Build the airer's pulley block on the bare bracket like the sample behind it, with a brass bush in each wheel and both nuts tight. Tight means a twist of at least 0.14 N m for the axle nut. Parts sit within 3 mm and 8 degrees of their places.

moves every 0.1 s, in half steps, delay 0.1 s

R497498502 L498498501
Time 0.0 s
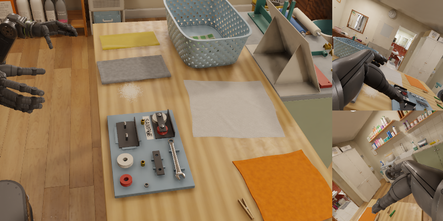C542 R441605385595522521525486404081t513490603i518589604m503590605r489590602l476588586e340595347 L416657514570527433428528436081t513510603i518411604m503411605r489410602l476412586e321710540

B504500500
B514498500
R501500502 B528496500
B541495500
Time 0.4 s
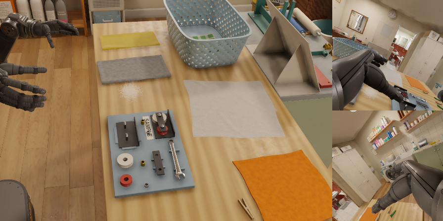C542 R443605386595521521524486404081t513490603i518589604m503590605r489590602l476588586e343595348 L418656515570526433428529436081t513510603i518411604m503411605r489410602l476412586e323710541

B550494500
L506504503 B553494500
B552494500
B547494499
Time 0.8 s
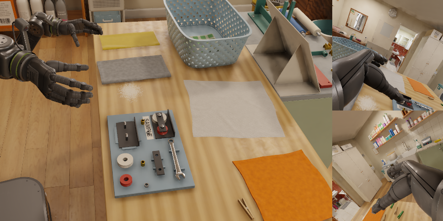C542 R466606391595522521525486404081t513490603i518589604m503590605r489590602l476588586e362595353 L441657521570527433428528436081t513510603i518411604m503411605r489410602l476412586e342710545

B538495499
B525497500
hold
hold
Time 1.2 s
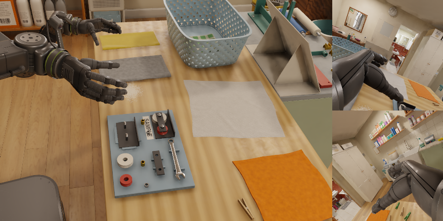C542 R480606395595522521525486404081t513490603i518589604m503590605r489590602l476588586e377595357 L455657524569527433428528437081t513510603i518411604m503411605r489410602l476412586e358710549

hold
hold
hold
hold
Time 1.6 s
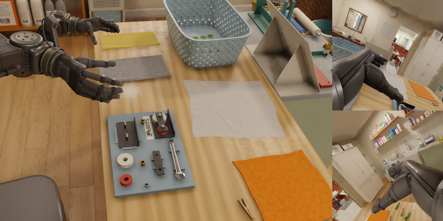C542 R478605394595522521524486404081t513490603i518589604m503590605r489590602l476588586e377595357 L453656523570527433428529437081t513510603i518411604m503411605r489410602l476412586e358710550

hold
hold
hold
hold
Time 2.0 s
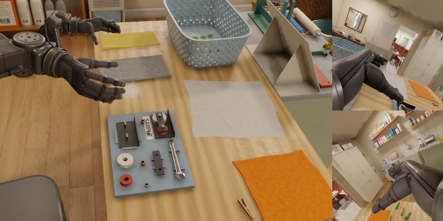C542 R478605394595522521524486404081t513490603i518589604m503590605r489590602l476588586e378595357 L453657524570527433428528436081t513510603i518411604m503411605r489410602l476412586e359710550

hold
hold
hold
Rm500499500
Ri498500500m500487500r500493501l500499501
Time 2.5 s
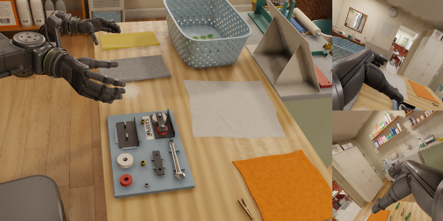C542 R479605394595522521524486404081t513490603i518589604m503590605r489590602l476588586e378595357 L454657524570527433428528436081t513510603i518411604m503411605r489410602l476412586e359710550

Ri497500500m500460488r500468497l501483506
Ri496500500m501453471r501447475l505456499
Ri497500500m502464460r502454458l506447476
Rm502484469r502477461l504464460
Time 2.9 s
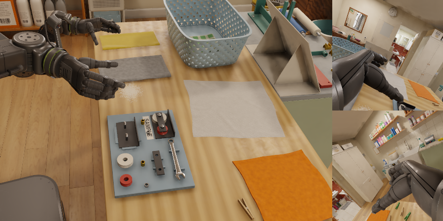C542 R479605394595522521524486404065t513490603i514589604m504545586r491545590l480556590e378595357 L454657524570527433428528436081t513510603i518411604m503411605r489410602l476412586e359710550

Ri499500500r501495479
Rm500499495r500500491
Rr500500495l501500496
R498500501503500501500r500500498l501500498
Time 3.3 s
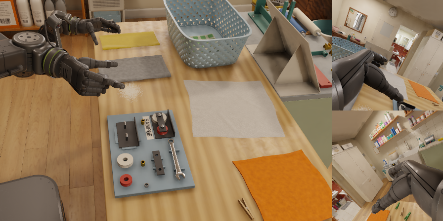C542 R479605394595522521524486404061t513489603i513589604m505537563r491534557l482532552e378595357 L454657524570527433428528436081t513510603i518411604m503411605r489410602l476412586e359710550

R501512502511498503500r500500499e503504496
R502534503525494509500e502510492
R506560506548490517500e503518485
R506586515575486525500e504526479
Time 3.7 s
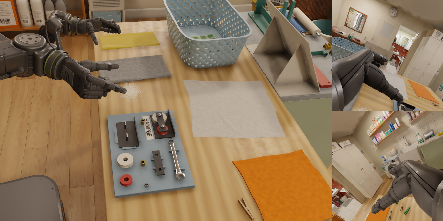C542 R479610395594523527527500404061t513489603i513589604m505537563r492534556l483532551e378597356 L454657524570527433428528436081t513510603i518411604m503411605r489410602l476412586e359710550

R504606528603486532500e509536475
R497620548627488539500e511544471
R489622568651494549500e514552467
R481610586673500557500e518560467
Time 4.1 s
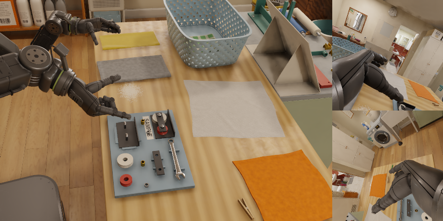C542 R480627401587517545528557423061t513489603i513589604m505537563r491534556l483532551e379602352 L454657524570527433428528437081t513510603i518411604m503411605r489410602l476412586e359710550

R476588600694512566500e522566465
R475558608709524576500e527572467
R483528601720534591500e534578470
R496504584725544604500e540584473
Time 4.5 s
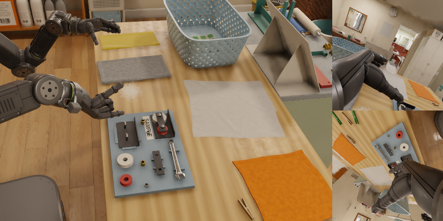C542 R477641418589496545492597525061t513489603i513589604m505537563r491534556l483532551e383612346 L454657524569527433428528437081t513510603i518411604m503411605r489410602l476412586e359710550

R519492558726550615500
R540496531721558622500
R557514503712562627500
R565544480700568629500
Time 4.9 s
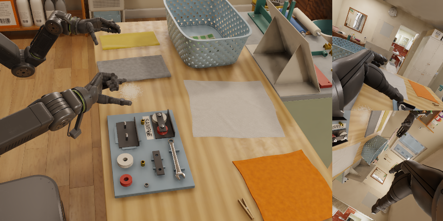C542 R482643426595526519490468594061t513489603i513589604m505537563r491534556l483532551e392628342 L454657524570527433428528437081t513510603i518411604m503411605r489410602l476412586e359710550

R565580469683572627500e557574505
R553612464663576625500e556568510
R534638467640580617500
R512650473616580610500
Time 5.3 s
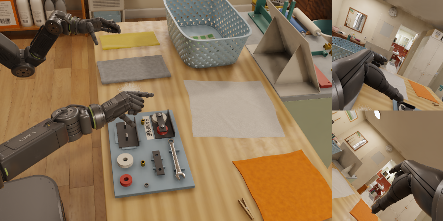C542 R491657421572563530557422526061t513489603i513589604m505537563r491534556l483532551e399638343 L454657524570527433428528437081t513510603i518411604m503411605r489410602l476412586e358710549

R490650478591578598500
R473638485568570586500
R464618488549560571500
R464592493532548558500
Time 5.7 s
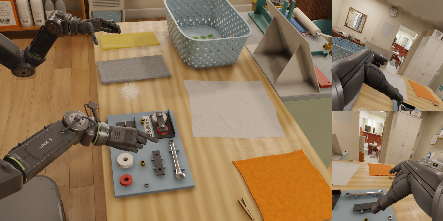C542 R488685418544578544586476456061t513489603i513589604m505537563r491534556l483532551e408645346 L454657524570527433428528436081t513510603i518411604m503411605r489410602l476412586e359710550

R468564495519536542500
R478538498509522525500
hold
hold
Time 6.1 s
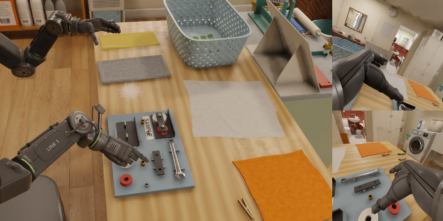C542 R484694417537582545580496441061t513489603i513589604m505537563r491534556l483532551e411648347 L454657524570527433428528436081t513510603i518411604m503411605r489410602l476412586e359710550

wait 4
R496496500
R494496501
hold
hold
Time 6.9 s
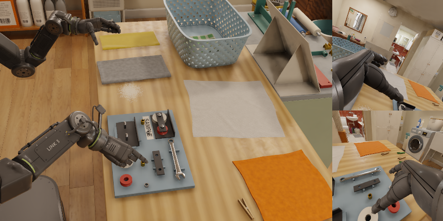C542 R484694417537582544580496441061t513489603i513589604m505537563r491534556l483532551e411647347 L454657524570527433428528436081t513510603i518411604m503411605r489410602l476412586e359710549

R498498501
hold
Rt500501500i500499500
R505510504498486501500t500506501i500494501
R514524508497466502500t500512501i500489501
R524540510495450503500t500515501i500485501
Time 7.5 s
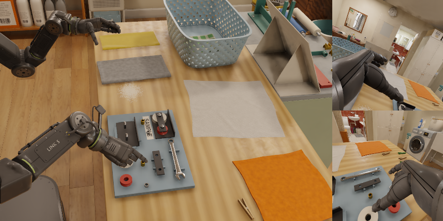C542 R485696418533582546585496447052t513495604i513582605m505537563r491534556l483532551e410647347 L454657524570527433428528436081t513510603i518411604m503411605r489410602l476412586e359710549

R526546511495440503500t500513500i500486500
R526544511495442503500t500512500i500487500
R524536510496450500500t500513500i500488500
R516524507497466499500t500503500i500497500
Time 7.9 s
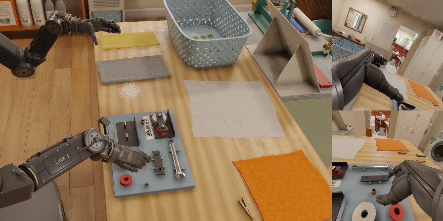C542 R489704420514585551597497478027t513511605i513565605m505537563r491534556l483532551e411649348 L454657524570527433428528436081t513510603i518411604m503411605r489410602l476412586e359710550

Rt501511499i501490499m500500498r500500498l500501499
R501502502500492500500t500499500i500497500m501500500r500500499
Rt500503500i500496500
Rm500500501
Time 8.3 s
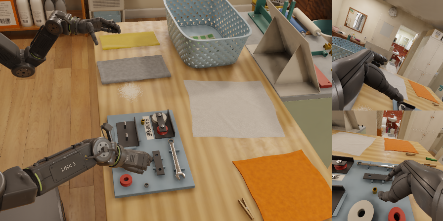C542 R490705420510585552599497486019t513517604i513559605m505536562r492534555l482533550e412649348 L454657524570527433428528437081t513510603i518411604m503411605r489410602l476412586e359710549

Rt501516496i502485496m500500499r500500499l500500499
Rt499502500i499499500m499500500r500500501l500500501
R499508507t500508499i500494499m500500499r500501500l500499500
R500524516t499495502i498507502m500500501r500500501l500500501
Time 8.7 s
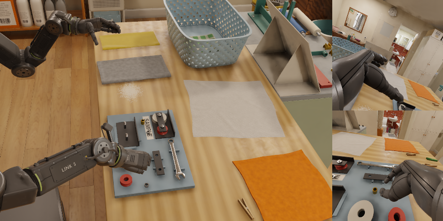C542 R490705420510585552599497486009t513524603i514553604m505536562r492534555l482533550e412649348 L454657524570527433428528437081t513510603i518411604m503411605r489410602l476412586e359710549

R501534522
R502534524
R503530521
R501528518i500501500
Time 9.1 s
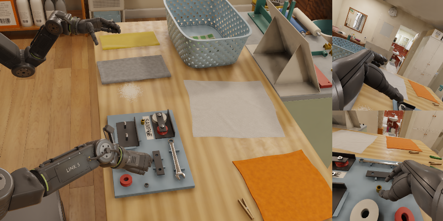C542 R491712424510585552599497486015t512520605i512558605m505536563r492534556l482533550e415653350 L454657524570527433428528436081t513510603i518411604m503411605r489410602l476412586e359710550

R500524516
R499520514
R499512510
R499506507
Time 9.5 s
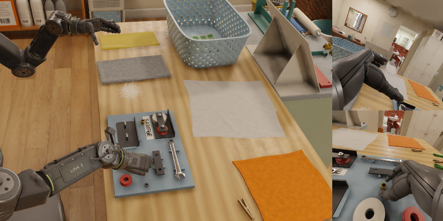C542 R491715426510585552599497486015t512520605i513558605m505536563r492534556l482533550e417656352 L454657524570527433428528436081t513510603i518411604m503411605r489410602l476412586e359710549

R499500503
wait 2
Rt500506500i500496500
Rt500507500i500495500
Ri500495500
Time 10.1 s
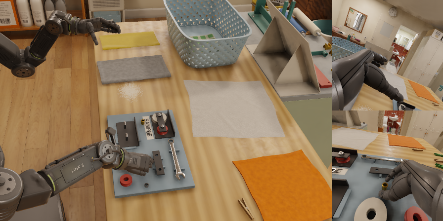C542 R491716427510585552599497486012t512522605i513557605m505536563r492534556l482533550e417656352 L454657524570527433428528437081t513510603i518411604m503411605r489410602l476412586e359710549

Rt500506500i500495500
Rt500506500i500495500
Rt500506500i501494500
Rt500503499i500497499
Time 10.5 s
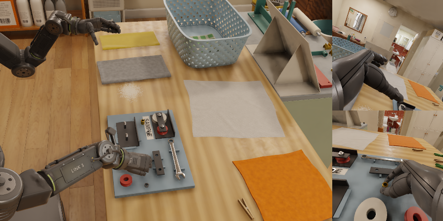C542 R491716427510585552599497486004t512528605i513552606m505536563r492534556l482533550e417656352 L454657524570527433428528436081t513510603i518411604m503411605r489410602l476412586e359710549

Rt501507497i501493497m500500498r500500498l500500498
R496494505m500500497l501500498
R489480517500502500500t501509497i501492498r500500497
R480466538500504500500t501509498m500500497l501500498
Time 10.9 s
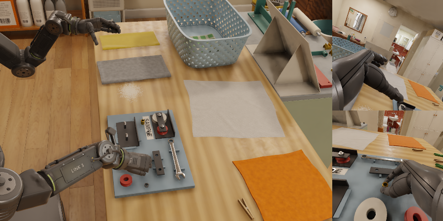C542 R491716427510585552599497486003t512529605i513551605m505537561r492534554l482533549e417656352 L454657524570527433428528436081t513510603i518411604m503411605r489410602l476412586e359710549

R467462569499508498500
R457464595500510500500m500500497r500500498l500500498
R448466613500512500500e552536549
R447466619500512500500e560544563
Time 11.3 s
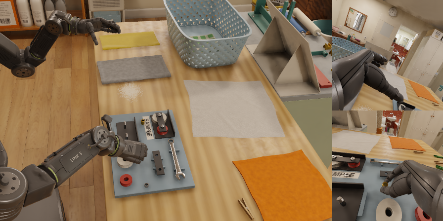C542 R486710439513585551598497481002t513529605i513551606m506537558r492533552l482533547e422660357 L454657524570527433428528436081t513510603i518411604m503411605r489410602l476412586e359710549

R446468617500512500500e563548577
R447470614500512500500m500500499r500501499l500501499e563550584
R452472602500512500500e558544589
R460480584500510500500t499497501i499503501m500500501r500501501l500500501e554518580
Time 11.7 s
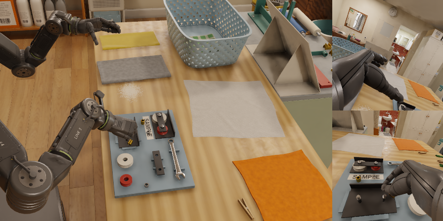C542 R478705456516585550597497475000t513535603i514545604m506537557r492534551l482533546e430666367 L454657524570527433428528436081t513510603i518411604m503411605r489410602l476412586e359710549

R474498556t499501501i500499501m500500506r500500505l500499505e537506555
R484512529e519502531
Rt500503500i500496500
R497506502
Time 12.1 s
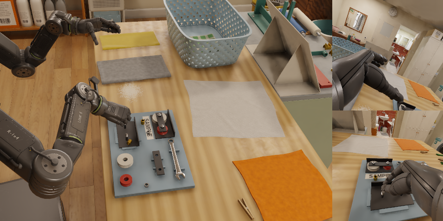C542 R473704468518585550595497470000t512535605i514546606m506536561r492534554l482533549e437669377 L454657524570527433428528436081t513510603i518411604m503411605r489410602l476412586e359710549

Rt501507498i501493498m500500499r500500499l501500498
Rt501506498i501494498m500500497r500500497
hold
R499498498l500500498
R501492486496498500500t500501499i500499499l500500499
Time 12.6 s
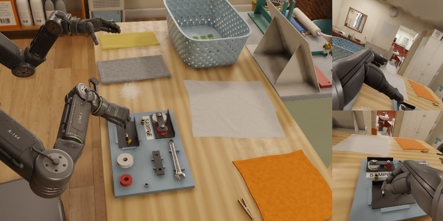C542 R473705468518585550596497471000t512536604i514544606m506537559r492534553l482533548e437669378 L454657524570527433428528436081t513510603i518411604m503411605r489410602l476412586e358710549

R503486469492498502500t500493500i499506500m500500502r500500502l500500501
R509478442486494503500t500486500i499513500m500500503r500500502
R514472419480492504500t500487500
R517470411478490505500r500500502l500500501
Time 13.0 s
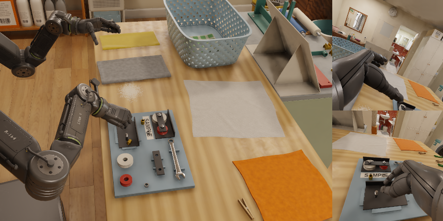C542 R474703462516588545596497473005t512527604i513552605m506537561r492534554l482533549e436667374 L454657524570527433428528437081t513510603i518411604m503411605r489410602l476412586e358710549

R514470414480492504500t500496500l500500501
R511476430482494505500l500500501
R509480447486496503500
R505488468
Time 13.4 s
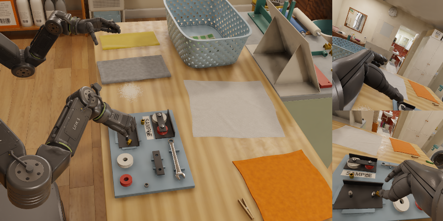C542 R477698447511593535597497478014t512521604i513557606m506537562r492534556l482533550e430659364 L454657524570527433428528437081t513510603i518411604m503411605r489410602l476412586e358710550

R500494484496498500500
hold
hold
hold
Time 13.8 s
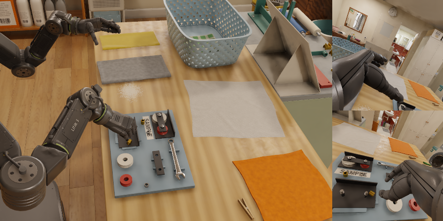C542 R477697444510594533598496479014t512521604i513557606m506537562r492534556l482533550e428657361 L454657524570527433428528436081t513510603i518411604m503411605r489410602l476412586e358710549

R498502501492480498500t500501500i500499500
R498502501484462495500
R498504501478446494500
R498502501478442494500
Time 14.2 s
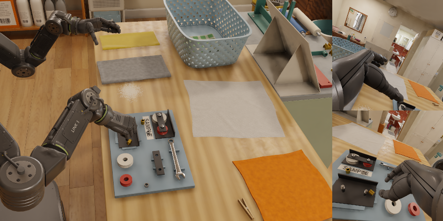C542 R477698444507596527600494497013t512522604i513557606m506537562r492534556l482533550e427656360 L454657524570527433428528437081t513510603i518411604m503411605r489410602l476412586e358710549

R498504501478442494500
R498504501480442493500e493484492
R498504501480442493500
R498502501477442492500
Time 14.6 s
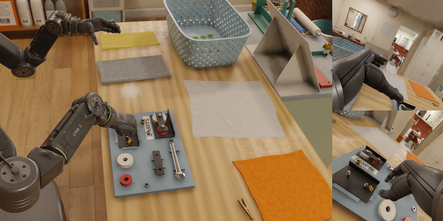C542 R477699444503598518596492528013t512522604i513557606m506537562r492534556l482533550e426655359 L454657524570527433428528436081t513510603i518411604m503411605r489410602l476412586e358710549

R498502501477442492500
R497502502477442492500
R497504502479442491500
R497504502483442489500
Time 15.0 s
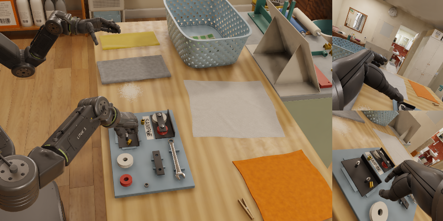C542 R477700444504600505580494560012t512522604i513557606m506537562r492534556l482533550e426653358 L454657524570527433428528436081t513510603i518411604m503411605r489410602l476412586e358710549

R496504500487442484500
R495504498489442481500
R494504497492442477500
R494504497494442476500
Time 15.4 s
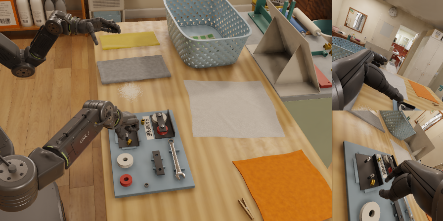C542 R477701444512599500554494584012t512522604i513557606m506537562r492534556l482533550e425652358 L454657524570527433428528437081t513510603i518411604m503411605r489410602l476412586e358710549

R495504498495440478500
R495504498495440478500
R495504498495442478500
R495504498494442476500
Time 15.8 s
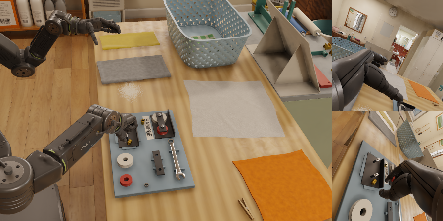C542 R477702443527596504516492598012t512522604i513557606m506537562r492534556l482533550e424652356 L454657524570527433428528436081t513510603i518411604m503411605r489410602l476412586e358710549

R495506496494442476500
R495506496495442475500
R495506496499442478500
R495506496504442479500
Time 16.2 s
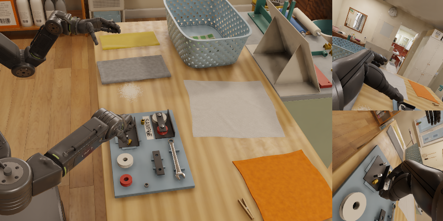C542 R476703443537592512481495598012t512522604i513557606m506537562r492534556l482533550e423653356 L454657524570527433428528437081t513510603i518411604m503411605r489410602l476412586e358710549

R497506495510440481500
R497506495514440481500e506508506
R497506495515440482500
R500504496517442481500
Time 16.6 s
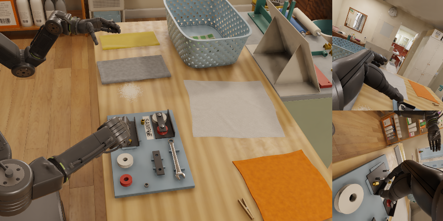C542 R476704442539586532448492585012t512522604i513557606m506537562r492534556l482533550e424654357 L454657524570527433428528437081t513510603i518411604m503411605r489410602l476412586e358710549

R500506496515442482500
R500508496517442481500
R500508496515442482500
R500508496515442482500
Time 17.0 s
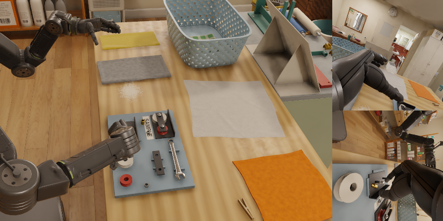C542 R476705442534579551424492564012t512522604i513557606m506537562r492534556l482533550e425657359 L454657524570527433428528436081t513510603i518411604m503411605r489410602l476412586e358710549

R500508496515442482500
R500508496515444482500
R499504498511460487500
hold
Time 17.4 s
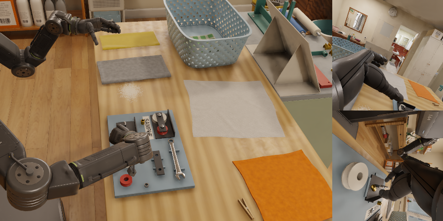C542 R476706441522570568406496535012t512522604i513557606m506537562r492534556l482533550e430661364 L454657524570527433428528436081t513510603i518411604m503411605r489410602l476412586e358710549

hold
hold
hold
R500516509498500501500e511502512
R505530518
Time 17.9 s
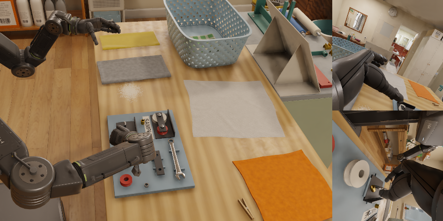C542 R476706442519569570404497529012t512522604i513557606m506537562r492534556l482533550e431662366 L454657524570527433428528436081t513510603i518411604m503411605r489410602l476412586e358710549

R505536522
R505532522
R502524520
R503520517
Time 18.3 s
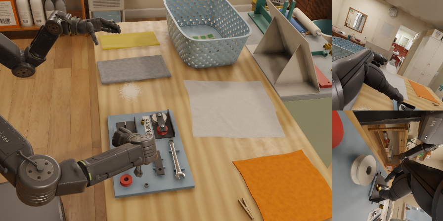C542 R477712445518570569404496529012t512522604i513557606m506537562r492534556l482533550e433664369 L454657524570527433428528436081t513510603i518411604m503411605r489410602l476412586e359710550

R503516517
R503514517
R501510511
hold
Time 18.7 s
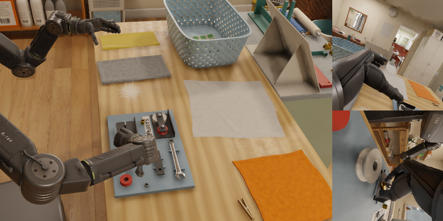C542 R478715448519570569404496529012t512522604i513557606m506537562r492534556l482533550e435666372 L454657524570527433428528436081t513510603i518411604m503411605r489410602l476412586e359710550

hold
hold
Rt500505500i500494500
hold
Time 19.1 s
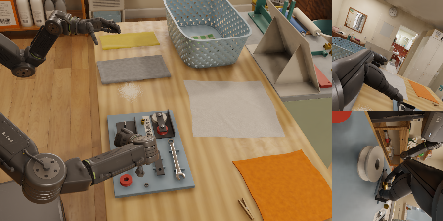C542 R478716448519570569404497529011t512522604i513556606m506537562r492534556l482533550e435667372 L454657524570527433428528436081t513510603i518411604m503411605r489410602l476412586e359710550

Ri500494500
Rt501505500i501494500
Ri501494500
Rt501502500i501496499
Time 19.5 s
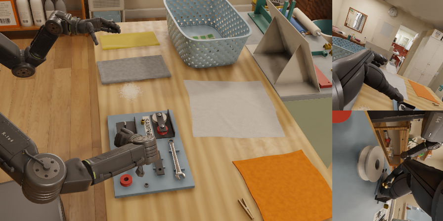C542 R478716448519570569404497529005t512527605i513550606m506537562r492534556l482533550e435667372 L454657524570527433428528436081t513510603i518411604m503411605r489410602l476412586e359710550

Rt501506498i501492497m500500499r500500498l500500499
Rt501508497i501492496m500500497l501500498
R497488499t501510497i501490497r500500497
R495468496m500500497l501500498
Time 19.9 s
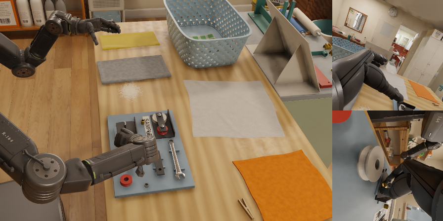C542 R478716448519570569404497529004t512527605i513548605m506537560r492534554l482533549e435667372 L454657524570527433428528436081t513510603i518411604m503411605r489410602l476412586e359710550

R494452494i501491498m500500497r500500498l500500498
R494450494500502500500r500500498l500500498
R495460496496512505500
R496470500489530513500t501508498i501492497m500500497r500500498l500501498
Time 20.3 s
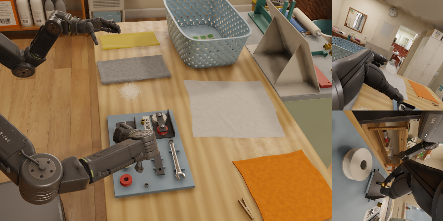C542 R478708447520570568405496531003t512527604i513549606m506537557r492534551l482533546e434664369 L454657524570527433428528437081t513510603i518411604m503411605r489410602l476412586e359710550

R495478503483546519500t501506499i501494498m500500498r500501498l500501499e485474474
R494482506482554521500m500500499
R493484508480556522500m500500501r499501500
R493484508480556522500t501507498l500500501
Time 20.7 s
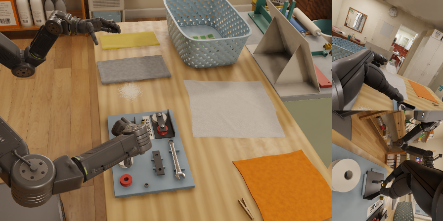C542 R478705447529580553419491558004t512527605i513549606m506537556r492535550l482534545e431659365 L454657524570527433428528437081t513510603i518411604m503411605r489410602l476412586e358710549

R494484510480556522500
R496484509480556522500
R496486509480556522500
R496486509480558522500
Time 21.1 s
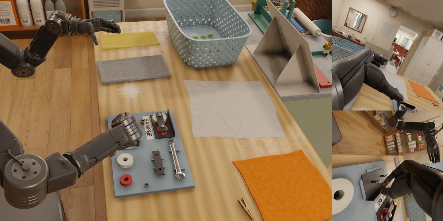C542 R477704448532588535441490580004t512527605i513549606m506537556r491535550l482534546e430657363 L454657524570527433428528437081t513510603i518411604m503411605r489410602l476412586e358710549

R498488508480558522500
R499490510482556521500
R499490510488556523500t500508498i501492498e507484505
R498492508497556527500t501508498l500500499e503486501
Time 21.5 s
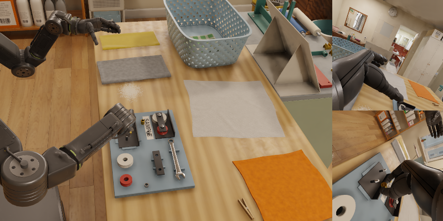C542 R477702449528595514472494596004t512527605i513549606m506537556r491535550l482534546e430654362 L454657524570527433428528436081t513510603i518411604m503411605r489410602l476412586e358710549

R498494505504556528500t501509498i502490497m500500499r500500499e498490497
R499496503508556530500
R500496504509556529500r500501498l500501499
R498496505509556529500m500500499
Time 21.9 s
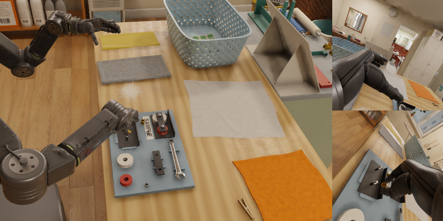C542 R477702449515599508506491599003t512527605i514549606m506537555r491535550l482534545e430652362 L454657524570527433428528436081t513510603i518411604m503411605r489410602l476412586e358709549

R498496505511558528500
R498498505511558528500
R499498503511558528500
R499500503509556529500
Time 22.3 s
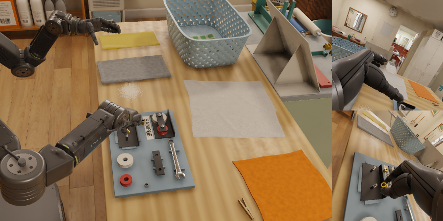C542 R477701450501599511541490591003t512527605i514548606m506537555r491536548l481535544e429652361 L454657524570527433428528437081t513510603i518411604m503411605r489410602l476412586e358709549

R499500503509556529500
R499500503510556526500
R497498504515556524500e499494498
R497498502521556518500
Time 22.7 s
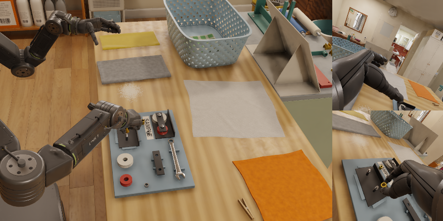C542 R477702451489598519570494571003t512527605i514548606m506537555r491536548l481535544e429652361 L454657524570527433428528436081t513510603i518411604m503411605r489410602l476412586e358709549

R496500500526556513500
R495500498528556510500
R495502498529558507500
R494500501529558507500t503509497i501491497
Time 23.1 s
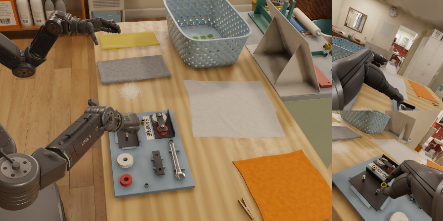C542 R476702451490593536590492543003t512527605i514548606m506537555r491536548l481535544e426652359 L454657524570527433428528437081t513510603i518411604m503411605r489410602l476412586e359710550

R494502501531558506500
R492502502532556508500
R492502502532556508500
R493502504530556509500t500507499i500493498
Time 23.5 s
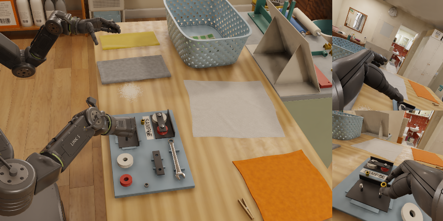C542 R476702452504583555600492505003t514527605i514548606m506537555r491536548l481535544e424655357 L454657524570527433428528437081t513510603i518411604m503411605r489410602l476412586e359710550

R495504503529558507500t500506499i501494498m500500501r500500501l501499501
R494504501529556507500i501494498
R494508501524546505500t500507498m500500502r500499502
R495516503515528503500
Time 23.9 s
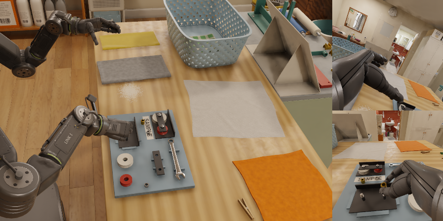C542 R476703452518575564597497475004t513527605i514549606m506537555r491535549l482534545e424659358 L454657524570527433428528436081t513510603i518411604m503411605r489410602l476412586e359710550

R497520502
R497514502l500500501
hold
hold
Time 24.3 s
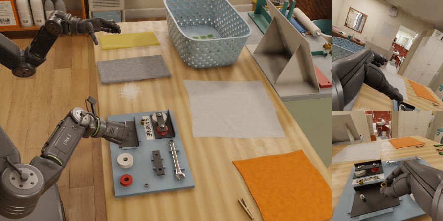C542 R476705453523572566594500467004t513527605i513549606m506537557r491535550l482534546e425662360 L454657524570527433428528436081t513510603i518411604m503411605r489410602l476412586e359710550

hold
R499500498
R499504498
R499508498
R497510499
R497512499
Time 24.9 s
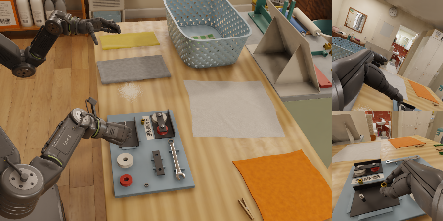C542 R476706453523572566594500467004t513527605i513549606m506537557r491535551l482534546e425662360 L454657524570527433428528436081t513510603i518411604m503411605r489410602l476412586e359710550

R498512501
R498516501
R498518501
R497520499
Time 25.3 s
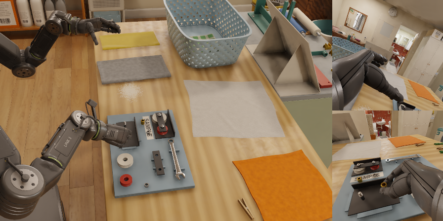C542 R476709453523572566594500467004t513527605i513549606m506537557r491535551l482534546e425663360 L454657524570527433428528436081t513510603i518411604m503411605r489410602l476412586e359710550

R497522499
R498522501
R498520501
R498516501
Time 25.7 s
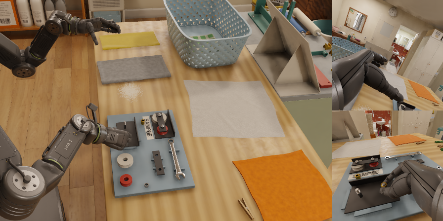C542 R476713453523572566594500467004t513527605i513549606m506537557r491535551l482534546e425665361 L454657524570527433428528436081t513510603i518411604m503411605r489410602l476412586e359710550

R497510499
R497506499
R497504499
R498502501
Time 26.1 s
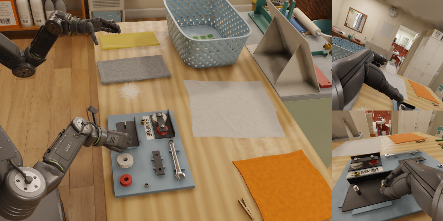C542 R476715452523572566594500467004t513527605i513549606m506537557r491535551l482534546e425666361 L454657524570527433428528436081t513510603i518411604m503411605r489410602l476412586e359710550

hold
hold
Rt500503499i500497499
Rt500501500i500500501
Rt500499500i500501500
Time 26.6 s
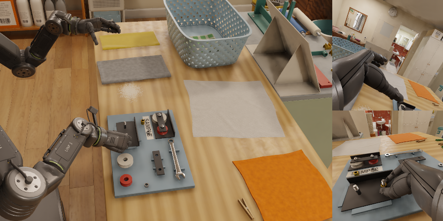C542 R476715453523572566594500467005t513527605i513550607m506537557r491535551l482534546e425666361 L454657524570527433428528436081t513510603i518411604m503411605r489410602l476412586e359710550

Rt500498500i500501500
Rt500497500i500501499
Rt500497500i500504499
Rt500493500i499513498m500500502r500500502l500500501
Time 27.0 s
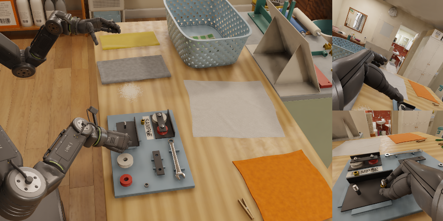C542 R476715452523572566594500467008t513524605i513550607m506537557r491535551l482534546e425666361 L454657524570527433428528436081t513510603i518411604m503411605r489410602l476412586e359710550

Rt500495500i499514498m500500504r500499502
Rt500498500i499507499m500500502r500499503l500500501
Rm499500503l500500501
R499492503i500497500r500500502l500500501
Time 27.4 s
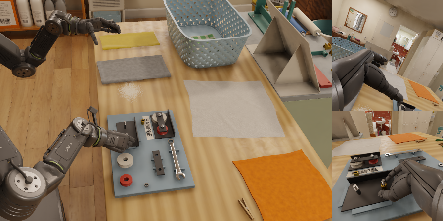C542 R476715453523572566594500467017t513519605i512561605m506537560r491534553l481534547e425666361 L454657524570527433428528436081t513510603i518411604m503411605r489410602l476412586e359710550

R501480506r500500502l500500501e508486502
R505472513496506505500m500500501l501500501e519490514
R507474521487514510500m500500501
R508480527482520512500
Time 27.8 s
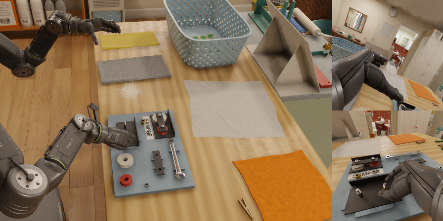C542 R476712454523573564594500465016t513520605i513559605m505537561r491534555l482534548e426665362 L454657524570527433428528436081t513510603i518411604m503411605r489410602l476412586e359710550

R509484529479518512500l500500501
R508486527483516510500
R507488526484514509500e538502552
R500490537487512510500l500499501e556460563
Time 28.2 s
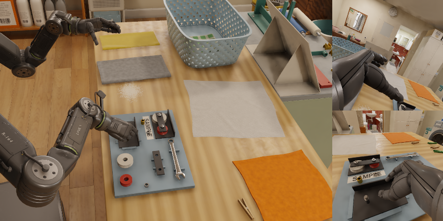C542 R478710458524581553590502456015t513520605i513559605m505537562r491534555l482534549e433667370 L454657524570527433428528436081t513510603i518411604m503411605r489410602l476412586e359710549

R502490533485512510500e572392577
R513486536478520514500e586330617
R528476537467532518500e573306656
R534468545459540521500e549322688
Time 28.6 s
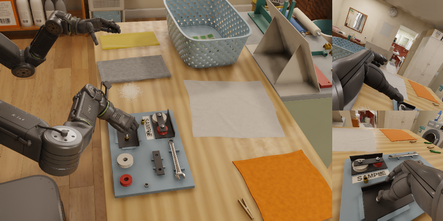C542 R480709465522589540584504445015t513520605i513559605m505537562r491534555l482533550e448645390 L454657524570527433428528436081t513510603i518411604m503411605r489410602l476412586e358709549

R534466552457542522500e520360697
R528466555461538520500e498400677
R519472551469532517500e485434655
R510482535479520512500e485464604
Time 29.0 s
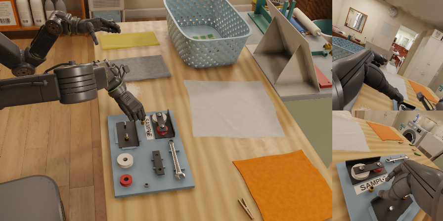C542 R485705472518597516570499429015t513520605i513559605m505537562r491534555l482533550e450627414 L454657524570527433428528436081t513510603i518411604m503411605r489410602l476412586e359710549

R503490519
hold
hold
hold
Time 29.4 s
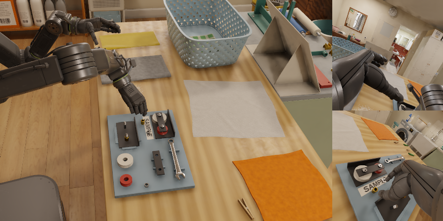C542 R486703475516598509565496424015t513520605i513559605m505537562r491534555l482533550e448622426 L454657524570527433428528436081t513510603i518411604m503411605r489410602l476412586e358710549

hold
hold
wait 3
R502518499e499504514
R504536500e498510526
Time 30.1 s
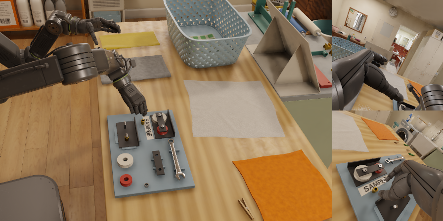C542 R486704475515598509566496425015t513520605i513559605m505537562r491534555l482533550e448622427 L454657524570527433428528436081t513510603i518411604m503411605r489410602l476412586e358710549

R505544502e499516528
R505540502e501520522
R504534500
R504532500500500500500
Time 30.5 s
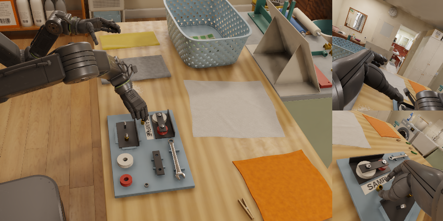C542 R487711476515598509566496425015t513520605i513559605m505537562r491534555l482533550e448624430 L454657524570527433428528436081t513510603i518411604m503411605r489410602l476412586e358710549

R503526501
R501522502e506528503
R500514500
hold
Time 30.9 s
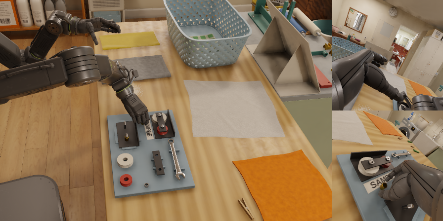C542 R488716476515598509566496425015t513520605i513559605m505537562r491534555l482533550e449629432 L454657524570527433428528436081t513510603i518411604m503411605r489410602l476412586e358710549

hold
hold
Rt500504499i500497500
Rt500507499i500495500
Ri500495500
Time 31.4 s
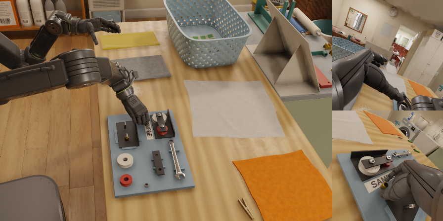C542 R488716476515598509566496425013t513522605i513558605m505537562r491534555l482533550e449629431 L454657524570527433428528436081t513510603i518411604m503411605r489410602l476412586e358710549

Rt500504500i500495500
Rt500503500i500495500
Rt500503500i501495500
Rt500504500i501494500
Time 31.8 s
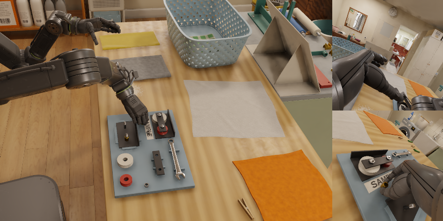C542 R488716476515598509566496425005t513527604i513552606m505537562r491534555l482533550e449629431 L454657524570527433428528436081t513510603i518411604m503411605r489410602l476412586e358710549

Rt500501500i500497499
Rt501505498i501493497m500500499r500500498l501500499
Rm500500497l501500498
R497494499t501508498r500500497
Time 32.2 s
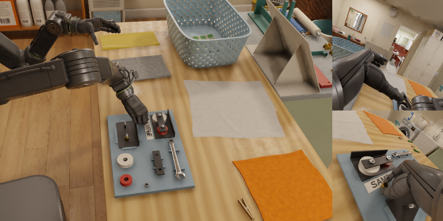C542 R488716476515598509566496425004t513527604i513550605m505537562r492534555l482533550e449629431 L454657524570527433428528436081t513510603i518411604m503411605r489410602l476412586e358710549

R496476497i500495499m500500497l500500498
R493456495500498500500m500500497r500500498l500500498
R486450492500490500500i501494499r500500498
R477458488500476500500
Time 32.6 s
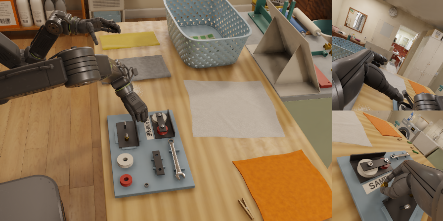C542 R487711475515598509567496426003t513529604i513551606m505537557r492533552l482533547e449625429 L454657524570526433428528436081t513510603i518411604m503411605r489410602l476412586e358710549

R467468482500460500500t500506498i501492498m500500498r500501498l500501498
R460474477500450500500e493458442
R451474474500442500500e490456432
R448476472501440502500e487462427
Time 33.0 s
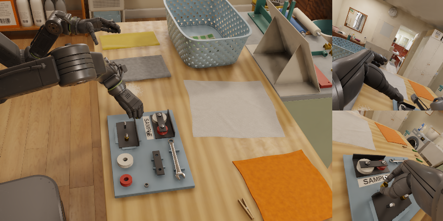C542 R482706473513598512582496443003t513528604i513550606m505537556r492534550l482534545e448620422 L454657524569526433428528437081t513510603i518411604m503411605r489410602l476412586e358710549

R452478476499442503500e490480421
R462486480498450501500e495500425
R474500487500468500500e500514447
R483514491
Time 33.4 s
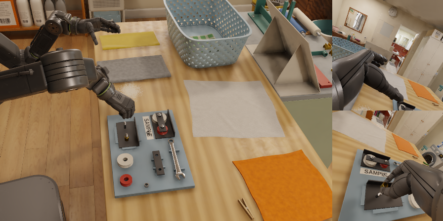C542 R475703469508598515596496472003t513528604i513550606m505537556r492534550l482534545e446616409 L453657524569527433428528437081t513510603i518411604m503411605r489410602l476412586e358710549

R490514494
hold
hold
R497500499
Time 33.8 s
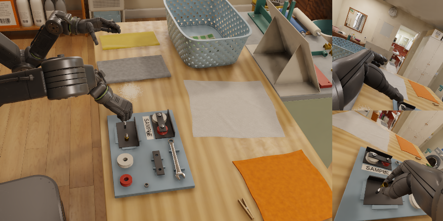C542 R473705468508598516597497476003t513528604i513550606m505537556r492534550l482534545e447618406 L454657524570527433428528436081t513510603i518411604m503411605r489410602l476412586e359710549

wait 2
R497502499
R497504499e506516494
R497508499e508526493
R499510498e508524489
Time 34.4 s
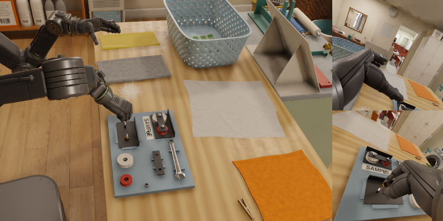C542 R473705468507598516597497476003t513528604i513550606m505537556r492534550l482534545e447619406 L454657524570527433428528436081t513510603i518411604m503411605r489410602l476412586e359710549

R499512498e506522494
R499512498
R498512501
R498512501
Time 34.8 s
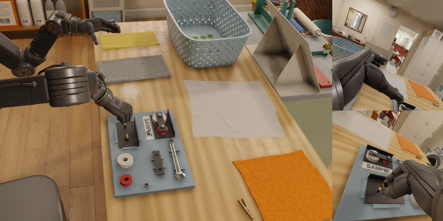C542 R473708468507598516597497476003t513528604i513550606m505537556r492534550l482534545e448622405 L454657524570527433428528436081t513510603i518411604m503411605r489410602l476412586e358710549

R498514501
R497518499
R497520499
R497522499
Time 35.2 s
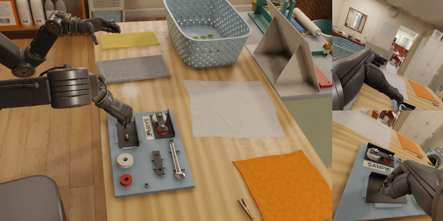C542 R473710468507598516597497476003t513528604i513550606m505537556r492534550l482534545e449624405 L454657524570527433428528436081t513510603i518411604m503411605r489410602l476412586e358710549

R499520498
R499520498
R499516498
R497510499
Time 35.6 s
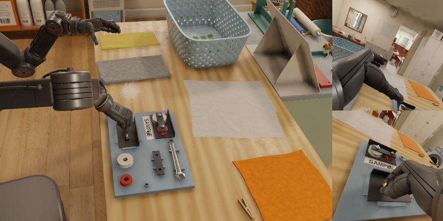C542 R473714468507598516597497476003t513528604i513550606m505537556r492534550l482534545e450627406 L454657524570527433428528436081t513510603i518411604m503411605r489410602l476412586e358710549

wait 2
Rt501505499i501495499r500501500
Rt500502500i500498500r500501500
Rt500499500i500501500r500499500
Rt500498500r500499500
Rt500498500i500502500
Rt500497500i500502500
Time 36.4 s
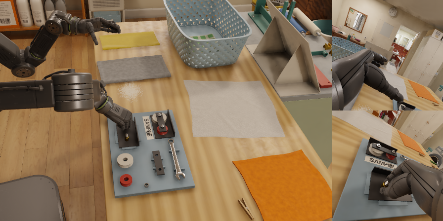C542 R473715468507598516597497476006t513526604i513552606m505537556r492534550l482534545e450628406 L454657524570527433428528436081t513510603i518411604m503411605r489410602l476412586e358710549

Rt500494500i499507499m500500501r500500501l500500501
Rt500486500i500511499m500500502r500500502l500499503
Rt500479499i500515499
Rt500474498i500517500m500500502r500500502l501499503
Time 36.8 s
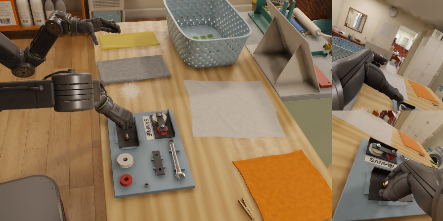C542 R473715468507598516597497476017t513519604i513560605m505537557r492534551l482533547e450628406 L454657524570527433428528436081t513510603i518411604m503411605r489410602l476412586e358710549

Rt500473497i500515500m500500505r500500502
R500500500t500484498i500510500
Rt500500501i500509500r500500502l500500501
Rt500508502i500509499m500500501l500500501
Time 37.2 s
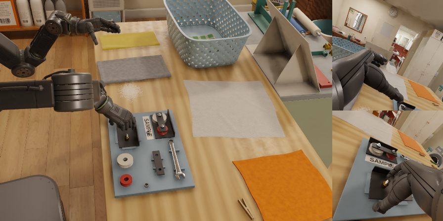C542 R473716468507598516597497476050t513492602i513572606m505537562r492534553l482533549e450628406 L453657524570527433428528436081t513510603i518411604m503411605r489410602l476412586e358710549

R502496499i500510499r500500502
R502486492e496486493
R504474482i500510498e492478482
R505468456498500501500t500501500i501510498e486478450
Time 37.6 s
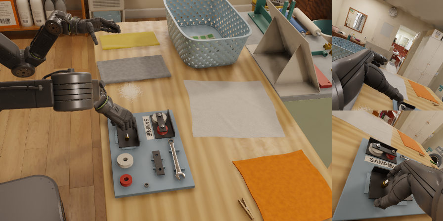C542 R473715468507598516597497476043t513500604i512574606m505537562r492534555l482533550e450628406 L454657524570527433428528436081t513510603i518411604m503411605r489410602l476412586e358710549

R506470428498502501500e480496410
R507472402498504501500i501510498
R509474388499504503500i500508498e458516370
R507474384499504503500i500499500e446524365
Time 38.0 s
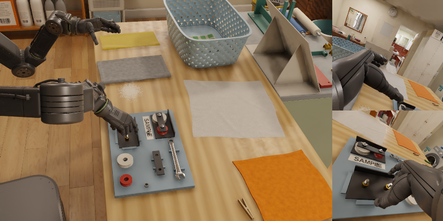C542 R474709453507599515597497474048t513501604i513584604m505537562r492534555l482533550e445626388 L454657524569527433428528437081t513510603i518411604m503411605r489410602l476412586e359710549

R504476388497504504500i500494501e437540366
R504478400e435544387
R504480416497504502500i499496501e439544406
R503486435e450536434
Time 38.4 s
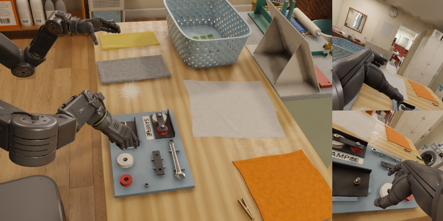C542 R475706436505599514596499473045t513501604i513579605m505537562r492534555l482533550e436631371 L454657524569527433428528437081t513510603i518411604m503411605r489410602l476412586e358710549

R502488451e460528453
R501492472i500499500e477520474
R499496487e490510490
hold
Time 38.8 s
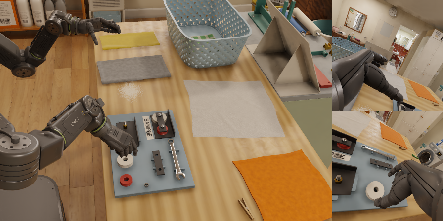C542 R476704428505599513596499472044t513501604i512578605m505537562r492534555l482533550e428637361 L454657524570527433428528437081t513510603i518411604m503411605r489410602l476412586e359710550

hold
hold
R497516504
R498532505
R499542507
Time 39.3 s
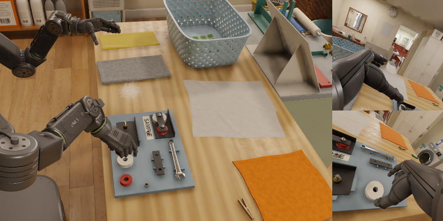C542 R476705428505599513596499471044t513501604i512577605m505537562r492534555l482533550e428637361 L454657524570527433428528437081t513510603i518411604m503411605r489410602l476412586e359710550

R501538506e515520515
R501534506
R498530505
R498526505
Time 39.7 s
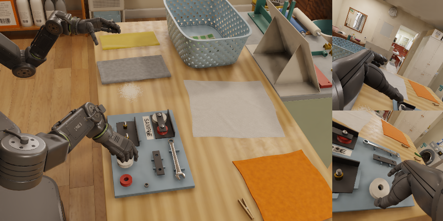C542 R476712429505599513596499471044t513501604i512577605m505537562r492534555l482533550e431640363 L454657524570527433428528436081t513510603i518411604m503411605r489410602l476412586e359710550

R499522503
R499514503
hold
hold
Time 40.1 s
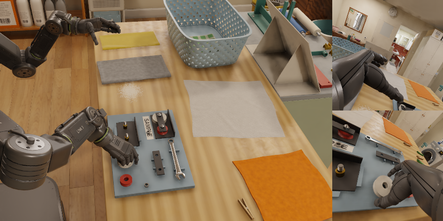C542 R477716430505599513596499471044t513501604i512577605m505537562r492534555l482533550e432641364 L454657524570527433428528436081t513510603i518411604m503411605r489410602l476412586e359710550

R497498499
hold
Rt499503500i500497500
Rt499506500i500495500
Ri500494500
Rt500505500i500495500
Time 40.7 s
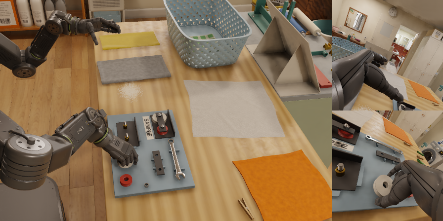C542 R476716430505599513596499471039t512504604i512574605m505537562r492534555l482533550e432642364 L454657524570527433428528436081t513510603i518411604m503411605r489410602l476412586e359710550

Rt500504500i500495500
Rt500504500i500495500
Rt500504500i500495500
Rt501502500i501497500
Rt501507500i501493500m500500498r500500498l500501499
Rt501509500i501491500m500500497l501500498
R498494501t500510499i500490499r500500497
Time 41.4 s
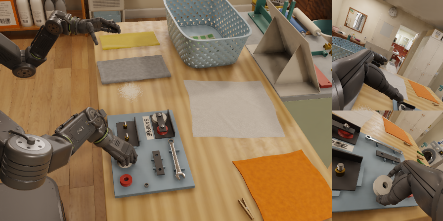C542 R476716430505599513596499471032t513509604i513568606m505537560r492534554l482533549e432642364 L454657524570527433428528436081t513510603i518411604m503411605r489410602l476412586e359710550

R497476504m500500497l501500498
R499456510500502500500r500500498l500500498
R496452525500508500500m500500497r500500498l500500498
R493460545500516500500
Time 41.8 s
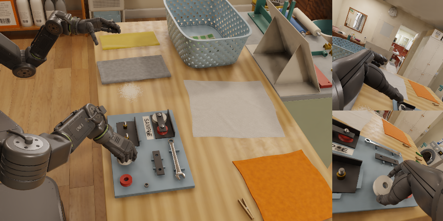C542 R476711431505599513595499470031t512509604i512568605m505537557r492534552l483533546e432640364 L454657523570527433428528437081t513510603i518411604m503411605r489410602l476412586e359710550

R492470573500524500500m500500498r500500498l500500498e561472585
R492478596500530500500m500500498r500500498e576442629
R490478613500536500500e575414669
R490476618499538498500m500500498r500501498l500501499e557406686
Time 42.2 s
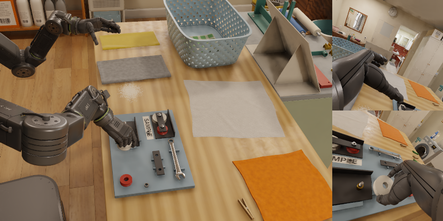C542 R476707443507599513590499457031t512509604i512568605m505537555r492533550l482533545e440636376 L454657523570527433428528436081t513510603i518411604m503411605r489410602l476412586e359710549

R489476609499536498500e533420676
R489478595500532500500e514442650
R492484576500526500500e503462617
R493490557500520500500m500501499r499501499l500501499e499478590
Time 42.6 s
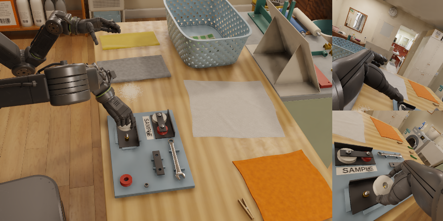C542 R474704463510599510578499438031t512509604i512568605m505537553r492534548l482534544e448620410 L454657524570527433428528436081t513510603i518411604m503411605r489410602l476412586e359710549

R495504537500512500500e498490563
R497516520e499498544
R498516508
R498508501
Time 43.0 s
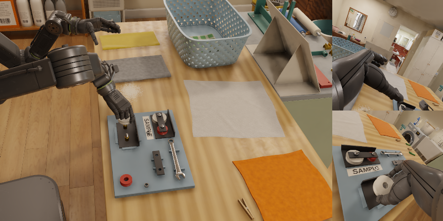C542 R474705468510599510575499433032t512509604i512568605m505538553r491535547l482535543e448618418 L454657524570527433428528436081t513510603i518411604m503411605r489410602l476412586e358710549

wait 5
R499498498
hold
hold
R499500498e498496508
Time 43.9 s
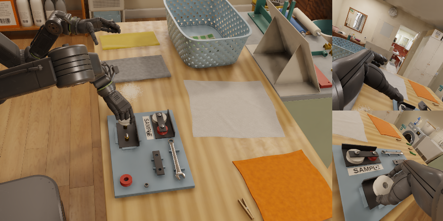C542 R474706468510599510575499434032t512509604i512568605m505538553r491535547l482535543e448619419 L454657524570527433428528436081t513510603i518411604m503411605r489410602l476412586e358710549

R497504499e496494514
R497508499e496492518
R497510499e496494518
R497510499
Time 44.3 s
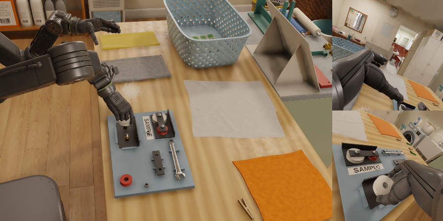C542 R474707468510599510575499434032t512509604i512568605m505538553r491535547l482535543e447617420 L454657524570527433428528436081t513510603i518411604m503411605r489410602l476412586e359710549

R497512499
R499514498
R499518498
R499522498
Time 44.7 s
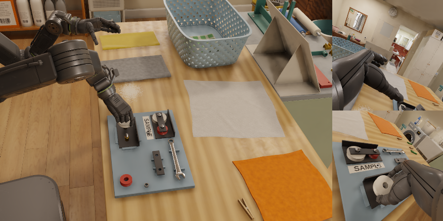C542 R474709468510599510575499434032t512509604i512568605m505538553r491535547l482535543e447618422 L454657524570527433428528436081t513510603i518411604m503411605r489410602l476412586e359710549

R497522499
R497522499
R497520499t499510499i502491499r500501499
R499516498
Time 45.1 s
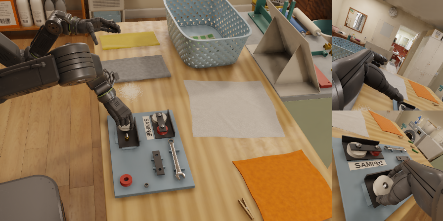C542 R474714468510599510575499434032t512509604i512568605m505538553r491535547l482535543e448621423 L454657524570527433428528436081t513510603i518411604m503411605r489410602l476412586e359710549

R500508500
R499506498
R497504499
Rt502510500i500491499
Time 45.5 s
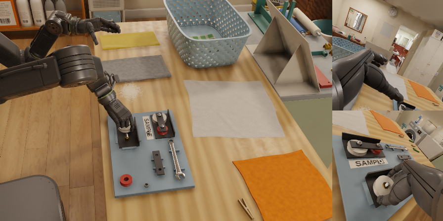C542 R474715468510599510575499434032t510508604i513567605m505538553r491536547l482535543e448622424 L453657524570527433428528436081t513510603i518411604m503411605r489410602l476412586e359710549

hold
hold
Rt501508500i500493500
R499500498t500503500i500498500
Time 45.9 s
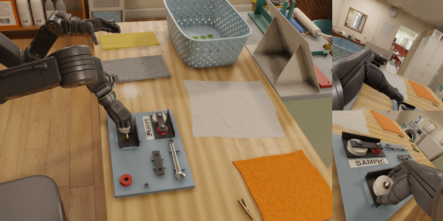C542 R474715468510599510575499434032t511508604i513568605m505538553r491536547l482535543e448622424 L454657524570527433428528436081t513510603i518411604m503411605r489410602l476412586e359710549

Rt499499500i501500500
Rt500498500i501501500
Rt500498500i501502500
Rt500498500i500502500
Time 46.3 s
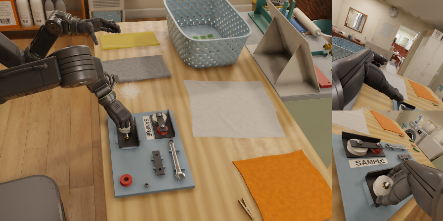C542 R474715468510599510575499434035t511506604i514570605m505538553r491536547l482535543e449622424 L454657524570527433428528436081t513510603i518411604m503411605r489410602l476412586e359710549

Rt500495500i500506500m500500501r500499501l500500501
Rt501496500i499505500m500499505l501498502
Rt501498500i499504500r500500504l500498504
Rt501500500m500500505r500499503l500499503
R499496498m500500505r500499506
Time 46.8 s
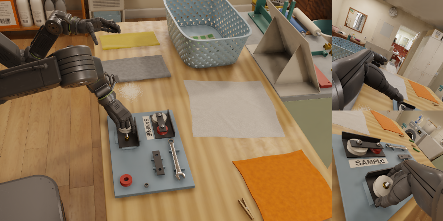C542 R474715468510599510575499434041t512503604i513575605m505537557r491535549l482533546e449622424 L454657524570527433428528436081t513510603i518411604m503411605r489410602l476412586e359710549

R498480497l501500501
R499466489m500499503l501500501e493472483
R500466470505498497500r500500502l500500501e492470465
R500474447508494493500m500500501l500500501
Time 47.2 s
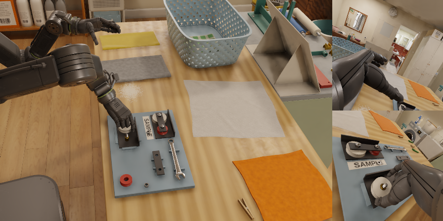C542 R474712467511599510575499434041t512503604i513575605m505537562r492534554l482533547e448621422 L454657524570527433428528436081t513510603i518411604m503411605r489410602l476412586e358710549

R502484412513488490500l500500501e494492387
R503490386518484488500l500500501e488522330
R501492367523482487500l500500501e469554286
R500492360524482485500l500500501e436580261
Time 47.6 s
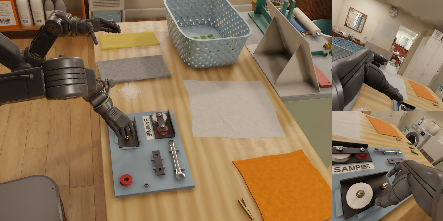C542 R475709450515597521580500440041t512503604i513575605m505537562r492534555l482533549e445620396 L454657524569526433428528437081t513510603i518411604m503411605r489410602l476412586e358710549

R500490356524482485500e392602256
R501492358524482485500l501500501e349624273
R500492360523482483500e313628302
R500492363523484483500e299624348
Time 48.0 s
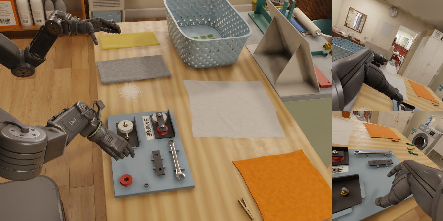C542 R475708429519592535586502449041t512503604i513575605m505537562r492534555l482533550e431634364 L454657523569527433428528437081t513510603i518411604m503411605r489410602l476412586e358710549

R500492376521486484500e316590399
R502494392516488487500e350552439
R503494414510490490500e395522467
R503494439509494491500
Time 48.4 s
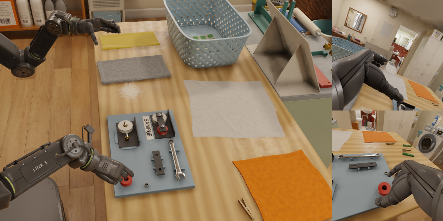C542 R476706409523585547590500457041t512503604i513575605m505537562r492534555l482533550e400651343 L453656523569527433428528437081t513510603i518411604m503411605r489410602l476412586e358710549

R499496466506496494500
hold
R498498497
hold
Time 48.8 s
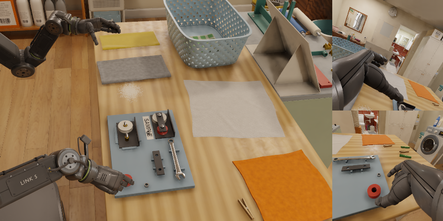C542 R476706403524583550591498459041t512503604i513575605m505537562r492534555l482533550e390652341 L454657523570527433428528437081t513510603i518411604m503411605r489410602l476412586e358710549

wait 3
R497498502
hold
hold
R497498502
hold
hold
R501512511t500505500i500495500
R504528520e542486509
R507536526e552482512
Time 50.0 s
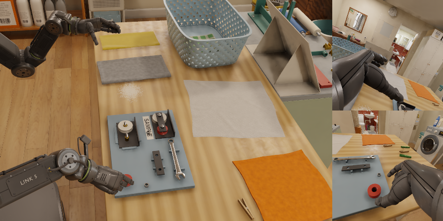C542 R476706403524583551591499459040t512504604i513575605m505537562r492534555l482533550e391652341 L454657523570527433428528437081t513510603i518411604m503411605r489410602l476412586e359710549

R507534526t500504500i500496500m500500499e552480512
R507528521t501500500i500499500m500499500
R504526520t500502500i500497500m500499500
R504522516t500499500i500501500m500500501
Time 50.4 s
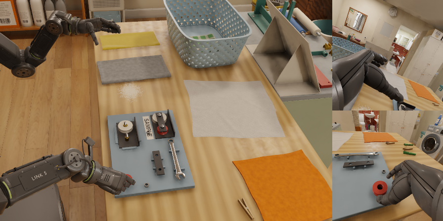C542 R478713407524583551591498459032t512509604i513569605m505537562r492534555l482533550e399649343 L454657524570527433428528436081t513510603i518411604m503411605r489410602l476412586e359710549

R503520514
Ri500502500
hold
hold
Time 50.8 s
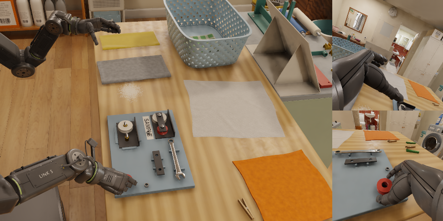C542 R479716410524583551591499459033t512508604i513570605m505536563r492534555l482533550e404649344 L454657524570527433428528436081t513510603i518411604m503411605r489410602l476412586e359710549

hold
Rt500505500i500495500
hold
Rt500505500
Rt500505500i500495500
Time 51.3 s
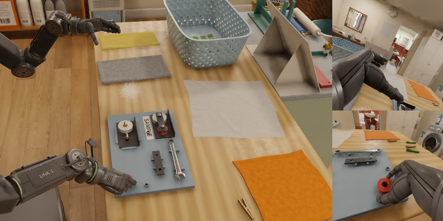C542 R479716410524583551591499459029t513510605i513567605m505536563r492534555l482533550e404649344 L454657524570527433428528437081t513510603i518411604m503411605r489410602l476412586e359710549

Ri500495500
Rt499504500i500495500
Rt499504500i500494500
Rt499502500i500498500
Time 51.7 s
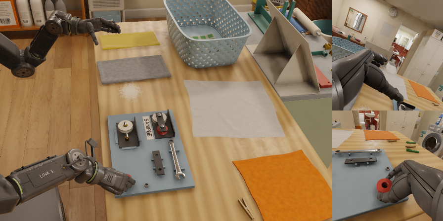C542 R479717410524583551591499459023t513514605i513562606m505536563r492534555l482533550e404649344 L454657524570527433428528436081t513510603i518411604m503411605r489410602l476412586e359710549

Rt500506499i501494499m500500498r500500499l500500499
Rt500508498i501492498m500500497r500500497l500500498
R499492510t500509499
R497476524t500506499i500495499m500500497l500500498
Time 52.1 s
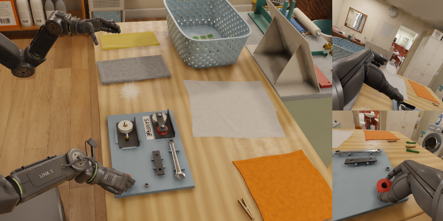C542 R479717410524583551591499459022t513514604i513561605m505537561r492534554l482533549e404649344 L454657524570527433428528436081t513510603i518411604m503411605r489410602l476412586e359710549

R497464552500498500500m500500497r500500498l500500498
R495462583
R496464608500496500500r500501498l500501499
R494466622500496500500
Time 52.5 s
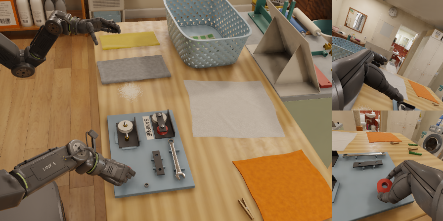C542 R478711419524583551591499459022t513515604i512561605m505537558r492534551l482533546e412648348 L454657523570527433428528436081t513510603i518411604m503411605r489410602l476412586e359710549

R494468625500494500500i501494499
R493468623t501507499i501493499m500500499
R492470614502494499500t501508499i501492499l500500499
R493474602t501509499i501491498m500501498r500501499
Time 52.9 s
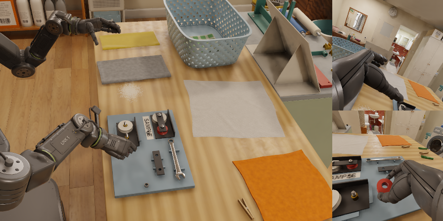C542 R478706440522583551592499462022t513515604i513561605m505537557r492535551l482534546e428646360 L454657524570527433428528436081t513510603i518411604m503411605r489410602l476412586e359710549

R493486577t501510499i501490498r500501498l500500498e558492564
R495502549m500500498
R496512523m500500498r500501498l500501498
R498512508t501508499i501493499
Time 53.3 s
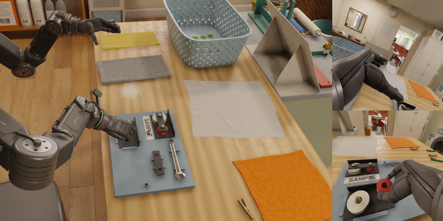C542 R477704453522583552593499463022t513515604i513560605m505537555r492536549l482534544e435645368 L454657524570527433428528436081t513510603i518411604m503411605r489410602l476412586e359710549

Rt500506499i500495499m500500501r500499500l501500501
Rr500499502
R497498499m500500502l501499502
Rm500500502
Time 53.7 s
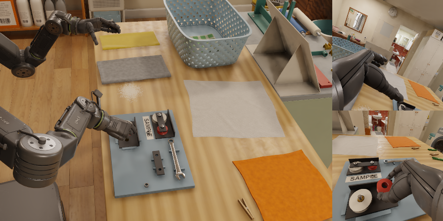C542 R477706454522583552593499463022t513515604i512561605m505537555r492535550l482534545e436646369 L454657524570527433428528436081t513510603i518411604m503411605r489410602l476412586e358710549

R496500497
R494502497
R492506498
R493508499
R496512500
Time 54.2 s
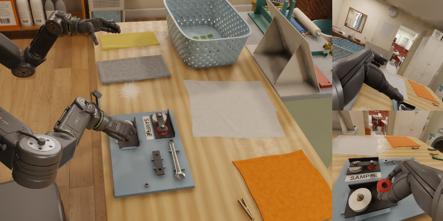C542 R477706453522583552593499463022t513515604i512561605m505537557r492535550l482534545e436646368 L454657524570527433428528436081t513510603i518411604m503411605r489410602l476412586e358710549

R497512499
R497514499
R497516499
R498520501
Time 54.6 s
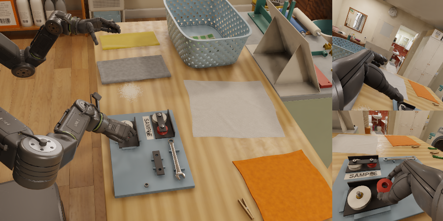C542 R476709453522583552593499463022t513515604i512561605m505537557r492535550l482534545e436647369 L454657524570527433428528436081t513510603i518411604m503411605r489410602l476412586e358710549

R498522501
R498522501
R497520499
R497518499
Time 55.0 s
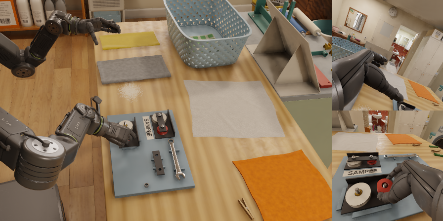C542 R476713453522583552593499463022t513515604i512561605m505537557r492535550l482534545e437649370 L454657524570527433428528436081t513510603i518411604m503411605r489410602l476412586e358710549

hold
R498506501
R498504501
hold
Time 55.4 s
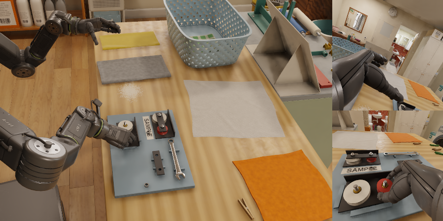C542 R476715453522583552593499463022t513515604i512561605m505537557r492535550l482534545e437650370 L454657524570527433428528436081t513510603i518411604m503411605r489410602l476412586e358710549

hold
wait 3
Rt500503500i501497500
Rt499500500i500499500
Rt500499500i500501500
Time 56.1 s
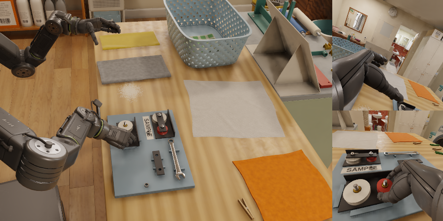C542 R476715453522583552593499463022t513514604i512561605m505537557r492535550l482534545e437651370 L454657524570527433428528436081t513510603i518411604m503411605r489410602l476412586e358710549

Rt500498500i499502500
Rt501498500i500502500
Rt500497500i500503500
Rt500497500i500506500m500500502r500500502l500500501
Ri501505500m500500504l500499502
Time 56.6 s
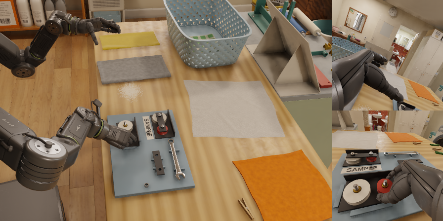C542 R476715453522583552593499463027t513511605i512565605m505537557r492535550l482534545e437650370 L454657524570527433428528436081t513510603i518411604m503411605r489410602l476412586e358710549

Rr500500503l500498502
Rm500500503l500499502
R497490499
R499474498r500500502l500500501e499484498
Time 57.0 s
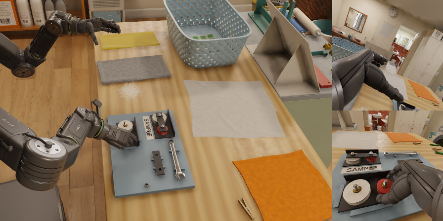C542 R476715453522583552593499463031t513510605i513569605m505537561r492535553l482532548e437650370 L454657524570527433428528436081t513510603i518411604m503411605r489410602l476412586e358710549

R503462494m500500501l500500502
R511458487497498499500
R522466474497490499500r500499501
R536476462496478500500
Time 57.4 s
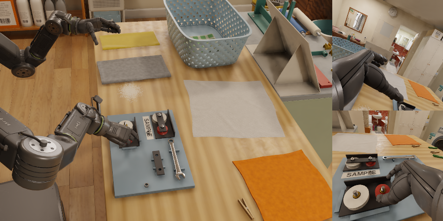C542 R478709451521583552594498465031t513510604i513569605m505537562r492535555l482532550e435647367 L454657524570527433428528436081t513510603i518411604m503411605r489410602l476412586e358710549

R551486444494466501500
R568488428491458500500
R577488416491454500500
R582486409491452500500
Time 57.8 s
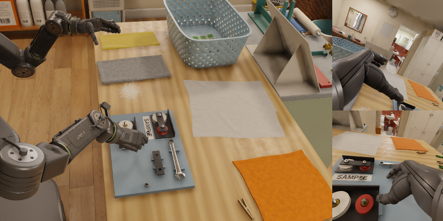C542 R487708442510585551599498483031t513510604i513569605m505537562r492534555l482532550e429645361 L454657524570527433428528437081t513510603i518411604m503411605r489410602l476412586e358710549

R580482412493454499500e481492483
R572482424494460497500e492498493
R560484439495468496500
R545488454496476497500
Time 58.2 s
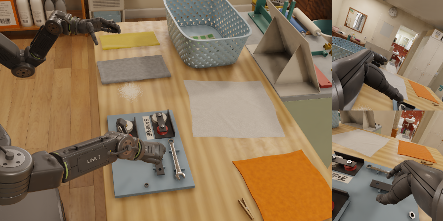C542 R501705426496588548599498512031t513510604i513569605m505537562r492534555l482532550e425643357 L454657524570527433428528436081t513510603i518411604m503411605r489410602l476412586e358710549

R527492471497482499500
R513494486499490498500
hold
hold
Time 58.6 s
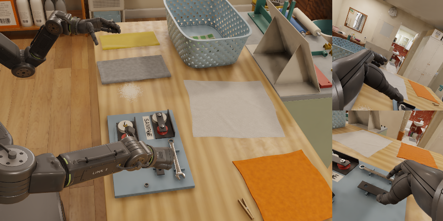C542 R505705422493588547598498519031t513510604i513569605m505537562r492534555l482532550e426644358 L454657524570527433428528436081t513510603i518411604m503411605r489410602l476412586e358710549

hold
hold
R494514510t500505500i500495500
R492530518
R492538523t500501500i500498500
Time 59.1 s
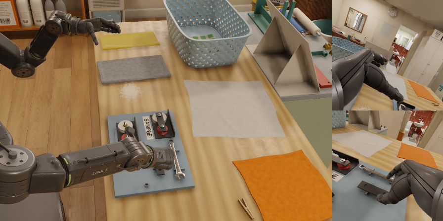C542 R505706423493588547598498519028t513512605i513567606m505537562r492534555l482532550e426644358 L454657523570527433428528437081t513510603i518411604m503411605r489410602l476412586e358710549

R494536522t500505499i500495499m500500499
R495532519t500501500i500499500m500499500
R494528517t500503500i500496500
R495524516t500500501i500501500m500500501
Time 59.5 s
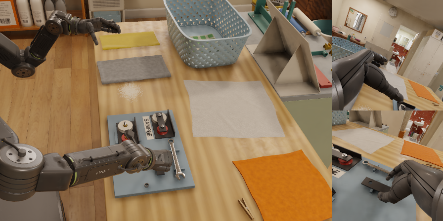C542 R504712426493588547598498519022t513515604i513563605m505536562r492534555l482532550e428645360 L454657524570527433428528436081t513510603i518411604m503411605r489410602l476412586e358710549

R496520514
Rt500499500
hold
R497500502
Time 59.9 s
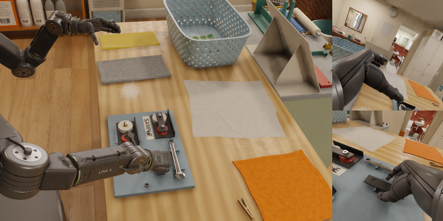C542 R504716428493588547598498519023t513515605i513563605m505537563r492534555l482532550e430646362 L454657524570527433428528436081t513510603i518411604m503411605r489410602l476412586e358710549

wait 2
Rt500503500i500498500
Rt500506500i500496500
Ri500496500
Rt500505500i500496500
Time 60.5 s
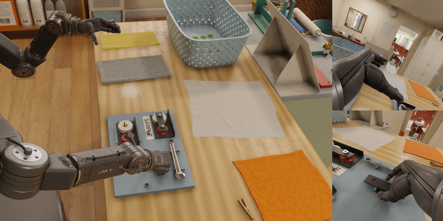C542 R504716428493588547598498519018t513518605i513561605m505537563r492534555l482532550e430646362 L454657524570527433428528437081t513510603i518411604m503411605r489410602l476412586e358710549

Rt500504500i500496500
Rt500504500i500496500
Rt500504500i500496500
Rt500499500i500496500
Rt500504499i500497499m500500499
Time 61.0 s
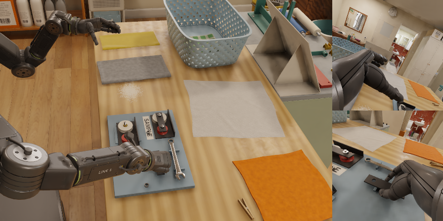C542 R504716428493588547598498519012t513523605i513557605m505537563r492534555l482532550e430646362 L454657524570527433428528437081t513510603i518411604m503411605r489410602l476412586e358710549

Rt500508498i501493498m500500497r500500498l501501498
R495496503t501510497i501493498
R486482512t501510497i501492498m500500497r500500497
R475468525t501509498m500500497l500500498
R453464551r500500498
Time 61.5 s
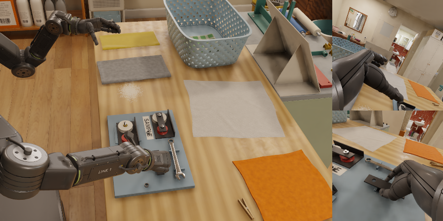C542 R503715429493588547598498519010t513524604i513556605m505537559r492534553l483533548e429645361 L454657523570527433428528437081t513510603i518411604m503411605r489410602l476412586e358710549

R433468574m500500497r500500498l500500498
R421470589
R417472594m500500497r500500498l500501498e509500509
R417472594e518498515
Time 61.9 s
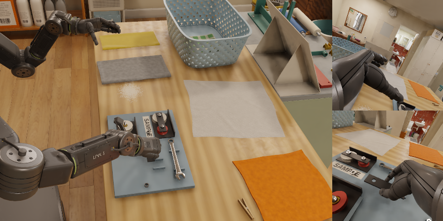C542 R494710439493588546598498519010t513524604i513556605m506537556r492534551l482533546e429645360 L454657524570527433428528437081t513510603i518411604m503411605r489410602l476412586e358710549

R418474591m500500498r500500498l500501498
R426476580
R435482568
R457498547m500501499r499501499l500501499
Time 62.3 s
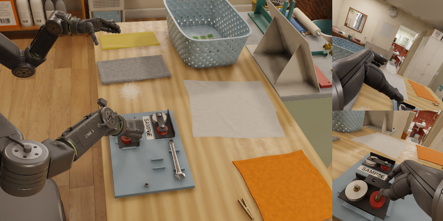C542 R479705456493588546598497519010t513524604i513556605m506537554r492534549l482534544e432645364 L454657524570527433428528436081t513510603i518411604m503411605r489410602l476412586e359710549

R474512528
R488516511
hold
Rr500501499
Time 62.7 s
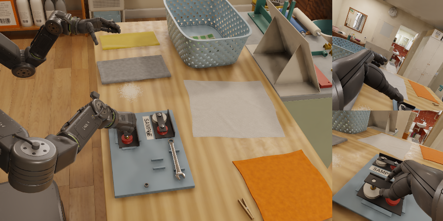C542 R475707461493588546598498519011t513524604i513556605m506538553r491535548l482535543e434647366 L454657524570527433428528436081t513510603i518411604m503411605r489410602l476412586e359710549

hold
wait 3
R499498498
hold
hold
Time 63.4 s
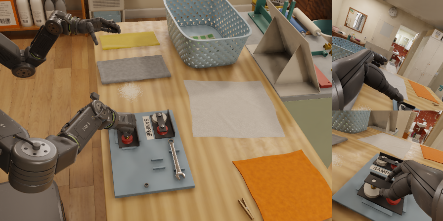C542 R475707461493588547598498519011t513524604i513556605m506538553r491536547l482535543e434647366 L454657524570527433428528436081t513510603i518411604m503411605r489410602l476412586e359710549

hold
R498500501
R498504501500498500500
R498508501
R497510499
R497510499
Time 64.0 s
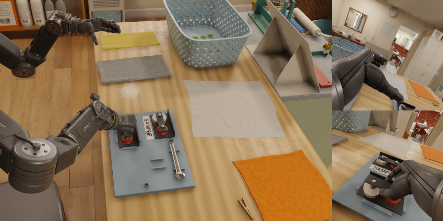C542 R475708461493588547598498520011t513524604i513556605m506538553r491536547l482535543e434647366 L454657524570527433428528436081t513510603i518411604m503411605r489410602l476412586e359710549

R497512499
R498512501
R498512501
R498512501
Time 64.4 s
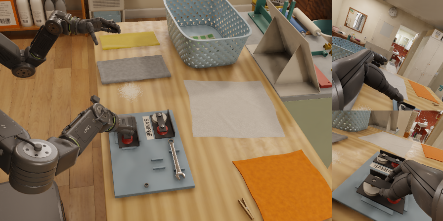C542 R475710461492588547598498520011t513524604i513556605m506538553r491536547l482535543e434649367 L454657524570527433428528436081t513510603i518411604m503411605r489410602l476412586e359710549

R497512499
R497510499
R498506501
hold
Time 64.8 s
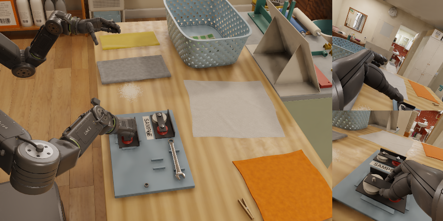C542 R475713460492588547598498520011t513524604i513556605m506538553r491536547l482535543e435650367 L454657524570527433428528436081t513510603i518411604m503411605r489410602l476412586e359710549

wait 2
Rt500504499i500496499
Rt500499500i500499500
Ri500501500
Rt500498500i500502500
Rt500498500i500502500
Rt500497500i500503500
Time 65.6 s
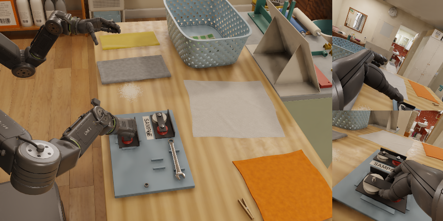C542 R475713461492588547598498520014t513521604i512558605m506538553r491536547l482535543e435650367 L454657524570527433428528436081t513510603i518411604m503411605r489410602l476412586e359710549

Rt500494500i500505500m500499503r500500502l500498502
Rm500500505r500499503l500499502
Rt500496500m500500505r500498504l500498505
Rm500500505r500499505l500499503
R500490500m500499504
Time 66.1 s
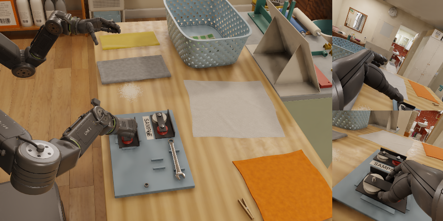C542 R475713461492588547598498520022t513516604i512563605m506537557r491535550l481534545e435650367 L454657524570527433428528436081t513510603i518411604m503411605r489410602l476412586e359710549

R503476501m500499504r500501503l501500501
R511462503494494497500r500500502l501500501e506472503
R520452507483484494500
R534446511471474489500l500500501
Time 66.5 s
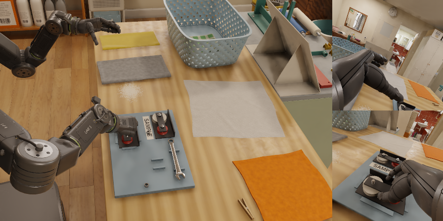C542 R475710461492589546598498521022t512515604i512563605m506536562r492534554l482533548e435648367 L454657524570527433428528436081t513510603i518411604m503411605r489410602l476412586e359710549

R544436514464466485500l500500501
R547434515464466485500r500500501l500500501
R539440513468470488500l500500501
R525456509476478490500
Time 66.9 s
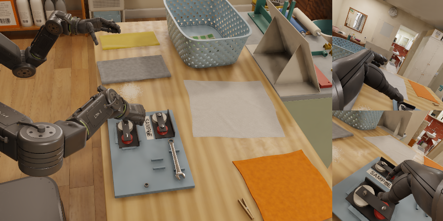C542 R482701462493596528592496538022t513515604i512563605m506536562r492534555l482533549e439639373 L454657524570527433428528436081t513510603i518411604m503411605r489410602l476412586e359710549

R512474505
hold
R500496500
hold
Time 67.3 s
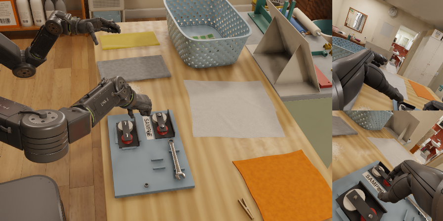C542 R486695463494598517588497547022t513515604i512563605m506536562r492534556l482533550e440634376 L454657524570527433428528436081t513510603i518411604m503411605r489410602l476412586e359710550

hold
Rt500499500i500502500
Rt500494501i500508501
Rt500485501i500517501
Rt500478499i500519499
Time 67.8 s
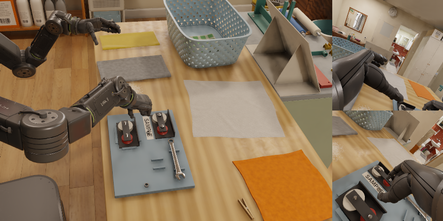C542 R486695463495598517588497547032t512509605i512572606m506536562r492534556l482533550e440634376 L454657524570527433428528436081t513510603i518411604m503411605r489410602l476412586e359710550

Rt500480498i500517498
hold
hold
hold
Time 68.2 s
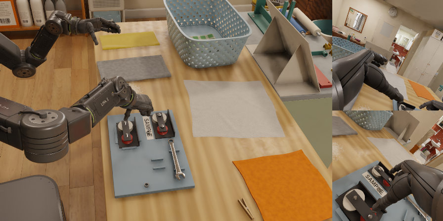C542 R486695463495598517588497547060t512490603i512588604m506536562r492534556l482533550e440634376 L454657524570527433428528436081t513510603i518411604m503411605r489410602l476412586e359710550

hold
R503506501498480497500t500506501i500493501
R508514502495458496500t500510499i500487495e505494509
R511520503494442494500t500513494i500485489
R514518504495436491500t500513488i501488487
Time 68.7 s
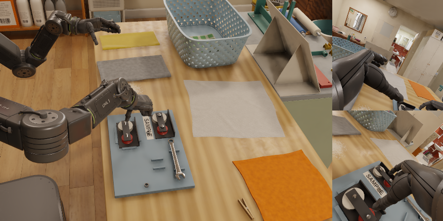C542 R487696463494599515583497556051t513495604i512581604m506536562r492534556l482533550e440634376 L454657524570527433428528436081t513510603i518411604m503411605r489410602l476412586e359710549

R514518504497436490500t500510488i501490492
R514518504497436490500t501511492i501490497
R512520505495436491500t501511496i501490499
R510520506495436491500t501510499i501495500
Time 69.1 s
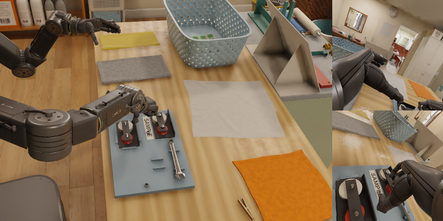C542 R489700463494599510556495582028t513510592i513565592m506536562r492534556l482533550e442636379 L454657524570527433428528436081t513510603i518411604m503411605r489410602l476412586e359710549

R510520506495434491500t500503500i500495500
R511520503496434493500i500497500
R511520503496434493500t500499500
R511520503496436493500t500502500e518530549
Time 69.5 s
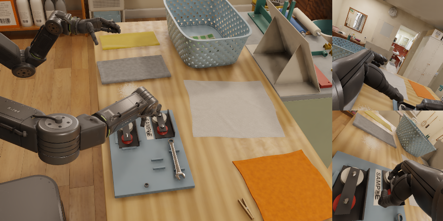C542 R492704464495600504521497598017t513518591i514558592m506536562r492534556l482533550e445644383 L454657524570527433428528436081t513510603i518411604m503411605r489410602l476412586e359710549

R509520504495436491500e520524557
R509518504495440491500t500503499i500497499m500500499r500500499e520520560
R505512504496458493500i500500499m499500500r500499500e514514545
Rt501502500i500501500
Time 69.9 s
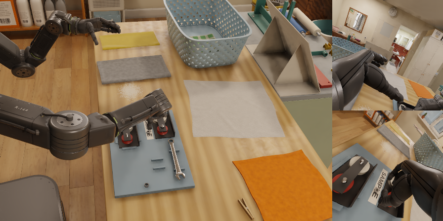C542 R494707464498600501483499599014t514520591i514556592m506536562r492534556l482533550e448649392 L454657524570527433428528436081t513510603i518411604m503411605r489410602l476412586e358710549

R498500501
hold
Rr500501500
R497502499500500500500
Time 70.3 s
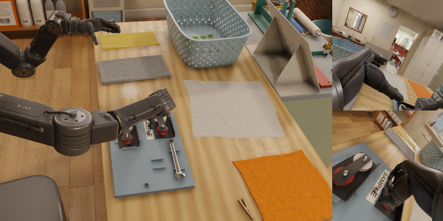C542 R495708465500600500474500597013t514522591i514557592m505536562r492533556l482533550e449649395 L454657524570527433428528436081t513510603i518411604m503411605r489410602l476412586e359710549

R499518498
R498534497500498500500
R498542497500496500500
R496540497
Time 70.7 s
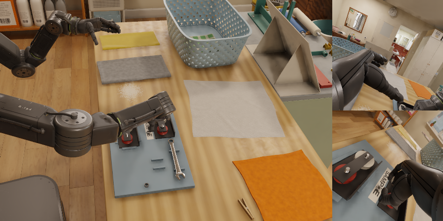C542 R495713464500600500473500596013t514522591i514557592m505536562r492534556l482533550e449652396 L454657524570527433428528436081t513510603i518411604m503411605r489410602l476412586e359710549

R497534499
R497530499
R497526499
R497522499
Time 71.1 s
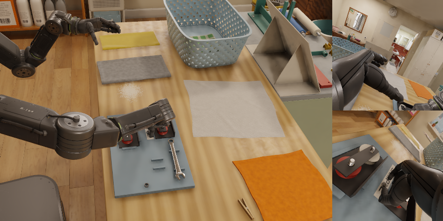C542 R495718464500600500472500596013t514522591i514557592m505536562r492534556l482533550e449655397 L454657524570527433428528436081t513510603i518411604m503411605r489410602l476412586e359710549

R497516499
hold
hold
hold
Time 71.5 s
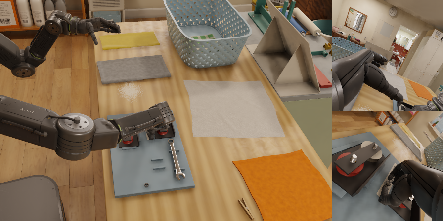C542 R494720464500600500472500596013t514522590i514557591m505536562r492534556l482533550e449656397 L453657524570527433428528436081t513510603i518411604m503411605r489410602l476412586e358710549

Rt500503500i500498501m501500500
Rt500505500i500496501
hold
Ri500495500
hold
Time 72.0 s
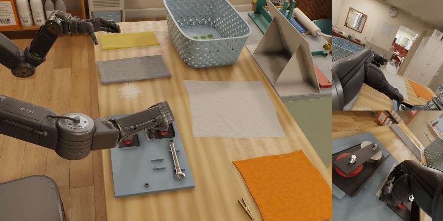C542 R494720465500600500472500596007t514526591i514555591m506536562r492534556l482533550e449656397 L453657524570526433428528436081t513510603i518411604m503411605r489410602l476412586e358710549

Rt500501500i501495500
Rt500501500
Rt500502500i500496501
Rt500502500i500496501
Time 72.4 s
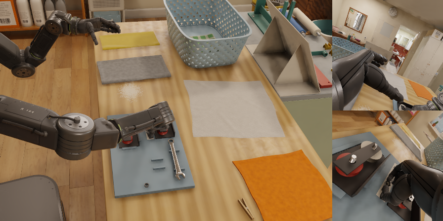C542 R494720464500600500472500596004t514527590i515552591m506536562r492534556l482533550e449656397 L453657524570527433428528436081t513510603i518411604m503411605r489410602l476412586e359710549

Rt500498500i499500500
Rt500501499i500498499m500500499r500500499
Rt501502498i501497498m500500497r500500497l501500498
R499500498t501503499i501496499
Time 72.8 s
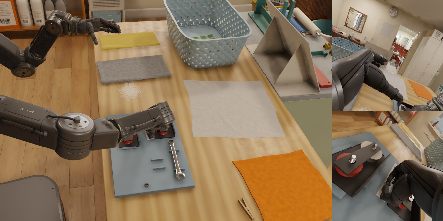C542 R494720464500600500472500596004t514527590i515551591m506536562r492534555l482533550e449656397 L454657524570527433428528436081t513510603i518411604m503411605r489410602l476412586e359710549

R497488499m500500497
R495476498m500500497r500500498l500500498
R491468500t500503499i500497499r500500498e501478493
R485468502500496500500i500496499m500500497r500500498l500500498
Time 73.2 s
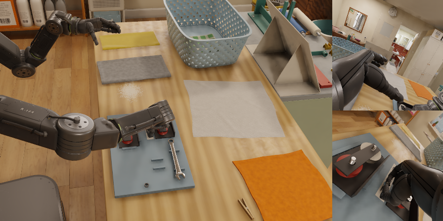C542 R494718464500600500472500596003t515528590i516550591m506536558r492534552l482533547e449656397 L454657524570527433428528437081t513510603i518411604m503411605r489410602l476412586e359710549

R477472504500480500500t500504499r500500498l500501498
R472478507500462500500m500500498r500500498
R459478509500444500500
R451476511500436500500
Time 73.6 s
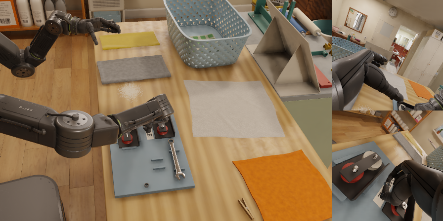C542 R491714465500600500459500591003t515528590i515550591m506536555r492534550l482534545e449653396 L454657524570527433428528436081t513510603i518411604m503411605r489410602l476412586e358710549

R442472511500430500500m500501499r500501499l500501499e508486530
R439470513500428500500e512472539
R441470512498430501500e513460543
R443472513498434501500e510442547 Le501498502
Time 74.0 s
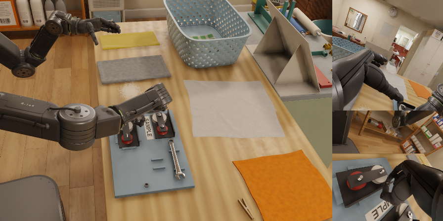C542 R481710467501600500426500568003t515528590i515550592m506537554r492535549l482535544e450651400 L454657524570527433428528436081t513510603i518411604m503411605r489410602l476412586e358710549

R453476510498442501500e508436551
R463484507501454502500e505436550
R476500502500472500500e503460539
R485512502
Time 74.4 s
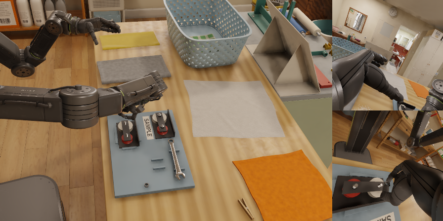C542 R474706469500600500408500540003t515528590i515550592m506537554r492535549l482535544e452640408 L454657524570527433428528436081t513510603i518411604m503411605r489410602l476412586e358709549

R493514499498496501500
hold
hold
hold
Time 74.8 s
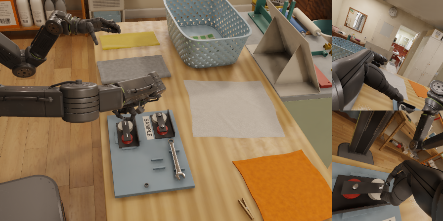C542 R473709469500600500407500537003t515528590i515550592m506537554r492535549l482535544e452638410 L454657524570527433428528436081t513510603i518411604m503411605r489410602l476412586e359710550

hold
R498502501
R498504501
R498508501
R498508501
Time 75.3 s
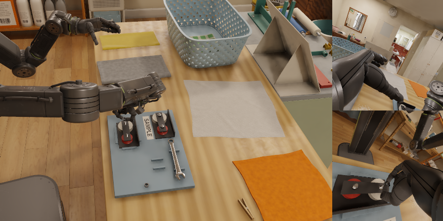C542 R473709469500600500407500537003t515528590i515550592m506537554r492535549l482535544e452639410 L454657524570527433428528436081t513510603i518411604m503411605r489410602l476412586e359710550

R498510501
R497510499
R499510498
R499510498
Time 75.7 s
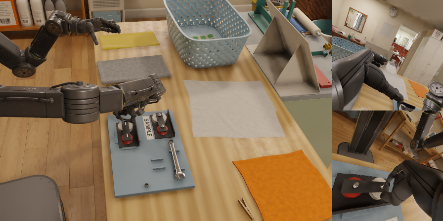C542 R473711469500600500407500537003t515528590i515550592m506537554r492535549l482535544e452640411 L454657524570527433428528436081t513510603i518411604m503411605r489410602l476412586e359710550

hold
R498502501
hold
R497500502
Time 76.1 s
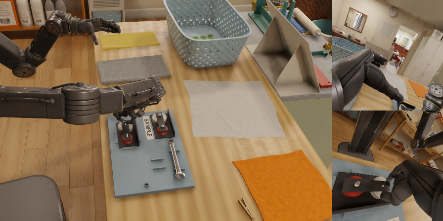C542 R473712469500600500407500537003t515528590i515550592m506537554r492535549l482535544e452641411 L454657524570527433428528436081t513510603i518411604m503411605r489410602l476412586e359710550

R496500500
hold
R495498498
R496498497
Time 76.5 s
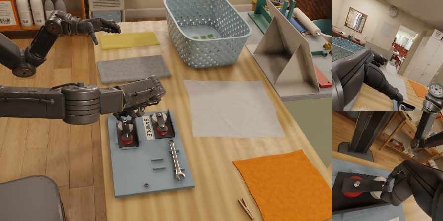C542 R473712469500600500407500537003t514527591i515549591m506537554r492535549l482535544e452641411 L454657524570527433428528436081t513510603i518411604m503411605r489410602l476412586e359710550

R498500497
hold
R499502498
R498504501
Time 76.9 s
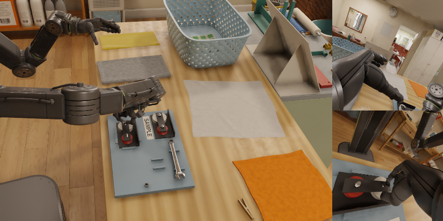C542 R473713469500600500407500537003t514527591i515549591m506537554r492535549l482535544e452641411 L454657524570527433428528436081t513510603i518411604m503411605r489410602l476412586e359710550

R498506501
R498506501
hold
hold
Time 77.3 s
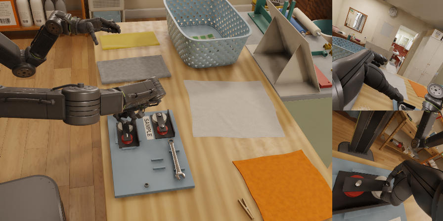C542 R473714469500600500407500537003t515527591i515549591m506537554r492535549l482535544e452642411 L454657524570527433428528436081t513510603i518411604m503411605r489410602l476412586e359710550

hold
R497500502500544500500t501507497i501494497r500501499
R495498503500590500500t501509496i501493496e489504415
R497494502502624499500m500500499l500500499
R496492500502632499500r500501499
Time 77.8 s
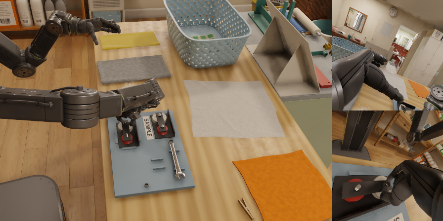C542 R473714469500600499423501563003t515527590i515548591m506537554r492536548l482535544e451642400 L454657524569527433428528437081t513510603i518411604m503411605r489410602l476412586e358709549

R497494502502630499500e472478408
R497494504502624499500
R500494504503610498500e480466456
R505494504503598498500e488460482
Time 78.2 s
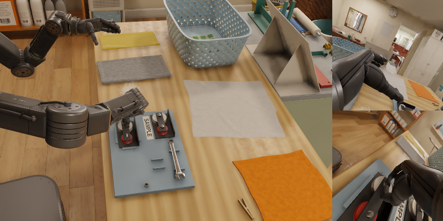C542 R473714469500600498479502598003t514527591i515549591m506537553r492536547l482535543e447638389 L454657523569527433428528437081t513510603i518411604m503411605r489410602l476412586e358710550

R506494503504590500500e493468495
R505494502503584501500e495494491
R504494500502582499500
R506494499501582497500
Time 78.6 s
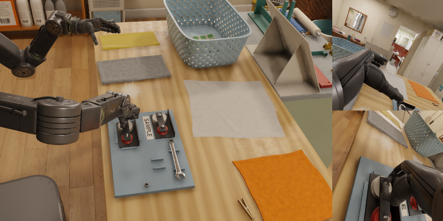C542 R474713469499600499534501594003t515527591i515548591m506537553r492536547l482535543e445633386 L453657524570527433428528437081t513510603i518411604m503411605r489410602l476412586e359710550

R507494496501586497500
R505496493501592497500
R501496493501604497500
R496498493501616497500e523514558
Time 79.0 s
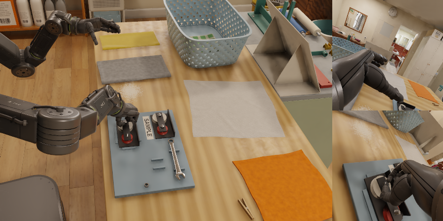C542 R474713468499600499575501566003t515527591i515548591m506537553r492536547l482535543e445639385 L453657524570527433428528436081t513510603i518411604m503411605r489410602l476412586e358710550

R493500495501626497500e530490591
R493502499499632498500e531460627
R492502502497636499500e522428655
R496500505496634497500e506414668
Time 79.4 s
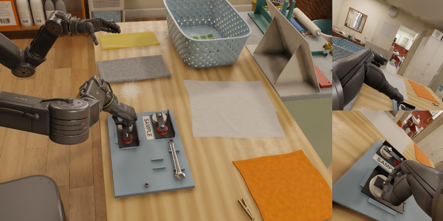C542 R473714467498600502600502491002t512528590i516548590m506537553r492536547l482535543e451635403 L454656523570527433428529436081t513510603i518411604m503411605r489410602l476412586e358710549

R498498505496602497500e495432635
R501496506496558497500t505508497i501494499
hold
hold
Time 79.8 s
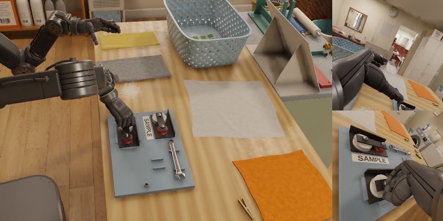C542 R473714467500600501581501442000t511530590i516547590m506537553r492536547l482535543e450627418 L453657524570527433428528436081t513510603i518411604m503411605r489410602l476412586e359710549

R502498503
Rt505507496i501496497
R502498503498496501500t502503499i500498499
R502498503498490501500t500499500i500501500e497488506
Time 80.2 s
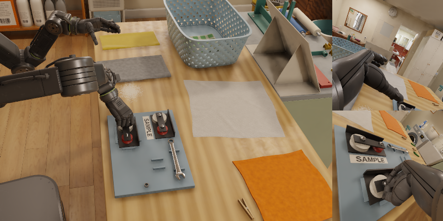C542 R473714467500600501580500440000t511530590i516547591m506537553r492536547l482535543e450627420 L453657524570527433428528437081t513510603i518411604m503411605r489410602l476412586e358710549

R502496503500486500500e493478508
R501492502500482500500t501498500i500502500
R500488500500452500500t502498500i500502500e493472479
R502484499500416500500t502496501i500505500e494478439
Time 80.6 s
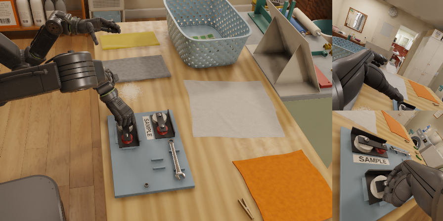C542 R473713468500600501587500451005t510526591i515550591m506537553r492536547l482535543e449623419 L454657524570527433428528436081t513510603i518411604m503411605r489410602l476412586e359710550

R503486496500386500500t503494500i499506500m500499504r500500503l500500502e497506392
R503492496500374500500t503496500m500500505r500498505l500499503e497548355
R506494499500368500500t502499499m500500505r500499503l501497504e490576346
R510494501502368499500m500500505r500498504l501498504e480584356
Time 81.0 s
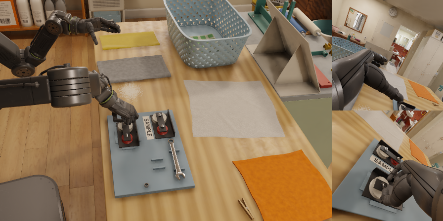C542 R474711468498600499598502519012t514522591i515555591m506537558r492535551l482534546e448627399 L453657524570527433428528437081t513510603i518411604m503411605r489410602l476412586e358710550

R510494506501374497500m500500504r500499504l500500503e477566392
R507496508503382496500t501501500r500499503l500500502e480540431
R500498512503392498500e489520467
R494498510504398500500m500500501r500500501l500500501e495510487
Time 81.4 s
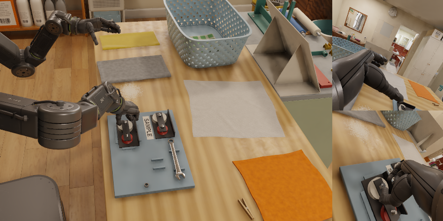C542 R475711469499600498568502573011t514523590i514555591m506537561r492534555l482533549e446635386 L454657524570527433428528437081t513510603i518411604m503411605r489410602l476412586e358710550

R491496509504400500500e499528489
R489494504503398498500e502550495
R487496501503392501500
R489500497503382501500
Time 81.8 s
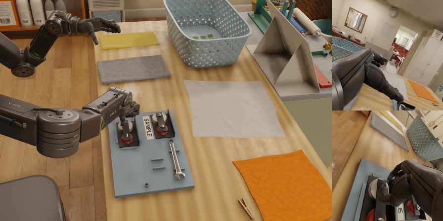C542 R474711470501600498515502599011t515523590i514556591m506537562r492534555l482533550e445639384 L454657524570527433428528436081t513510603i518411604m503411605r489410602l476412586e358710549

R494502497504372503500
R496506497504368503500e530542584
R497510499502366503500e531522606 Le500500500
R496512500501368502500e529490623
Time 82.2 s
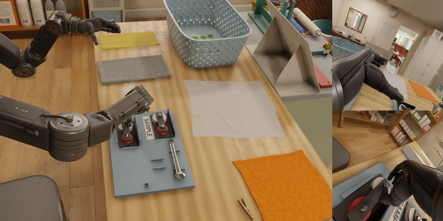C542 R473712469501600499444501583011t515523590i514556591m506537562r492534555l482533550e448649390 L454657524570527433428528436081t513510603i518411604m503411605r489410602l476412586e359710550

R497508499501396502500e522474609
R497502499498438501500
R499500498498474501500
hold
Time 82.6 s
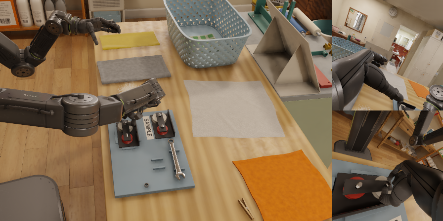C542 R473714469500600500409500540011t515523590i514556591m506537562r492534555l482533550e452647407 L454657524570527433428528436081t513510603i518411604m503411605r489410602l476412586e358709549

hold
R497498499500502500500
R498498501499512498500t500505500i501495500
R498498501500524500500
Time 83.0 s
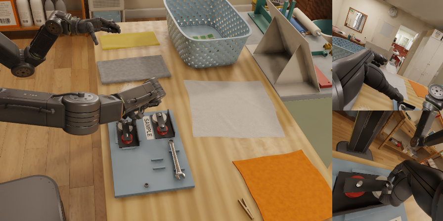C542 R473714469500600500409500541010t515524590i515555591m506537562r492534555l482533550e452646408 L454657524570527433428528436081t513510603i518411604m503411605r489410602l476412586e358709549

R498498501500534500500
R498498501500536500500t500498500i500495500
R497498499500538500500t500497500i500495500
R497498499500536500500t500500499i500499499e496490472
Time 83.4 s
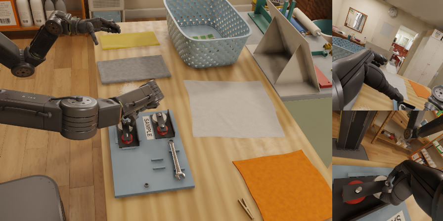C542 R473714469500600500417500556006t515525591i515550592m506537562r492534555l482533550e451646404 L454657524570527433428528437081t513510603i518411604m503411605r489410602l476412586e358709549

R497498499500538500500t501504498i501497497m500500499r500500499l501500499
R498498501500542500500t500508497i501495496m500500497r500500497l501500498
R497496502500564500500t501506497
R497494502502590499500t501507498i501494498m500500497l500500498e481472437
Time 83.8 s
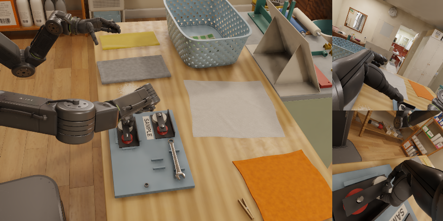C542 R473714469500600499433500574004t514526590i515548590m506537560r492534554l482533548e450644399 L454657524570527433428528437081t513510603i518411604m503411605r489410602l476412586e358710550

R497492502502610499500t501508497m500500497r500500498l500500498
R497494502502614499500i501493497r500500498e479450450
R499496503502608499500t501509496i501492496m500500497r500500498l500500498e484450472
R504496503502598499500t501510496r500500498e490450490
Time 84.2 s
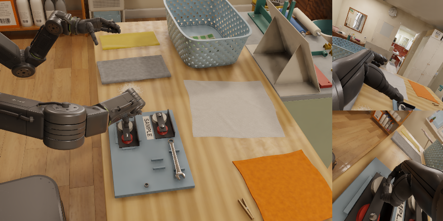C542 R473713469500600499489501599004t514526590i515548591m506537557r492534551l482533546e447638389 L454657523570527433428528437081t513510603i518411604m503411605r489410602l476412586e358710550

R504496503503588501500m500500498r500500498l500501498e495458503
R504496503503582501500t501510496m500500498r500500498e496492493
R504498500502578499500e497532481
R505496497501580497500
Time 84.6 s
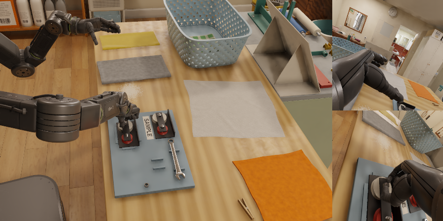C542 R474713469499600499541501591004t514526591i515547591m506537554r492534549l482534544e445632387 L454657524570527433428528437081t513510603i518411604m503411605r489410602l476412586e358710549

R506496494501584497500m500501499r499501499l500501499
R505496493501592497500
R501498490501604497500
R497500490499616498500e524516560
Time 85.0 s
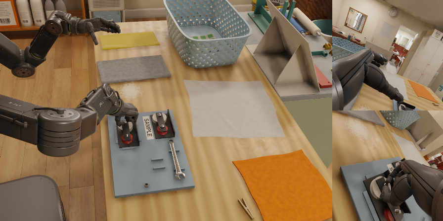C542 R474713468499600500580501560004t515526591i515547591m506538553r491534548l482535543e445639384 L453657524570527433428528436081t513510603i518411604m503411605r489410602l476412586e359710550

R493502495500626500500r500501499e531492593
R490504499500632500500e531462627
R491506500497634499500e522426655
R492506502496634500500e505410671
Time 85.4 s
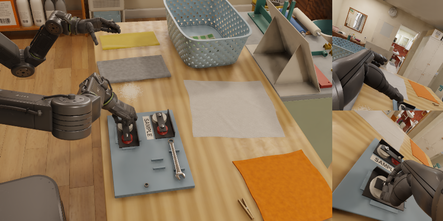C542 R474713468499600502600501490004t514527590i515548591m506538553r491535547l482535543e450639397 L454657524570527433428528436081t513510603i518411604m503411605r489410602l476412586e358710549

R497504502495600498500e494428638
R498502501496558497500
hold
R500502500
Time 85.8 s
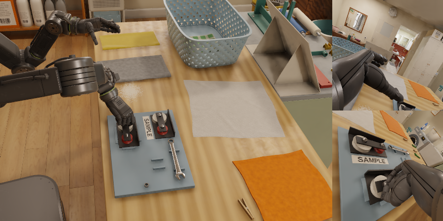C542 R473713468501600501580500440003t513528590i515549592m506538553r491535547l482535543e450626420 L453657524570526433428528436081t513510603i518411604m503411605r489410602l476412586e359710549

hold
Rt502507497i502492496r500501500
R500502500498496501500t501503499i501497499
R500502500498490501500t500499500i500501500r500499500e497488506
R500500500498486501500r500499500
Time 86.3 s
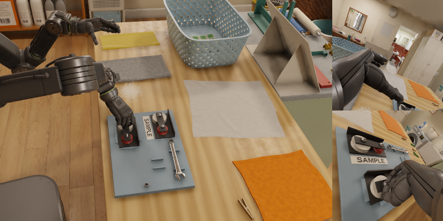C542 R473713468501600500581500441004t513527590i516549592m506538553r492536547l482535543e450626420 L453657524570527433428528436081t513510603i518411604m503411605r489410602l476412586e359710550

R500496500498482501500t500498500i499502500e494478506
R499492498500454500500t500497501i499503500
R500488496501416502500t500495501i499504500
R500488496501386502500t500497501i499505500m500499503r500500501l500500501e497506392
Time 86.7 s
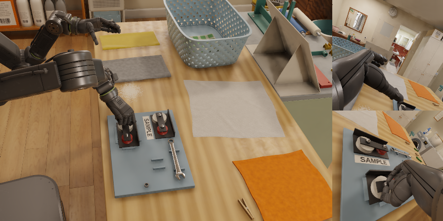C542 R473713468500600500587500451007t513525590i515551592m506538553r492535547l482535543e449623420 L454657524570527433428528436081t513510603i518411604m503411605r489410602l476412586e358710550

R503490496501374502500t501499500m500499506r500499505l500500503e497546358
R506494499500370500500m500499506l500499503e490576341
R510494501502370499500m499500505l501498505e480584358
R510494506503374496500m499500504r500500502l500499503e477564392
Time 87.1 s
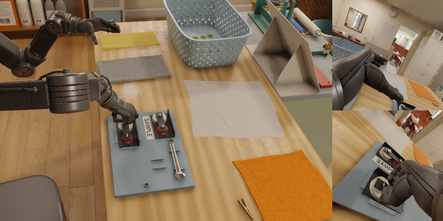C542 R474711468498600499598502519011t514523590i514556592m506537558r492534551l482535545e448627399 L453657524570527433428528437081t513510603i518411604m503411605r489410602l476412586e358710550

R508496510503382498500r500500502e481538433
R501496511503390498500l500500501e488524461
R494498510503396501500r500500502e495516482
R490496508503400498500e499526489
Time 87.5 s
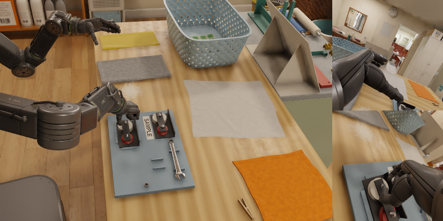C542 R475711469499600498562502579011t514523590i514556592m505537562r492534554l482534548e445635385 L454657524570527433428528437081t513510603i518411604m503411605r489410602l476412586e358710549

R487496505504400500500l500500501e503546496 Le503502501
R487498501504392500500r500500501
R489500497504382503500
R494502497504374503500
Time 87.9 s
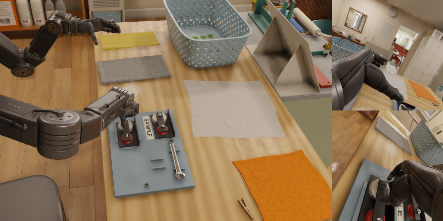C542 R473711470501600498506502600011t514523590i514556592m505537562r492534555l482533550e445642384 L454657524570527433428528436081t513510603i518411604m503411605r489410602l476412586e358710549

R496506500502368503500l501499500e528542583
R496510500502368503500e531522606
R496512500501368502500e529492623
R497508499501394502500e522478609 Le500500500
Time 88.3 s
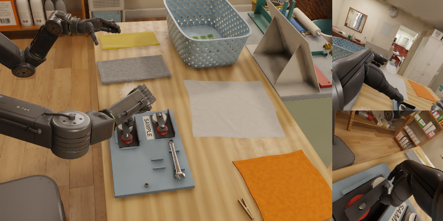C542 R473713469501600499436501577011t514523590i514556592m505537562r492534556l482533550e449650395 L454657524570527433428528436081t513510603i518411604m503411605r489410602l476412586e359710549

Re513476573
R499498498498474501500
hold
R499498498
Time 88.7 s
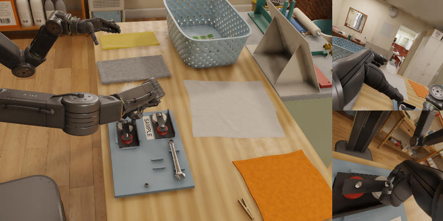C542 R473714469500600500408500539011t514523590i514556592m505537562r492534556l482532550e452646408 L454657524570527433428528436081t513510603i518411604m503411605r489410602l476412586e359710549

hold
R498500501500502500500t501505500i501495500
R498498501500504500500
R499498498500506500500i501495500
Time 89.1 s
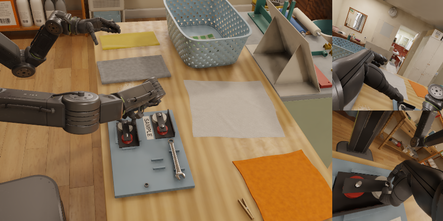C542 R473714469500600500408500539008t514525590i515554592m505537562r492534556l482532550e452646409 L454657524570527433428528436081t513510603i518411604m503411605r489410602l476412586e359710549

R499498498500506500500t500497500i501494500
R499498498500506500500i500495500
R498498501500506500500t500498500i500498500
R500498500500506500500t500503499i500497498r500500499
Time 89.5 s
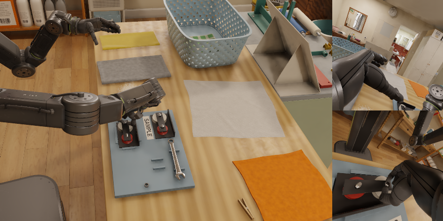C542 R473713469500600500410500543007t515523590i515549593m505537562r492534556l482532550e452646408 L453657524570527433428528436081t513510603i518411604m503411605r489410602l476412586e359710550

R500500500500506500500t500507498i501494496m500500497r500500497l500500498
R498498501500530500500t501508497i502492495
R498496501499566498500l501500498
R498494501501600497500t501507497i502491495m500500497r500500498l501500498e484480417 Le501500497
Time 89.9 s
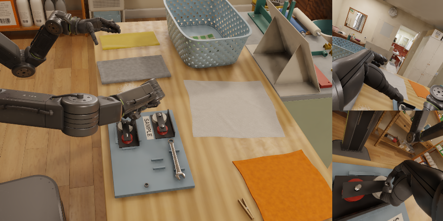C542 R473714469500600500415500552003t515527590i516548592m505537559r492534553l482533548e452646406 L454657524570527433428528436081t513510603i518411604m503411605r489410602l476412586e359710550

R496494500502620499500t501508497r500500498
R496494500503626501500m500500497r500500498l500500498e475458418
R497494502503624501500m500500497r500500498l500500498
R499496503503614501500e482448464
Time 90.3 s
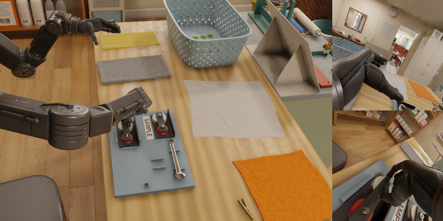C542 R473713469500600498476502597003t514527590i518547592m505537556r492533551l483533546e447639390 L454657523570527433428528437081t513510603i518411604m503411605r489410602l476412586e358710549

R502496503502602499500m501500498r500500498l500501498e487452480
R504496503503592501500e493456499
R503496501503584501500t502509496i499492496m500501498r500501498e495480496
R503496501503580501500e496526480
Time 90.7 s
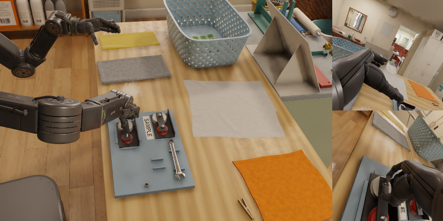C542 R474713469500600499527501596003t515526590i518547591m506537554r492533549l482533544e446633387 L453657524570527433428528437081t513510603i518411604m503411605r489410602l476412586e359710549

R503496498502580499500
R506496494503584496500
R505496493501590497500
R501496493501600497500i501493496r499501499l500501499
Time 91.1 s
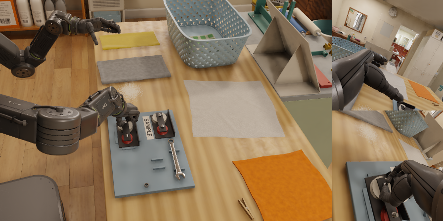C542 R475713469499600499568501573004t516526591i516547592m505538553r492534548l482534544e445638384 L454657524570527433428528437081t513510603i518411604m503411605r489410602l476412586e358710549

R496498493499612498500e522518552
R493500495499622498500e528504580
R490504499499630498500e533472612
R489506501499632498500e525434648
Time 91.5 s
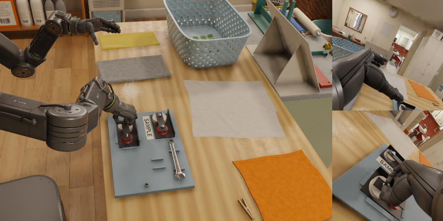C542 R474713467499600500599501515004t516526591i516546592m505538553r491535547l482535543e448641391 L454657524570527433428528436081t513510603i518411604m503411605r489410602l476412586e358710549

R492506502497634499500e510406675
R495504503497612499500e497418651
R499502503496570497500
hold
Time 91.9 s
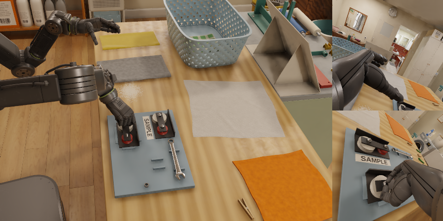C542 R473713468500600501582500443004t514527590i515548592m505538553r491535547l482535543e450627418 L453657524570526433428528436081t513510603i518411604m503411605r489410602l476412586e359710549

hold
hold
hold
R501502502499496503500t501504498i501496498e498492508
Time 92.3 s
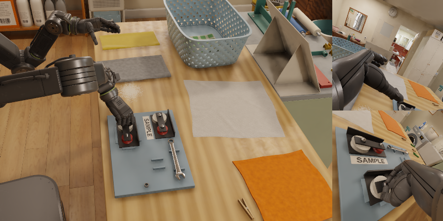C542 R473713468501600500580499440004t514527590i515548592m505538553r491535547l482535543e450627420 L453657524570527433428528436081t513510603i518411604m503411605r489410602l476412586e359710549

R501502502499490503500t501500500i500499500e496486509
R500500500499486503500t500499500i500501500e494478506
R499494498500478500500t501498500i500502500
R501490497500446500500t500497500i499503500
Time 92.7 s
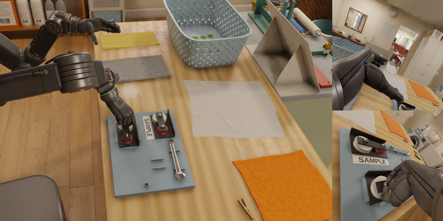C542 R473713468500600500583500445005t514526590i515549592m505538553r491535547l482535543e449625421 L454657524570527433428528436081t513510603i518411604m503411605r489410602l476412586e359710549

R500488496500410500500t500497500i500503500
R501488497499382503500t500497501i499506500m500499504r500500501l500499502e498512385
R501492497499372503500t500499501m500498506r500499505l500499504e496552356
R505494502500368500500m500499507r500499504e488578342
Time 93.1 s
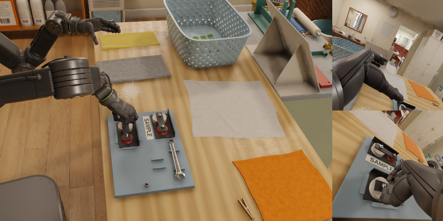C542 R474711468499600499600501503011t514522590i514555592m505536556r491535549l482534544e449624404 L453657524570526433428528437081t513510603i518411604m503411605r489410602l476412586e358710549

R510496501502370499500i500501499m500500505e479584363
R510496506503376498500m500501504r500500502l501499503e477558401
R505496509503384498500e481534437
R498496513503392498500t501500500r500500502e490520469
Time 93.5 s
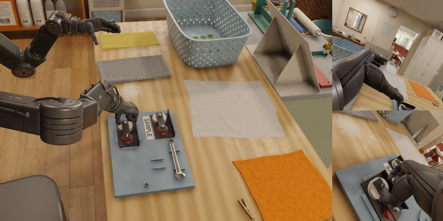C542 R475711469499600498577502564011t514523591i514556591m505537561r491534552l482533548e446634388 L454657524570527433428528437081t513510603i518411604m503411605r489410602l476412586e359710549

R492496511503398501500r500500502l500500501e496512489
R490496508503400501500l500500501e500530491
R489496504504398500500r500500502e502552495
R488498500504390500500e509562509
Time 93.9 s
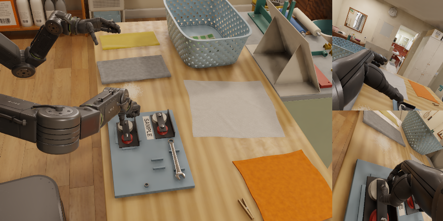C542 R474711470500600498519502598011t515523591i514556591m505537562r491534554l482532550e445639384 L454656524570527433428528436081t513510603i518411604m503411605r489410602l476412586e358710549

R489500497504380503500e517558534
R492502498504372503500e522552561 Le505500504
R496506500504368503500
R497510499502368503500e529526605
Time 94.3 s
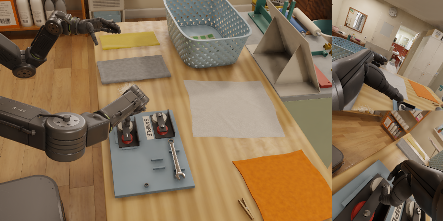C542 R473712469501600499449501586011t515523591i514556591m505537562r492534555l482532550e448648391 L454657524570527433428528436081t513510603i518411604m503411605r489410602l476412586e359710550

R497514499502370503500e529496626
R497508499499402503500e521476607
Re512474567
Le500498500
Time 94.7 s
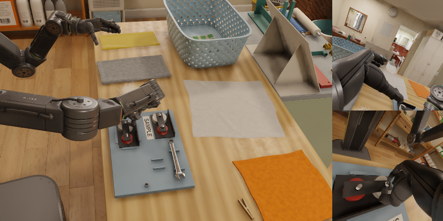C542 R473714469500600500409500541011t515523591i514556591m505537562r492534555l482532550e452647408 L454657524570527433428528436081t513510603i518411604m503411605r489410602l476412586e359710550

hold
hold
R497500499500500500500
hold
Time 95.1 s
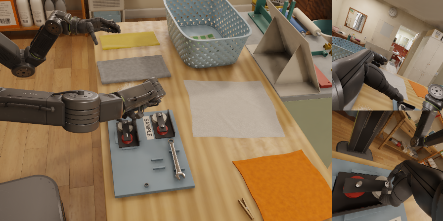C542 R473714469500600500408500539011t515523591i514556591m505537562r492534555l482532550e452645409 L454657524570527433428528436081t513510603i518411604m503411605r489410602l476412586e358710549

Rt500502500i500499500
R498498501500504500500t500505500i501495500
R498498501500508500500
R498498501500510500500i501495500
R497498499500512500500t500497500i500495500
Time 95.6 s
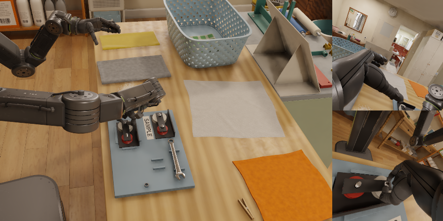C542 R473714469500600500409500542005t515526591i515551591m505537562r492534555l482532550e452645408 L454657524570527433428528436081t513510603i518411604m503411605r489410602l476412586e358710549

R497498499500512500500i500495500
R497498499500514500500t500498500i500499500
R498500501500514500500t500503498i500498498
R500500500500514500500t500507497i501495496m500500497r500500498l500501498
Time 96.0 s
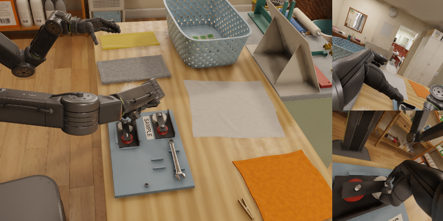C542 R473713469500600500413500548007t515524591i515549592m505537562r492534555l482532550e452645407 L453657524570527433428528436081t513510603i518411604m503411605r489410602l476412586e358710549

R498498501500538500500t501509497i502493496l501500498
R498496501501572497500r500500497l501500498
R497494502501602497500i501492496m500500497l501501498e481480417
R496494500502620499500t501508497r500500498l501500498
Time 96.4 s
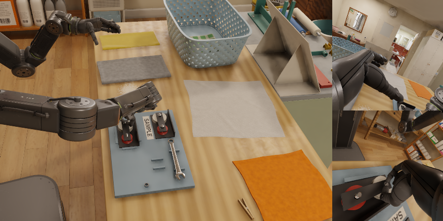C542 R473714470500600499429501571004t515526590i517548591m505537559r492534553l482533548e451645402 L454657524569527433428528437081t513510603i518411604m503411605r489410602l476412586e358710549

R496494500503622501500m500500497r500500498l500500498e477452433
R497494504503616501500t501509496m500500497r500500498l500500498e479450450
R502496503503604501500e486444478
R504496503502594499500m500500498r500500498l500501498e492440502
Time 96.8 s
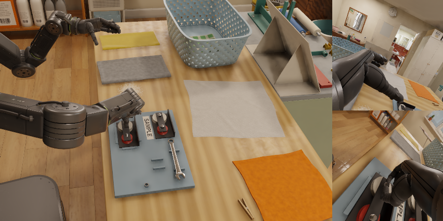C542 R473713470500600499492501600004t514526591i515547591m505537555r492534551l482533545e447638389 L454657524569527433428528437081t513510603i518411604m503411605r489410602l476412586e359710550

R504496503502584499500e495446512
R503498501503576501500e497480502
R503498501503572501500i501493497m500501499r500501498l500501499e496530477
R503498498502574499500
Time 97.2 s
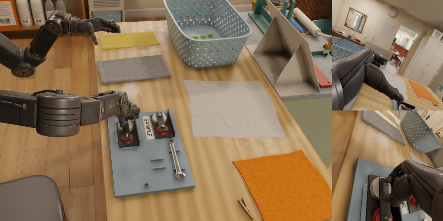C542 R474713469499600499540501592004t514526591i516547591m505537554r492534549l482534544e446629389 L454657524570527433428528437081t513510603i518411604m503411605r489410602l476412586e358710549

R504496495501580497500
R503496494501588497500
R501498493501598497500
R498500492499610498500r500501499e521522550
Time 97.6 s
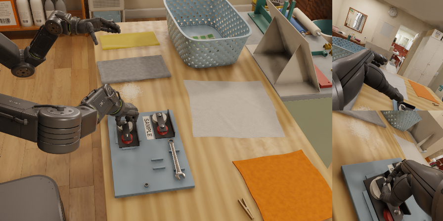C542 R474713469499600500578501563004t515526591i515547591m505538553r492535547l482535543e445638385 L453657524570527433428528436081t513510603i518411604m503411605r489410602l476412586e358710549

R494500494499622498500e528508579
R492502498499628498500e530474616
R491504500497630499500e524442642
R492504502497632499500e511418663
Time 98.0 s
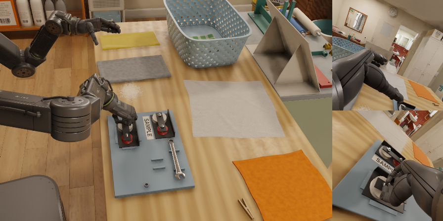C542 R474713468499600501600501496004t515526591i515547591m505538553r492536547l482535543e449639396 L454657524570527433428528436081t513510603i518411604m503411605r489410602l476412586e359710549

R495504503496614497500e497426648
R497502502496572497500
hold
hold
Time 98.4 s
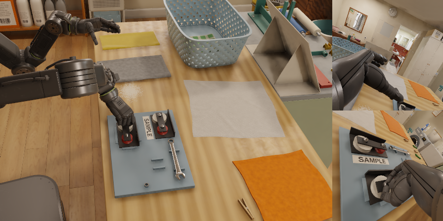C542 R473713468500600501580500441004t514527590i515548592m505538553r492536547l482535543e450627419 L453657524570526433428528436081t513510603i518411604m503411605r489410602l476412586e359710549

R500502500498502501500
hold
hold
R501502502500494500500t501504498i501495497e498490508
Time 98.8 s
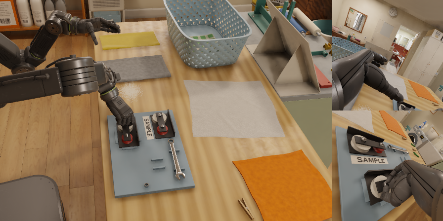C542 R473713468500600500580500440004t514527590i515548592m505538553r492536547l482535543e450627420 L453657524570527433428528436081t513510603i518411604m503411605r489410602l476412586e359710549

R500502500500490500500t500501500i500499500e496484509
R500498500500486500500t500499500i500501500e493478508
R500494500498478501500t500498500i500502500
R501490497498446501500t500497500i500503500
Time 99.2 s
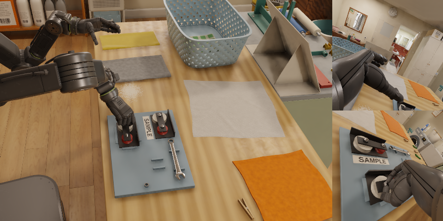C542 R473713468500600501583500444005t514527590i515549592m505538553r492536547l482535543e449624421 L454657524570527433428528436081t513510603i518411604m503411605r489410602l476412586e358710549

R501486497500408500500t500497500i499503500
R501488497500382500500t500497501i499506500m500499504r500498502l500498502e499512382
R501492497500372500500m500499506r500499505l500498504e496550353
R504494500502370499500t501500501m500499506r500499504l500499503e489580344
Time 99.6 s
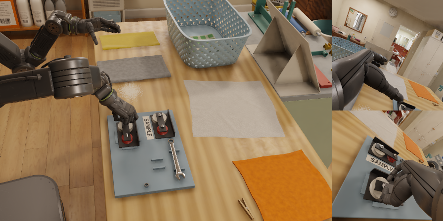C542 R474711468499600499600501503011t513523590i514555592m505537556r492534549l482533545e449624405 L453657524570526433428528437081t513510603i518411604m503411605r489410602l476412586e358710550

R511494503502370499500t501500500m500500505r500500503l500500502e479582359
R510496506502376499500r500501503l501500501e478558402
R507496508502384499500m500500502r500500503l500500501e482534439
R500496512503392498500l500500501e489516467
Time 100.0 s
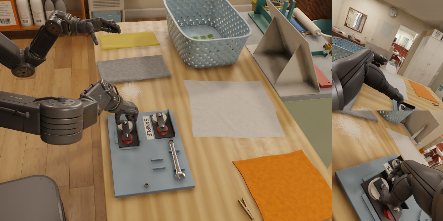C542 R475711469499600498577502564011t514523590i514556592m505537561r492535552l482533547e446634388 L454657524570527433428528437081t513510603i518411604m503411605r489410602l476412586e358710550

R492496511504398500500m500500501r500500502l500500501e496512489
R489496509504400500500l500500501e499534489
R489496504504398500500r500500501l500500501e502554495
R488498500503390501500l500500501
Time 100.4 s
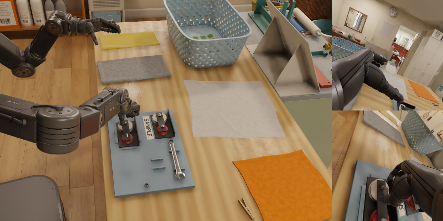C542 R474711470500600498527502596011t514523590i514556592m505537562r492535555l482533548e445637384 L454657524570527433428528436081t513510603i518411604m503411605r489410602l476412586e359710549

R489500497503378501500l501500502
R492504498504372503500
R497508499504368503500e528538587
R497512499502368503500e532518611 Le500500500
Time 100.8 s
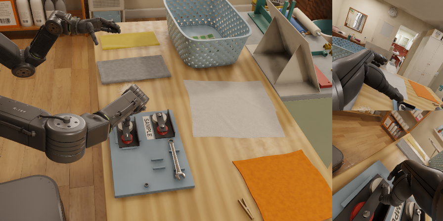C542 R473712469501600499457502590011t514523590i514556592m505537562r492534555l482533550e447647388 L454657524570527433428528436081t513510603i518411604m503411605r489410602l476412586e358710549

R497512499502370503500e530486628
R497508499499404503500e519474604
R500500500498446501500 Le503500501
hold
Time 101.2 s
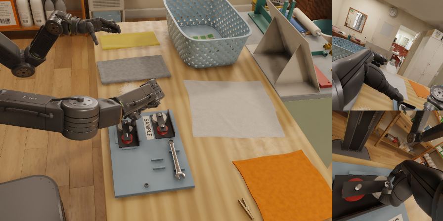C542 R473714469500600501410499543011t514523590i514556592m505537562r492534555l482533550e451648406 L454657524570527433428528436081t513510603i518411604m503411605r489410602l476412586e358710549

hold
hold
R497498499500504500500t500501500i500498499
R497498499500508500500t500505501i501494500
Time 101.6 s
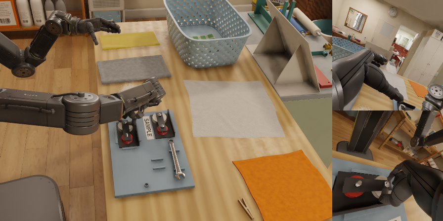C542 R473714469500600500408500539011t514523590i514556592m505537562r492534555l482533550e452647409 L454657524570527433428528436081t513510603i518411604m503411605r489410602l476412586e358710549

R497498499500510500500
R497498499500510500500i501495500
R497498499500510500500t500497500i501494500
R497498499500512500500i500495500
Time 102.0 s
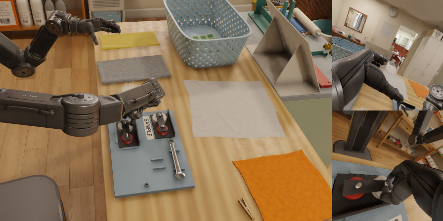C542 R473714469500600500410500544005t514527591i515550592m505537562r492534555l482533550e452646407 L454657524570527433428528436081t513510603i518411604m503411605r489410602l476412586e358710549

R497498499500512500500t500499499i500499499
R497498499502518499500t500504498i500497497m500500499r500500499l500500499
R498498501502548499500t501508496i501494495m500500497r500500497l500500498e494488460
R498496501500584500500t501508497i502493496
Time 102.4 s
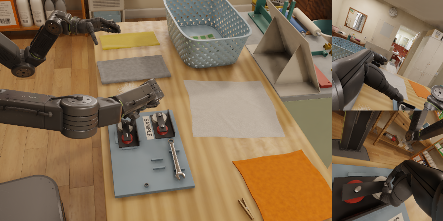C542 R473713469500600500415500552004t514526590i515548591m505537562r492534555l482533549e451646405 L454657524570527433428528436081t513510603i518411604m503411605r489410602l476412586e358710549

R497494502500612500500t501508497i501492496m500500497l500500498e479468416
R496494500500624500500m500500497r500500498l500500498
R496494500502622499500t501509497i501492496r500500498
R498496501502614499500m500500497r500500498l501500498e480452456
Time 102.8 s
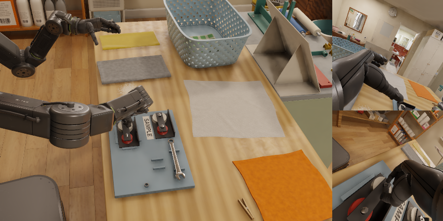C542 R473713469501600498471502596004t514526590i515547591m505537557r492534551l482533547e448640390 L454657524569527433428528437081t513510603i518411604m503411605r489410602l476412586e358710549

R501496502503602501500t502509496r499500498e485456474
R504498503503592501500e491456491
R503498501503584501500m500500498r500500498l500500498e494478494
R503498501502580499500e495514482
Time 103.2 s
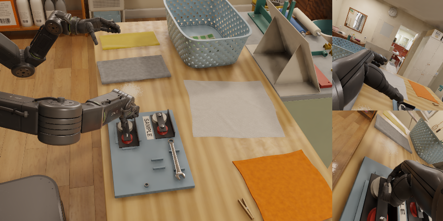C542 R474713469500600499523502597004t515526591i515547591m505537555r491534550l483533545e446634387 L453657524570527433428528437081t513510603i518411604m503411605r489410602l476412586e358710549

R503498498502580499500
R507496496503580496500m500501499r500501499l500501499
R505496493503586496500
R502496492501592497500
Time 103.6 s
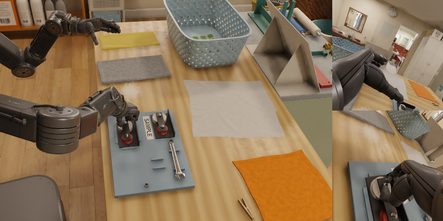C542 R474713469500600499569501572004t515526591i515547591m506538553r492535548l482534543e445639384 L454657524570527433428528437081t513510603i518411604m503411605r489410602l476412586e358710549

R498498492502604499500
R494500494500616500500r499501499l500501499e525512566
R491502496500624500500e531478602
R490502499500628500500e530448632
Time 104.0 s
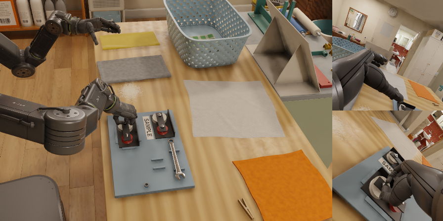C542 R474713468499600500597501524004t516526591i515547591m506538553r492535547l482535543e447642388 L454657524570527433428528436081t513510603i518411604m503411605r489410602l476412586e359710549

R489504501497630499500e519418661
R492504502497628499500e503412666
R495502503496594497500e493432627
R497500504497552499500
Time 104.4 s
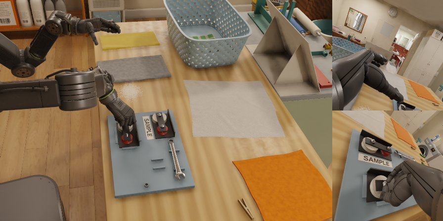C542 R473713467500600501588501452004t515527590i515548591m506538553r491536547l482535542e451630412 L453657524570527433428528436081t513510603i518411604m503411605r489410602l476412586e358710549

hold
hold
hold
R498502501498494501500t501506498i501493497
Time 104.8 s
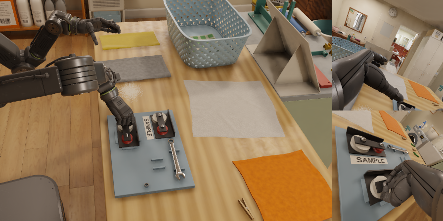C542 R473713468500600500580500440004t514527590i515548591m506538553r491536547l482535542e450626420 L454657524570527433428528436081t513510603i518411604m503411605r489410602l476412586e359710549

R498502501498490501500t500502499i500497499e497488506
R498498501500486500500t500499500i500501500e494478506
R498494501500478500500t500498500
R500490500501446502500t500497500i500502500
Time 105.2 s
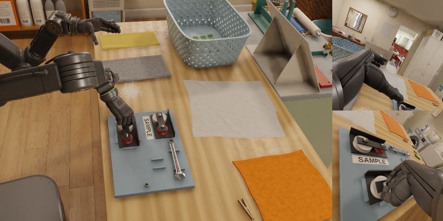C542 R473713468501600500583500445004t514527590i515549592m506538553r491536547l482535542e449624421 L454657524570527433428528436081t513510603i518411604m503411605r489410602l476412586e358710549

R501488497499410503500t500497500i500503500
R500488496501382502500t500496500i499506500m500499502r500500501l500500501e497512383
R503492496500372500500t500498501m500500505r501497503l500498504e495550352
R506494499502368499500m500500505r500499505l500499503e488580342
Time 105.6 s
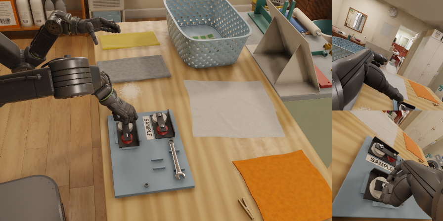C542 R473711468499600500600501493010t514523590i515553591m506537554r491535547l482535543e449622411 L453657524570526433428528436081t513510603i518411604m503411605r489410602l476412586e358710549

R511494503502370499500m500500505r500499503l501498505e479584359
R510496506502376499500i500501500m500499504r500500502e478560402
R505496509502384499500m500499504r500500502l501499503e482536439
R500496512503392498500e489518467
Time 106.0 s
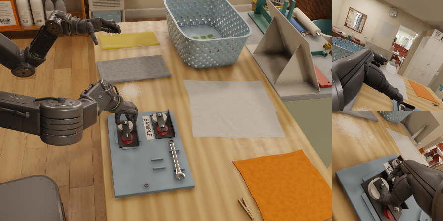C542 R475711469499600498577502564011t514523591i514556592m506537560r492534552l482533548e446634388 L454657524570527433428528437081t513510603i518411604m503411605r489410602l476412586e358710549

R492496511504398500500r500500502l500500501e496510489
R490496508504400500500r500500502l500500501e499532489
R489496504504398500500e502554495
R488498500504390500500r500500502e507566508
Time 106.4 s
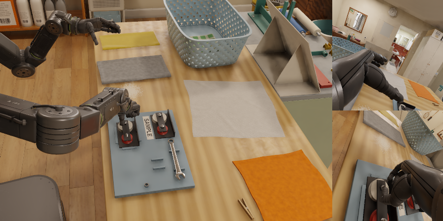C542 R474711470500600498526502596011t514522591i514556592m506536562r492534554l482532550e445637384 L454657524570527433428528436081t513510603i518411604m503411605r489410602l476412586e359710549

R489500497504380503500e515560531
R492502498504372503500t501501500e522554561 Le503500501
R496506500504368503500e531540588
R498510501502368503500e532522611
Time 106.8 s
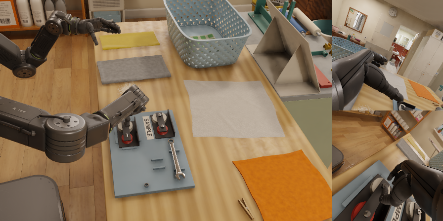C542 R473712469501600499448501586011t514523591i514556592m506536562r492534556l482532550e448649391 L454656524570527433428528436081t513510603i518411604m503411605r489410602l476412586e359710550

R497514499501370502500e529492626 Le496498500
R497508499501404502500e521478603
R497500499500446500500e510476563
hold
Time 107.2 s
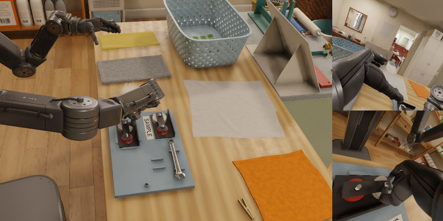C542 R473714469500600501410500543010t515523591i514556592m506536562r492534556l482532550e451648405 L454657524570527433428528436081t513510603i518411604m503411605r489410602l476412586e359710550

hold
hold
R500500500498502501500t500501500i500498500
R500500500498504501500t500504500i501495500
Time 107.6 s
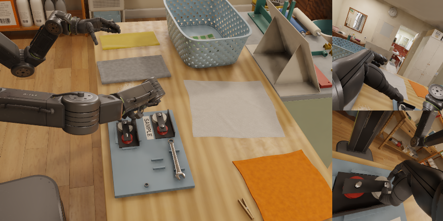C542 R473713469500600500408500539010t515523591i514556592m506536562r492534556l482532550e452646408 L454657524570527433428528436081t513510603i518411604m503411605r489410602l476412586e358709549

R499500498500504500500
R499500498500506500500t500504500i501495500
R497500499500506500500t500501500i500495500
R497498499500506500500t500497499i500495500
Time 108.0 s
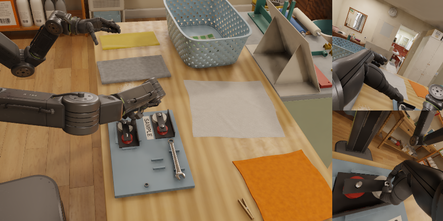C542 R473714469500600500409500542004t515527591i515551592m506536562r492534556l482532550e452646408 L454657524570527433428528436081t513510603i518411604m503411605r489410602l476412586e358709549

R497498499500506500500t500499499i500499499
R498498501500512500500t501504497i501497497m500500498r500500498l500501499
R498498501500544500500t501508497i502494496m500500497l501500498
R498496501500580500500i501493496r500500497e490486432
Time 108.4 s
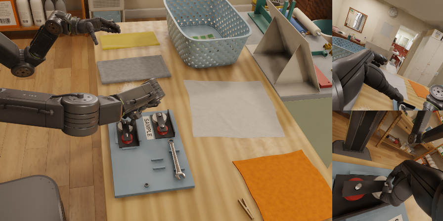C542 R473714469500600500412500547004t515527590i516549591m506536561r492534555l482533549e452646407 L454657524570527433428528436081t513510603i518411604m503411605r489410602l476412586e358709549

R496494500502612499500t501508497i501493497m500500497l501500498
R496494500502626499500t501508497i501492497m500500497r500500498l500500498e477460412
R497494502502626499500r500500498l500500498
R498496501500620500500t501509496m500500497r500500498l500500498e478450448
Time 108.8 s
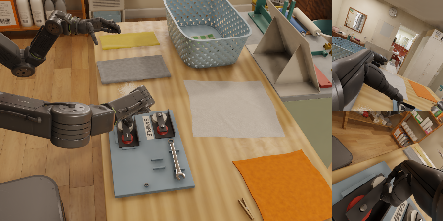C542 R473713469501600499466501594003t514526590i516548592m506536557r492534552l482533546e448640391 L454657523569527433428528437081t513510603i518411604m503411605r489410602l476412586e359710550

R501498502503608501500r500500498e484452472
R504498503503598501500e491452491
R504498503503588501500m500500498r500500498l500501498e495458503
R503498501502580499500e496494493
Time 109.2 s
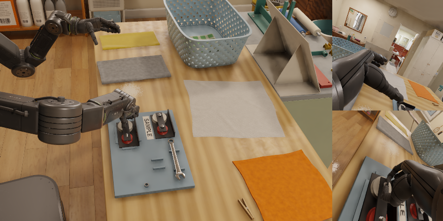C542 R474713469500600499520501598003t515526590i517548592m506536555r492533550l482533545e446633387 L453656524570527433428529437081t513510603i518411604m503411605r489410602l476412586e358710550

R504498500502578499500e495540475
R505498497502578499500m500501499r500501499l500501499
R508496493503584496500
R504496491501590497500
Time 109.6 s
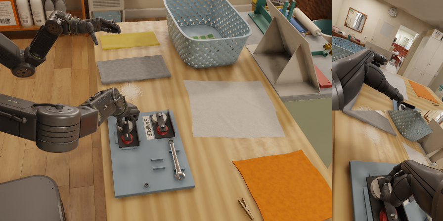C542 R474713469499600499561501579004t515526591i517547592m506537553r492534548l482534543e445636385 L454657524570527433428528437081t513510603i518411604m503411605r489410602l476412586e359710550

R501498490501604497500
R498500492499616498500r499501499e524516560
R493502495499626498500e531494593
R492502498499632498500e531458627
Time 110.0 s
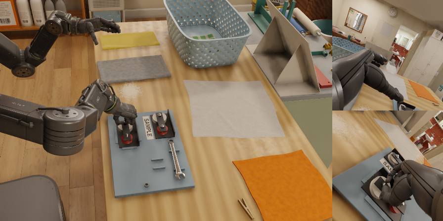C542 R474713468499600500596501529004t515526591i517547592m506537553r492535548l482535543e447642388 L454657524570527433428528436081t513510603i518411604m503411605r489410602l476412586e359710550

R491504500497634499500e522422655
R494504501497632499500e505406671
R496502500496600497500e495428635
R498500501496558497500
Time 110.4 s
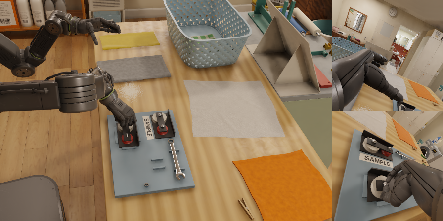C542 R473713468499600501588501453003t514527589i516548592m506537553r491535547l482535543e451631411 L454657524570527433428528436081t513510603i518411604m503411605r489410602l476412586e359710549

hold
Rt503508497i501492495r500501499
hold
Rt502507498i500493496r500501500
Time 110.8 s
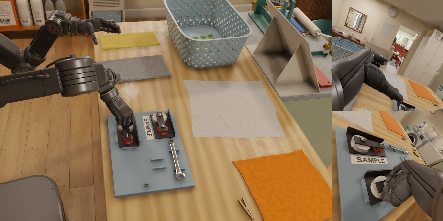C542 R473713468501600500580500439003t514527590i517548592m506537553r491536547l482535543e450627420 L453657524570527433428528436081t513510603i518411604m503411605r489410602l476412586e358710549

R500502500498494501500t501503499i500497498e498494505
R500502500498490501500t500499500i500501500r500499500e497488506
R499500498500486500500e495484507
R499498498500482500500t500498500i500502500e494478501
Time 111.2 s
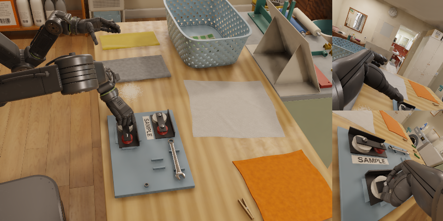C542 R473714468501600500582499443004t514526589i516549592m506537553r491535547l482535543e450625421 L454657524570527433428528436081t513510603i518411604m503411605r489410602l476412586e358710549

R499492498501454502500t500497500i500503500
R500490496499416503500t500495500i500505500r500500501
R500488496499386503500t500497501i499506500m500499504r500499503l501498502e498508389
R501492497500370500500t501500501m500499506l500498505e496546353
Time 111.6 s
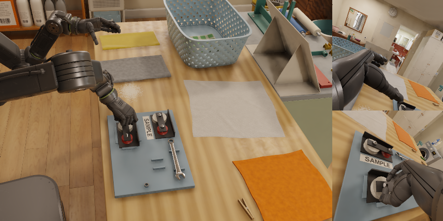C542 R474712468499600500598501480011t514522590i516554592m506537554r491535548l482534543e449622412 L453657524570526433428528436081t513510603i518411604m503411605r489410602l476412586e358710550

R507494501502366499500m500499507r500499505l500499503e490576341
R511494503502366499500i499500500m500500505l500500502e480586358
R512494505502374499500m500500503l500500501e477560392
R507496508503382498500m500500502r500500502e481540433
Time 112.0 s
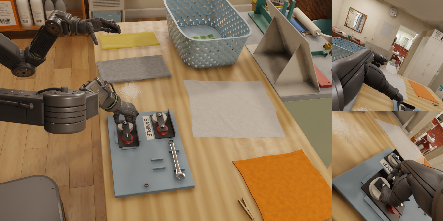C542 R475712468498600498588502548010t515523590i515556592m506536561r492534553l482533547e448631393 L454657524569527433428528437081t513510603i518411604m503411605r489410602l476412586e358710550

R500498512503390498500l500500501e489526463
R493502513504396500500r500500502l501500501e497520486
R491508505504400500500l501500501e500538491
R494512497504402500500l501500501
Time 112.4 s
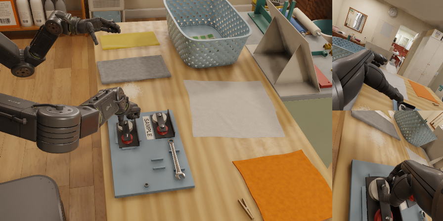C542 R474712470499600498541502591010t515523590i514556592m506536562r492533554l482533548e445636384 L454657524570527433428528436081t513510603i518411604m503411605r489410602l476412586e358709549

R493512492504416500500l500500502
R494508494504446500500
hold
hold
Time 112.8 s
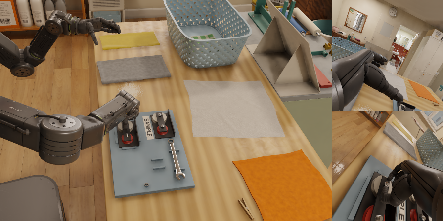C542 R474714469500600500498500600010t515524590i514556592m506536562r492534555l482533550e445644384 L454657524570527433428528436081t513510603i518411604m503411605r489410602l476412586e358709549

hold
hold
Rt500504500i501495500
hold
Rt500504500i501495500
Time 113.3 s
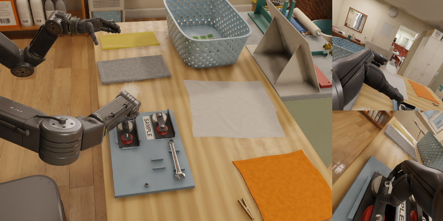C542 R474714469500600500497500600009t515524590i515555592m506536562r492534555l482533550e445645384 L454657524570527433428528436081t513510603i518411604m503411605r489410602l476412586e358709549

Rt499498500i500495500
Rt500497500i500495500
Rt500501499i500498499
Rt501510495i502491494m500500498r500501498l500500498
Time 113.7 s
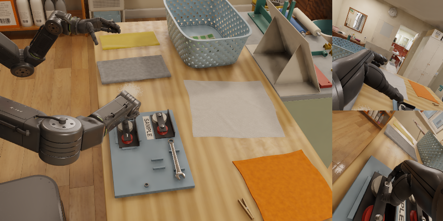C542 R474714469500600500497500600006t514524591i515549592m506536562r492534555l482533550e445645384 L454657524570527433428528436081t513510603i518411604m503411605r489410602l476412586e358709549

Rt502518491i503485489m500500497r500500497l501500498
Rt502519490i504483488
Rt502519489i504481487m500500497r500500498l501501498
Rt503520489m500500497r500500498
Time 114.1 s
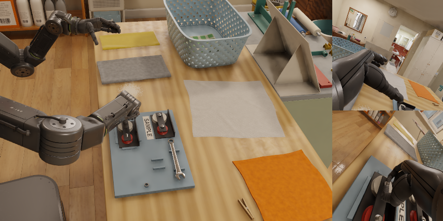C542 R474714469500600500497500600003t515527590i516548591m506536559r492534553l482533548e445645384 L454657524570527433428528436081t513510603i518411604m503411605r489410602l476412586e358709549

Rr500500498l500500498
R497500499500506500500t503520488m500500497r500500498l500500498
R498498501500524500500
R497498502500540500500i504481486m500500497r500500498l500500498
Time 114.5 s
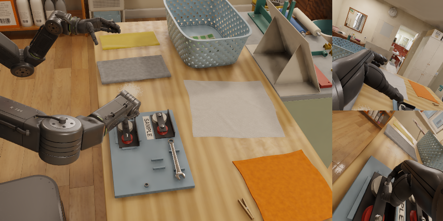C542 R474714469500600500498500600003t514527591i516548592m506536556r492534551l482533546e445645384 L454657524570527433428528436081t513510603i518411604m503411605r489410602l476412586e358709549

R497498502500550500500
R499498503500552500500e500464504
R499498503500552500500m500501499r500501499l500501499
R500498500500552500500
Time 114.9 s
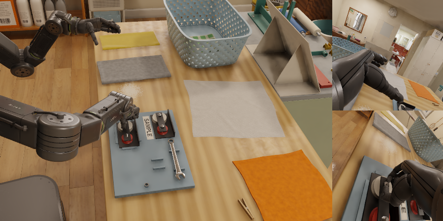C542 R474714469500600499524500597003t514527591i516548592m506536553r492534549l482533544e445640383 L454657524570527433428528437081t513510603i518411604m503411605r489410602l476412586e358709549

R500498500500552500500
R500498500502552499500
R499500498502554499500m500501500r500501499l500501499
R499500498502550499500
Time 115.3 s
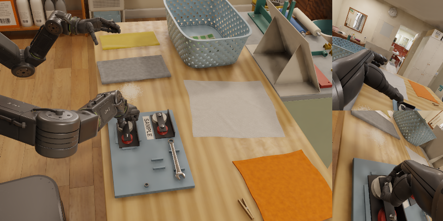C542 R474714469500600499552501585003t514527591i516548592m506537553r492535548l482534543e445639383 L454657524570527433428528437081t513510603i518411604m503411605r489410602l476412586e358710549

R497500499500542500500
R497500499500532500500
R497500499500526500500
R497500499500526500500e505500509
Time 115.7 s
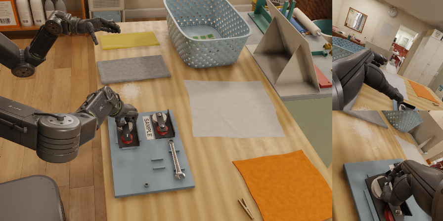C542 R474714469500600500572500569004t514527591i516548592m506538553r492535547l482535543e445642383 L454657524570527433428528436081t513510603i518411604m503411605r489410602l476412586e358710549

R497500499500526500500
R497500499500524500500
R497500499500524500500
R497500499500524500500
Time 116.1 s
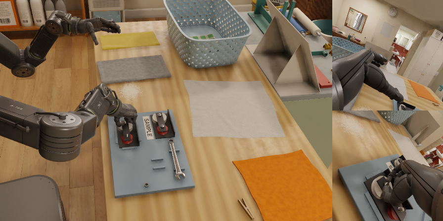C542 R474714468500600500583500556004t514527591i516548592m506538553r492535547l482535543e446643385 L454657524570527433428528436081t513510603i518411604m503411605r489410602l476412586e358710549

R497500499500526500500
R497500499500524500500
R497500499500524500500
R497500499500524500500
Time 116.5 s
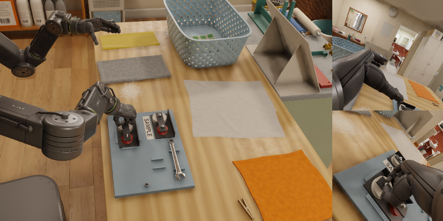C542 R474714468500600500590500544004t514527591i516548592m506538553r492535547l482535543e446644386 L454657524570527433428528436081t513510603i518411604m503411605r489410602l476412586e358710549

R497500499500526500500
R497500499500526500500
R497500499500524500500t505520487r499501500
R497500499500520500500
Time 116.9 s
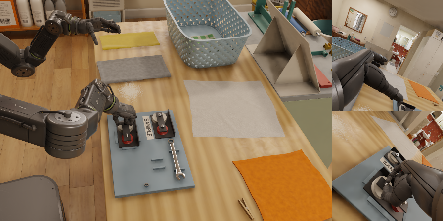C542 R474714468500600500595500531004t513527591i516548592m506538553r492535547l482535543e447645389 L454657524570527433428528436081t513510603i518411604m503411605r489410602l476412586e358710549

hold
R497500499499506498500
hold
hold
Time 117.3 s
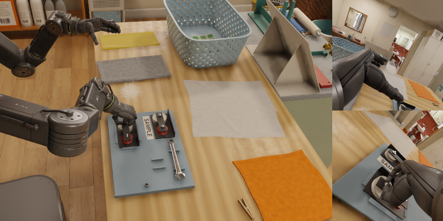C542 R474714468500600500598500522004t514527591i516548592m506538553r491536547l481535543e448646390 L454657524570527433428528436081t513510603i518411604m503411605r489410602l476412586e358710549

hold
Rt503512494i502489493
Rt500501500i500499500
Rt500499500i500501500
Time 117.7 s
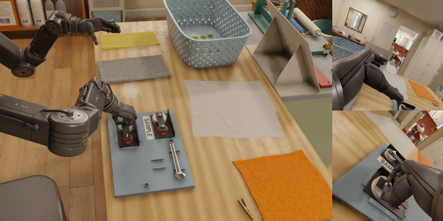C542 R474714468500600500598500522004t514527591i515548592m506538553r491536547l481535543e448646391 L454657524570527433428528436081t513510603i518411604m503411605r489410602l476412586e358710549

R497500499t500498500i500502500
Rt500497500i500502500
Rt500497500i500503500
Rt500494500i499509500m500499503r500500501l500500501
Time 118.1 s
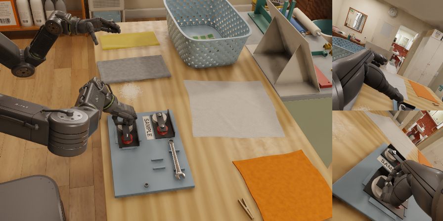C542 R474714468500600500598500522008t514524591i515550592m506538553r491536547l481535543e448646391 L454657524570527433428528436081t513510603i518411604m503411605r489410602l476412586e358710549

Rt501497500i499509500m500500505r500498505l501498504
Rt501499500i499508499m500500505r500499503l500499503
Ri499502499m500500505r500498505l501498505
R498492501i500499500m500499504r500499504
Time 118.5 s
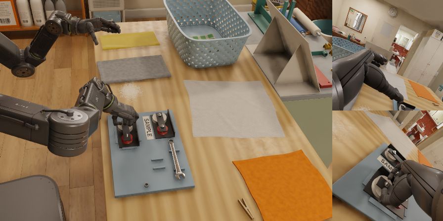C542 R474714468500600500598500522015t514521591i514559591m506538558r491535551l482534546e448646391 L454657524570527433428528436081t513510603i518411604m503411605r489410602l476412586e358710549

R497478499i500498500m500499504l501499503e501484497
R497464499i500498500e498478497
R497456499r500500501l500500501e498476497
R498462501e499480498
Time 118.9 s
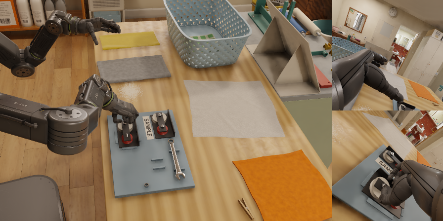C542 R474710468500600500598500522013t514521591i514557591m506537562r491534554l482533549e448644390 L454657524570527433428528436081t513510603i518411604m503411605r489410602l476412586e358709549

R500476500
hold
hold
hold
R497500499500480500500t500501500i500499500
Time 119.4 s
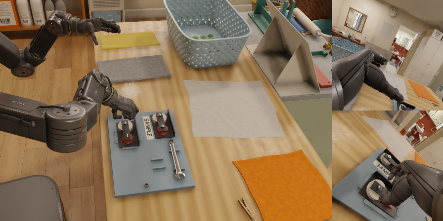C542 R474707468500600500598500522013t515522591i514557591m506537562r491534555l482533550e448641390 L454657524570527433428528436081t513510603i518411604m503411605r489410602l476412586e358710549

R498502501500460500500t500505498i501495498m500500499r500500499l500500499
R498504501500444500500t500502499i500498499m499500500r500500501l501500500
R498504501500440500500t500505498i501495498m500500498r500500499l500500499
R498504501500440500500t500498501i500502502m500500501r500500501l500500501
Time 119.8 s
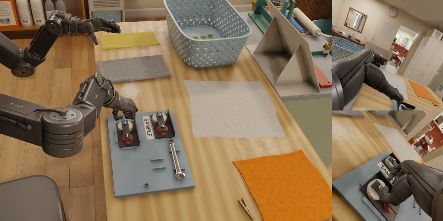C542 R474707468500600499590500543008t515525590i515554590m505537562r491534555l482533549e446641386 L454657524570527433428528437081t513510603i518411604m503411605r489410602l476412586e358710549

R500504500500440500500t500498501e487492473
R498504501503440501500i499503501
R498504501503438501500
R498504501501438502500
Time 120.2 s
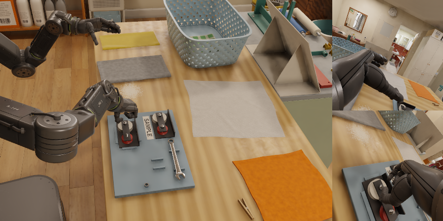C542 R474709469500600500565500576010t515523590i514556591m505537563r491534556l482533550e444640381 L454657524570527433428528436081t513510603i518411604m503411605r489410602l476412586e359710550

R498504501500438500500e501480506
R500506500500438500500
R500506500502442499500
R500510500502458499500
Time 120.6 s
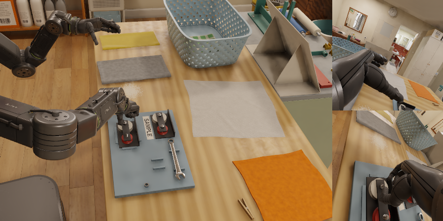C542 R474710469499600499538501593011t515523590i514556591m505537563r491534556l482533550e444638381 L454657524570527433428528436081t513510603i518411604m503411605r489410602l476412586e359710550

R498516501
R497522502
R497522502
hold
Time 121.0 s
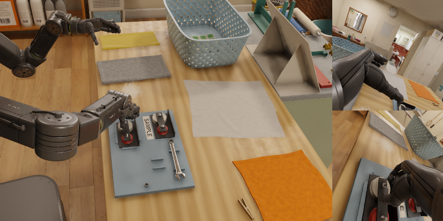C542 R474713469500600500525500597011t515523590i514556591m505537563r491534556l482533550e444640382 L454657524570527433428528436081t513510603i518411604m503411605r489410602l476412586e359710550

R497506499
hold
hold
Rt500503500i500498500
Rt500505500i501496500
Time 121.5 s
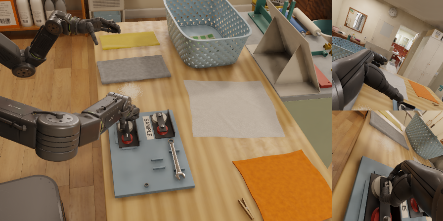C542 R474714469500600500525500597010t515524590i514556591m505537563r491534556l482533550e444641382 L454657524570527433428528436081t513510603i518411604m503411605r489410602l476412586e359710550

Ri501496500
Ri500495500
Rt500497500i500496500
Ri500496501
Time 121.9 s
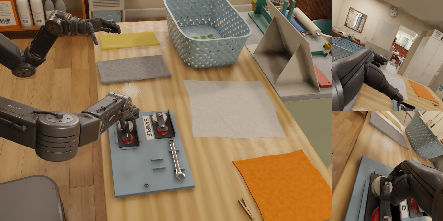C542 R474714469500600500525500597005t515527591i515551591m505537563r491534556l482533550e444641382 L454657524570527433428528437081t513510603i518411604m503411605r489410602l476412586e359710550

Ri501495500
Rt500503498i500497498
Rt501512495i502491493m500500498r500500498l501501498
Rt502519491i503485489m500500497
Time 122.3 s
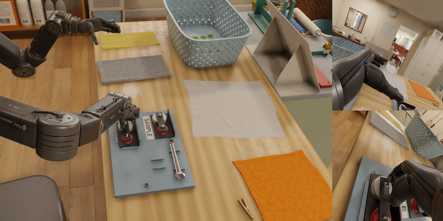C542 R474714469500600500525500597004t515525590i515548591m505537563r491534556l482533550e445641383 L454657524570527433428528436081t513510603i518411604m503411605r489410602l476412586e359710550

Rt502519490i504483488r500500497
Rt502520489i504482487m500500497l500500498
Ri504481486m500500497r500500498
Rr500500498l500500498
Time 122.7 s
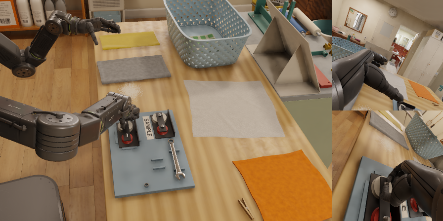C542 R474714469500600500525500597003t515527590i516548592m506537559r491534553l482533547e444641382 L454657524570527433428528436081t513510603i518411604m503411605r489410602l476412586e359710550

R498500501500502500500m500500497r500500498l501500498
R499500503500518500500
R501498502500534500500t503520488m500500497r500500498l500501498
R501498502500548500500
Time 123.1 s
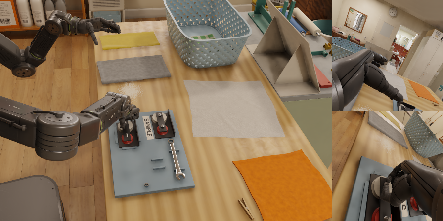C542 R474714469500600500533500594003t514527590i516548592m506537555r492534550l482534545e445640383 L453657524570527433428528437081t513510603i518411604m503411605r489410602l476412586e359710550

R503500501500552500500
R502500499500554500500m500501498r500501498l500501498
R501500497501554497500
R501500497501548497500
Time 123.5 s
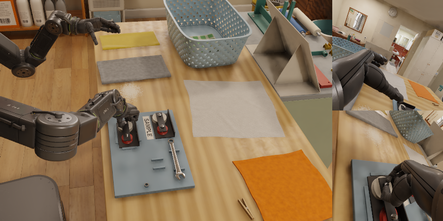C542 R474714469499600500560501580003t513527591i516548592m506538553r492534548l482535543e444641382 L453657524570527433428528436081t513510603i518411604m503411605r489410602l476412586e359710550

R499500498502540499500
R499500498500532500500r500501499
R499500498500528500500e505504509
R499500498500526500500
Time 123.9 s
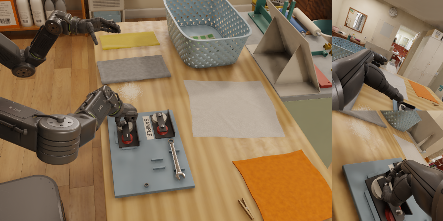C542 R474714469500600500576500565003t513527591i516548592m506538552r492535547l482535543e445644383 L454657524570527433428528436081t513510603i518411604m503411605r489410602l476412586e359710550

R499500498500526500500
R499500498500526500500
R499502498500526500500
R500502496500526500500
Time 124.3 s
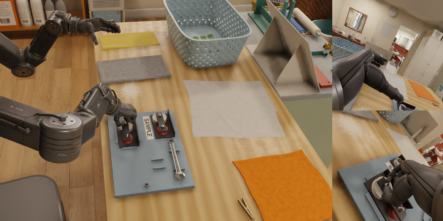C542 R474714469500600500584500555004t512527591i516548592m506538552r492535547l482535543e445644384 L453657524570527433428528436081t513510603i518411604m503411605r489410602l476412586e358710549

R500502496500526500500
R500502496500526500500
R498502497500526500500t507521487r500501500
R498502497500526500500e508500518
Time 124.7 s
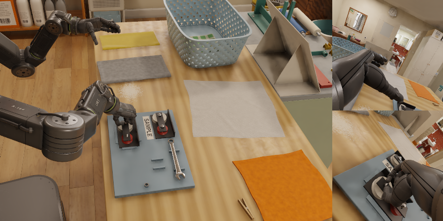C542 R474714469500600500591500542004t512527591i516548592m506538552r492535547l482535543e446645386 L453657524570526433428528436081t513510603i518411604m503411605r489410602l476412586e358710550

R498502497500526500500
R498502497500526500500
R498502497498524501500
R498502497498518501500
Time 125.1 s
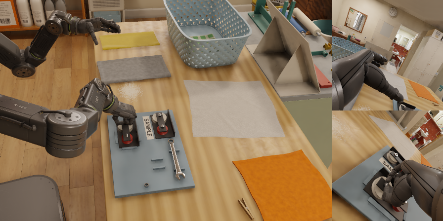C542 R474714469500600500596500528004t511527591i516548592m506538552r492536547l482535543e447645389 L454657524570527433428528436081t513510603i518411604m503411605r489410602l476412586e359710550

hold
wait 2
Rt507517491i502485490
Rt503506497i501494497
Rt500499500i500501500
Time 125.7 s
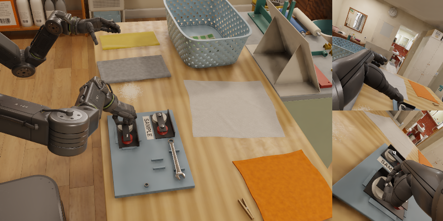C542 R474714468500600500598500522004t511527591i516548592m506538552r492536547l482535543e448646391 L453657524570526433428528436081t513510603i518411604m503411605r489410602l476412586e359710550

Rt500498500
Rt499498500i499503500
Rt499497500i499503500
Rt500495500i499507500m500500502r500499501l500499501
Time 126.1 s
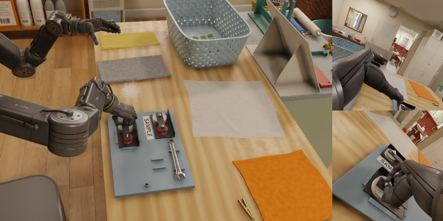C542 R474714468500600500598500522007t510525591i516550592m506538552r492536547l482535543e448646391 L454657524570527433428528437081t513510603i518411604m503411605r489410602l476412586e359710550

Rt502496500i499507500m500499505
Rt503498500m500498506r500498505l500498504
Rt503500500i499502499m500499506r500499504
R498496501t502501500m500500505l500500504
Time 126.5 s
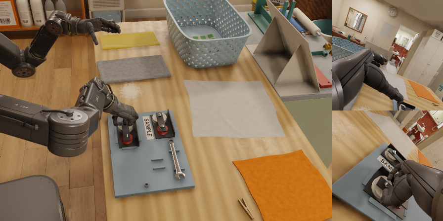C542 R474714468500600500598500522013t512521590i515557592m506536557r492535549l481534544e448646391 L454657524570527433428528436081t513510603i518411604m503411605r489410602l476412586e359710550

R498484501r500500502l501500503
R498468501l501500503
R497460499m500500501r500500502
R497458499r500500502
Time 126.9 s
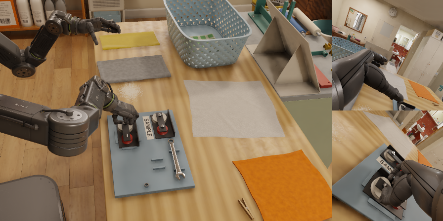C542 R474712468500600500598500522013t514522590i514557591m506536562r492534553l482533549e448645390 L454657524570527433428528436081t513510603i518411604m503411605r489410602l476412586e359710550

R499470498
Rr500500502
hold
hold
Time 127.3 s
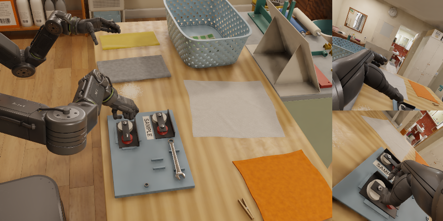C542 R474707468500600500598500522012t514522590i514557591m506536562r492534555l482533550e447643389 L454657524570527433428528436081t513510603i518411604m503411605r489410602l476412586e359710550

R504496482500494500500
R512496459500488500500e481494453
R524496427500478500500e464494422
R533496402502470499500e445496398
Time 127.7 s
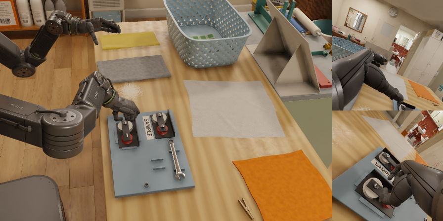C542 R475706464500600500597500526012t514522590i514557591m506536562r492534556l482533550e446642386 L454657524570527433428528436081t513510603i518411604m503411605r489410602l476412586e359710550

R538498383500464500500e431496387
R541498376500462500500
R543498376500462500500
R542498378502462499500
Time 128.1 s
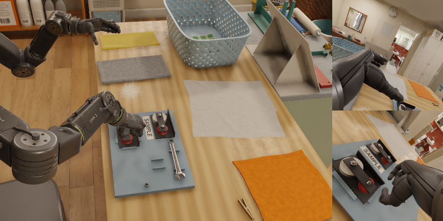C542 R482706445499600500589501546012t514522590i514557591m506536562r492534556l482533550e436642368 L454657524569527433428528437081t513510603i518411604m503411605r489410602l476412586e358710550

R538498387501462497500
R533498399501466497500
R529500413499476498500
R527504421
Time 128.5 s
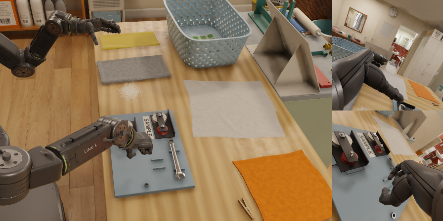C542 R489706426500600501577500563012t514522590i514557591m506536562r492534556l482533550e424643356 L454657523570527433428528437081t513510603i518411604m503411605r489410602l476412586e358710550

R526506424
R525508425
R522506433
R516506446
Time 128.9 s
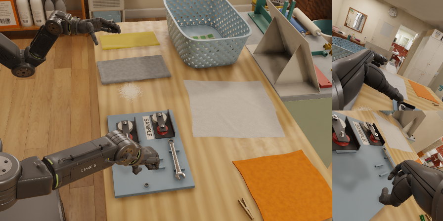C542 R494708411500600500575500566012t514522590i514557591m506536562r492534556l482533550e419645352 L454657524570527433428528437081t513510603i518411604m503411605r489410602l476412586e358710550

R509502467
R503500485
R500498496
hold
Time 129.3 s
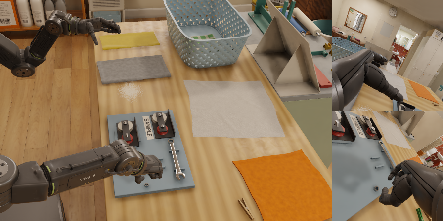C542 R496708407500600500575500566012t514522590i514557591m506536562r492534556l482533550e418645352 L454657524570527433428528437081t513510603i518411604m503411605r489410602l476412586e358710550

hold
R497516502
R497534502
R497542502500502500500
R497540502
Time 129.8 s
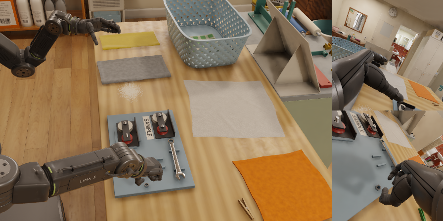C542 R495712406500600500575500566012t514522590i514557591m506536562r492534556l482533550e419645352 L454657524570527433428528436081t513510603i518411604m503411605r489410602l476412586e358710550

R497536502e515498506
R497532502
R498526501
R498522501
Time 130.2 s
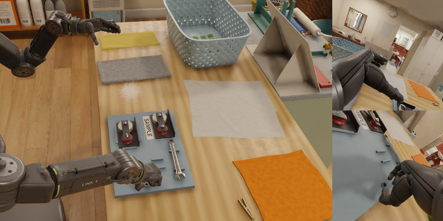C542 R495718407500600500576500565012t514522590i514557591m506536562r492534556l482533550e421646354 L454657524570527433428528436081t513510603i518411604m503411605r489410602l476412586e358710549

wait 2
R497502502
Ri500500501
Rt501500500
Rt501502500i500498501
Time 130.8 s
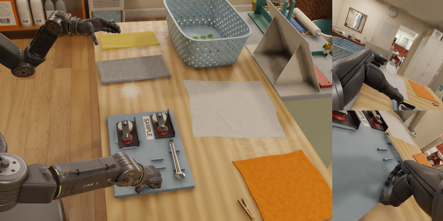C542 R496720407500600500576500565012t514522590i514557591m506536562r492534556l482533550e421646354 L454657523570527433428528437081t513510603i518411604m503411605r489410602l476412586e358710549

Rt501505500i501496501
hold
Ri500495500
Ri500495500
Rt500501500
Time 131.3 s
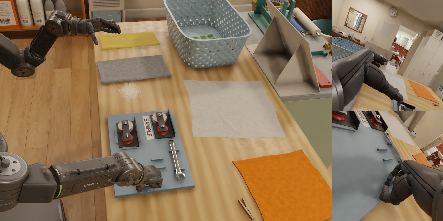C542 R496720407500600500576499565006t515527590i515554591m506536562r492534556l482533550e422646354 L454657524570527433428528436081t513510603i518411604m503411605r489410602l476412586e358710549

Rt500501500i501496500
Rt500502500i501496500
Rt500500501i500500501
Rt500500499i500499499r500500499
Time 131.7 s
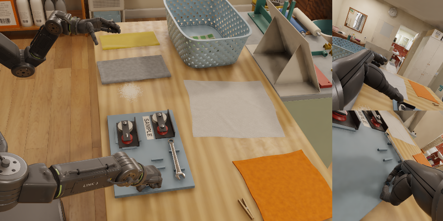C542 R496720407500600500576500565004t515527590i515551591m506536562r492534556l482533550e422646354 L454657524570527433428528436081t513510603i518411604m503411605r489410602l476412586e358710549

R496500500t500502498i500497498m500500498r500500497l500500498
R495490503m500500497
R495478507500498500500t500503499i500496499
R491474517500484500500m500500497r500500498l500500498
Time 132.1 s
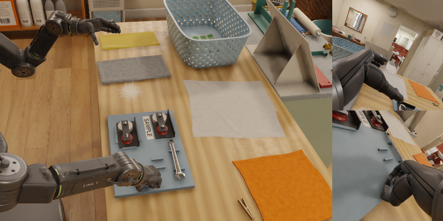C542 R495720407500600500576500565003t515528589i515550590m506536560r492534553l482533548e421646354 L454657524570527433428528437081t513510603i518411604m503411605r489410602l476412586e358710549

R488478527500468500500m500500497r500500498
R482482542500446500500r500500498l501500498
R476482557500432500500t501504499m500500497r500500498l501501498
R472482566500424500500r500500498
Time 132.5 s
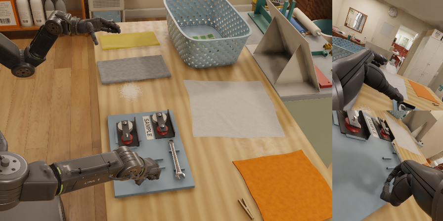C542 R493717412500600500560500580003t514528590i515550591m506536557r492534551l482533546e422646355 L454657524570527433428528436081t513510603i518411604m503411605r489410602l476412586e358710549

R470480569500420500500
R470480569500418500500
R469480568500418500500m500501499r499501499l499501499e549498546
R470480569501420502500e551498554
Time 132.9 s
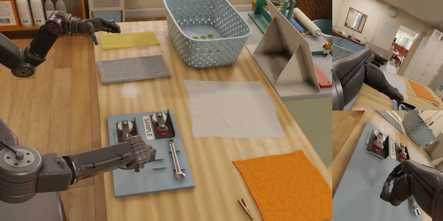C542 R489714423500600499517501598003t515528590i515550591m506536555r492534549l483534545e428646360 L454657524570527433428528436081t513510603i518411604m503411605r489410602l476412586e358710549

R470480569501420502500e551496559
R470480569501420502500e553500567
R470480569500420500500e550500570
R469480568500420500500e552500577
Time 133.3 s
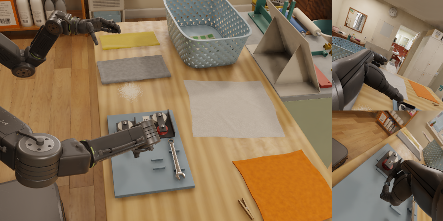C542 R484710435500600500470500595003t515528590i515550591m506537554r491535549l481535544e436646369 L454657524570527433428528436081t513510603i518411604m503411605r489410602l476412586e359710549

R470480569500420500500e548498583
R469480568500420500500e546496587
R471482567500424500500e541484591 Le500498500
R474484556500432500500e534460591
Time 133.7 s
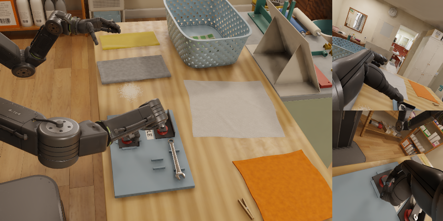C542 R478707448500600500425500566003t515528590i515550591m506537554r491535549l481535544e446645386 L454657524570527433428528436081t513510603i518411604m503411605r489410602l476412586e358710549

R480490543500444500500e529446589
R488502527500464500500e516454566
R491514517500482500500
R495514507
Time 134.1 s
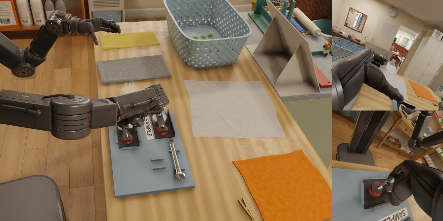C542 R476707454500600500411500545003t515528590i515550591m506537554r491535549l481535544e450637397 L454657524570527433428528436081t513510603i518411604m503411605r489410602l476412586e358710549

hold
hold
hold
R497502499
R499506498
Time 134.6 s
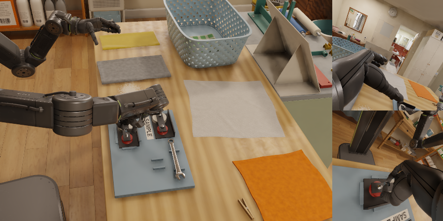C542 R476708455500600500410500544003t515528590i515550591m506537554r491535549l481535544e450638398 L454657524570527433428528436081t513510603i518411604m503411605r489410602l476412586e358710549

R499508498
R499510498
R497510499
R497512499
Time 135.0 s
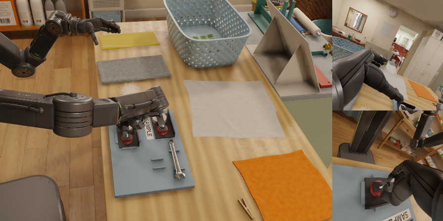C542 R476710454500600500410499544003t515528590i515550591m506537554r491535549l481535544e450639398 L454657524570527433428528436081t513510603i518411604m503411605r489410602l476412586e358710549

R498510501
R498510501
R500506500
R500504500
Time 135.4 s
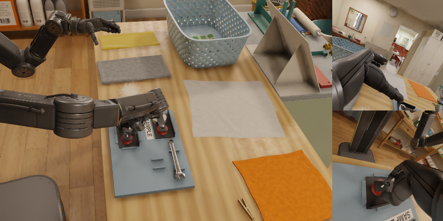C542 R476712455500600500410500544003t515528590i515550591m506537554r491535549l481535544e450640399 L454657524570527433428528436081t513510603i518411604m503411605r489410602l476412586e358710549

R498502501
hold
R494500501
R493500499
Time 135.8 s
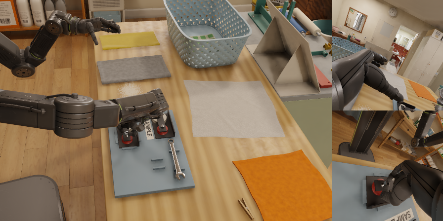C542 R476712455500600500410500544003t515528590i515550591m506537554r491535549l481535544e450640399 L454657524570527433428528436081t513510603i518411604m503411605r489410602l476412586e358710549

R495500498
R498500497
hold
R499500498
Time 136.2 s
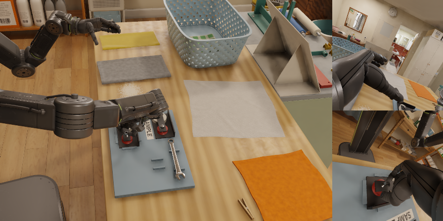C542 R476712454500600500410500544003t515528590i515550591m506537554r491535549l481535544e450640399 L454657524570527433428528436081t513510603i518411604m503411605r489410602l476412586e358710549

R500504500
R498506501
R497506502
R497506502
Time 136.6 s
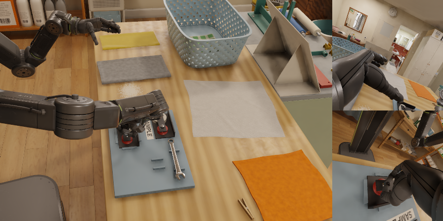C542 R476713454500600500410500544003t515528590i515550591m506537554r491535549l481535544e450641399 L454657524570527433428528436081t513510603i518411604m503411605r489410602l476412586e358710549

Ri501496499r500501499
hold
hold
R497498502499544498500t500507498i501495498
R495496503499590498500t501508497i501493497e476504420
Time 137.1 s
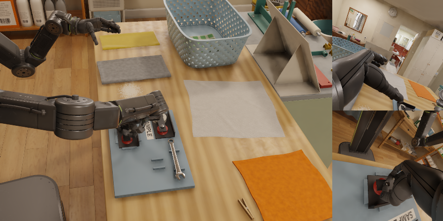C542 R476714455500600500410500544003t515527590i516549591m506537554r491536548l481535544e450641399 L454657524570527433428528436081t513510603i518411604m503411605r489410602l476412586e358710549

R494494501500626500500t501509497m500500499l501500499 Le502500499
R494492501502634499500t501509496e458496395
R497492502503632501500e457488410
R497494504502626499500i501494496r500501499e459484427
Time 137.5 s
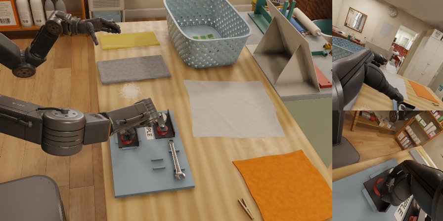C542 R476714454501600498461502592003t514527590i516548591m506537553r491536548l482535543e443640380 L454657523569527433428528437081t513510603i518411604m503411605r489410602l476412586e358710549

R498494505504618500500e470486450
R503494505503606498500e478494464
R505494504503596498500e485502476
R505494502503590498500
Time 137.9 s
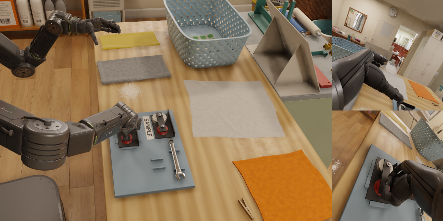C542 R476714454500600498521502598003t514527590i516548591m506537553r491536547l482535543e440638374 L454656523570527433428528437081t513510603i518411604m503411605r489410602l476412586e358710549

R504494500503586498500
R506492499501584497500
R504492495501586497500
R503494494501592497500
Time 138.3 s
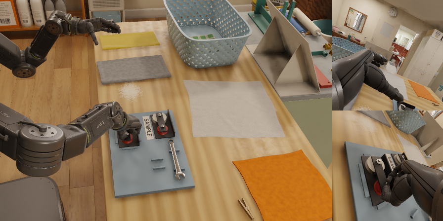C542 R477714454499600499566501575003t514527590i516548591m506537553r491536547l482535543e438640372 L454657524570527433428528437081t513510603i518411604m503411605r489410602l476412586e359710549

R498496492501606497500
R493496492501618497500e537508562
R491498496499628498500e550482594
R489500501499634498500e557432635
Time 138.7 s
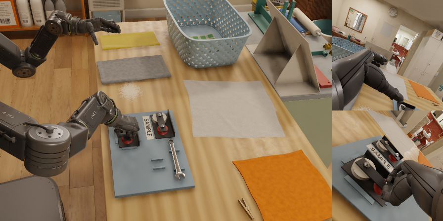C542 R477714453499600501599501515003t515528590i516549591m506537553r491536547l482535543e443643380 L454657524570527433428528436081t513510603i518411604m503411605r489410602l476412586e359710549

R492500502497636499500e548392673
R497498502496630497500e529386676
R497494499495594496500t502507497e511424631
R500494500496552497500
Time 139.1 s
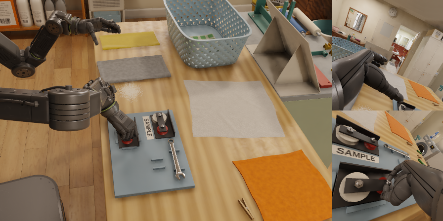C542 R476714453499600502581502442002t514529590i516549591m506537553r491537547l482535543e449627406 L454657524570527433428528436081t513510603i518411604m503411605r489410602l476412586e359710549

R499496498497518499500
hold
hold
R499498498498494501500t502506498i501494497e498492505
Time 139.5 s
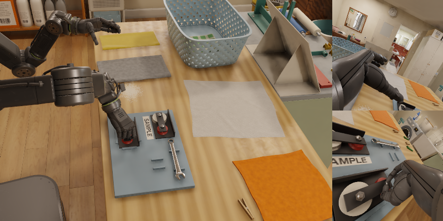C542 R476714453500600501572500431002t515528590i515549591m506537553r491537547l482535543e449626409 L454657524570527433428528436081t513510603i518411604m503411605r489410602l476412586e359710549

R499496498498490501500t500502499i500498499e497486506
R499494498500486500500t500499500i500501500
R499490498500478500500t500499500
R499488498500444500500t500498500i500502500
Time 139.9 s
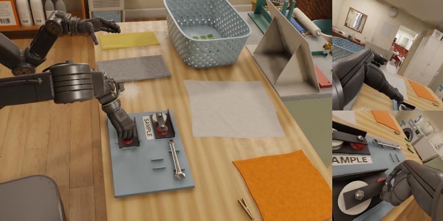C542 R476714453500600500576500435004t515527590i515550592m506537553r491537547l482535543e449624409 L454657524570527433428528436081t513510603i518411604m503411605r489410602l476412586e359710549

R501486497500408500500t500498500i500502500
R501488497501380502500t500496500i500504500e479522379
R503492498501370502500t500497500i500504500m500499504r500500502l500499501e470558347
R506494499502368499500i499503500m500499506r500498505l500498504e460584346
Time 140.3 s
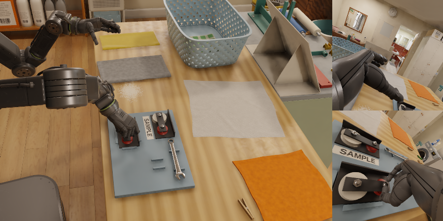C542 R476712453499600500597501474008t515525590i515552592m506537553r491537547l482535543e447622399 L454657524569526433428528437081t513510603i518411604m503411605r489410602l476412586e359710549

R512494500503368496500m500499506r500497505l500499503e453584366
R510494506503376496500m500500505r500498505l500499502e457572402
R506496510503384498500r500501503l501499503e471546443
R498496513503392498500m500500502r500500503e483528469
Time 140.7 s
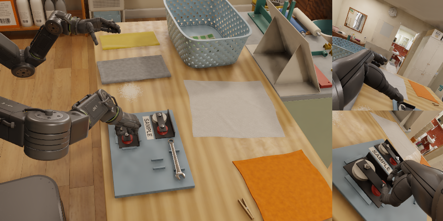C542 R477711454499600499587502549010t515523590i514555592m506536560r492534552l482534546e440635376 L454657523569527433428528437081t513510603i518411604m503411605r489410602l476412586e358710549

R493496513504396500500e495512491
R489496509504396500500l500500501e501528497
R486496503504394500500l500500501e504536503
R487498498503386501500
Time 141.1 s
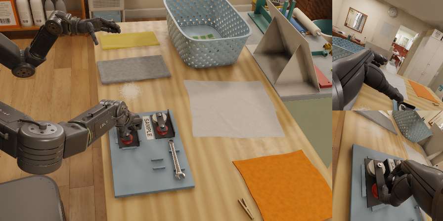C542 R477711455500600498534502594010t515523590i514555592m506536562r492534555l482532549e438641372 L454657524570527433428528436081t513510603i518411604m503411605r489410602l476412586e358710549

R492500498503376501500m500501501l500500501
R496504500504368503500
R497508502504366503500e548528590
R496508500502374503500e544518597
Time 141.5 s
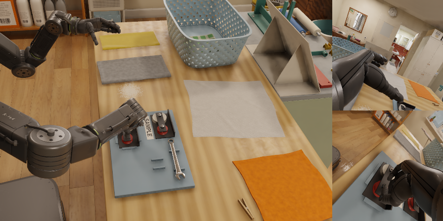C542 R476712454501600498472502596011t515523590i514555592m506537562r492534555l482532550e442647377 L454657524570527433428528436081t513510603i518411604m503411605r489410602l476412586e359710549

R496508500502384503500e540494601
R496508500501402502500e536474599
R497504499500436500500e524470572
R498500501498468501500
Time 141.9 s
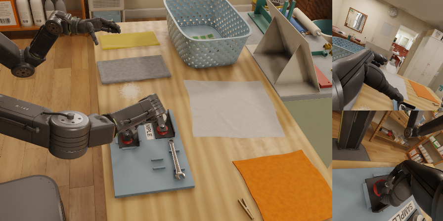C542 R475714454500600501417500555011t515523590i514555592m506537563r492534555l482532550e449647393 L454657524570527433428528436081t513510603i518411604m503411605r489410602l476412586e358710549

R497496499498490501500
R497498499
hold
Rt500504500i501496500
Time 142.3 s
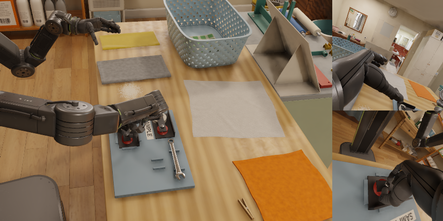C542 R476714454500600500410500543011t515523590i514555592m506537563r492534555l482532550e450644397 L454657524570527433428528436081t513510603i518411604m503411605r489410602l476412586e358710549

R498498501500506500500t500505500i501495500
R500498500500510500500i501495500
R499498498500512500500t499498500i500495500
R497498499500514500500i500495500
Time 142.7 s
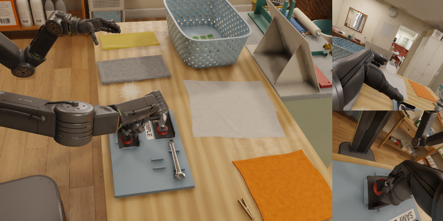C542 R476714454500600500411500546006t515526591i515551592m506537563r492534555l482532550e450644397 L454657524570527433428528436081t513510603i518411604m503411605r489410602l476412586e358710549

R497498499500514500500t500498500i500495500
R500498500500514500500t500502499i500498499
R500498500500512500500t501506498i501496497m500500497r500500498l500501498
R500498500500522500500t501508496i501494495l501500498
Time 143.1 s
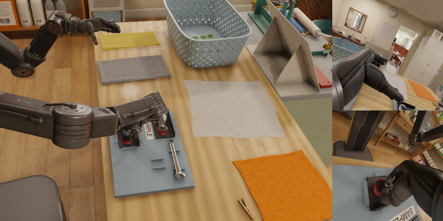C542 R476714454500600500415500552006t514524591i515548592m506537563r492534555l482532550e449644395 L453657524570527433428528436081t513510603i518411604m503411605r489410602l476412586e358710549

R498496501499552498500t501507497i502493495r500500497l501500498e488490461 Le503500501
R498494501499586498500t501508497i502492496m500500497l501500498
R497494502500614500500r500500498e467476420
R496494500502626499500t501508497m500500497r500500498l500500498
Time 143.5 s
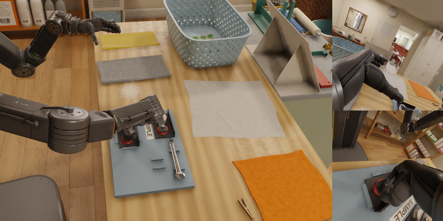C542 R476714455500600499431501573004t514526590i516548591m506537559r492534553l483533547e447643389 L454657524569527433428528437081t513510603i518411604m503411605r489410602l476412586e358710549

R497494502502626499500m500500497r500500498l500500498e463476429
R497494502502618499500e465478442
R502494503504608500500i500492495m500500498r500500498l500501498e476486461
R504496503504598500500t502509496i500491495m500500498r500500498e483492473 Le503500501
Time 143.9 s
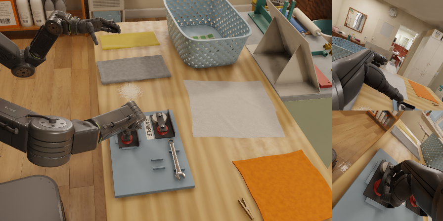C542 R476713454500600498498502600004t514526590i517547592m506537556r492534550l482533545e441639376 L454657524570527433428528437081t513510603i518411604m503411605r489410602l476412586e358710549

R504496503503590498500e488504482
R504496500502586499500
R506496499502582499500t502510496m500501499r500501499l500501499
R505496497501582497500
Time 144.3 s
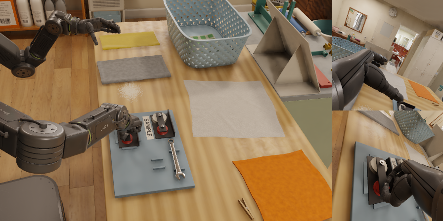C542 R477713454499600499551501586004t514526590i516547592m506537554r492534549l482534544e438639372 L454657523570527433428528437081t513510603i518411604m503411605r489410602l476412586e359710550

R503496494501586497500
R501496493501594497500
R496498493501608497500r500501499e529512544
R493500495499620498500e542504571
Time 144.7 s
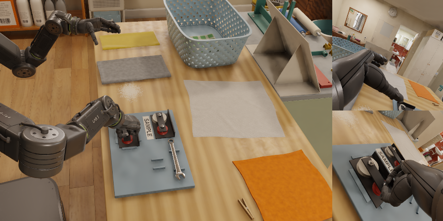C542 R477713453499600500586501551004t515526591i516546592m506538553r492534548l482535543e439642373 L454657524570527433428528436081t513510603i518411604m503411605r489410602l476412586e359710550

R490502499499628498500e552476602
R488504502498630501500e553430642
R490504503497632499500e543394673
R495502503495622498500e525396669
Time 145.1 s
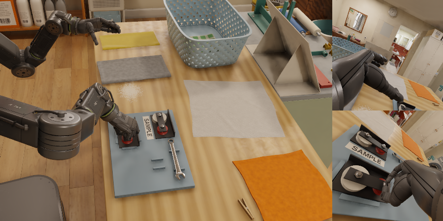C542 R476713453499600502596502471004t514527590i515548592m506538553r492535547l482535543e448634394 L454657523570527433428528436081t513510603i518411604m503411605r489410602l476412586e359710549

R498498501494584497500
hold
hold
hold
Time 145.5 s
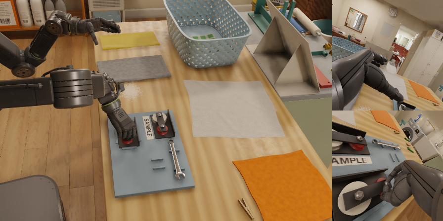C542 R476714453500600500573500432003t514528590i515548593m506538553r492535547l482535543e450626408 L454657524570526433428528436081t513510603i518411604m503411605r489410602l476412586e359710549

hold
R500498500500494500500t501505498i501493496e498488508
R500498500500490500500t500501499i500498499e496482509
R500496500500486500500t500499500i500501500
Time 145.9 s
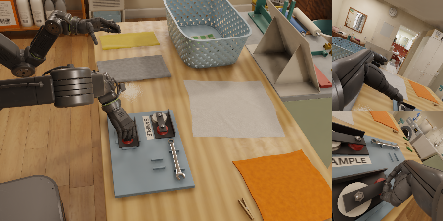C542 R476714453500600500573500432003t514527590i515548593m506538553r492535547l482535543e449626409 L454657524570527433428528436081t513510603i518411604m503411605r489410602l476412586e358710549

R500492500498478501500t500499500i500502500
R499490498498444501500t500498500i500502500
R500486496498408501500t500497500i500502499
R500488496501380502500t500495500i499507499m500499502r500500501l500500501e478522377
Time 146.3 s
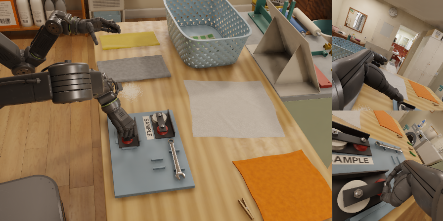C542 R476713453500600500582500443006t514526590i515550593m506538553r492535547l482535543e449623407 L454657524570527433428528436081t513510603i518411604m503411605r489410602l476412586e359710549

R503490496501370502500t500497500i499506499m500499505r500499505l501498502e469562346
R507494501502366499500t501500501r500500504l500498504e460586346
R513494502501368497500t501501501i500501500m499500505r500499503l500499503e454584368
R510496506503376496500m499500505r500500502l500500502e458566404
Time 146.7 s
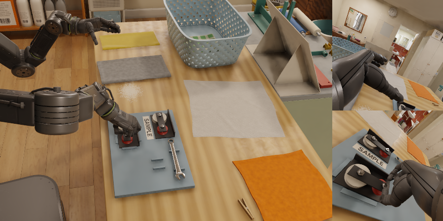C542 R477711453498600499599502513012t514522590i514556592m506537557r492535551l482533545e444629385 L453657524569527433428528437081t513510603i518411604m503411605r489410602l476412586e358710549

R505496509503384498500l500501503e472544445
R498496513503392498500r500500502e484528470
R493496513504396500500l500500502e494516490
R489496509504396500500r500500502e501532497
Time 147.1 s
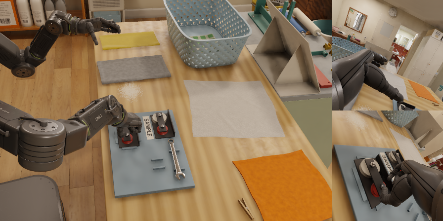C542 R478711454499600498567502575011t514523591i514556592m505537562r492534553l482534548e439638373 L454657524570527433428528437081t513510603i518411604m503411605r489410602l476412586e358710549

R488496502504394500500e504538503
R487498498503386501500l500500501
R492500498503376501500r500499501
R496502500504368503500
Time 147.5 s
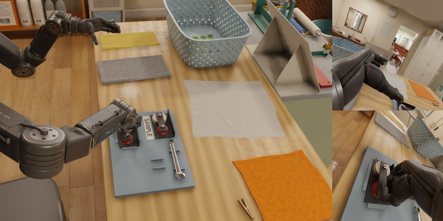C542 R476711455500600498510502599011t514523591i514556592m505537562r492534555l482533549e439643373 L454657524570527433428528437081t513510603i518411604m503411605r489410602l476412586e358710549

R497506502504366503500e547528588
R496508500504374503500
R496508500502384503500e539496599
R496508500501402502500e537470600
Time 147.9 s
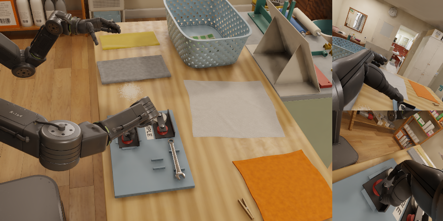C542 R476713454501600500432501573011t514523591i514556592m505537562r492533555l482533550e447649388 L454657524570527433428528436081t513510603i518411604m503411605r489410602l476412586e359710549

R498504501498434501500e527466577
R498500501
hold
R497498499500498500500
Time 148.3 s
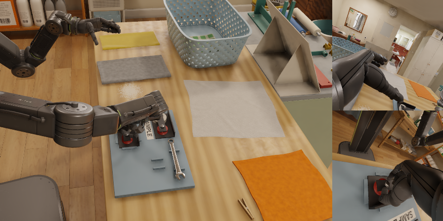C542 R476714454500600500410500544011t514523591i514556592m505537562r492533555l482533550e450644397 L454657524570527433428528436081t513510603i518411604m503411605r489410602l476412586e358710549

R497498499
hold
Rt500503500i500496500
R498498501500504500500t500505500i501494500
R498498501500510500500
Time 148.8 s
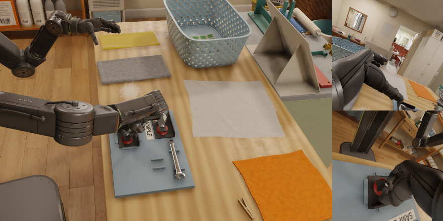C542 R476714454500600500410500543011t515523591i514556592m505537562r492533555l482533550e450644397 L454657524570527433428528436081t513510603i518411604m503411605r489410602l476412586e358710549

R498498501500512500500i501494500
R497498499500514500500t500497500i501494500
R497498499500514500500i500494499
R497498499500514500500t500501498i500498498e499494494 Le502500499
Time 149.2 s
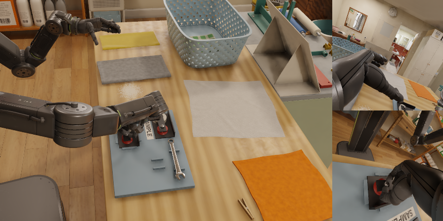C542 R476714454500600500413500550006t514525591i516549593m505537562r492533555l482533550e449644395 L454657524570527433428528436081t513510603i518411604m503411605r489410602l476412586e358710549

R498498501500514500500t501505497i501495496m500500499r500501498l501500498
R498498501500522500500t501509496i502493495m500500497r500500497
R498498501500552500500
R497496502500588500500t500508498i501492496m500500497r500500498l500500498e478488436
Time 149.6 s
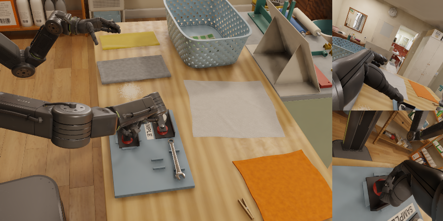C542 R476714455500600500417500557004t515526590i516548591m505537561r492534554l482533549e449643394 L454657524570527433428528436081t513510603i518411604m503411605r489410602l476412586e359710549

R497494502500614500500t501508497m500500497r500500498l500500498 Le501498502
R496494500500626500500r500500498
R497496502502624499500m501500497r500500498l500500498e462484427
R499496503502618499500e464482440
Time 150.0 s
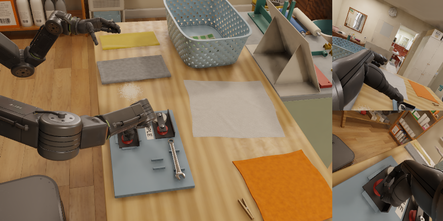C542 R476713455500600498463502593004t514526590i516547592m505537557r492534551l482533546e444641382 L454657523569527433428528437081t513510603i518411604m503411605r489410602l476412586e358710549

R502496503503608498500m500500498r499500498l500500498e475490459
R502496503504598500500m500500498r499501498e483498473
R504496503504588500500
R504496500502584499500
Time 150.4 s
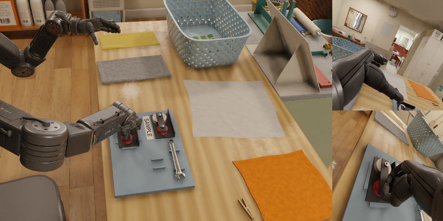C542 R477713454499600499534501594004t514526590i516547592m505537554r491534549l482534544e439638373 L454656523570527433428528437081t513510603i518411604m503411605r489410602l476412586e358709549

R504496500501582497500t501509496m500501499r500501499l500501499
R505496497501582497500
R503496494501586497500
R501496493501592497500
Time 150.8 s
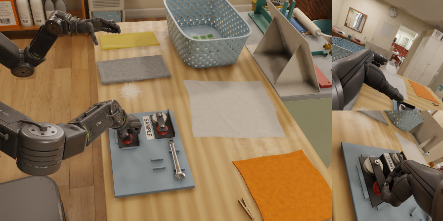C542 R477713454499600499570501572004t515526591i516547592m506538553r491535548l482534543e438640372 L454657524570527433428528437081t513510603i518411604m503411605r489410602l476412586e358709549

R496498493501606497500e527514545
R493500495499616498500e540504567
R492502498499626498500e550484598
R489504501498630501500e553436637
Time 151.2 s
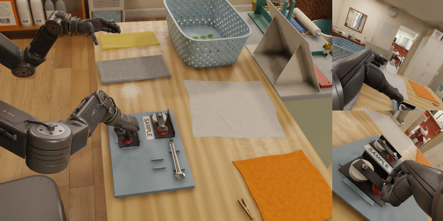C542 R477713453499600500598501520004t515526591i516547592m506538553r492535548l482535543e442643377 L454657524570527433428528436081t513510603i518411604m503411605r489410602l476412586e359710550

R490504503497632499500e544396670
R494502501496624497500e526394671
R498500501496586497500e510430620
R498498501496546497500t502506498r500501499l500501499
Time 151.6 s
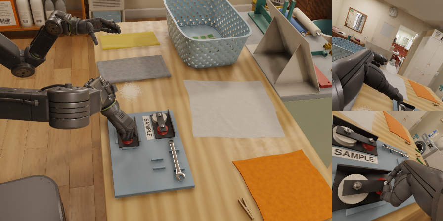C542 R476714453499600502585502447003t514528589i515549592m506538553r492535548l482535543e449629401 L454657523570527433428528436081t513510603i518411604m503411605r489410602l476412586e358710549

hold
R500500500
hold
R498500501498498501500t501505498i501493496
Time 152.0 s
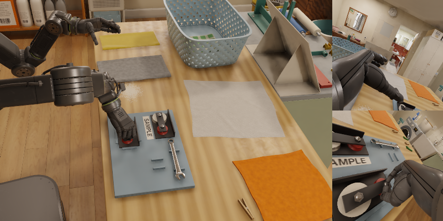C542 R476713453501600501572500431004t514527589i515548592m506538553r492536547l481535542e449625409 L454657524570527433428528436081t513510603i518411604m503411605r489410602l476412586e358710549

R498500501498492501500t500502499i500498499e498494505
R498500501499488503500t500499500i500501500e497490504
R498496501501484502500t500498500i500502500
R500492500500476500500t500497500i500502500
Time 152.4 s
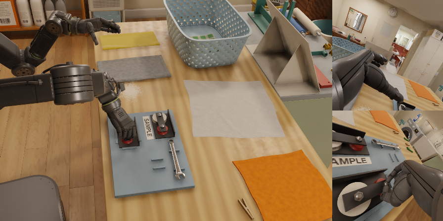C542 R476713453500600500574500433004t514527589i515549592m506538553r492536547l481536542e449624409 L454657524570527433428528436081t513510603i518411604m503411605r489410602l476412586e358710549

R501488497500442500500t500497500i500503500e490480465
R500488496500404500500t500496501i499506500m500499502r500500501l500500501e483490420
R500490496500378500500t500498501m500499505r500499503l501498504e478524373
R503492496500368500500t500500501i499503499m500498506r500497504l500499503e468566344
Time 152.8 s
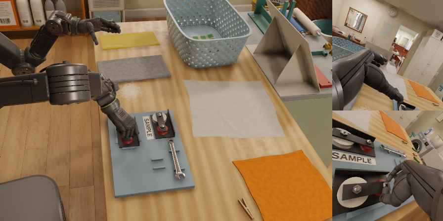C542 R476712453500600500591500458010t514523589i515553592m506538553r492536547l481536543e448622403 L454657524570526433428528436081t513510603i518411604m503411605r489410602l476412586e358710549

R509494500502368499500m500499506r500499505l500499503e460584349
R513494502502370499500m500500505e454582372
R510494506503376496500r500499503l501498503e459562410
R506494510503384496500r500500502e472544445
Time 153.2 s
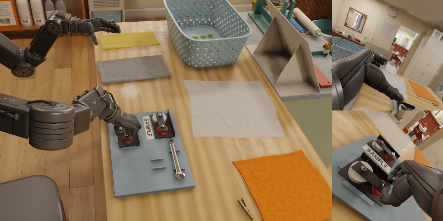C542 R477711454498600499591502542011t514523590i514556591m506536561r492534552l481534547e440635376 L454657523569527433428528437081t513510603i518411604m503411605r489410602l476412586e358710549

R498496513503392498500r500500502l501499502e484528472
R492496511504396500500l500500501e494516490
R489496509504396500500r500500501l500500501e502532499
R488496502504394500500r500500501
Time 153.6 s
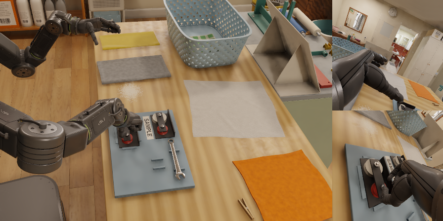C542 R477711455499600498553502585011t514523590i514556591m506537562r492534555l482532549e438639372 L454657524570527433428528437081t513510603i518411604m503411605r489410602l476412586e359710550

R488498500503386501500
R492502498503376501500
R496504500504368503500
R496506500504366503500e548526590
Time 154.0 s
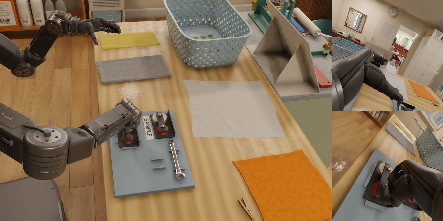C542 R476711455501600498480502598011t514523590i514556591m506537562r492534555l482532550e442647377 L454657524570527433428528436081t513510603i518411604m503411605r489410602l476412586e358710549

R496508500502374503500
R496508500501386502500e544492604
R496506500501406502500e535470600 Le500498500
R498502501498440501500
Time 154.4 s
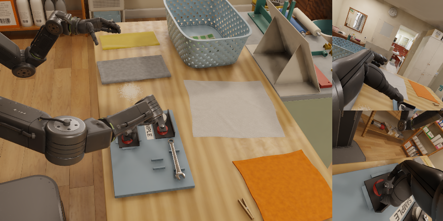C542 R476713454501600500424500565011t514523590i514556591m506537562r492534555l482532550e447649389 L454657524570527433428528436081t513510603i518411604m503411605r489410602l476412586e359710550

R500498500498470501500
hold
hold
hold
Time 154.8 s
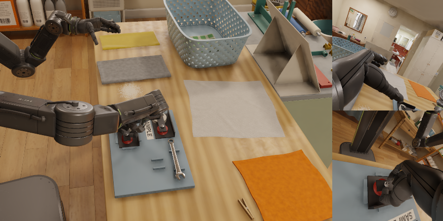C542 R476713455500600500410500543011t514523590i514556591m506537562r492534555l482532550e450645398 L454657524570527433428528436081t513510603i518411604m503411605r489410602l476412586e358710549

R497500499500506500500t501504500i501496500
R497500499500512500500t501505500i501495500
R497500499500516500500e498494492
R497498499500516500500t500498500i500495500
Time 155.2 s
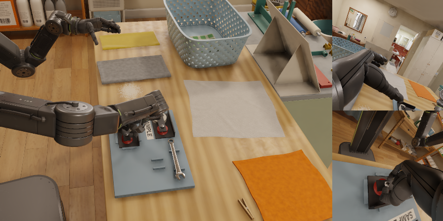C542 R476714454500600500411500546006t514526591i515552592m506537562r492534555l482532550e450645397 L454657524570527433428528436081t513510603i518411604m503411605r489410602l476412586e358710549

R498498501500516500500i500495500
R497498502500516500500i500495500
R498498501500516500500t500501499i500499499
R498498501500520500500t501505498i501497497m500500499r500500498l500501499
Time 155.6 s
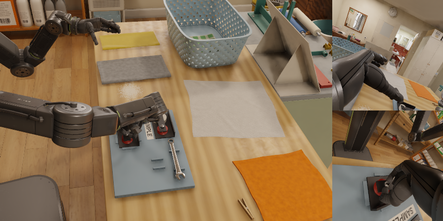C542 R476714455500600500416500554006t514524591i515548592m506537562r492534555l482532550e449644395 L453657524570527433428528436081t513510603i518411604m503411605r489410602l476412586e358709549

R500498500501548497500t501509497i501494496m500500497l501500498
R498496501499580498500r500500497e477486437 Le503500501
R497494502500610500500t501508497i502492497m500500497l501500498
R496494500500622500500m500500497r500500498l500500498
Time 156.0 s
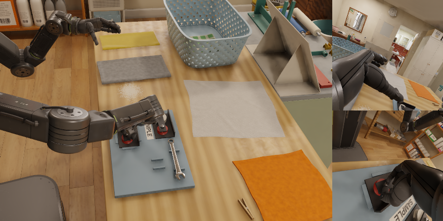C542 R476714455500600499432501573004t515526590i515548591m506537560r492534553l483533548e447643389 L454657524569527433428528437081t513510603i518411604m503411605r489410602l476412586e358709549

R497494502502624499500t501509496i501492496r500500498e461482426
R497496502502618499500m500500497r500500498l500500498e464480440
R502496503503608498500e475488459
R504496503504598500500t502510496i502491495m500500498r500500498l500501498e483494473 Le503500501
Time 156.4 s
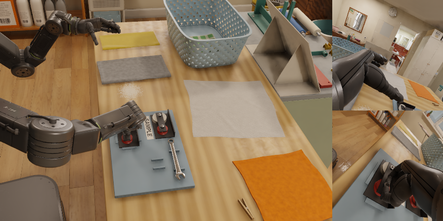C542 R476713455500600498497502600004t514526590i515547592m506537556r492534551l482533546e441639376 L454657524569527433428528437081t513510603i518411604m503411605r489410602l476412586e358710549

R505496502503590498500e489502483
R504498500502584499500m500501498r500501498
R504498500502580499500
R505496497502580499500
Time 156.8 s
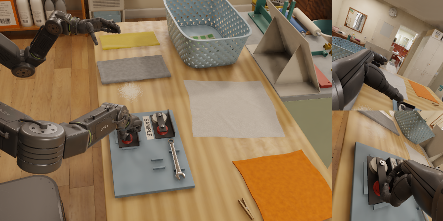C542 R477713454499600499550501587004t514526591i516547592m506537554r492534549l482534544e438639372 L454657524570527433428528437081t513510603i518411604m503411605r489410602l476412586e359710550

R503498494501584497500
R502496492501592497500r500501499l500501499
R498498492499604498500e526516538
R494498494499618498500e540504567
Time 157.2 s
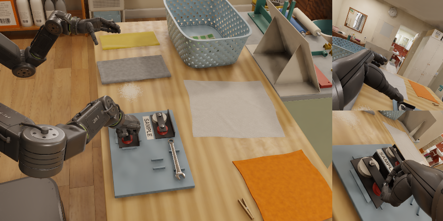C542 R477713454499600500585501553004t515526591i516547592m506538553r492535548l482534544e439642373 L454657524570527433428528436081t513510603i518411604m503411605r489410602l476412586e359710550

R491502496499626498500e550484598
R488504502499630498500e554436635
R490504503497632499500e546400669
R494504501496626500500e528392674
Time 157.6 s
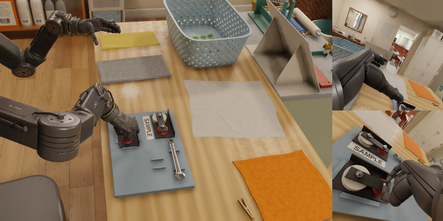C542 R476713453499600502597502474003t514527590i516548592m506538553r492535548l482535543e448635393 L454657523570527433428528436081t513510603i518411604m503411605r489410602l476412586e359710549

R496500500495590498500e511426631
R498500501496548497500
hold
R499500498
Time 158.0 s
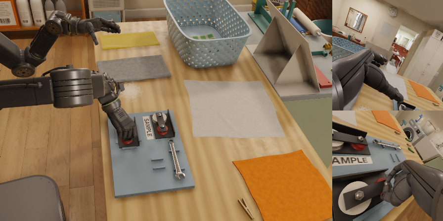C542 R476714453500600501574500432003t514528590i516549593m506538553r492535548l482535543e449626408 L454657524570526433428528436081t513510603i518411604m503411605r489410602l476412586e358710549

Rt502507497r499501499
Rt502506498i501492496
R498500501498496501500t500502500i500497499r500500499
R498500501498490501500t500499500i500501500r501499501e498492505
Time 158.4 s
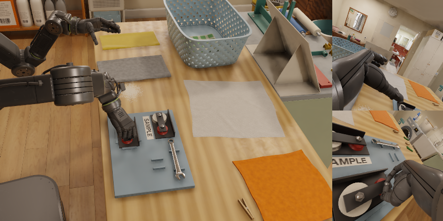C542 R476713453500600501573500431003t514528590i516549593m506538553r491536547l482535543e449625409 L454657524570527433428528436081t513510603i518411604m503411605r489410602l476412586e358710550

R498498501498486501500i500502500
R499494498500478500500t500497500i500502500
R499488498500444500500t500497501i500503500e490478465
R500486496500408500500t500495500i500506499m500500501r500500501l500500501e483486425
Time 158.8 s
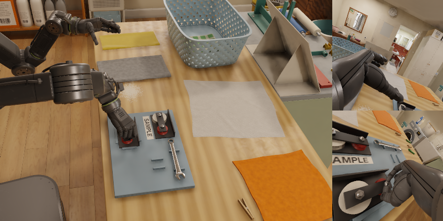C542 R476713453500600500579500439006t514526590i516551593m506538553r492535548l482535543e449623407 L454657524570527433428528436081t513510603i518411604m503411605r489410602l476412586e358710550

R500488496500380500500t500497500i499505499m500499505r499500503l501498502e478520377
R503492496500370500500t501499500m500500505r499499503l500499504e470560347
R509494500502368499500m500500505l500499503e460582346
R513494502502368499500m500500505r500499504e454582368
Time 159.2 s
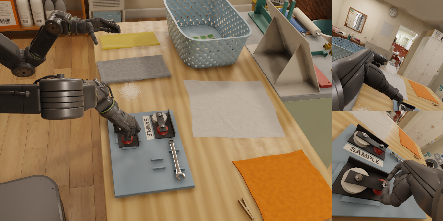C542 R476712453499600499600501493011t514523590i515556592m506537557r492535550l482533545e446626392 L453657524570526433428528437081t513510603i518411604m503411605r489410602l476412586e358710550

R510494506503376498500l500500501e458570404
R506494510503384498500r500500504l500500501e471546443
R500496512503392498500r500500502l500500501e484528470
R493496513503396498500l500500501e494516490
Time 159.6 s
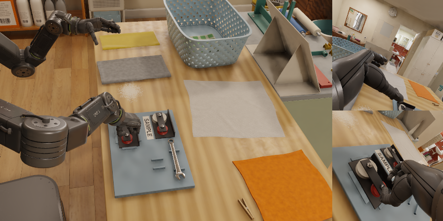C542 R478711454499600498578502563011t514523590i515556592m506537562r492534554l482533547e439637374 L454657524570527433428528437081t513510603i518411604m503411605r489410602l476412586e358710550

R489496509503396498500l500500501e500530496
R486496503504394500500l500500501
R487500498503386501500l501500501
R492500498504376503500l501500502
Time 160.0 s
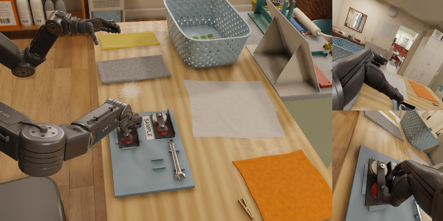C542 R476711455500600498526502596011t514523590i515556592m506537562r492534555l482533548e439641372 L454657524570527433428528436081t513510603i518411604m503411605r489410602l476412586e358710549

R496504500504370503500
R497506502505366504500e548526590
R496508500502374503500
R497508499501386502500e543496602
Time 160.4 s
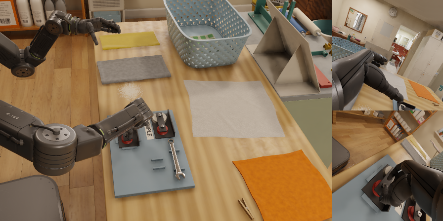C542 R476712455501600499454501589011t514523590i515556592m506537562r492534555l482533550e444648381 L454657524570527433428528436081t513510603i518411604m503411605r489410602l476412586e358710549

R497506499501402502500e536472599
R497502499499434503500
hold
hold
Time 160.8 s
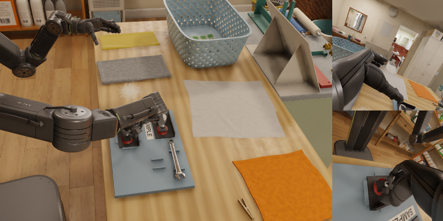C542 R476714454500600501412500547011t514523590i515556592m506537562r492534555l482533550e450646396 L454657524570527433428528436081t513510603i518411604m503411605r489410602l476412586e359710550

hold
R497500499499500498500
hold
hold
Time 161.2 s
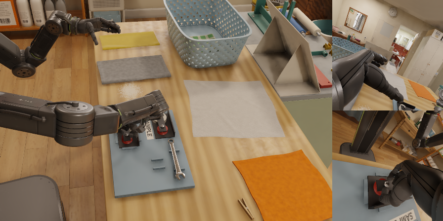C542 R476714454500600500410500543011t514523590i515556592m506537562r492534555l482533550e450645397 L454657524570527433428528436081t513510603i518411604m503411605r489410602l476412586e359710550

R498498501500504500500t500503501i500496500
R498498501500508500500t500504501i500495500
R498496501500512500500t500504500i500495500e500496496
R497496499500514500500t500498500i501495500
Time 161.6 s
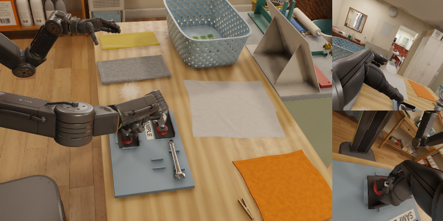C542 R476714455500600500411500545008t515525591i515553592m506537562r492534555l482533550e450645397 L454657524570527433428528436081t513510603i518411604m503411605r489410602l476412586e359710550

R497498499500514500500i501495500
R497498499500512500500i501495500
R498498501500512500500t500500499i500499499
R498498501500518500500t500504498i500497497l500500499
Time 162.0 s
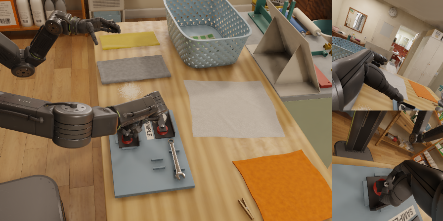C542 R476714455500600500414500552007t514523591i516548592m506537562r492534555l482533550e450644395 L454657524570527433428528436081t513510603i518411604m503411605r489410602l476412586e358710549

R498498501502550499500t501507497i501494496m500500497r500500498l500500498e489490463 Le503500501
R498496501502586499500t501508497i502493496
R497494502502614499500i501493497r500500497l501500498
R496494500500626500500t501508497i501492496m500500497l501500498
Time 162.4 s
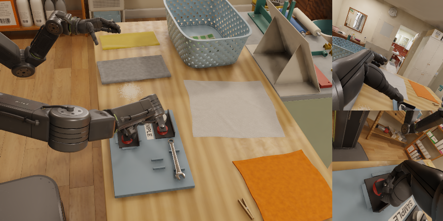C542 R476713455501600499436501577004t514526590i517547591m506537559r492533554l482533548e446642386 L454657524569527433428528437081t513510603i518411604m503411605r489410602l476412586e358710550

R496496500501624502500r500500498
R497496502502618499500m500500497r500500498l500500498e467474445
R499496503502608499500t502508496m500500497r500500498l500500498e475476463
R502496503503600498500e483488473
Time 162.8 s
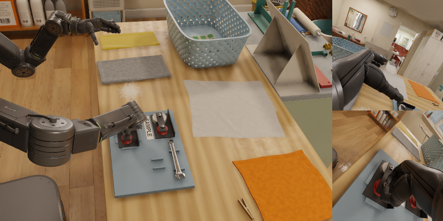C542 R476713455500600498495502600004t514526590i515547592m506537557r492533552l483533547e441639377 L454657524570527433428528437081t513510603i518411604m503411605r489410602l476412586e358710550

R504496503504590500500m500500498r500500498l500500498e487504480 Le499498498
R505496502504586500500
R504498500502582499500t501509496m500501498r500501498l500501498
R505498497501582497500
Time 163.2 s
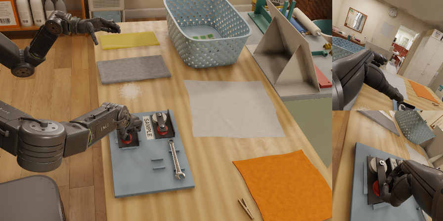C542 R477713454499600499554501584004t515526591i516547591m506537554r492533549l482533544e438639372 L454657523570527433428528437081t513510603i518411604m503411605r489410602l476412586e358710549

R502498495501584497500
R501498493501592497500
R496498493501604497500r499501499l500501500e525514537
R494498494499618498500e539506565
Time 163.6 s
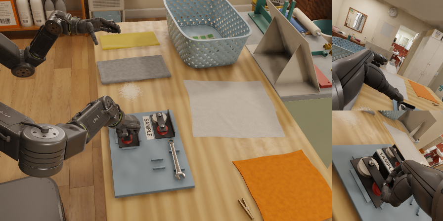C542 R477713454499600500585501553004t515526591i516547591m506538552r492534548l482534543e439642373 L454657524570527433428528436081t513510603i518411604m503411605r489410602l476412586e358710549

R489500497499626498500e550480598
R489502501498630501500e553438637
R490504503497632499500e545400667
R493502504496626497500t501507496r500501499e528400674
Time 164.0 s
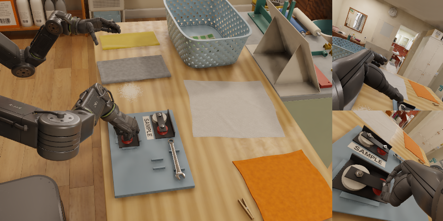C542 R476713453498600501599502484004t515527590i515548591m506538552r491535547l482535543e446639386 L454657523570527433428528436081t513510603i518411604m503411605r489410602l476412586e358710549

R497500502495592496500e512430628
hold
hold
R498500501498504501500
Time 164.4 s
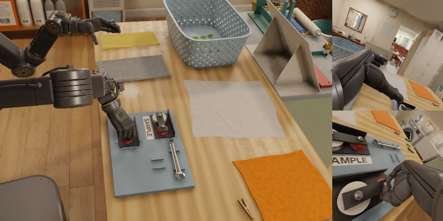C542 R476713453500600501573500432004t514527589i515548592m506538552r491536547l482535543e449625409 L454657524570527433428528436081t513510603i518411604m503411605r489410602l476412586e358710549

hold
hold
R499500503500494500500t501505498i502493496e498494505
R498500501500488500500t500502500i500497499e497488506
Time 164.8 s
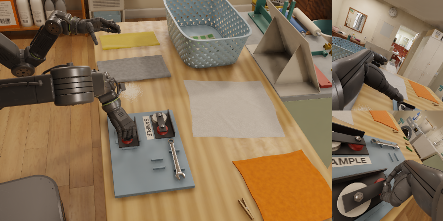C542 R476713453500600500572500431004t514527589i515548592m506538552r491536547l482535543e449625409 L454657524570527433428528436081t513510603i518411604m503411605r489410602l476412586e358710549

R498496501500484500500t500499500i500501500
R498494501500478500500t500498500
R499490498500446500500t500497500i500502500
R501486497500408500500t500497500i500503500
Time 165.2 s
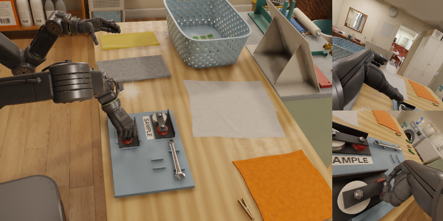C542 R476713453500600500580500439005t514526589i515549592m506538552r491536547l482535543e449623407 L454657524570527433428528436081t513510603i518411604m503411605r489410602l476412586e358710549

R503488496500380500500t500496501i499506500m500499502r500500501l500500501e479522379
R503490498500370500500t500498501m500499505r500498505l500498504e470562347
R507494501500368500500m500500506r500499504l500499503e461586343
R512494500501368497500m500500505l501498504e454584368
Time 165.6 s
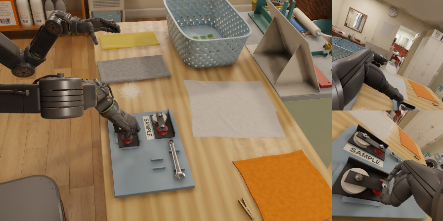C542 R476711453499600500600501493011t514522590i515554592m506537554r491535548l482535544e446625392 L453657524570526433428528437081t513510603i518411604m503411605r489410602l476412586e358710549

R512494505503376496500m499500505r500500502l501499503e458564404
R507496508503384498500l501499503e470542441
R498496513503392498500r500500502e484526470
R493496513504396500500m500500501r500500502e494516490
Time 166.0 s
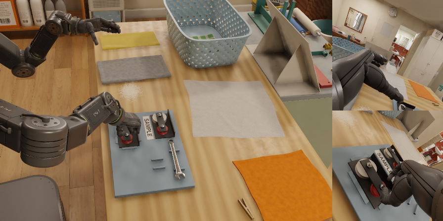C542 R478711454499600498572502569011t514523590i514556592m505537561r491534552l482533549e439638373 L454657524570527433428528437081t513510603i518411604m503411605r489410602l476412586e359710550

R489496509504396500500l500500501e500530496
R486496503504394500500r500500502e503538501
R487498498503386501500
R492500498503376501500
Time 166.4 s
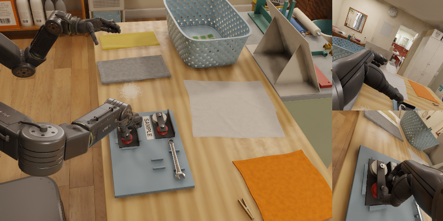C542 R476711455500600498526502596011t514523590i514556592m505537562r492534554l482533550e439641372 L454657524570527433428528436081t513510603i518411604m503411605r489410602l476412586e359710549

R496502500504368503500
R497506502504366503500e548528590
R496508500504374503500
R496508500501386502500e543496602
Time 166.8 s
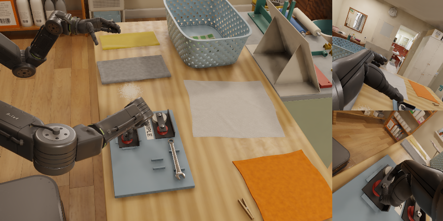C542 R476712455501600499454501589011t514522590i514556592m505537562r492534555l482533550e444648381 L454657524570527433428528436081t513510603i518411604m503411605r489410602l476412586e359710550

R496510500501402502500e536472601 Le502502499
R498504501498434501500e525466578
hold
hold
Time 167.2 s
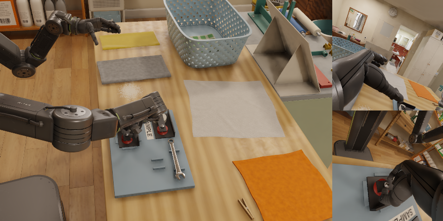C542 R476714455500600500411500545011t514523590i514556592m505537562r492534555l482533550e450644397 L454657524570527433428528436081t513510603i518411604m503411605r489410602l476412586e359710549

R498498497
hold
Rt500503500i500496500
R498498501500506500500t500505500i500495500
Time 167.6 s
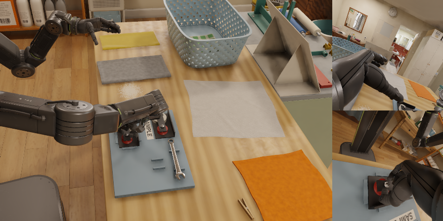C542 R476714454500600500410500543011t514523590i514556592m505537562r492534555l482533550e450644398 L454657524570527433428528436081t513510603i518411604m503411605r489410602l476412586e358710549

R498498501500510500500i501494500
R498498501500514500500i501494500
R497498499500514500500t500497500i501494500
R497498499500516500500t500498500i500498500
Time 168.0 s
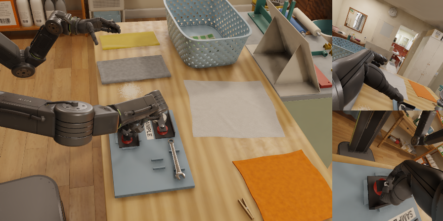C542 R476714455500600500412500547005t514526591i515550592m505537562r492534555l482533550e450644397 L454657524570527433428528436081t513510603i518411604m503411605r489410602l476412586e358710549

R497498499500516500500t501502498i501497497
R500498500500516500500t501506497i501494495m500500497r500500498l500500498
R500498500502522499500t501508497i501492495l501500498
R498498501502550499500i501493496r500500498e489490463 Le503500498
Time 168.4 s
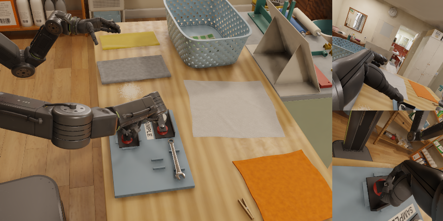C542 R476713455500600499417500555004t515526590i516548591m505537561r492534555l482533550e449644394 L454657524570527433428528436081t513510603i518411604m503411605r489410602l476412586e358710549

R498496501500582500500t501508497i502492496m500500497r500500498l501501498
R497496502500610500500r500500498
R496496500500624500500t501509496i502491496m500500497r500500498l500500498
R496496500502624499500i500492496m500500498r500500498l500500498
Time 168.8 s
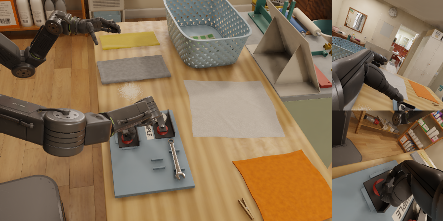C542 R476713455500600499445501584004t515526590i517547591m505537557r492534552l483533547e446642386 L454657524569527433428528437081t513510603i518411604m503411605r489410602l476412586e359710549

R498496501503618501500e468474447
R501496502504608500500m500500498r500500498l500500498e476476465
R504498503504598500500e483490473
R504498503502590499500m500500498r500501498l500501498e486512476
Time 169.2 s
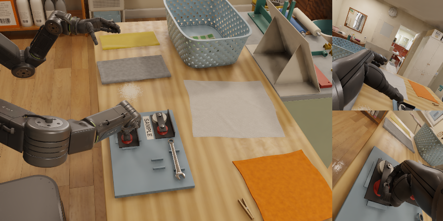C542 R476713455500600498513502599004t514526591i515547592m505537555r492534550l482533545e440637375 L453657524570527433428529437081t513510603i518411604m503411605r489410602l476412586e359710549

R504498500502584499500e490530483
R505498497502582499500 Le500500504
R504496495501582497500e499530494
R503496494501586497500m500501499r500501499l500501499
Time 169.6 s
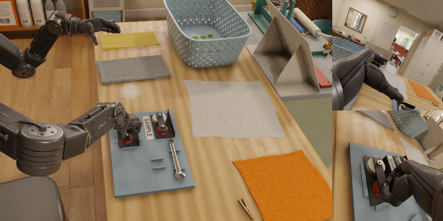C542 R477713454499600499560501580004t515526591i515547592m505537553r492535548l482534543e438640372 L454657523569527433428528437081t513510603i518411604m503411605r489410602l476412586e359710549

R501498493501592497500
R496498493501606497500e529514541
R493500495500618500500e541498569 Le501500502
R490502499500626500500e552470602
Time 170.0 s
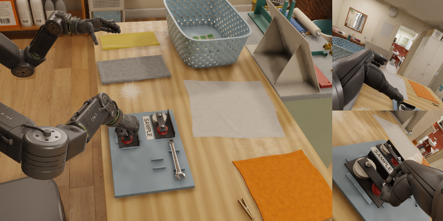C542 R477713453499600500596501529004t516526591i515547592m505538552r492536547l482535542e442644377 L454657524570527433428528436081t513510603i518411604m503411605r489410602l476412586e358710549

R488504502498630501500e555422641
R490504503497632499500e545388672
R494502501495624498500e526392671
R497500502495588498500e510430620
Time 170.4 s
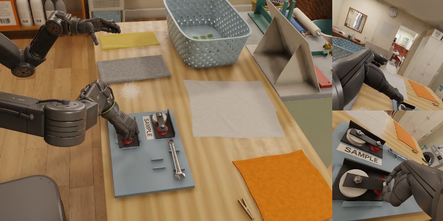C542 R476713453499600502593502464004t514527590i515549592m505538552r492536547l482535542e448634394 L454657523570527433428528436081t513510603i518411604m503411605r489410602l476412586e358710549

hold
hold
hold
hold
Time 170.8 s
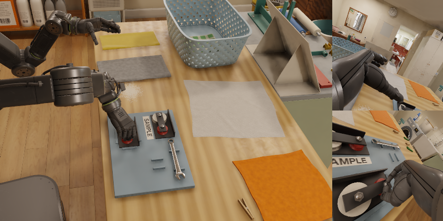C542 R476713453500600500573500431004t514527590i515548592m505538552r492536547l482535542e449626409 L454657524570527433428528436081t513510603i518411604m503411605r489410602l476412586e358710550

R498500501500496500500t501505498i501493496e498492505
R498500501500490500500t500502499i500498499e498490508
R498498501500486500500t500499500i500501500e497486502
R498496501498478501500t500498500i500502500
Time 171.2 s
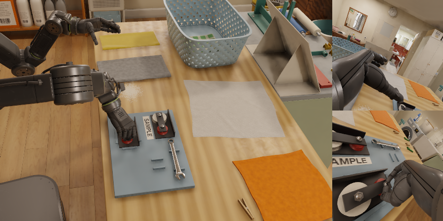C542 R476713453500600500575500434004t514527590i515548592m505538552r492536547l482535542e449624409 L454657524570527433428528436081t513510603i518411604m503411605r489410602l476412586e358710550

R499492498498452501500t500497500i500502500
R500490496498422501500t500497500i500503500
R500494496501394502500t500496501i499506500m500499503r500499502l500499501e483514395
R501500497501378502500t500498501m500499505r500499503l500498504e476552362
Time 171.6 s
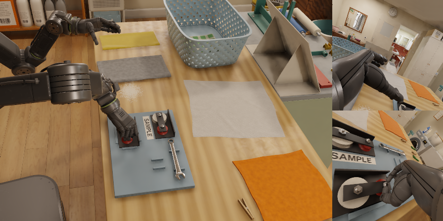C542 R476712453500600500588500453007t514525589i515551592m505538552r492536547l482535542e448622405 L454657524570527433428528436081t513510603i518411604m503411605r489410602l476412586e358710550

R500506500502372499500l500499503e468582351
R501510502501378497500t501500500i500501499m500500505r500499505l501499505e462588370
R501508502503412496500m500500505e468562410
Rm500500505r500499504l501499503e481534453
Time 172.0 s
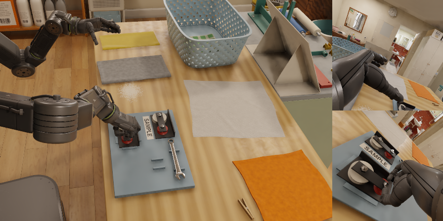C542 R476714454499600499595501531011t514523590i514556592m505537558r492534552l482533547e442635379 L454657523569527433428528437081t513510603i518411604m503411605r489410602l476412586e358710550

hold
Rr500500502l500500501
Rl500500501
Rt500502500i500497500
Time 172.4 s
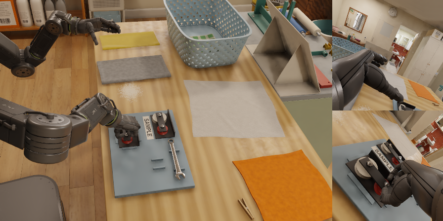C542 R477714454500600500590500543011t515523590i514556591m505537562r492534555l482533549e441636377 L454657524570527433428528436081t513510603i518411604m503411605r489410602l476412586e358710550

Rt500505500i501495500
hold
Ri501495500
Rt500497500i500495500
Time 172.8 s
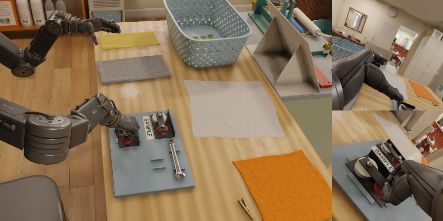C542 R477714454500600500590500543005t515526591i515551592m505537562r492534556l482533550e441637377 L454657524570527433428528436081t513510603i518411604m503411605r489410602l476412586e358710550

Ri500495500
Rt500499500i500499500
Rt501508497i502493496m500500499r500500499l500500499
Rt502516493i503487491m500500497r500500497l500500498
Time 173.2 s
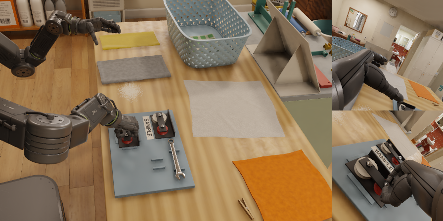C542 R477714454500600500590500543005t515525590i516548592m505537562r492534555l482533550e441636377 L454657524570527433428528436081t513510603i518411604m503411605r489410602l476412586e358710550

Rt503520489i504483487
R497498499t502518489m500500497l501500498
Rt502520488i504481486m500500497r500500498l501501498
Rr500500498
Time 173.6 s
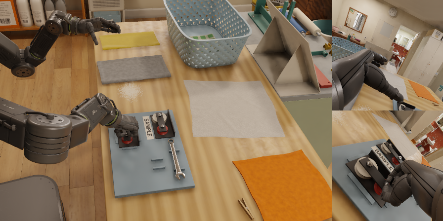C542 R477714454500600500590500543003t514527590i515548592m505537559r492534553l483533548e441636377 L454657524570527433428528436081t513510603i518411604m503411605r489410602l476412586e358710550

Rt503520488m500500497r500500498l500500498
R497500499500502500500r500500498l500500498
R499500498500518500500e504514503
R499500498500536500500m500500498r500500498l500500498
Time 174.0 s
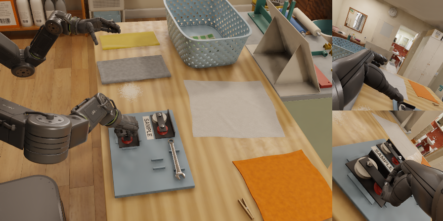C542 R477714454500600500591500540003t515527590i516548592m505537556r492534550l482533545e441637377 L454657524570527433428528436081t513510603i518411604m503411605r489410602l476412586e358710550

R499500498500548500500
R499500498500554500500
R499500498500556500500m500501498r499501499l500501499
R497500499499556498500e522500543
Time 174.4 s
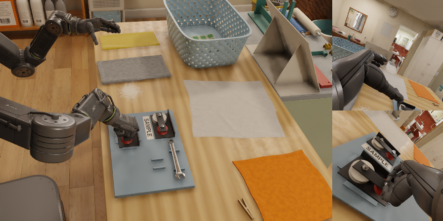C542 R477714454500600500599500516003t514527590i516548592m505537554r492534549l482533544e443639380 L454657524570527433428528436081t513510603i518411604m503411605r489410602l476412586e358710550

R497500499499556498500e522494547
R497500499500554500500e521480555
R497500499500548500500r500501499l500501500e519472558
R497500499500542500500e515466551
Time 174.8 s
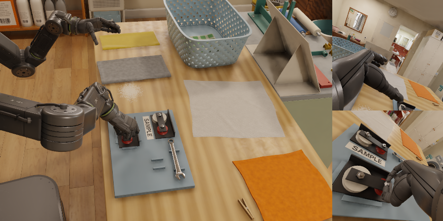C542 R476714453500600501599500483003t513527590i516548592m505538552r491535548l482534543e446638387 L454657524570527433428528436081t513510603i518411604m503411605r489410602l476412586e359710550

R497500499498534501500e512472551
R497500499498530501500e509472545
R497500499500528500500e507474542
R497500499500526500500e504470541
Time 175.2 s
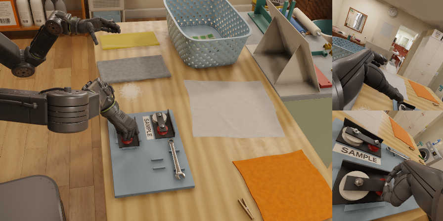C542 R476714453500600500593500463003t513527590i516548592m505538552r491535547l482535543e449633395 L454657524570527433428528436081t513510603i518411604m503411605r489410602l476412586e358710550

R497500499500526500500e504472544
R497500499500526500500e502472545
R497500499500528500500e502474545
R497500499500526500500e500474546
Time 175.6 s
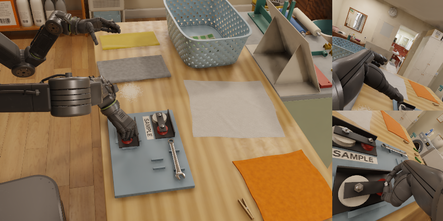C542 R476714453500600501585500448004t512527590i516548592m505538552r491535547l482535543e449626404 L454657524570527433428528436081t513510603i518411604m503411605r489410602l476412586e358710550

R497500499498526501500e499476544
R497500499498526501500
R497500499499528498500e500488537
R497500499499528498500e498486538
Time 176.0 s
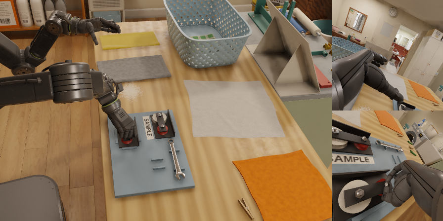C542 R476714453500600500578500437004t511527590i516548592m505538552r491535547l482535543e449623409 L454657524570527433428528436081t513510603i518411604m503411605r489410602l476412586e358710550

R496500497500526500500t508520488r500501499
R496500497500524500500
R496500497500518500500
hold
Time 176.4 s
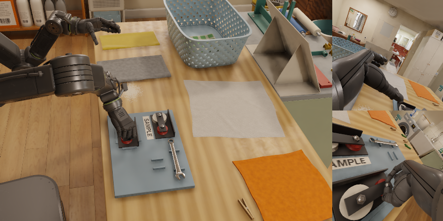C542 R476714453500600500567500426004t511527591i516548592m505538552r492536547l482535543e449622414 L454657524570527433428528436081t513510603i518411604m503411605r489410602l476412586e359710550

hold
hold
Rt507516491i502485490
Rt503506497i501494497
Rt500499500i500501500
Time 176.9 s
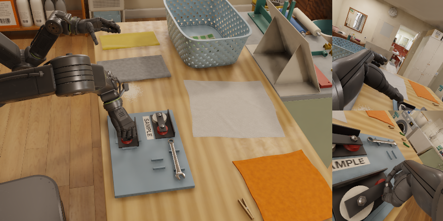C542 R476714453500600500565500424004t511527591i516548592m505538552r492536547l482535543e449622414 L454657524570527433428528436081t513510603i518411604m503411605r489410602l476412586e359710550

Rt500498500
Rt500498500i500503500
Rt500497500i500503500
Rt500495500i499507500m500500502r500499501l500499501
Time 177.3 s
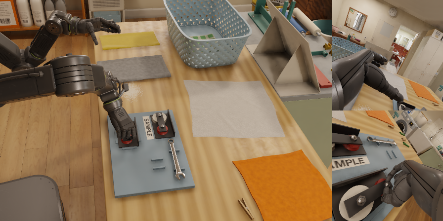C542 R476714453500600500565500424007t511525590i516550592m505538552r492536547l482535543e449622414 L454657524570527433428528436081t513510603i518411604m503411605r489410602l476412586e359710550

Rt501496500i498506500m500499505l500500502
Rt502498500r500498505l500498504
Rt503500500m500500505r500499504l500499503
R498496501t502501500m500500505l501498503e499494507
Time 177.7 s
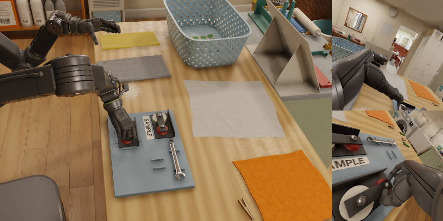C542 R476714453500600500565500424013t512521590i515556592m505537557r492534550l482534546e449622414 L454657524570527433428528436081t513510603i518411604m503411605r489410602l476412586e359710550

R498484501r500499503l501499502e494478510
R498470501t501501500m500499503l501499502e489464513
R497460499i500500499r500499502e486462508
R499458498m500500501r500500502l500500501
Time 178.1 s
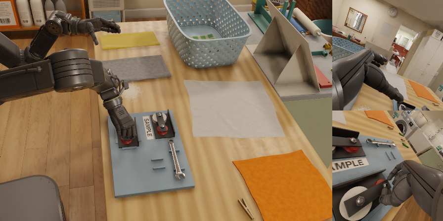C542 R476710453500600500565500424012t514522590i515557592m505536562r492533553l482532549e447617416 L454657524570527433428528436081t513510603i518411604m503411605r489410602l476412586e358710549

R499470498
hold
Rl500501501
hold
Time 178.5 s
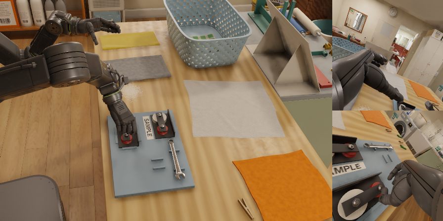C542 R476707453500600500565500424012t514522590i515557591m505537562r492533555l482533550e446615415 L454657524570527433428528436081t513510603i518411604m503411605r489410602l476412586e358710550

hold
R498492497503496498500t499494500i499506500
R497482495508488493500t499489500i499511500
R496470489516476487500t498487502i498513501
R495460482523466483500
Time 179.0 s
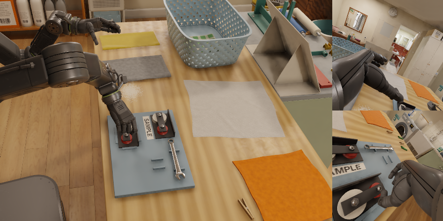C542 R476705453502600503568501427023t513515591i514564591m505537562r492533555l482533550e446614413 L454657524570527433428528436081t513510603i518411604m503411605r489410602l476412586e358710550

R493456479526460481500e477490392
R495454478528458480500t500498500e474516370
R496454480527456478500e470542354
R496454480527456478500e460562350
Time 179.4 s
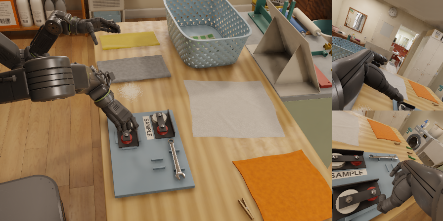C542 R476697450511598519584502445033t512508592i512571592m505537562r492533555l482533550e442611396 L453657524569526433428528437081t513510603i518411604m503411605r489410602l476412586e358710550

R497456481527458478500e453576357
R497460481526464481500e448582373
R497474486517476486500
hold
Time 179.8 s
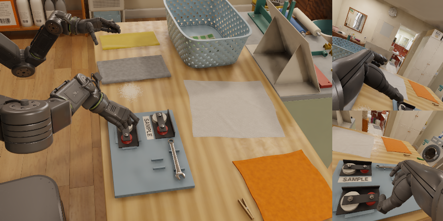C542 R475690448515592537594498466033t513508592i512571592m505537562r492533555l482533550e435623372 L454657524569527433428528437081t513510603i518411604m503411605r489410602l476412586e358710550

hold
hold
hold
hold
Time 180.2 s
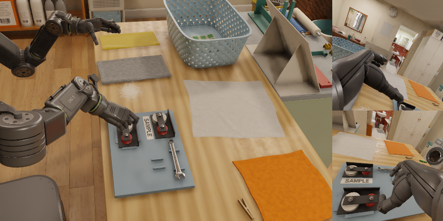C542 R475689447516591539595497469033t513508592i512571592m505537562r492533555l482533550e432627367 L454657524570527433428528436081t513510603i518411604m503411605r489410602l476412586e358710550

hold
hold
R498498501
hold
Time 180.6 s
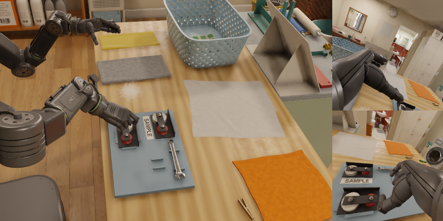C542 R475689447516591539595497469033t513508592i512571592m505537562r492533555l482533550e432627367 L454657524570527433428528436081t513510603i518411604m503411605r489410602l476412586e358710550

hold
hold
hold
hold
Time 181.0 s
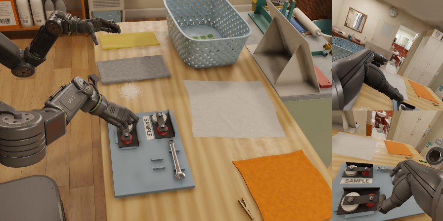C542 R475689447516591539595497469033t513508592i512571592m505537562r492533555l482533550e432627367 L454657524570527433428528436081t513510603i518411604m503411605r489410602l476412586e358710550

done
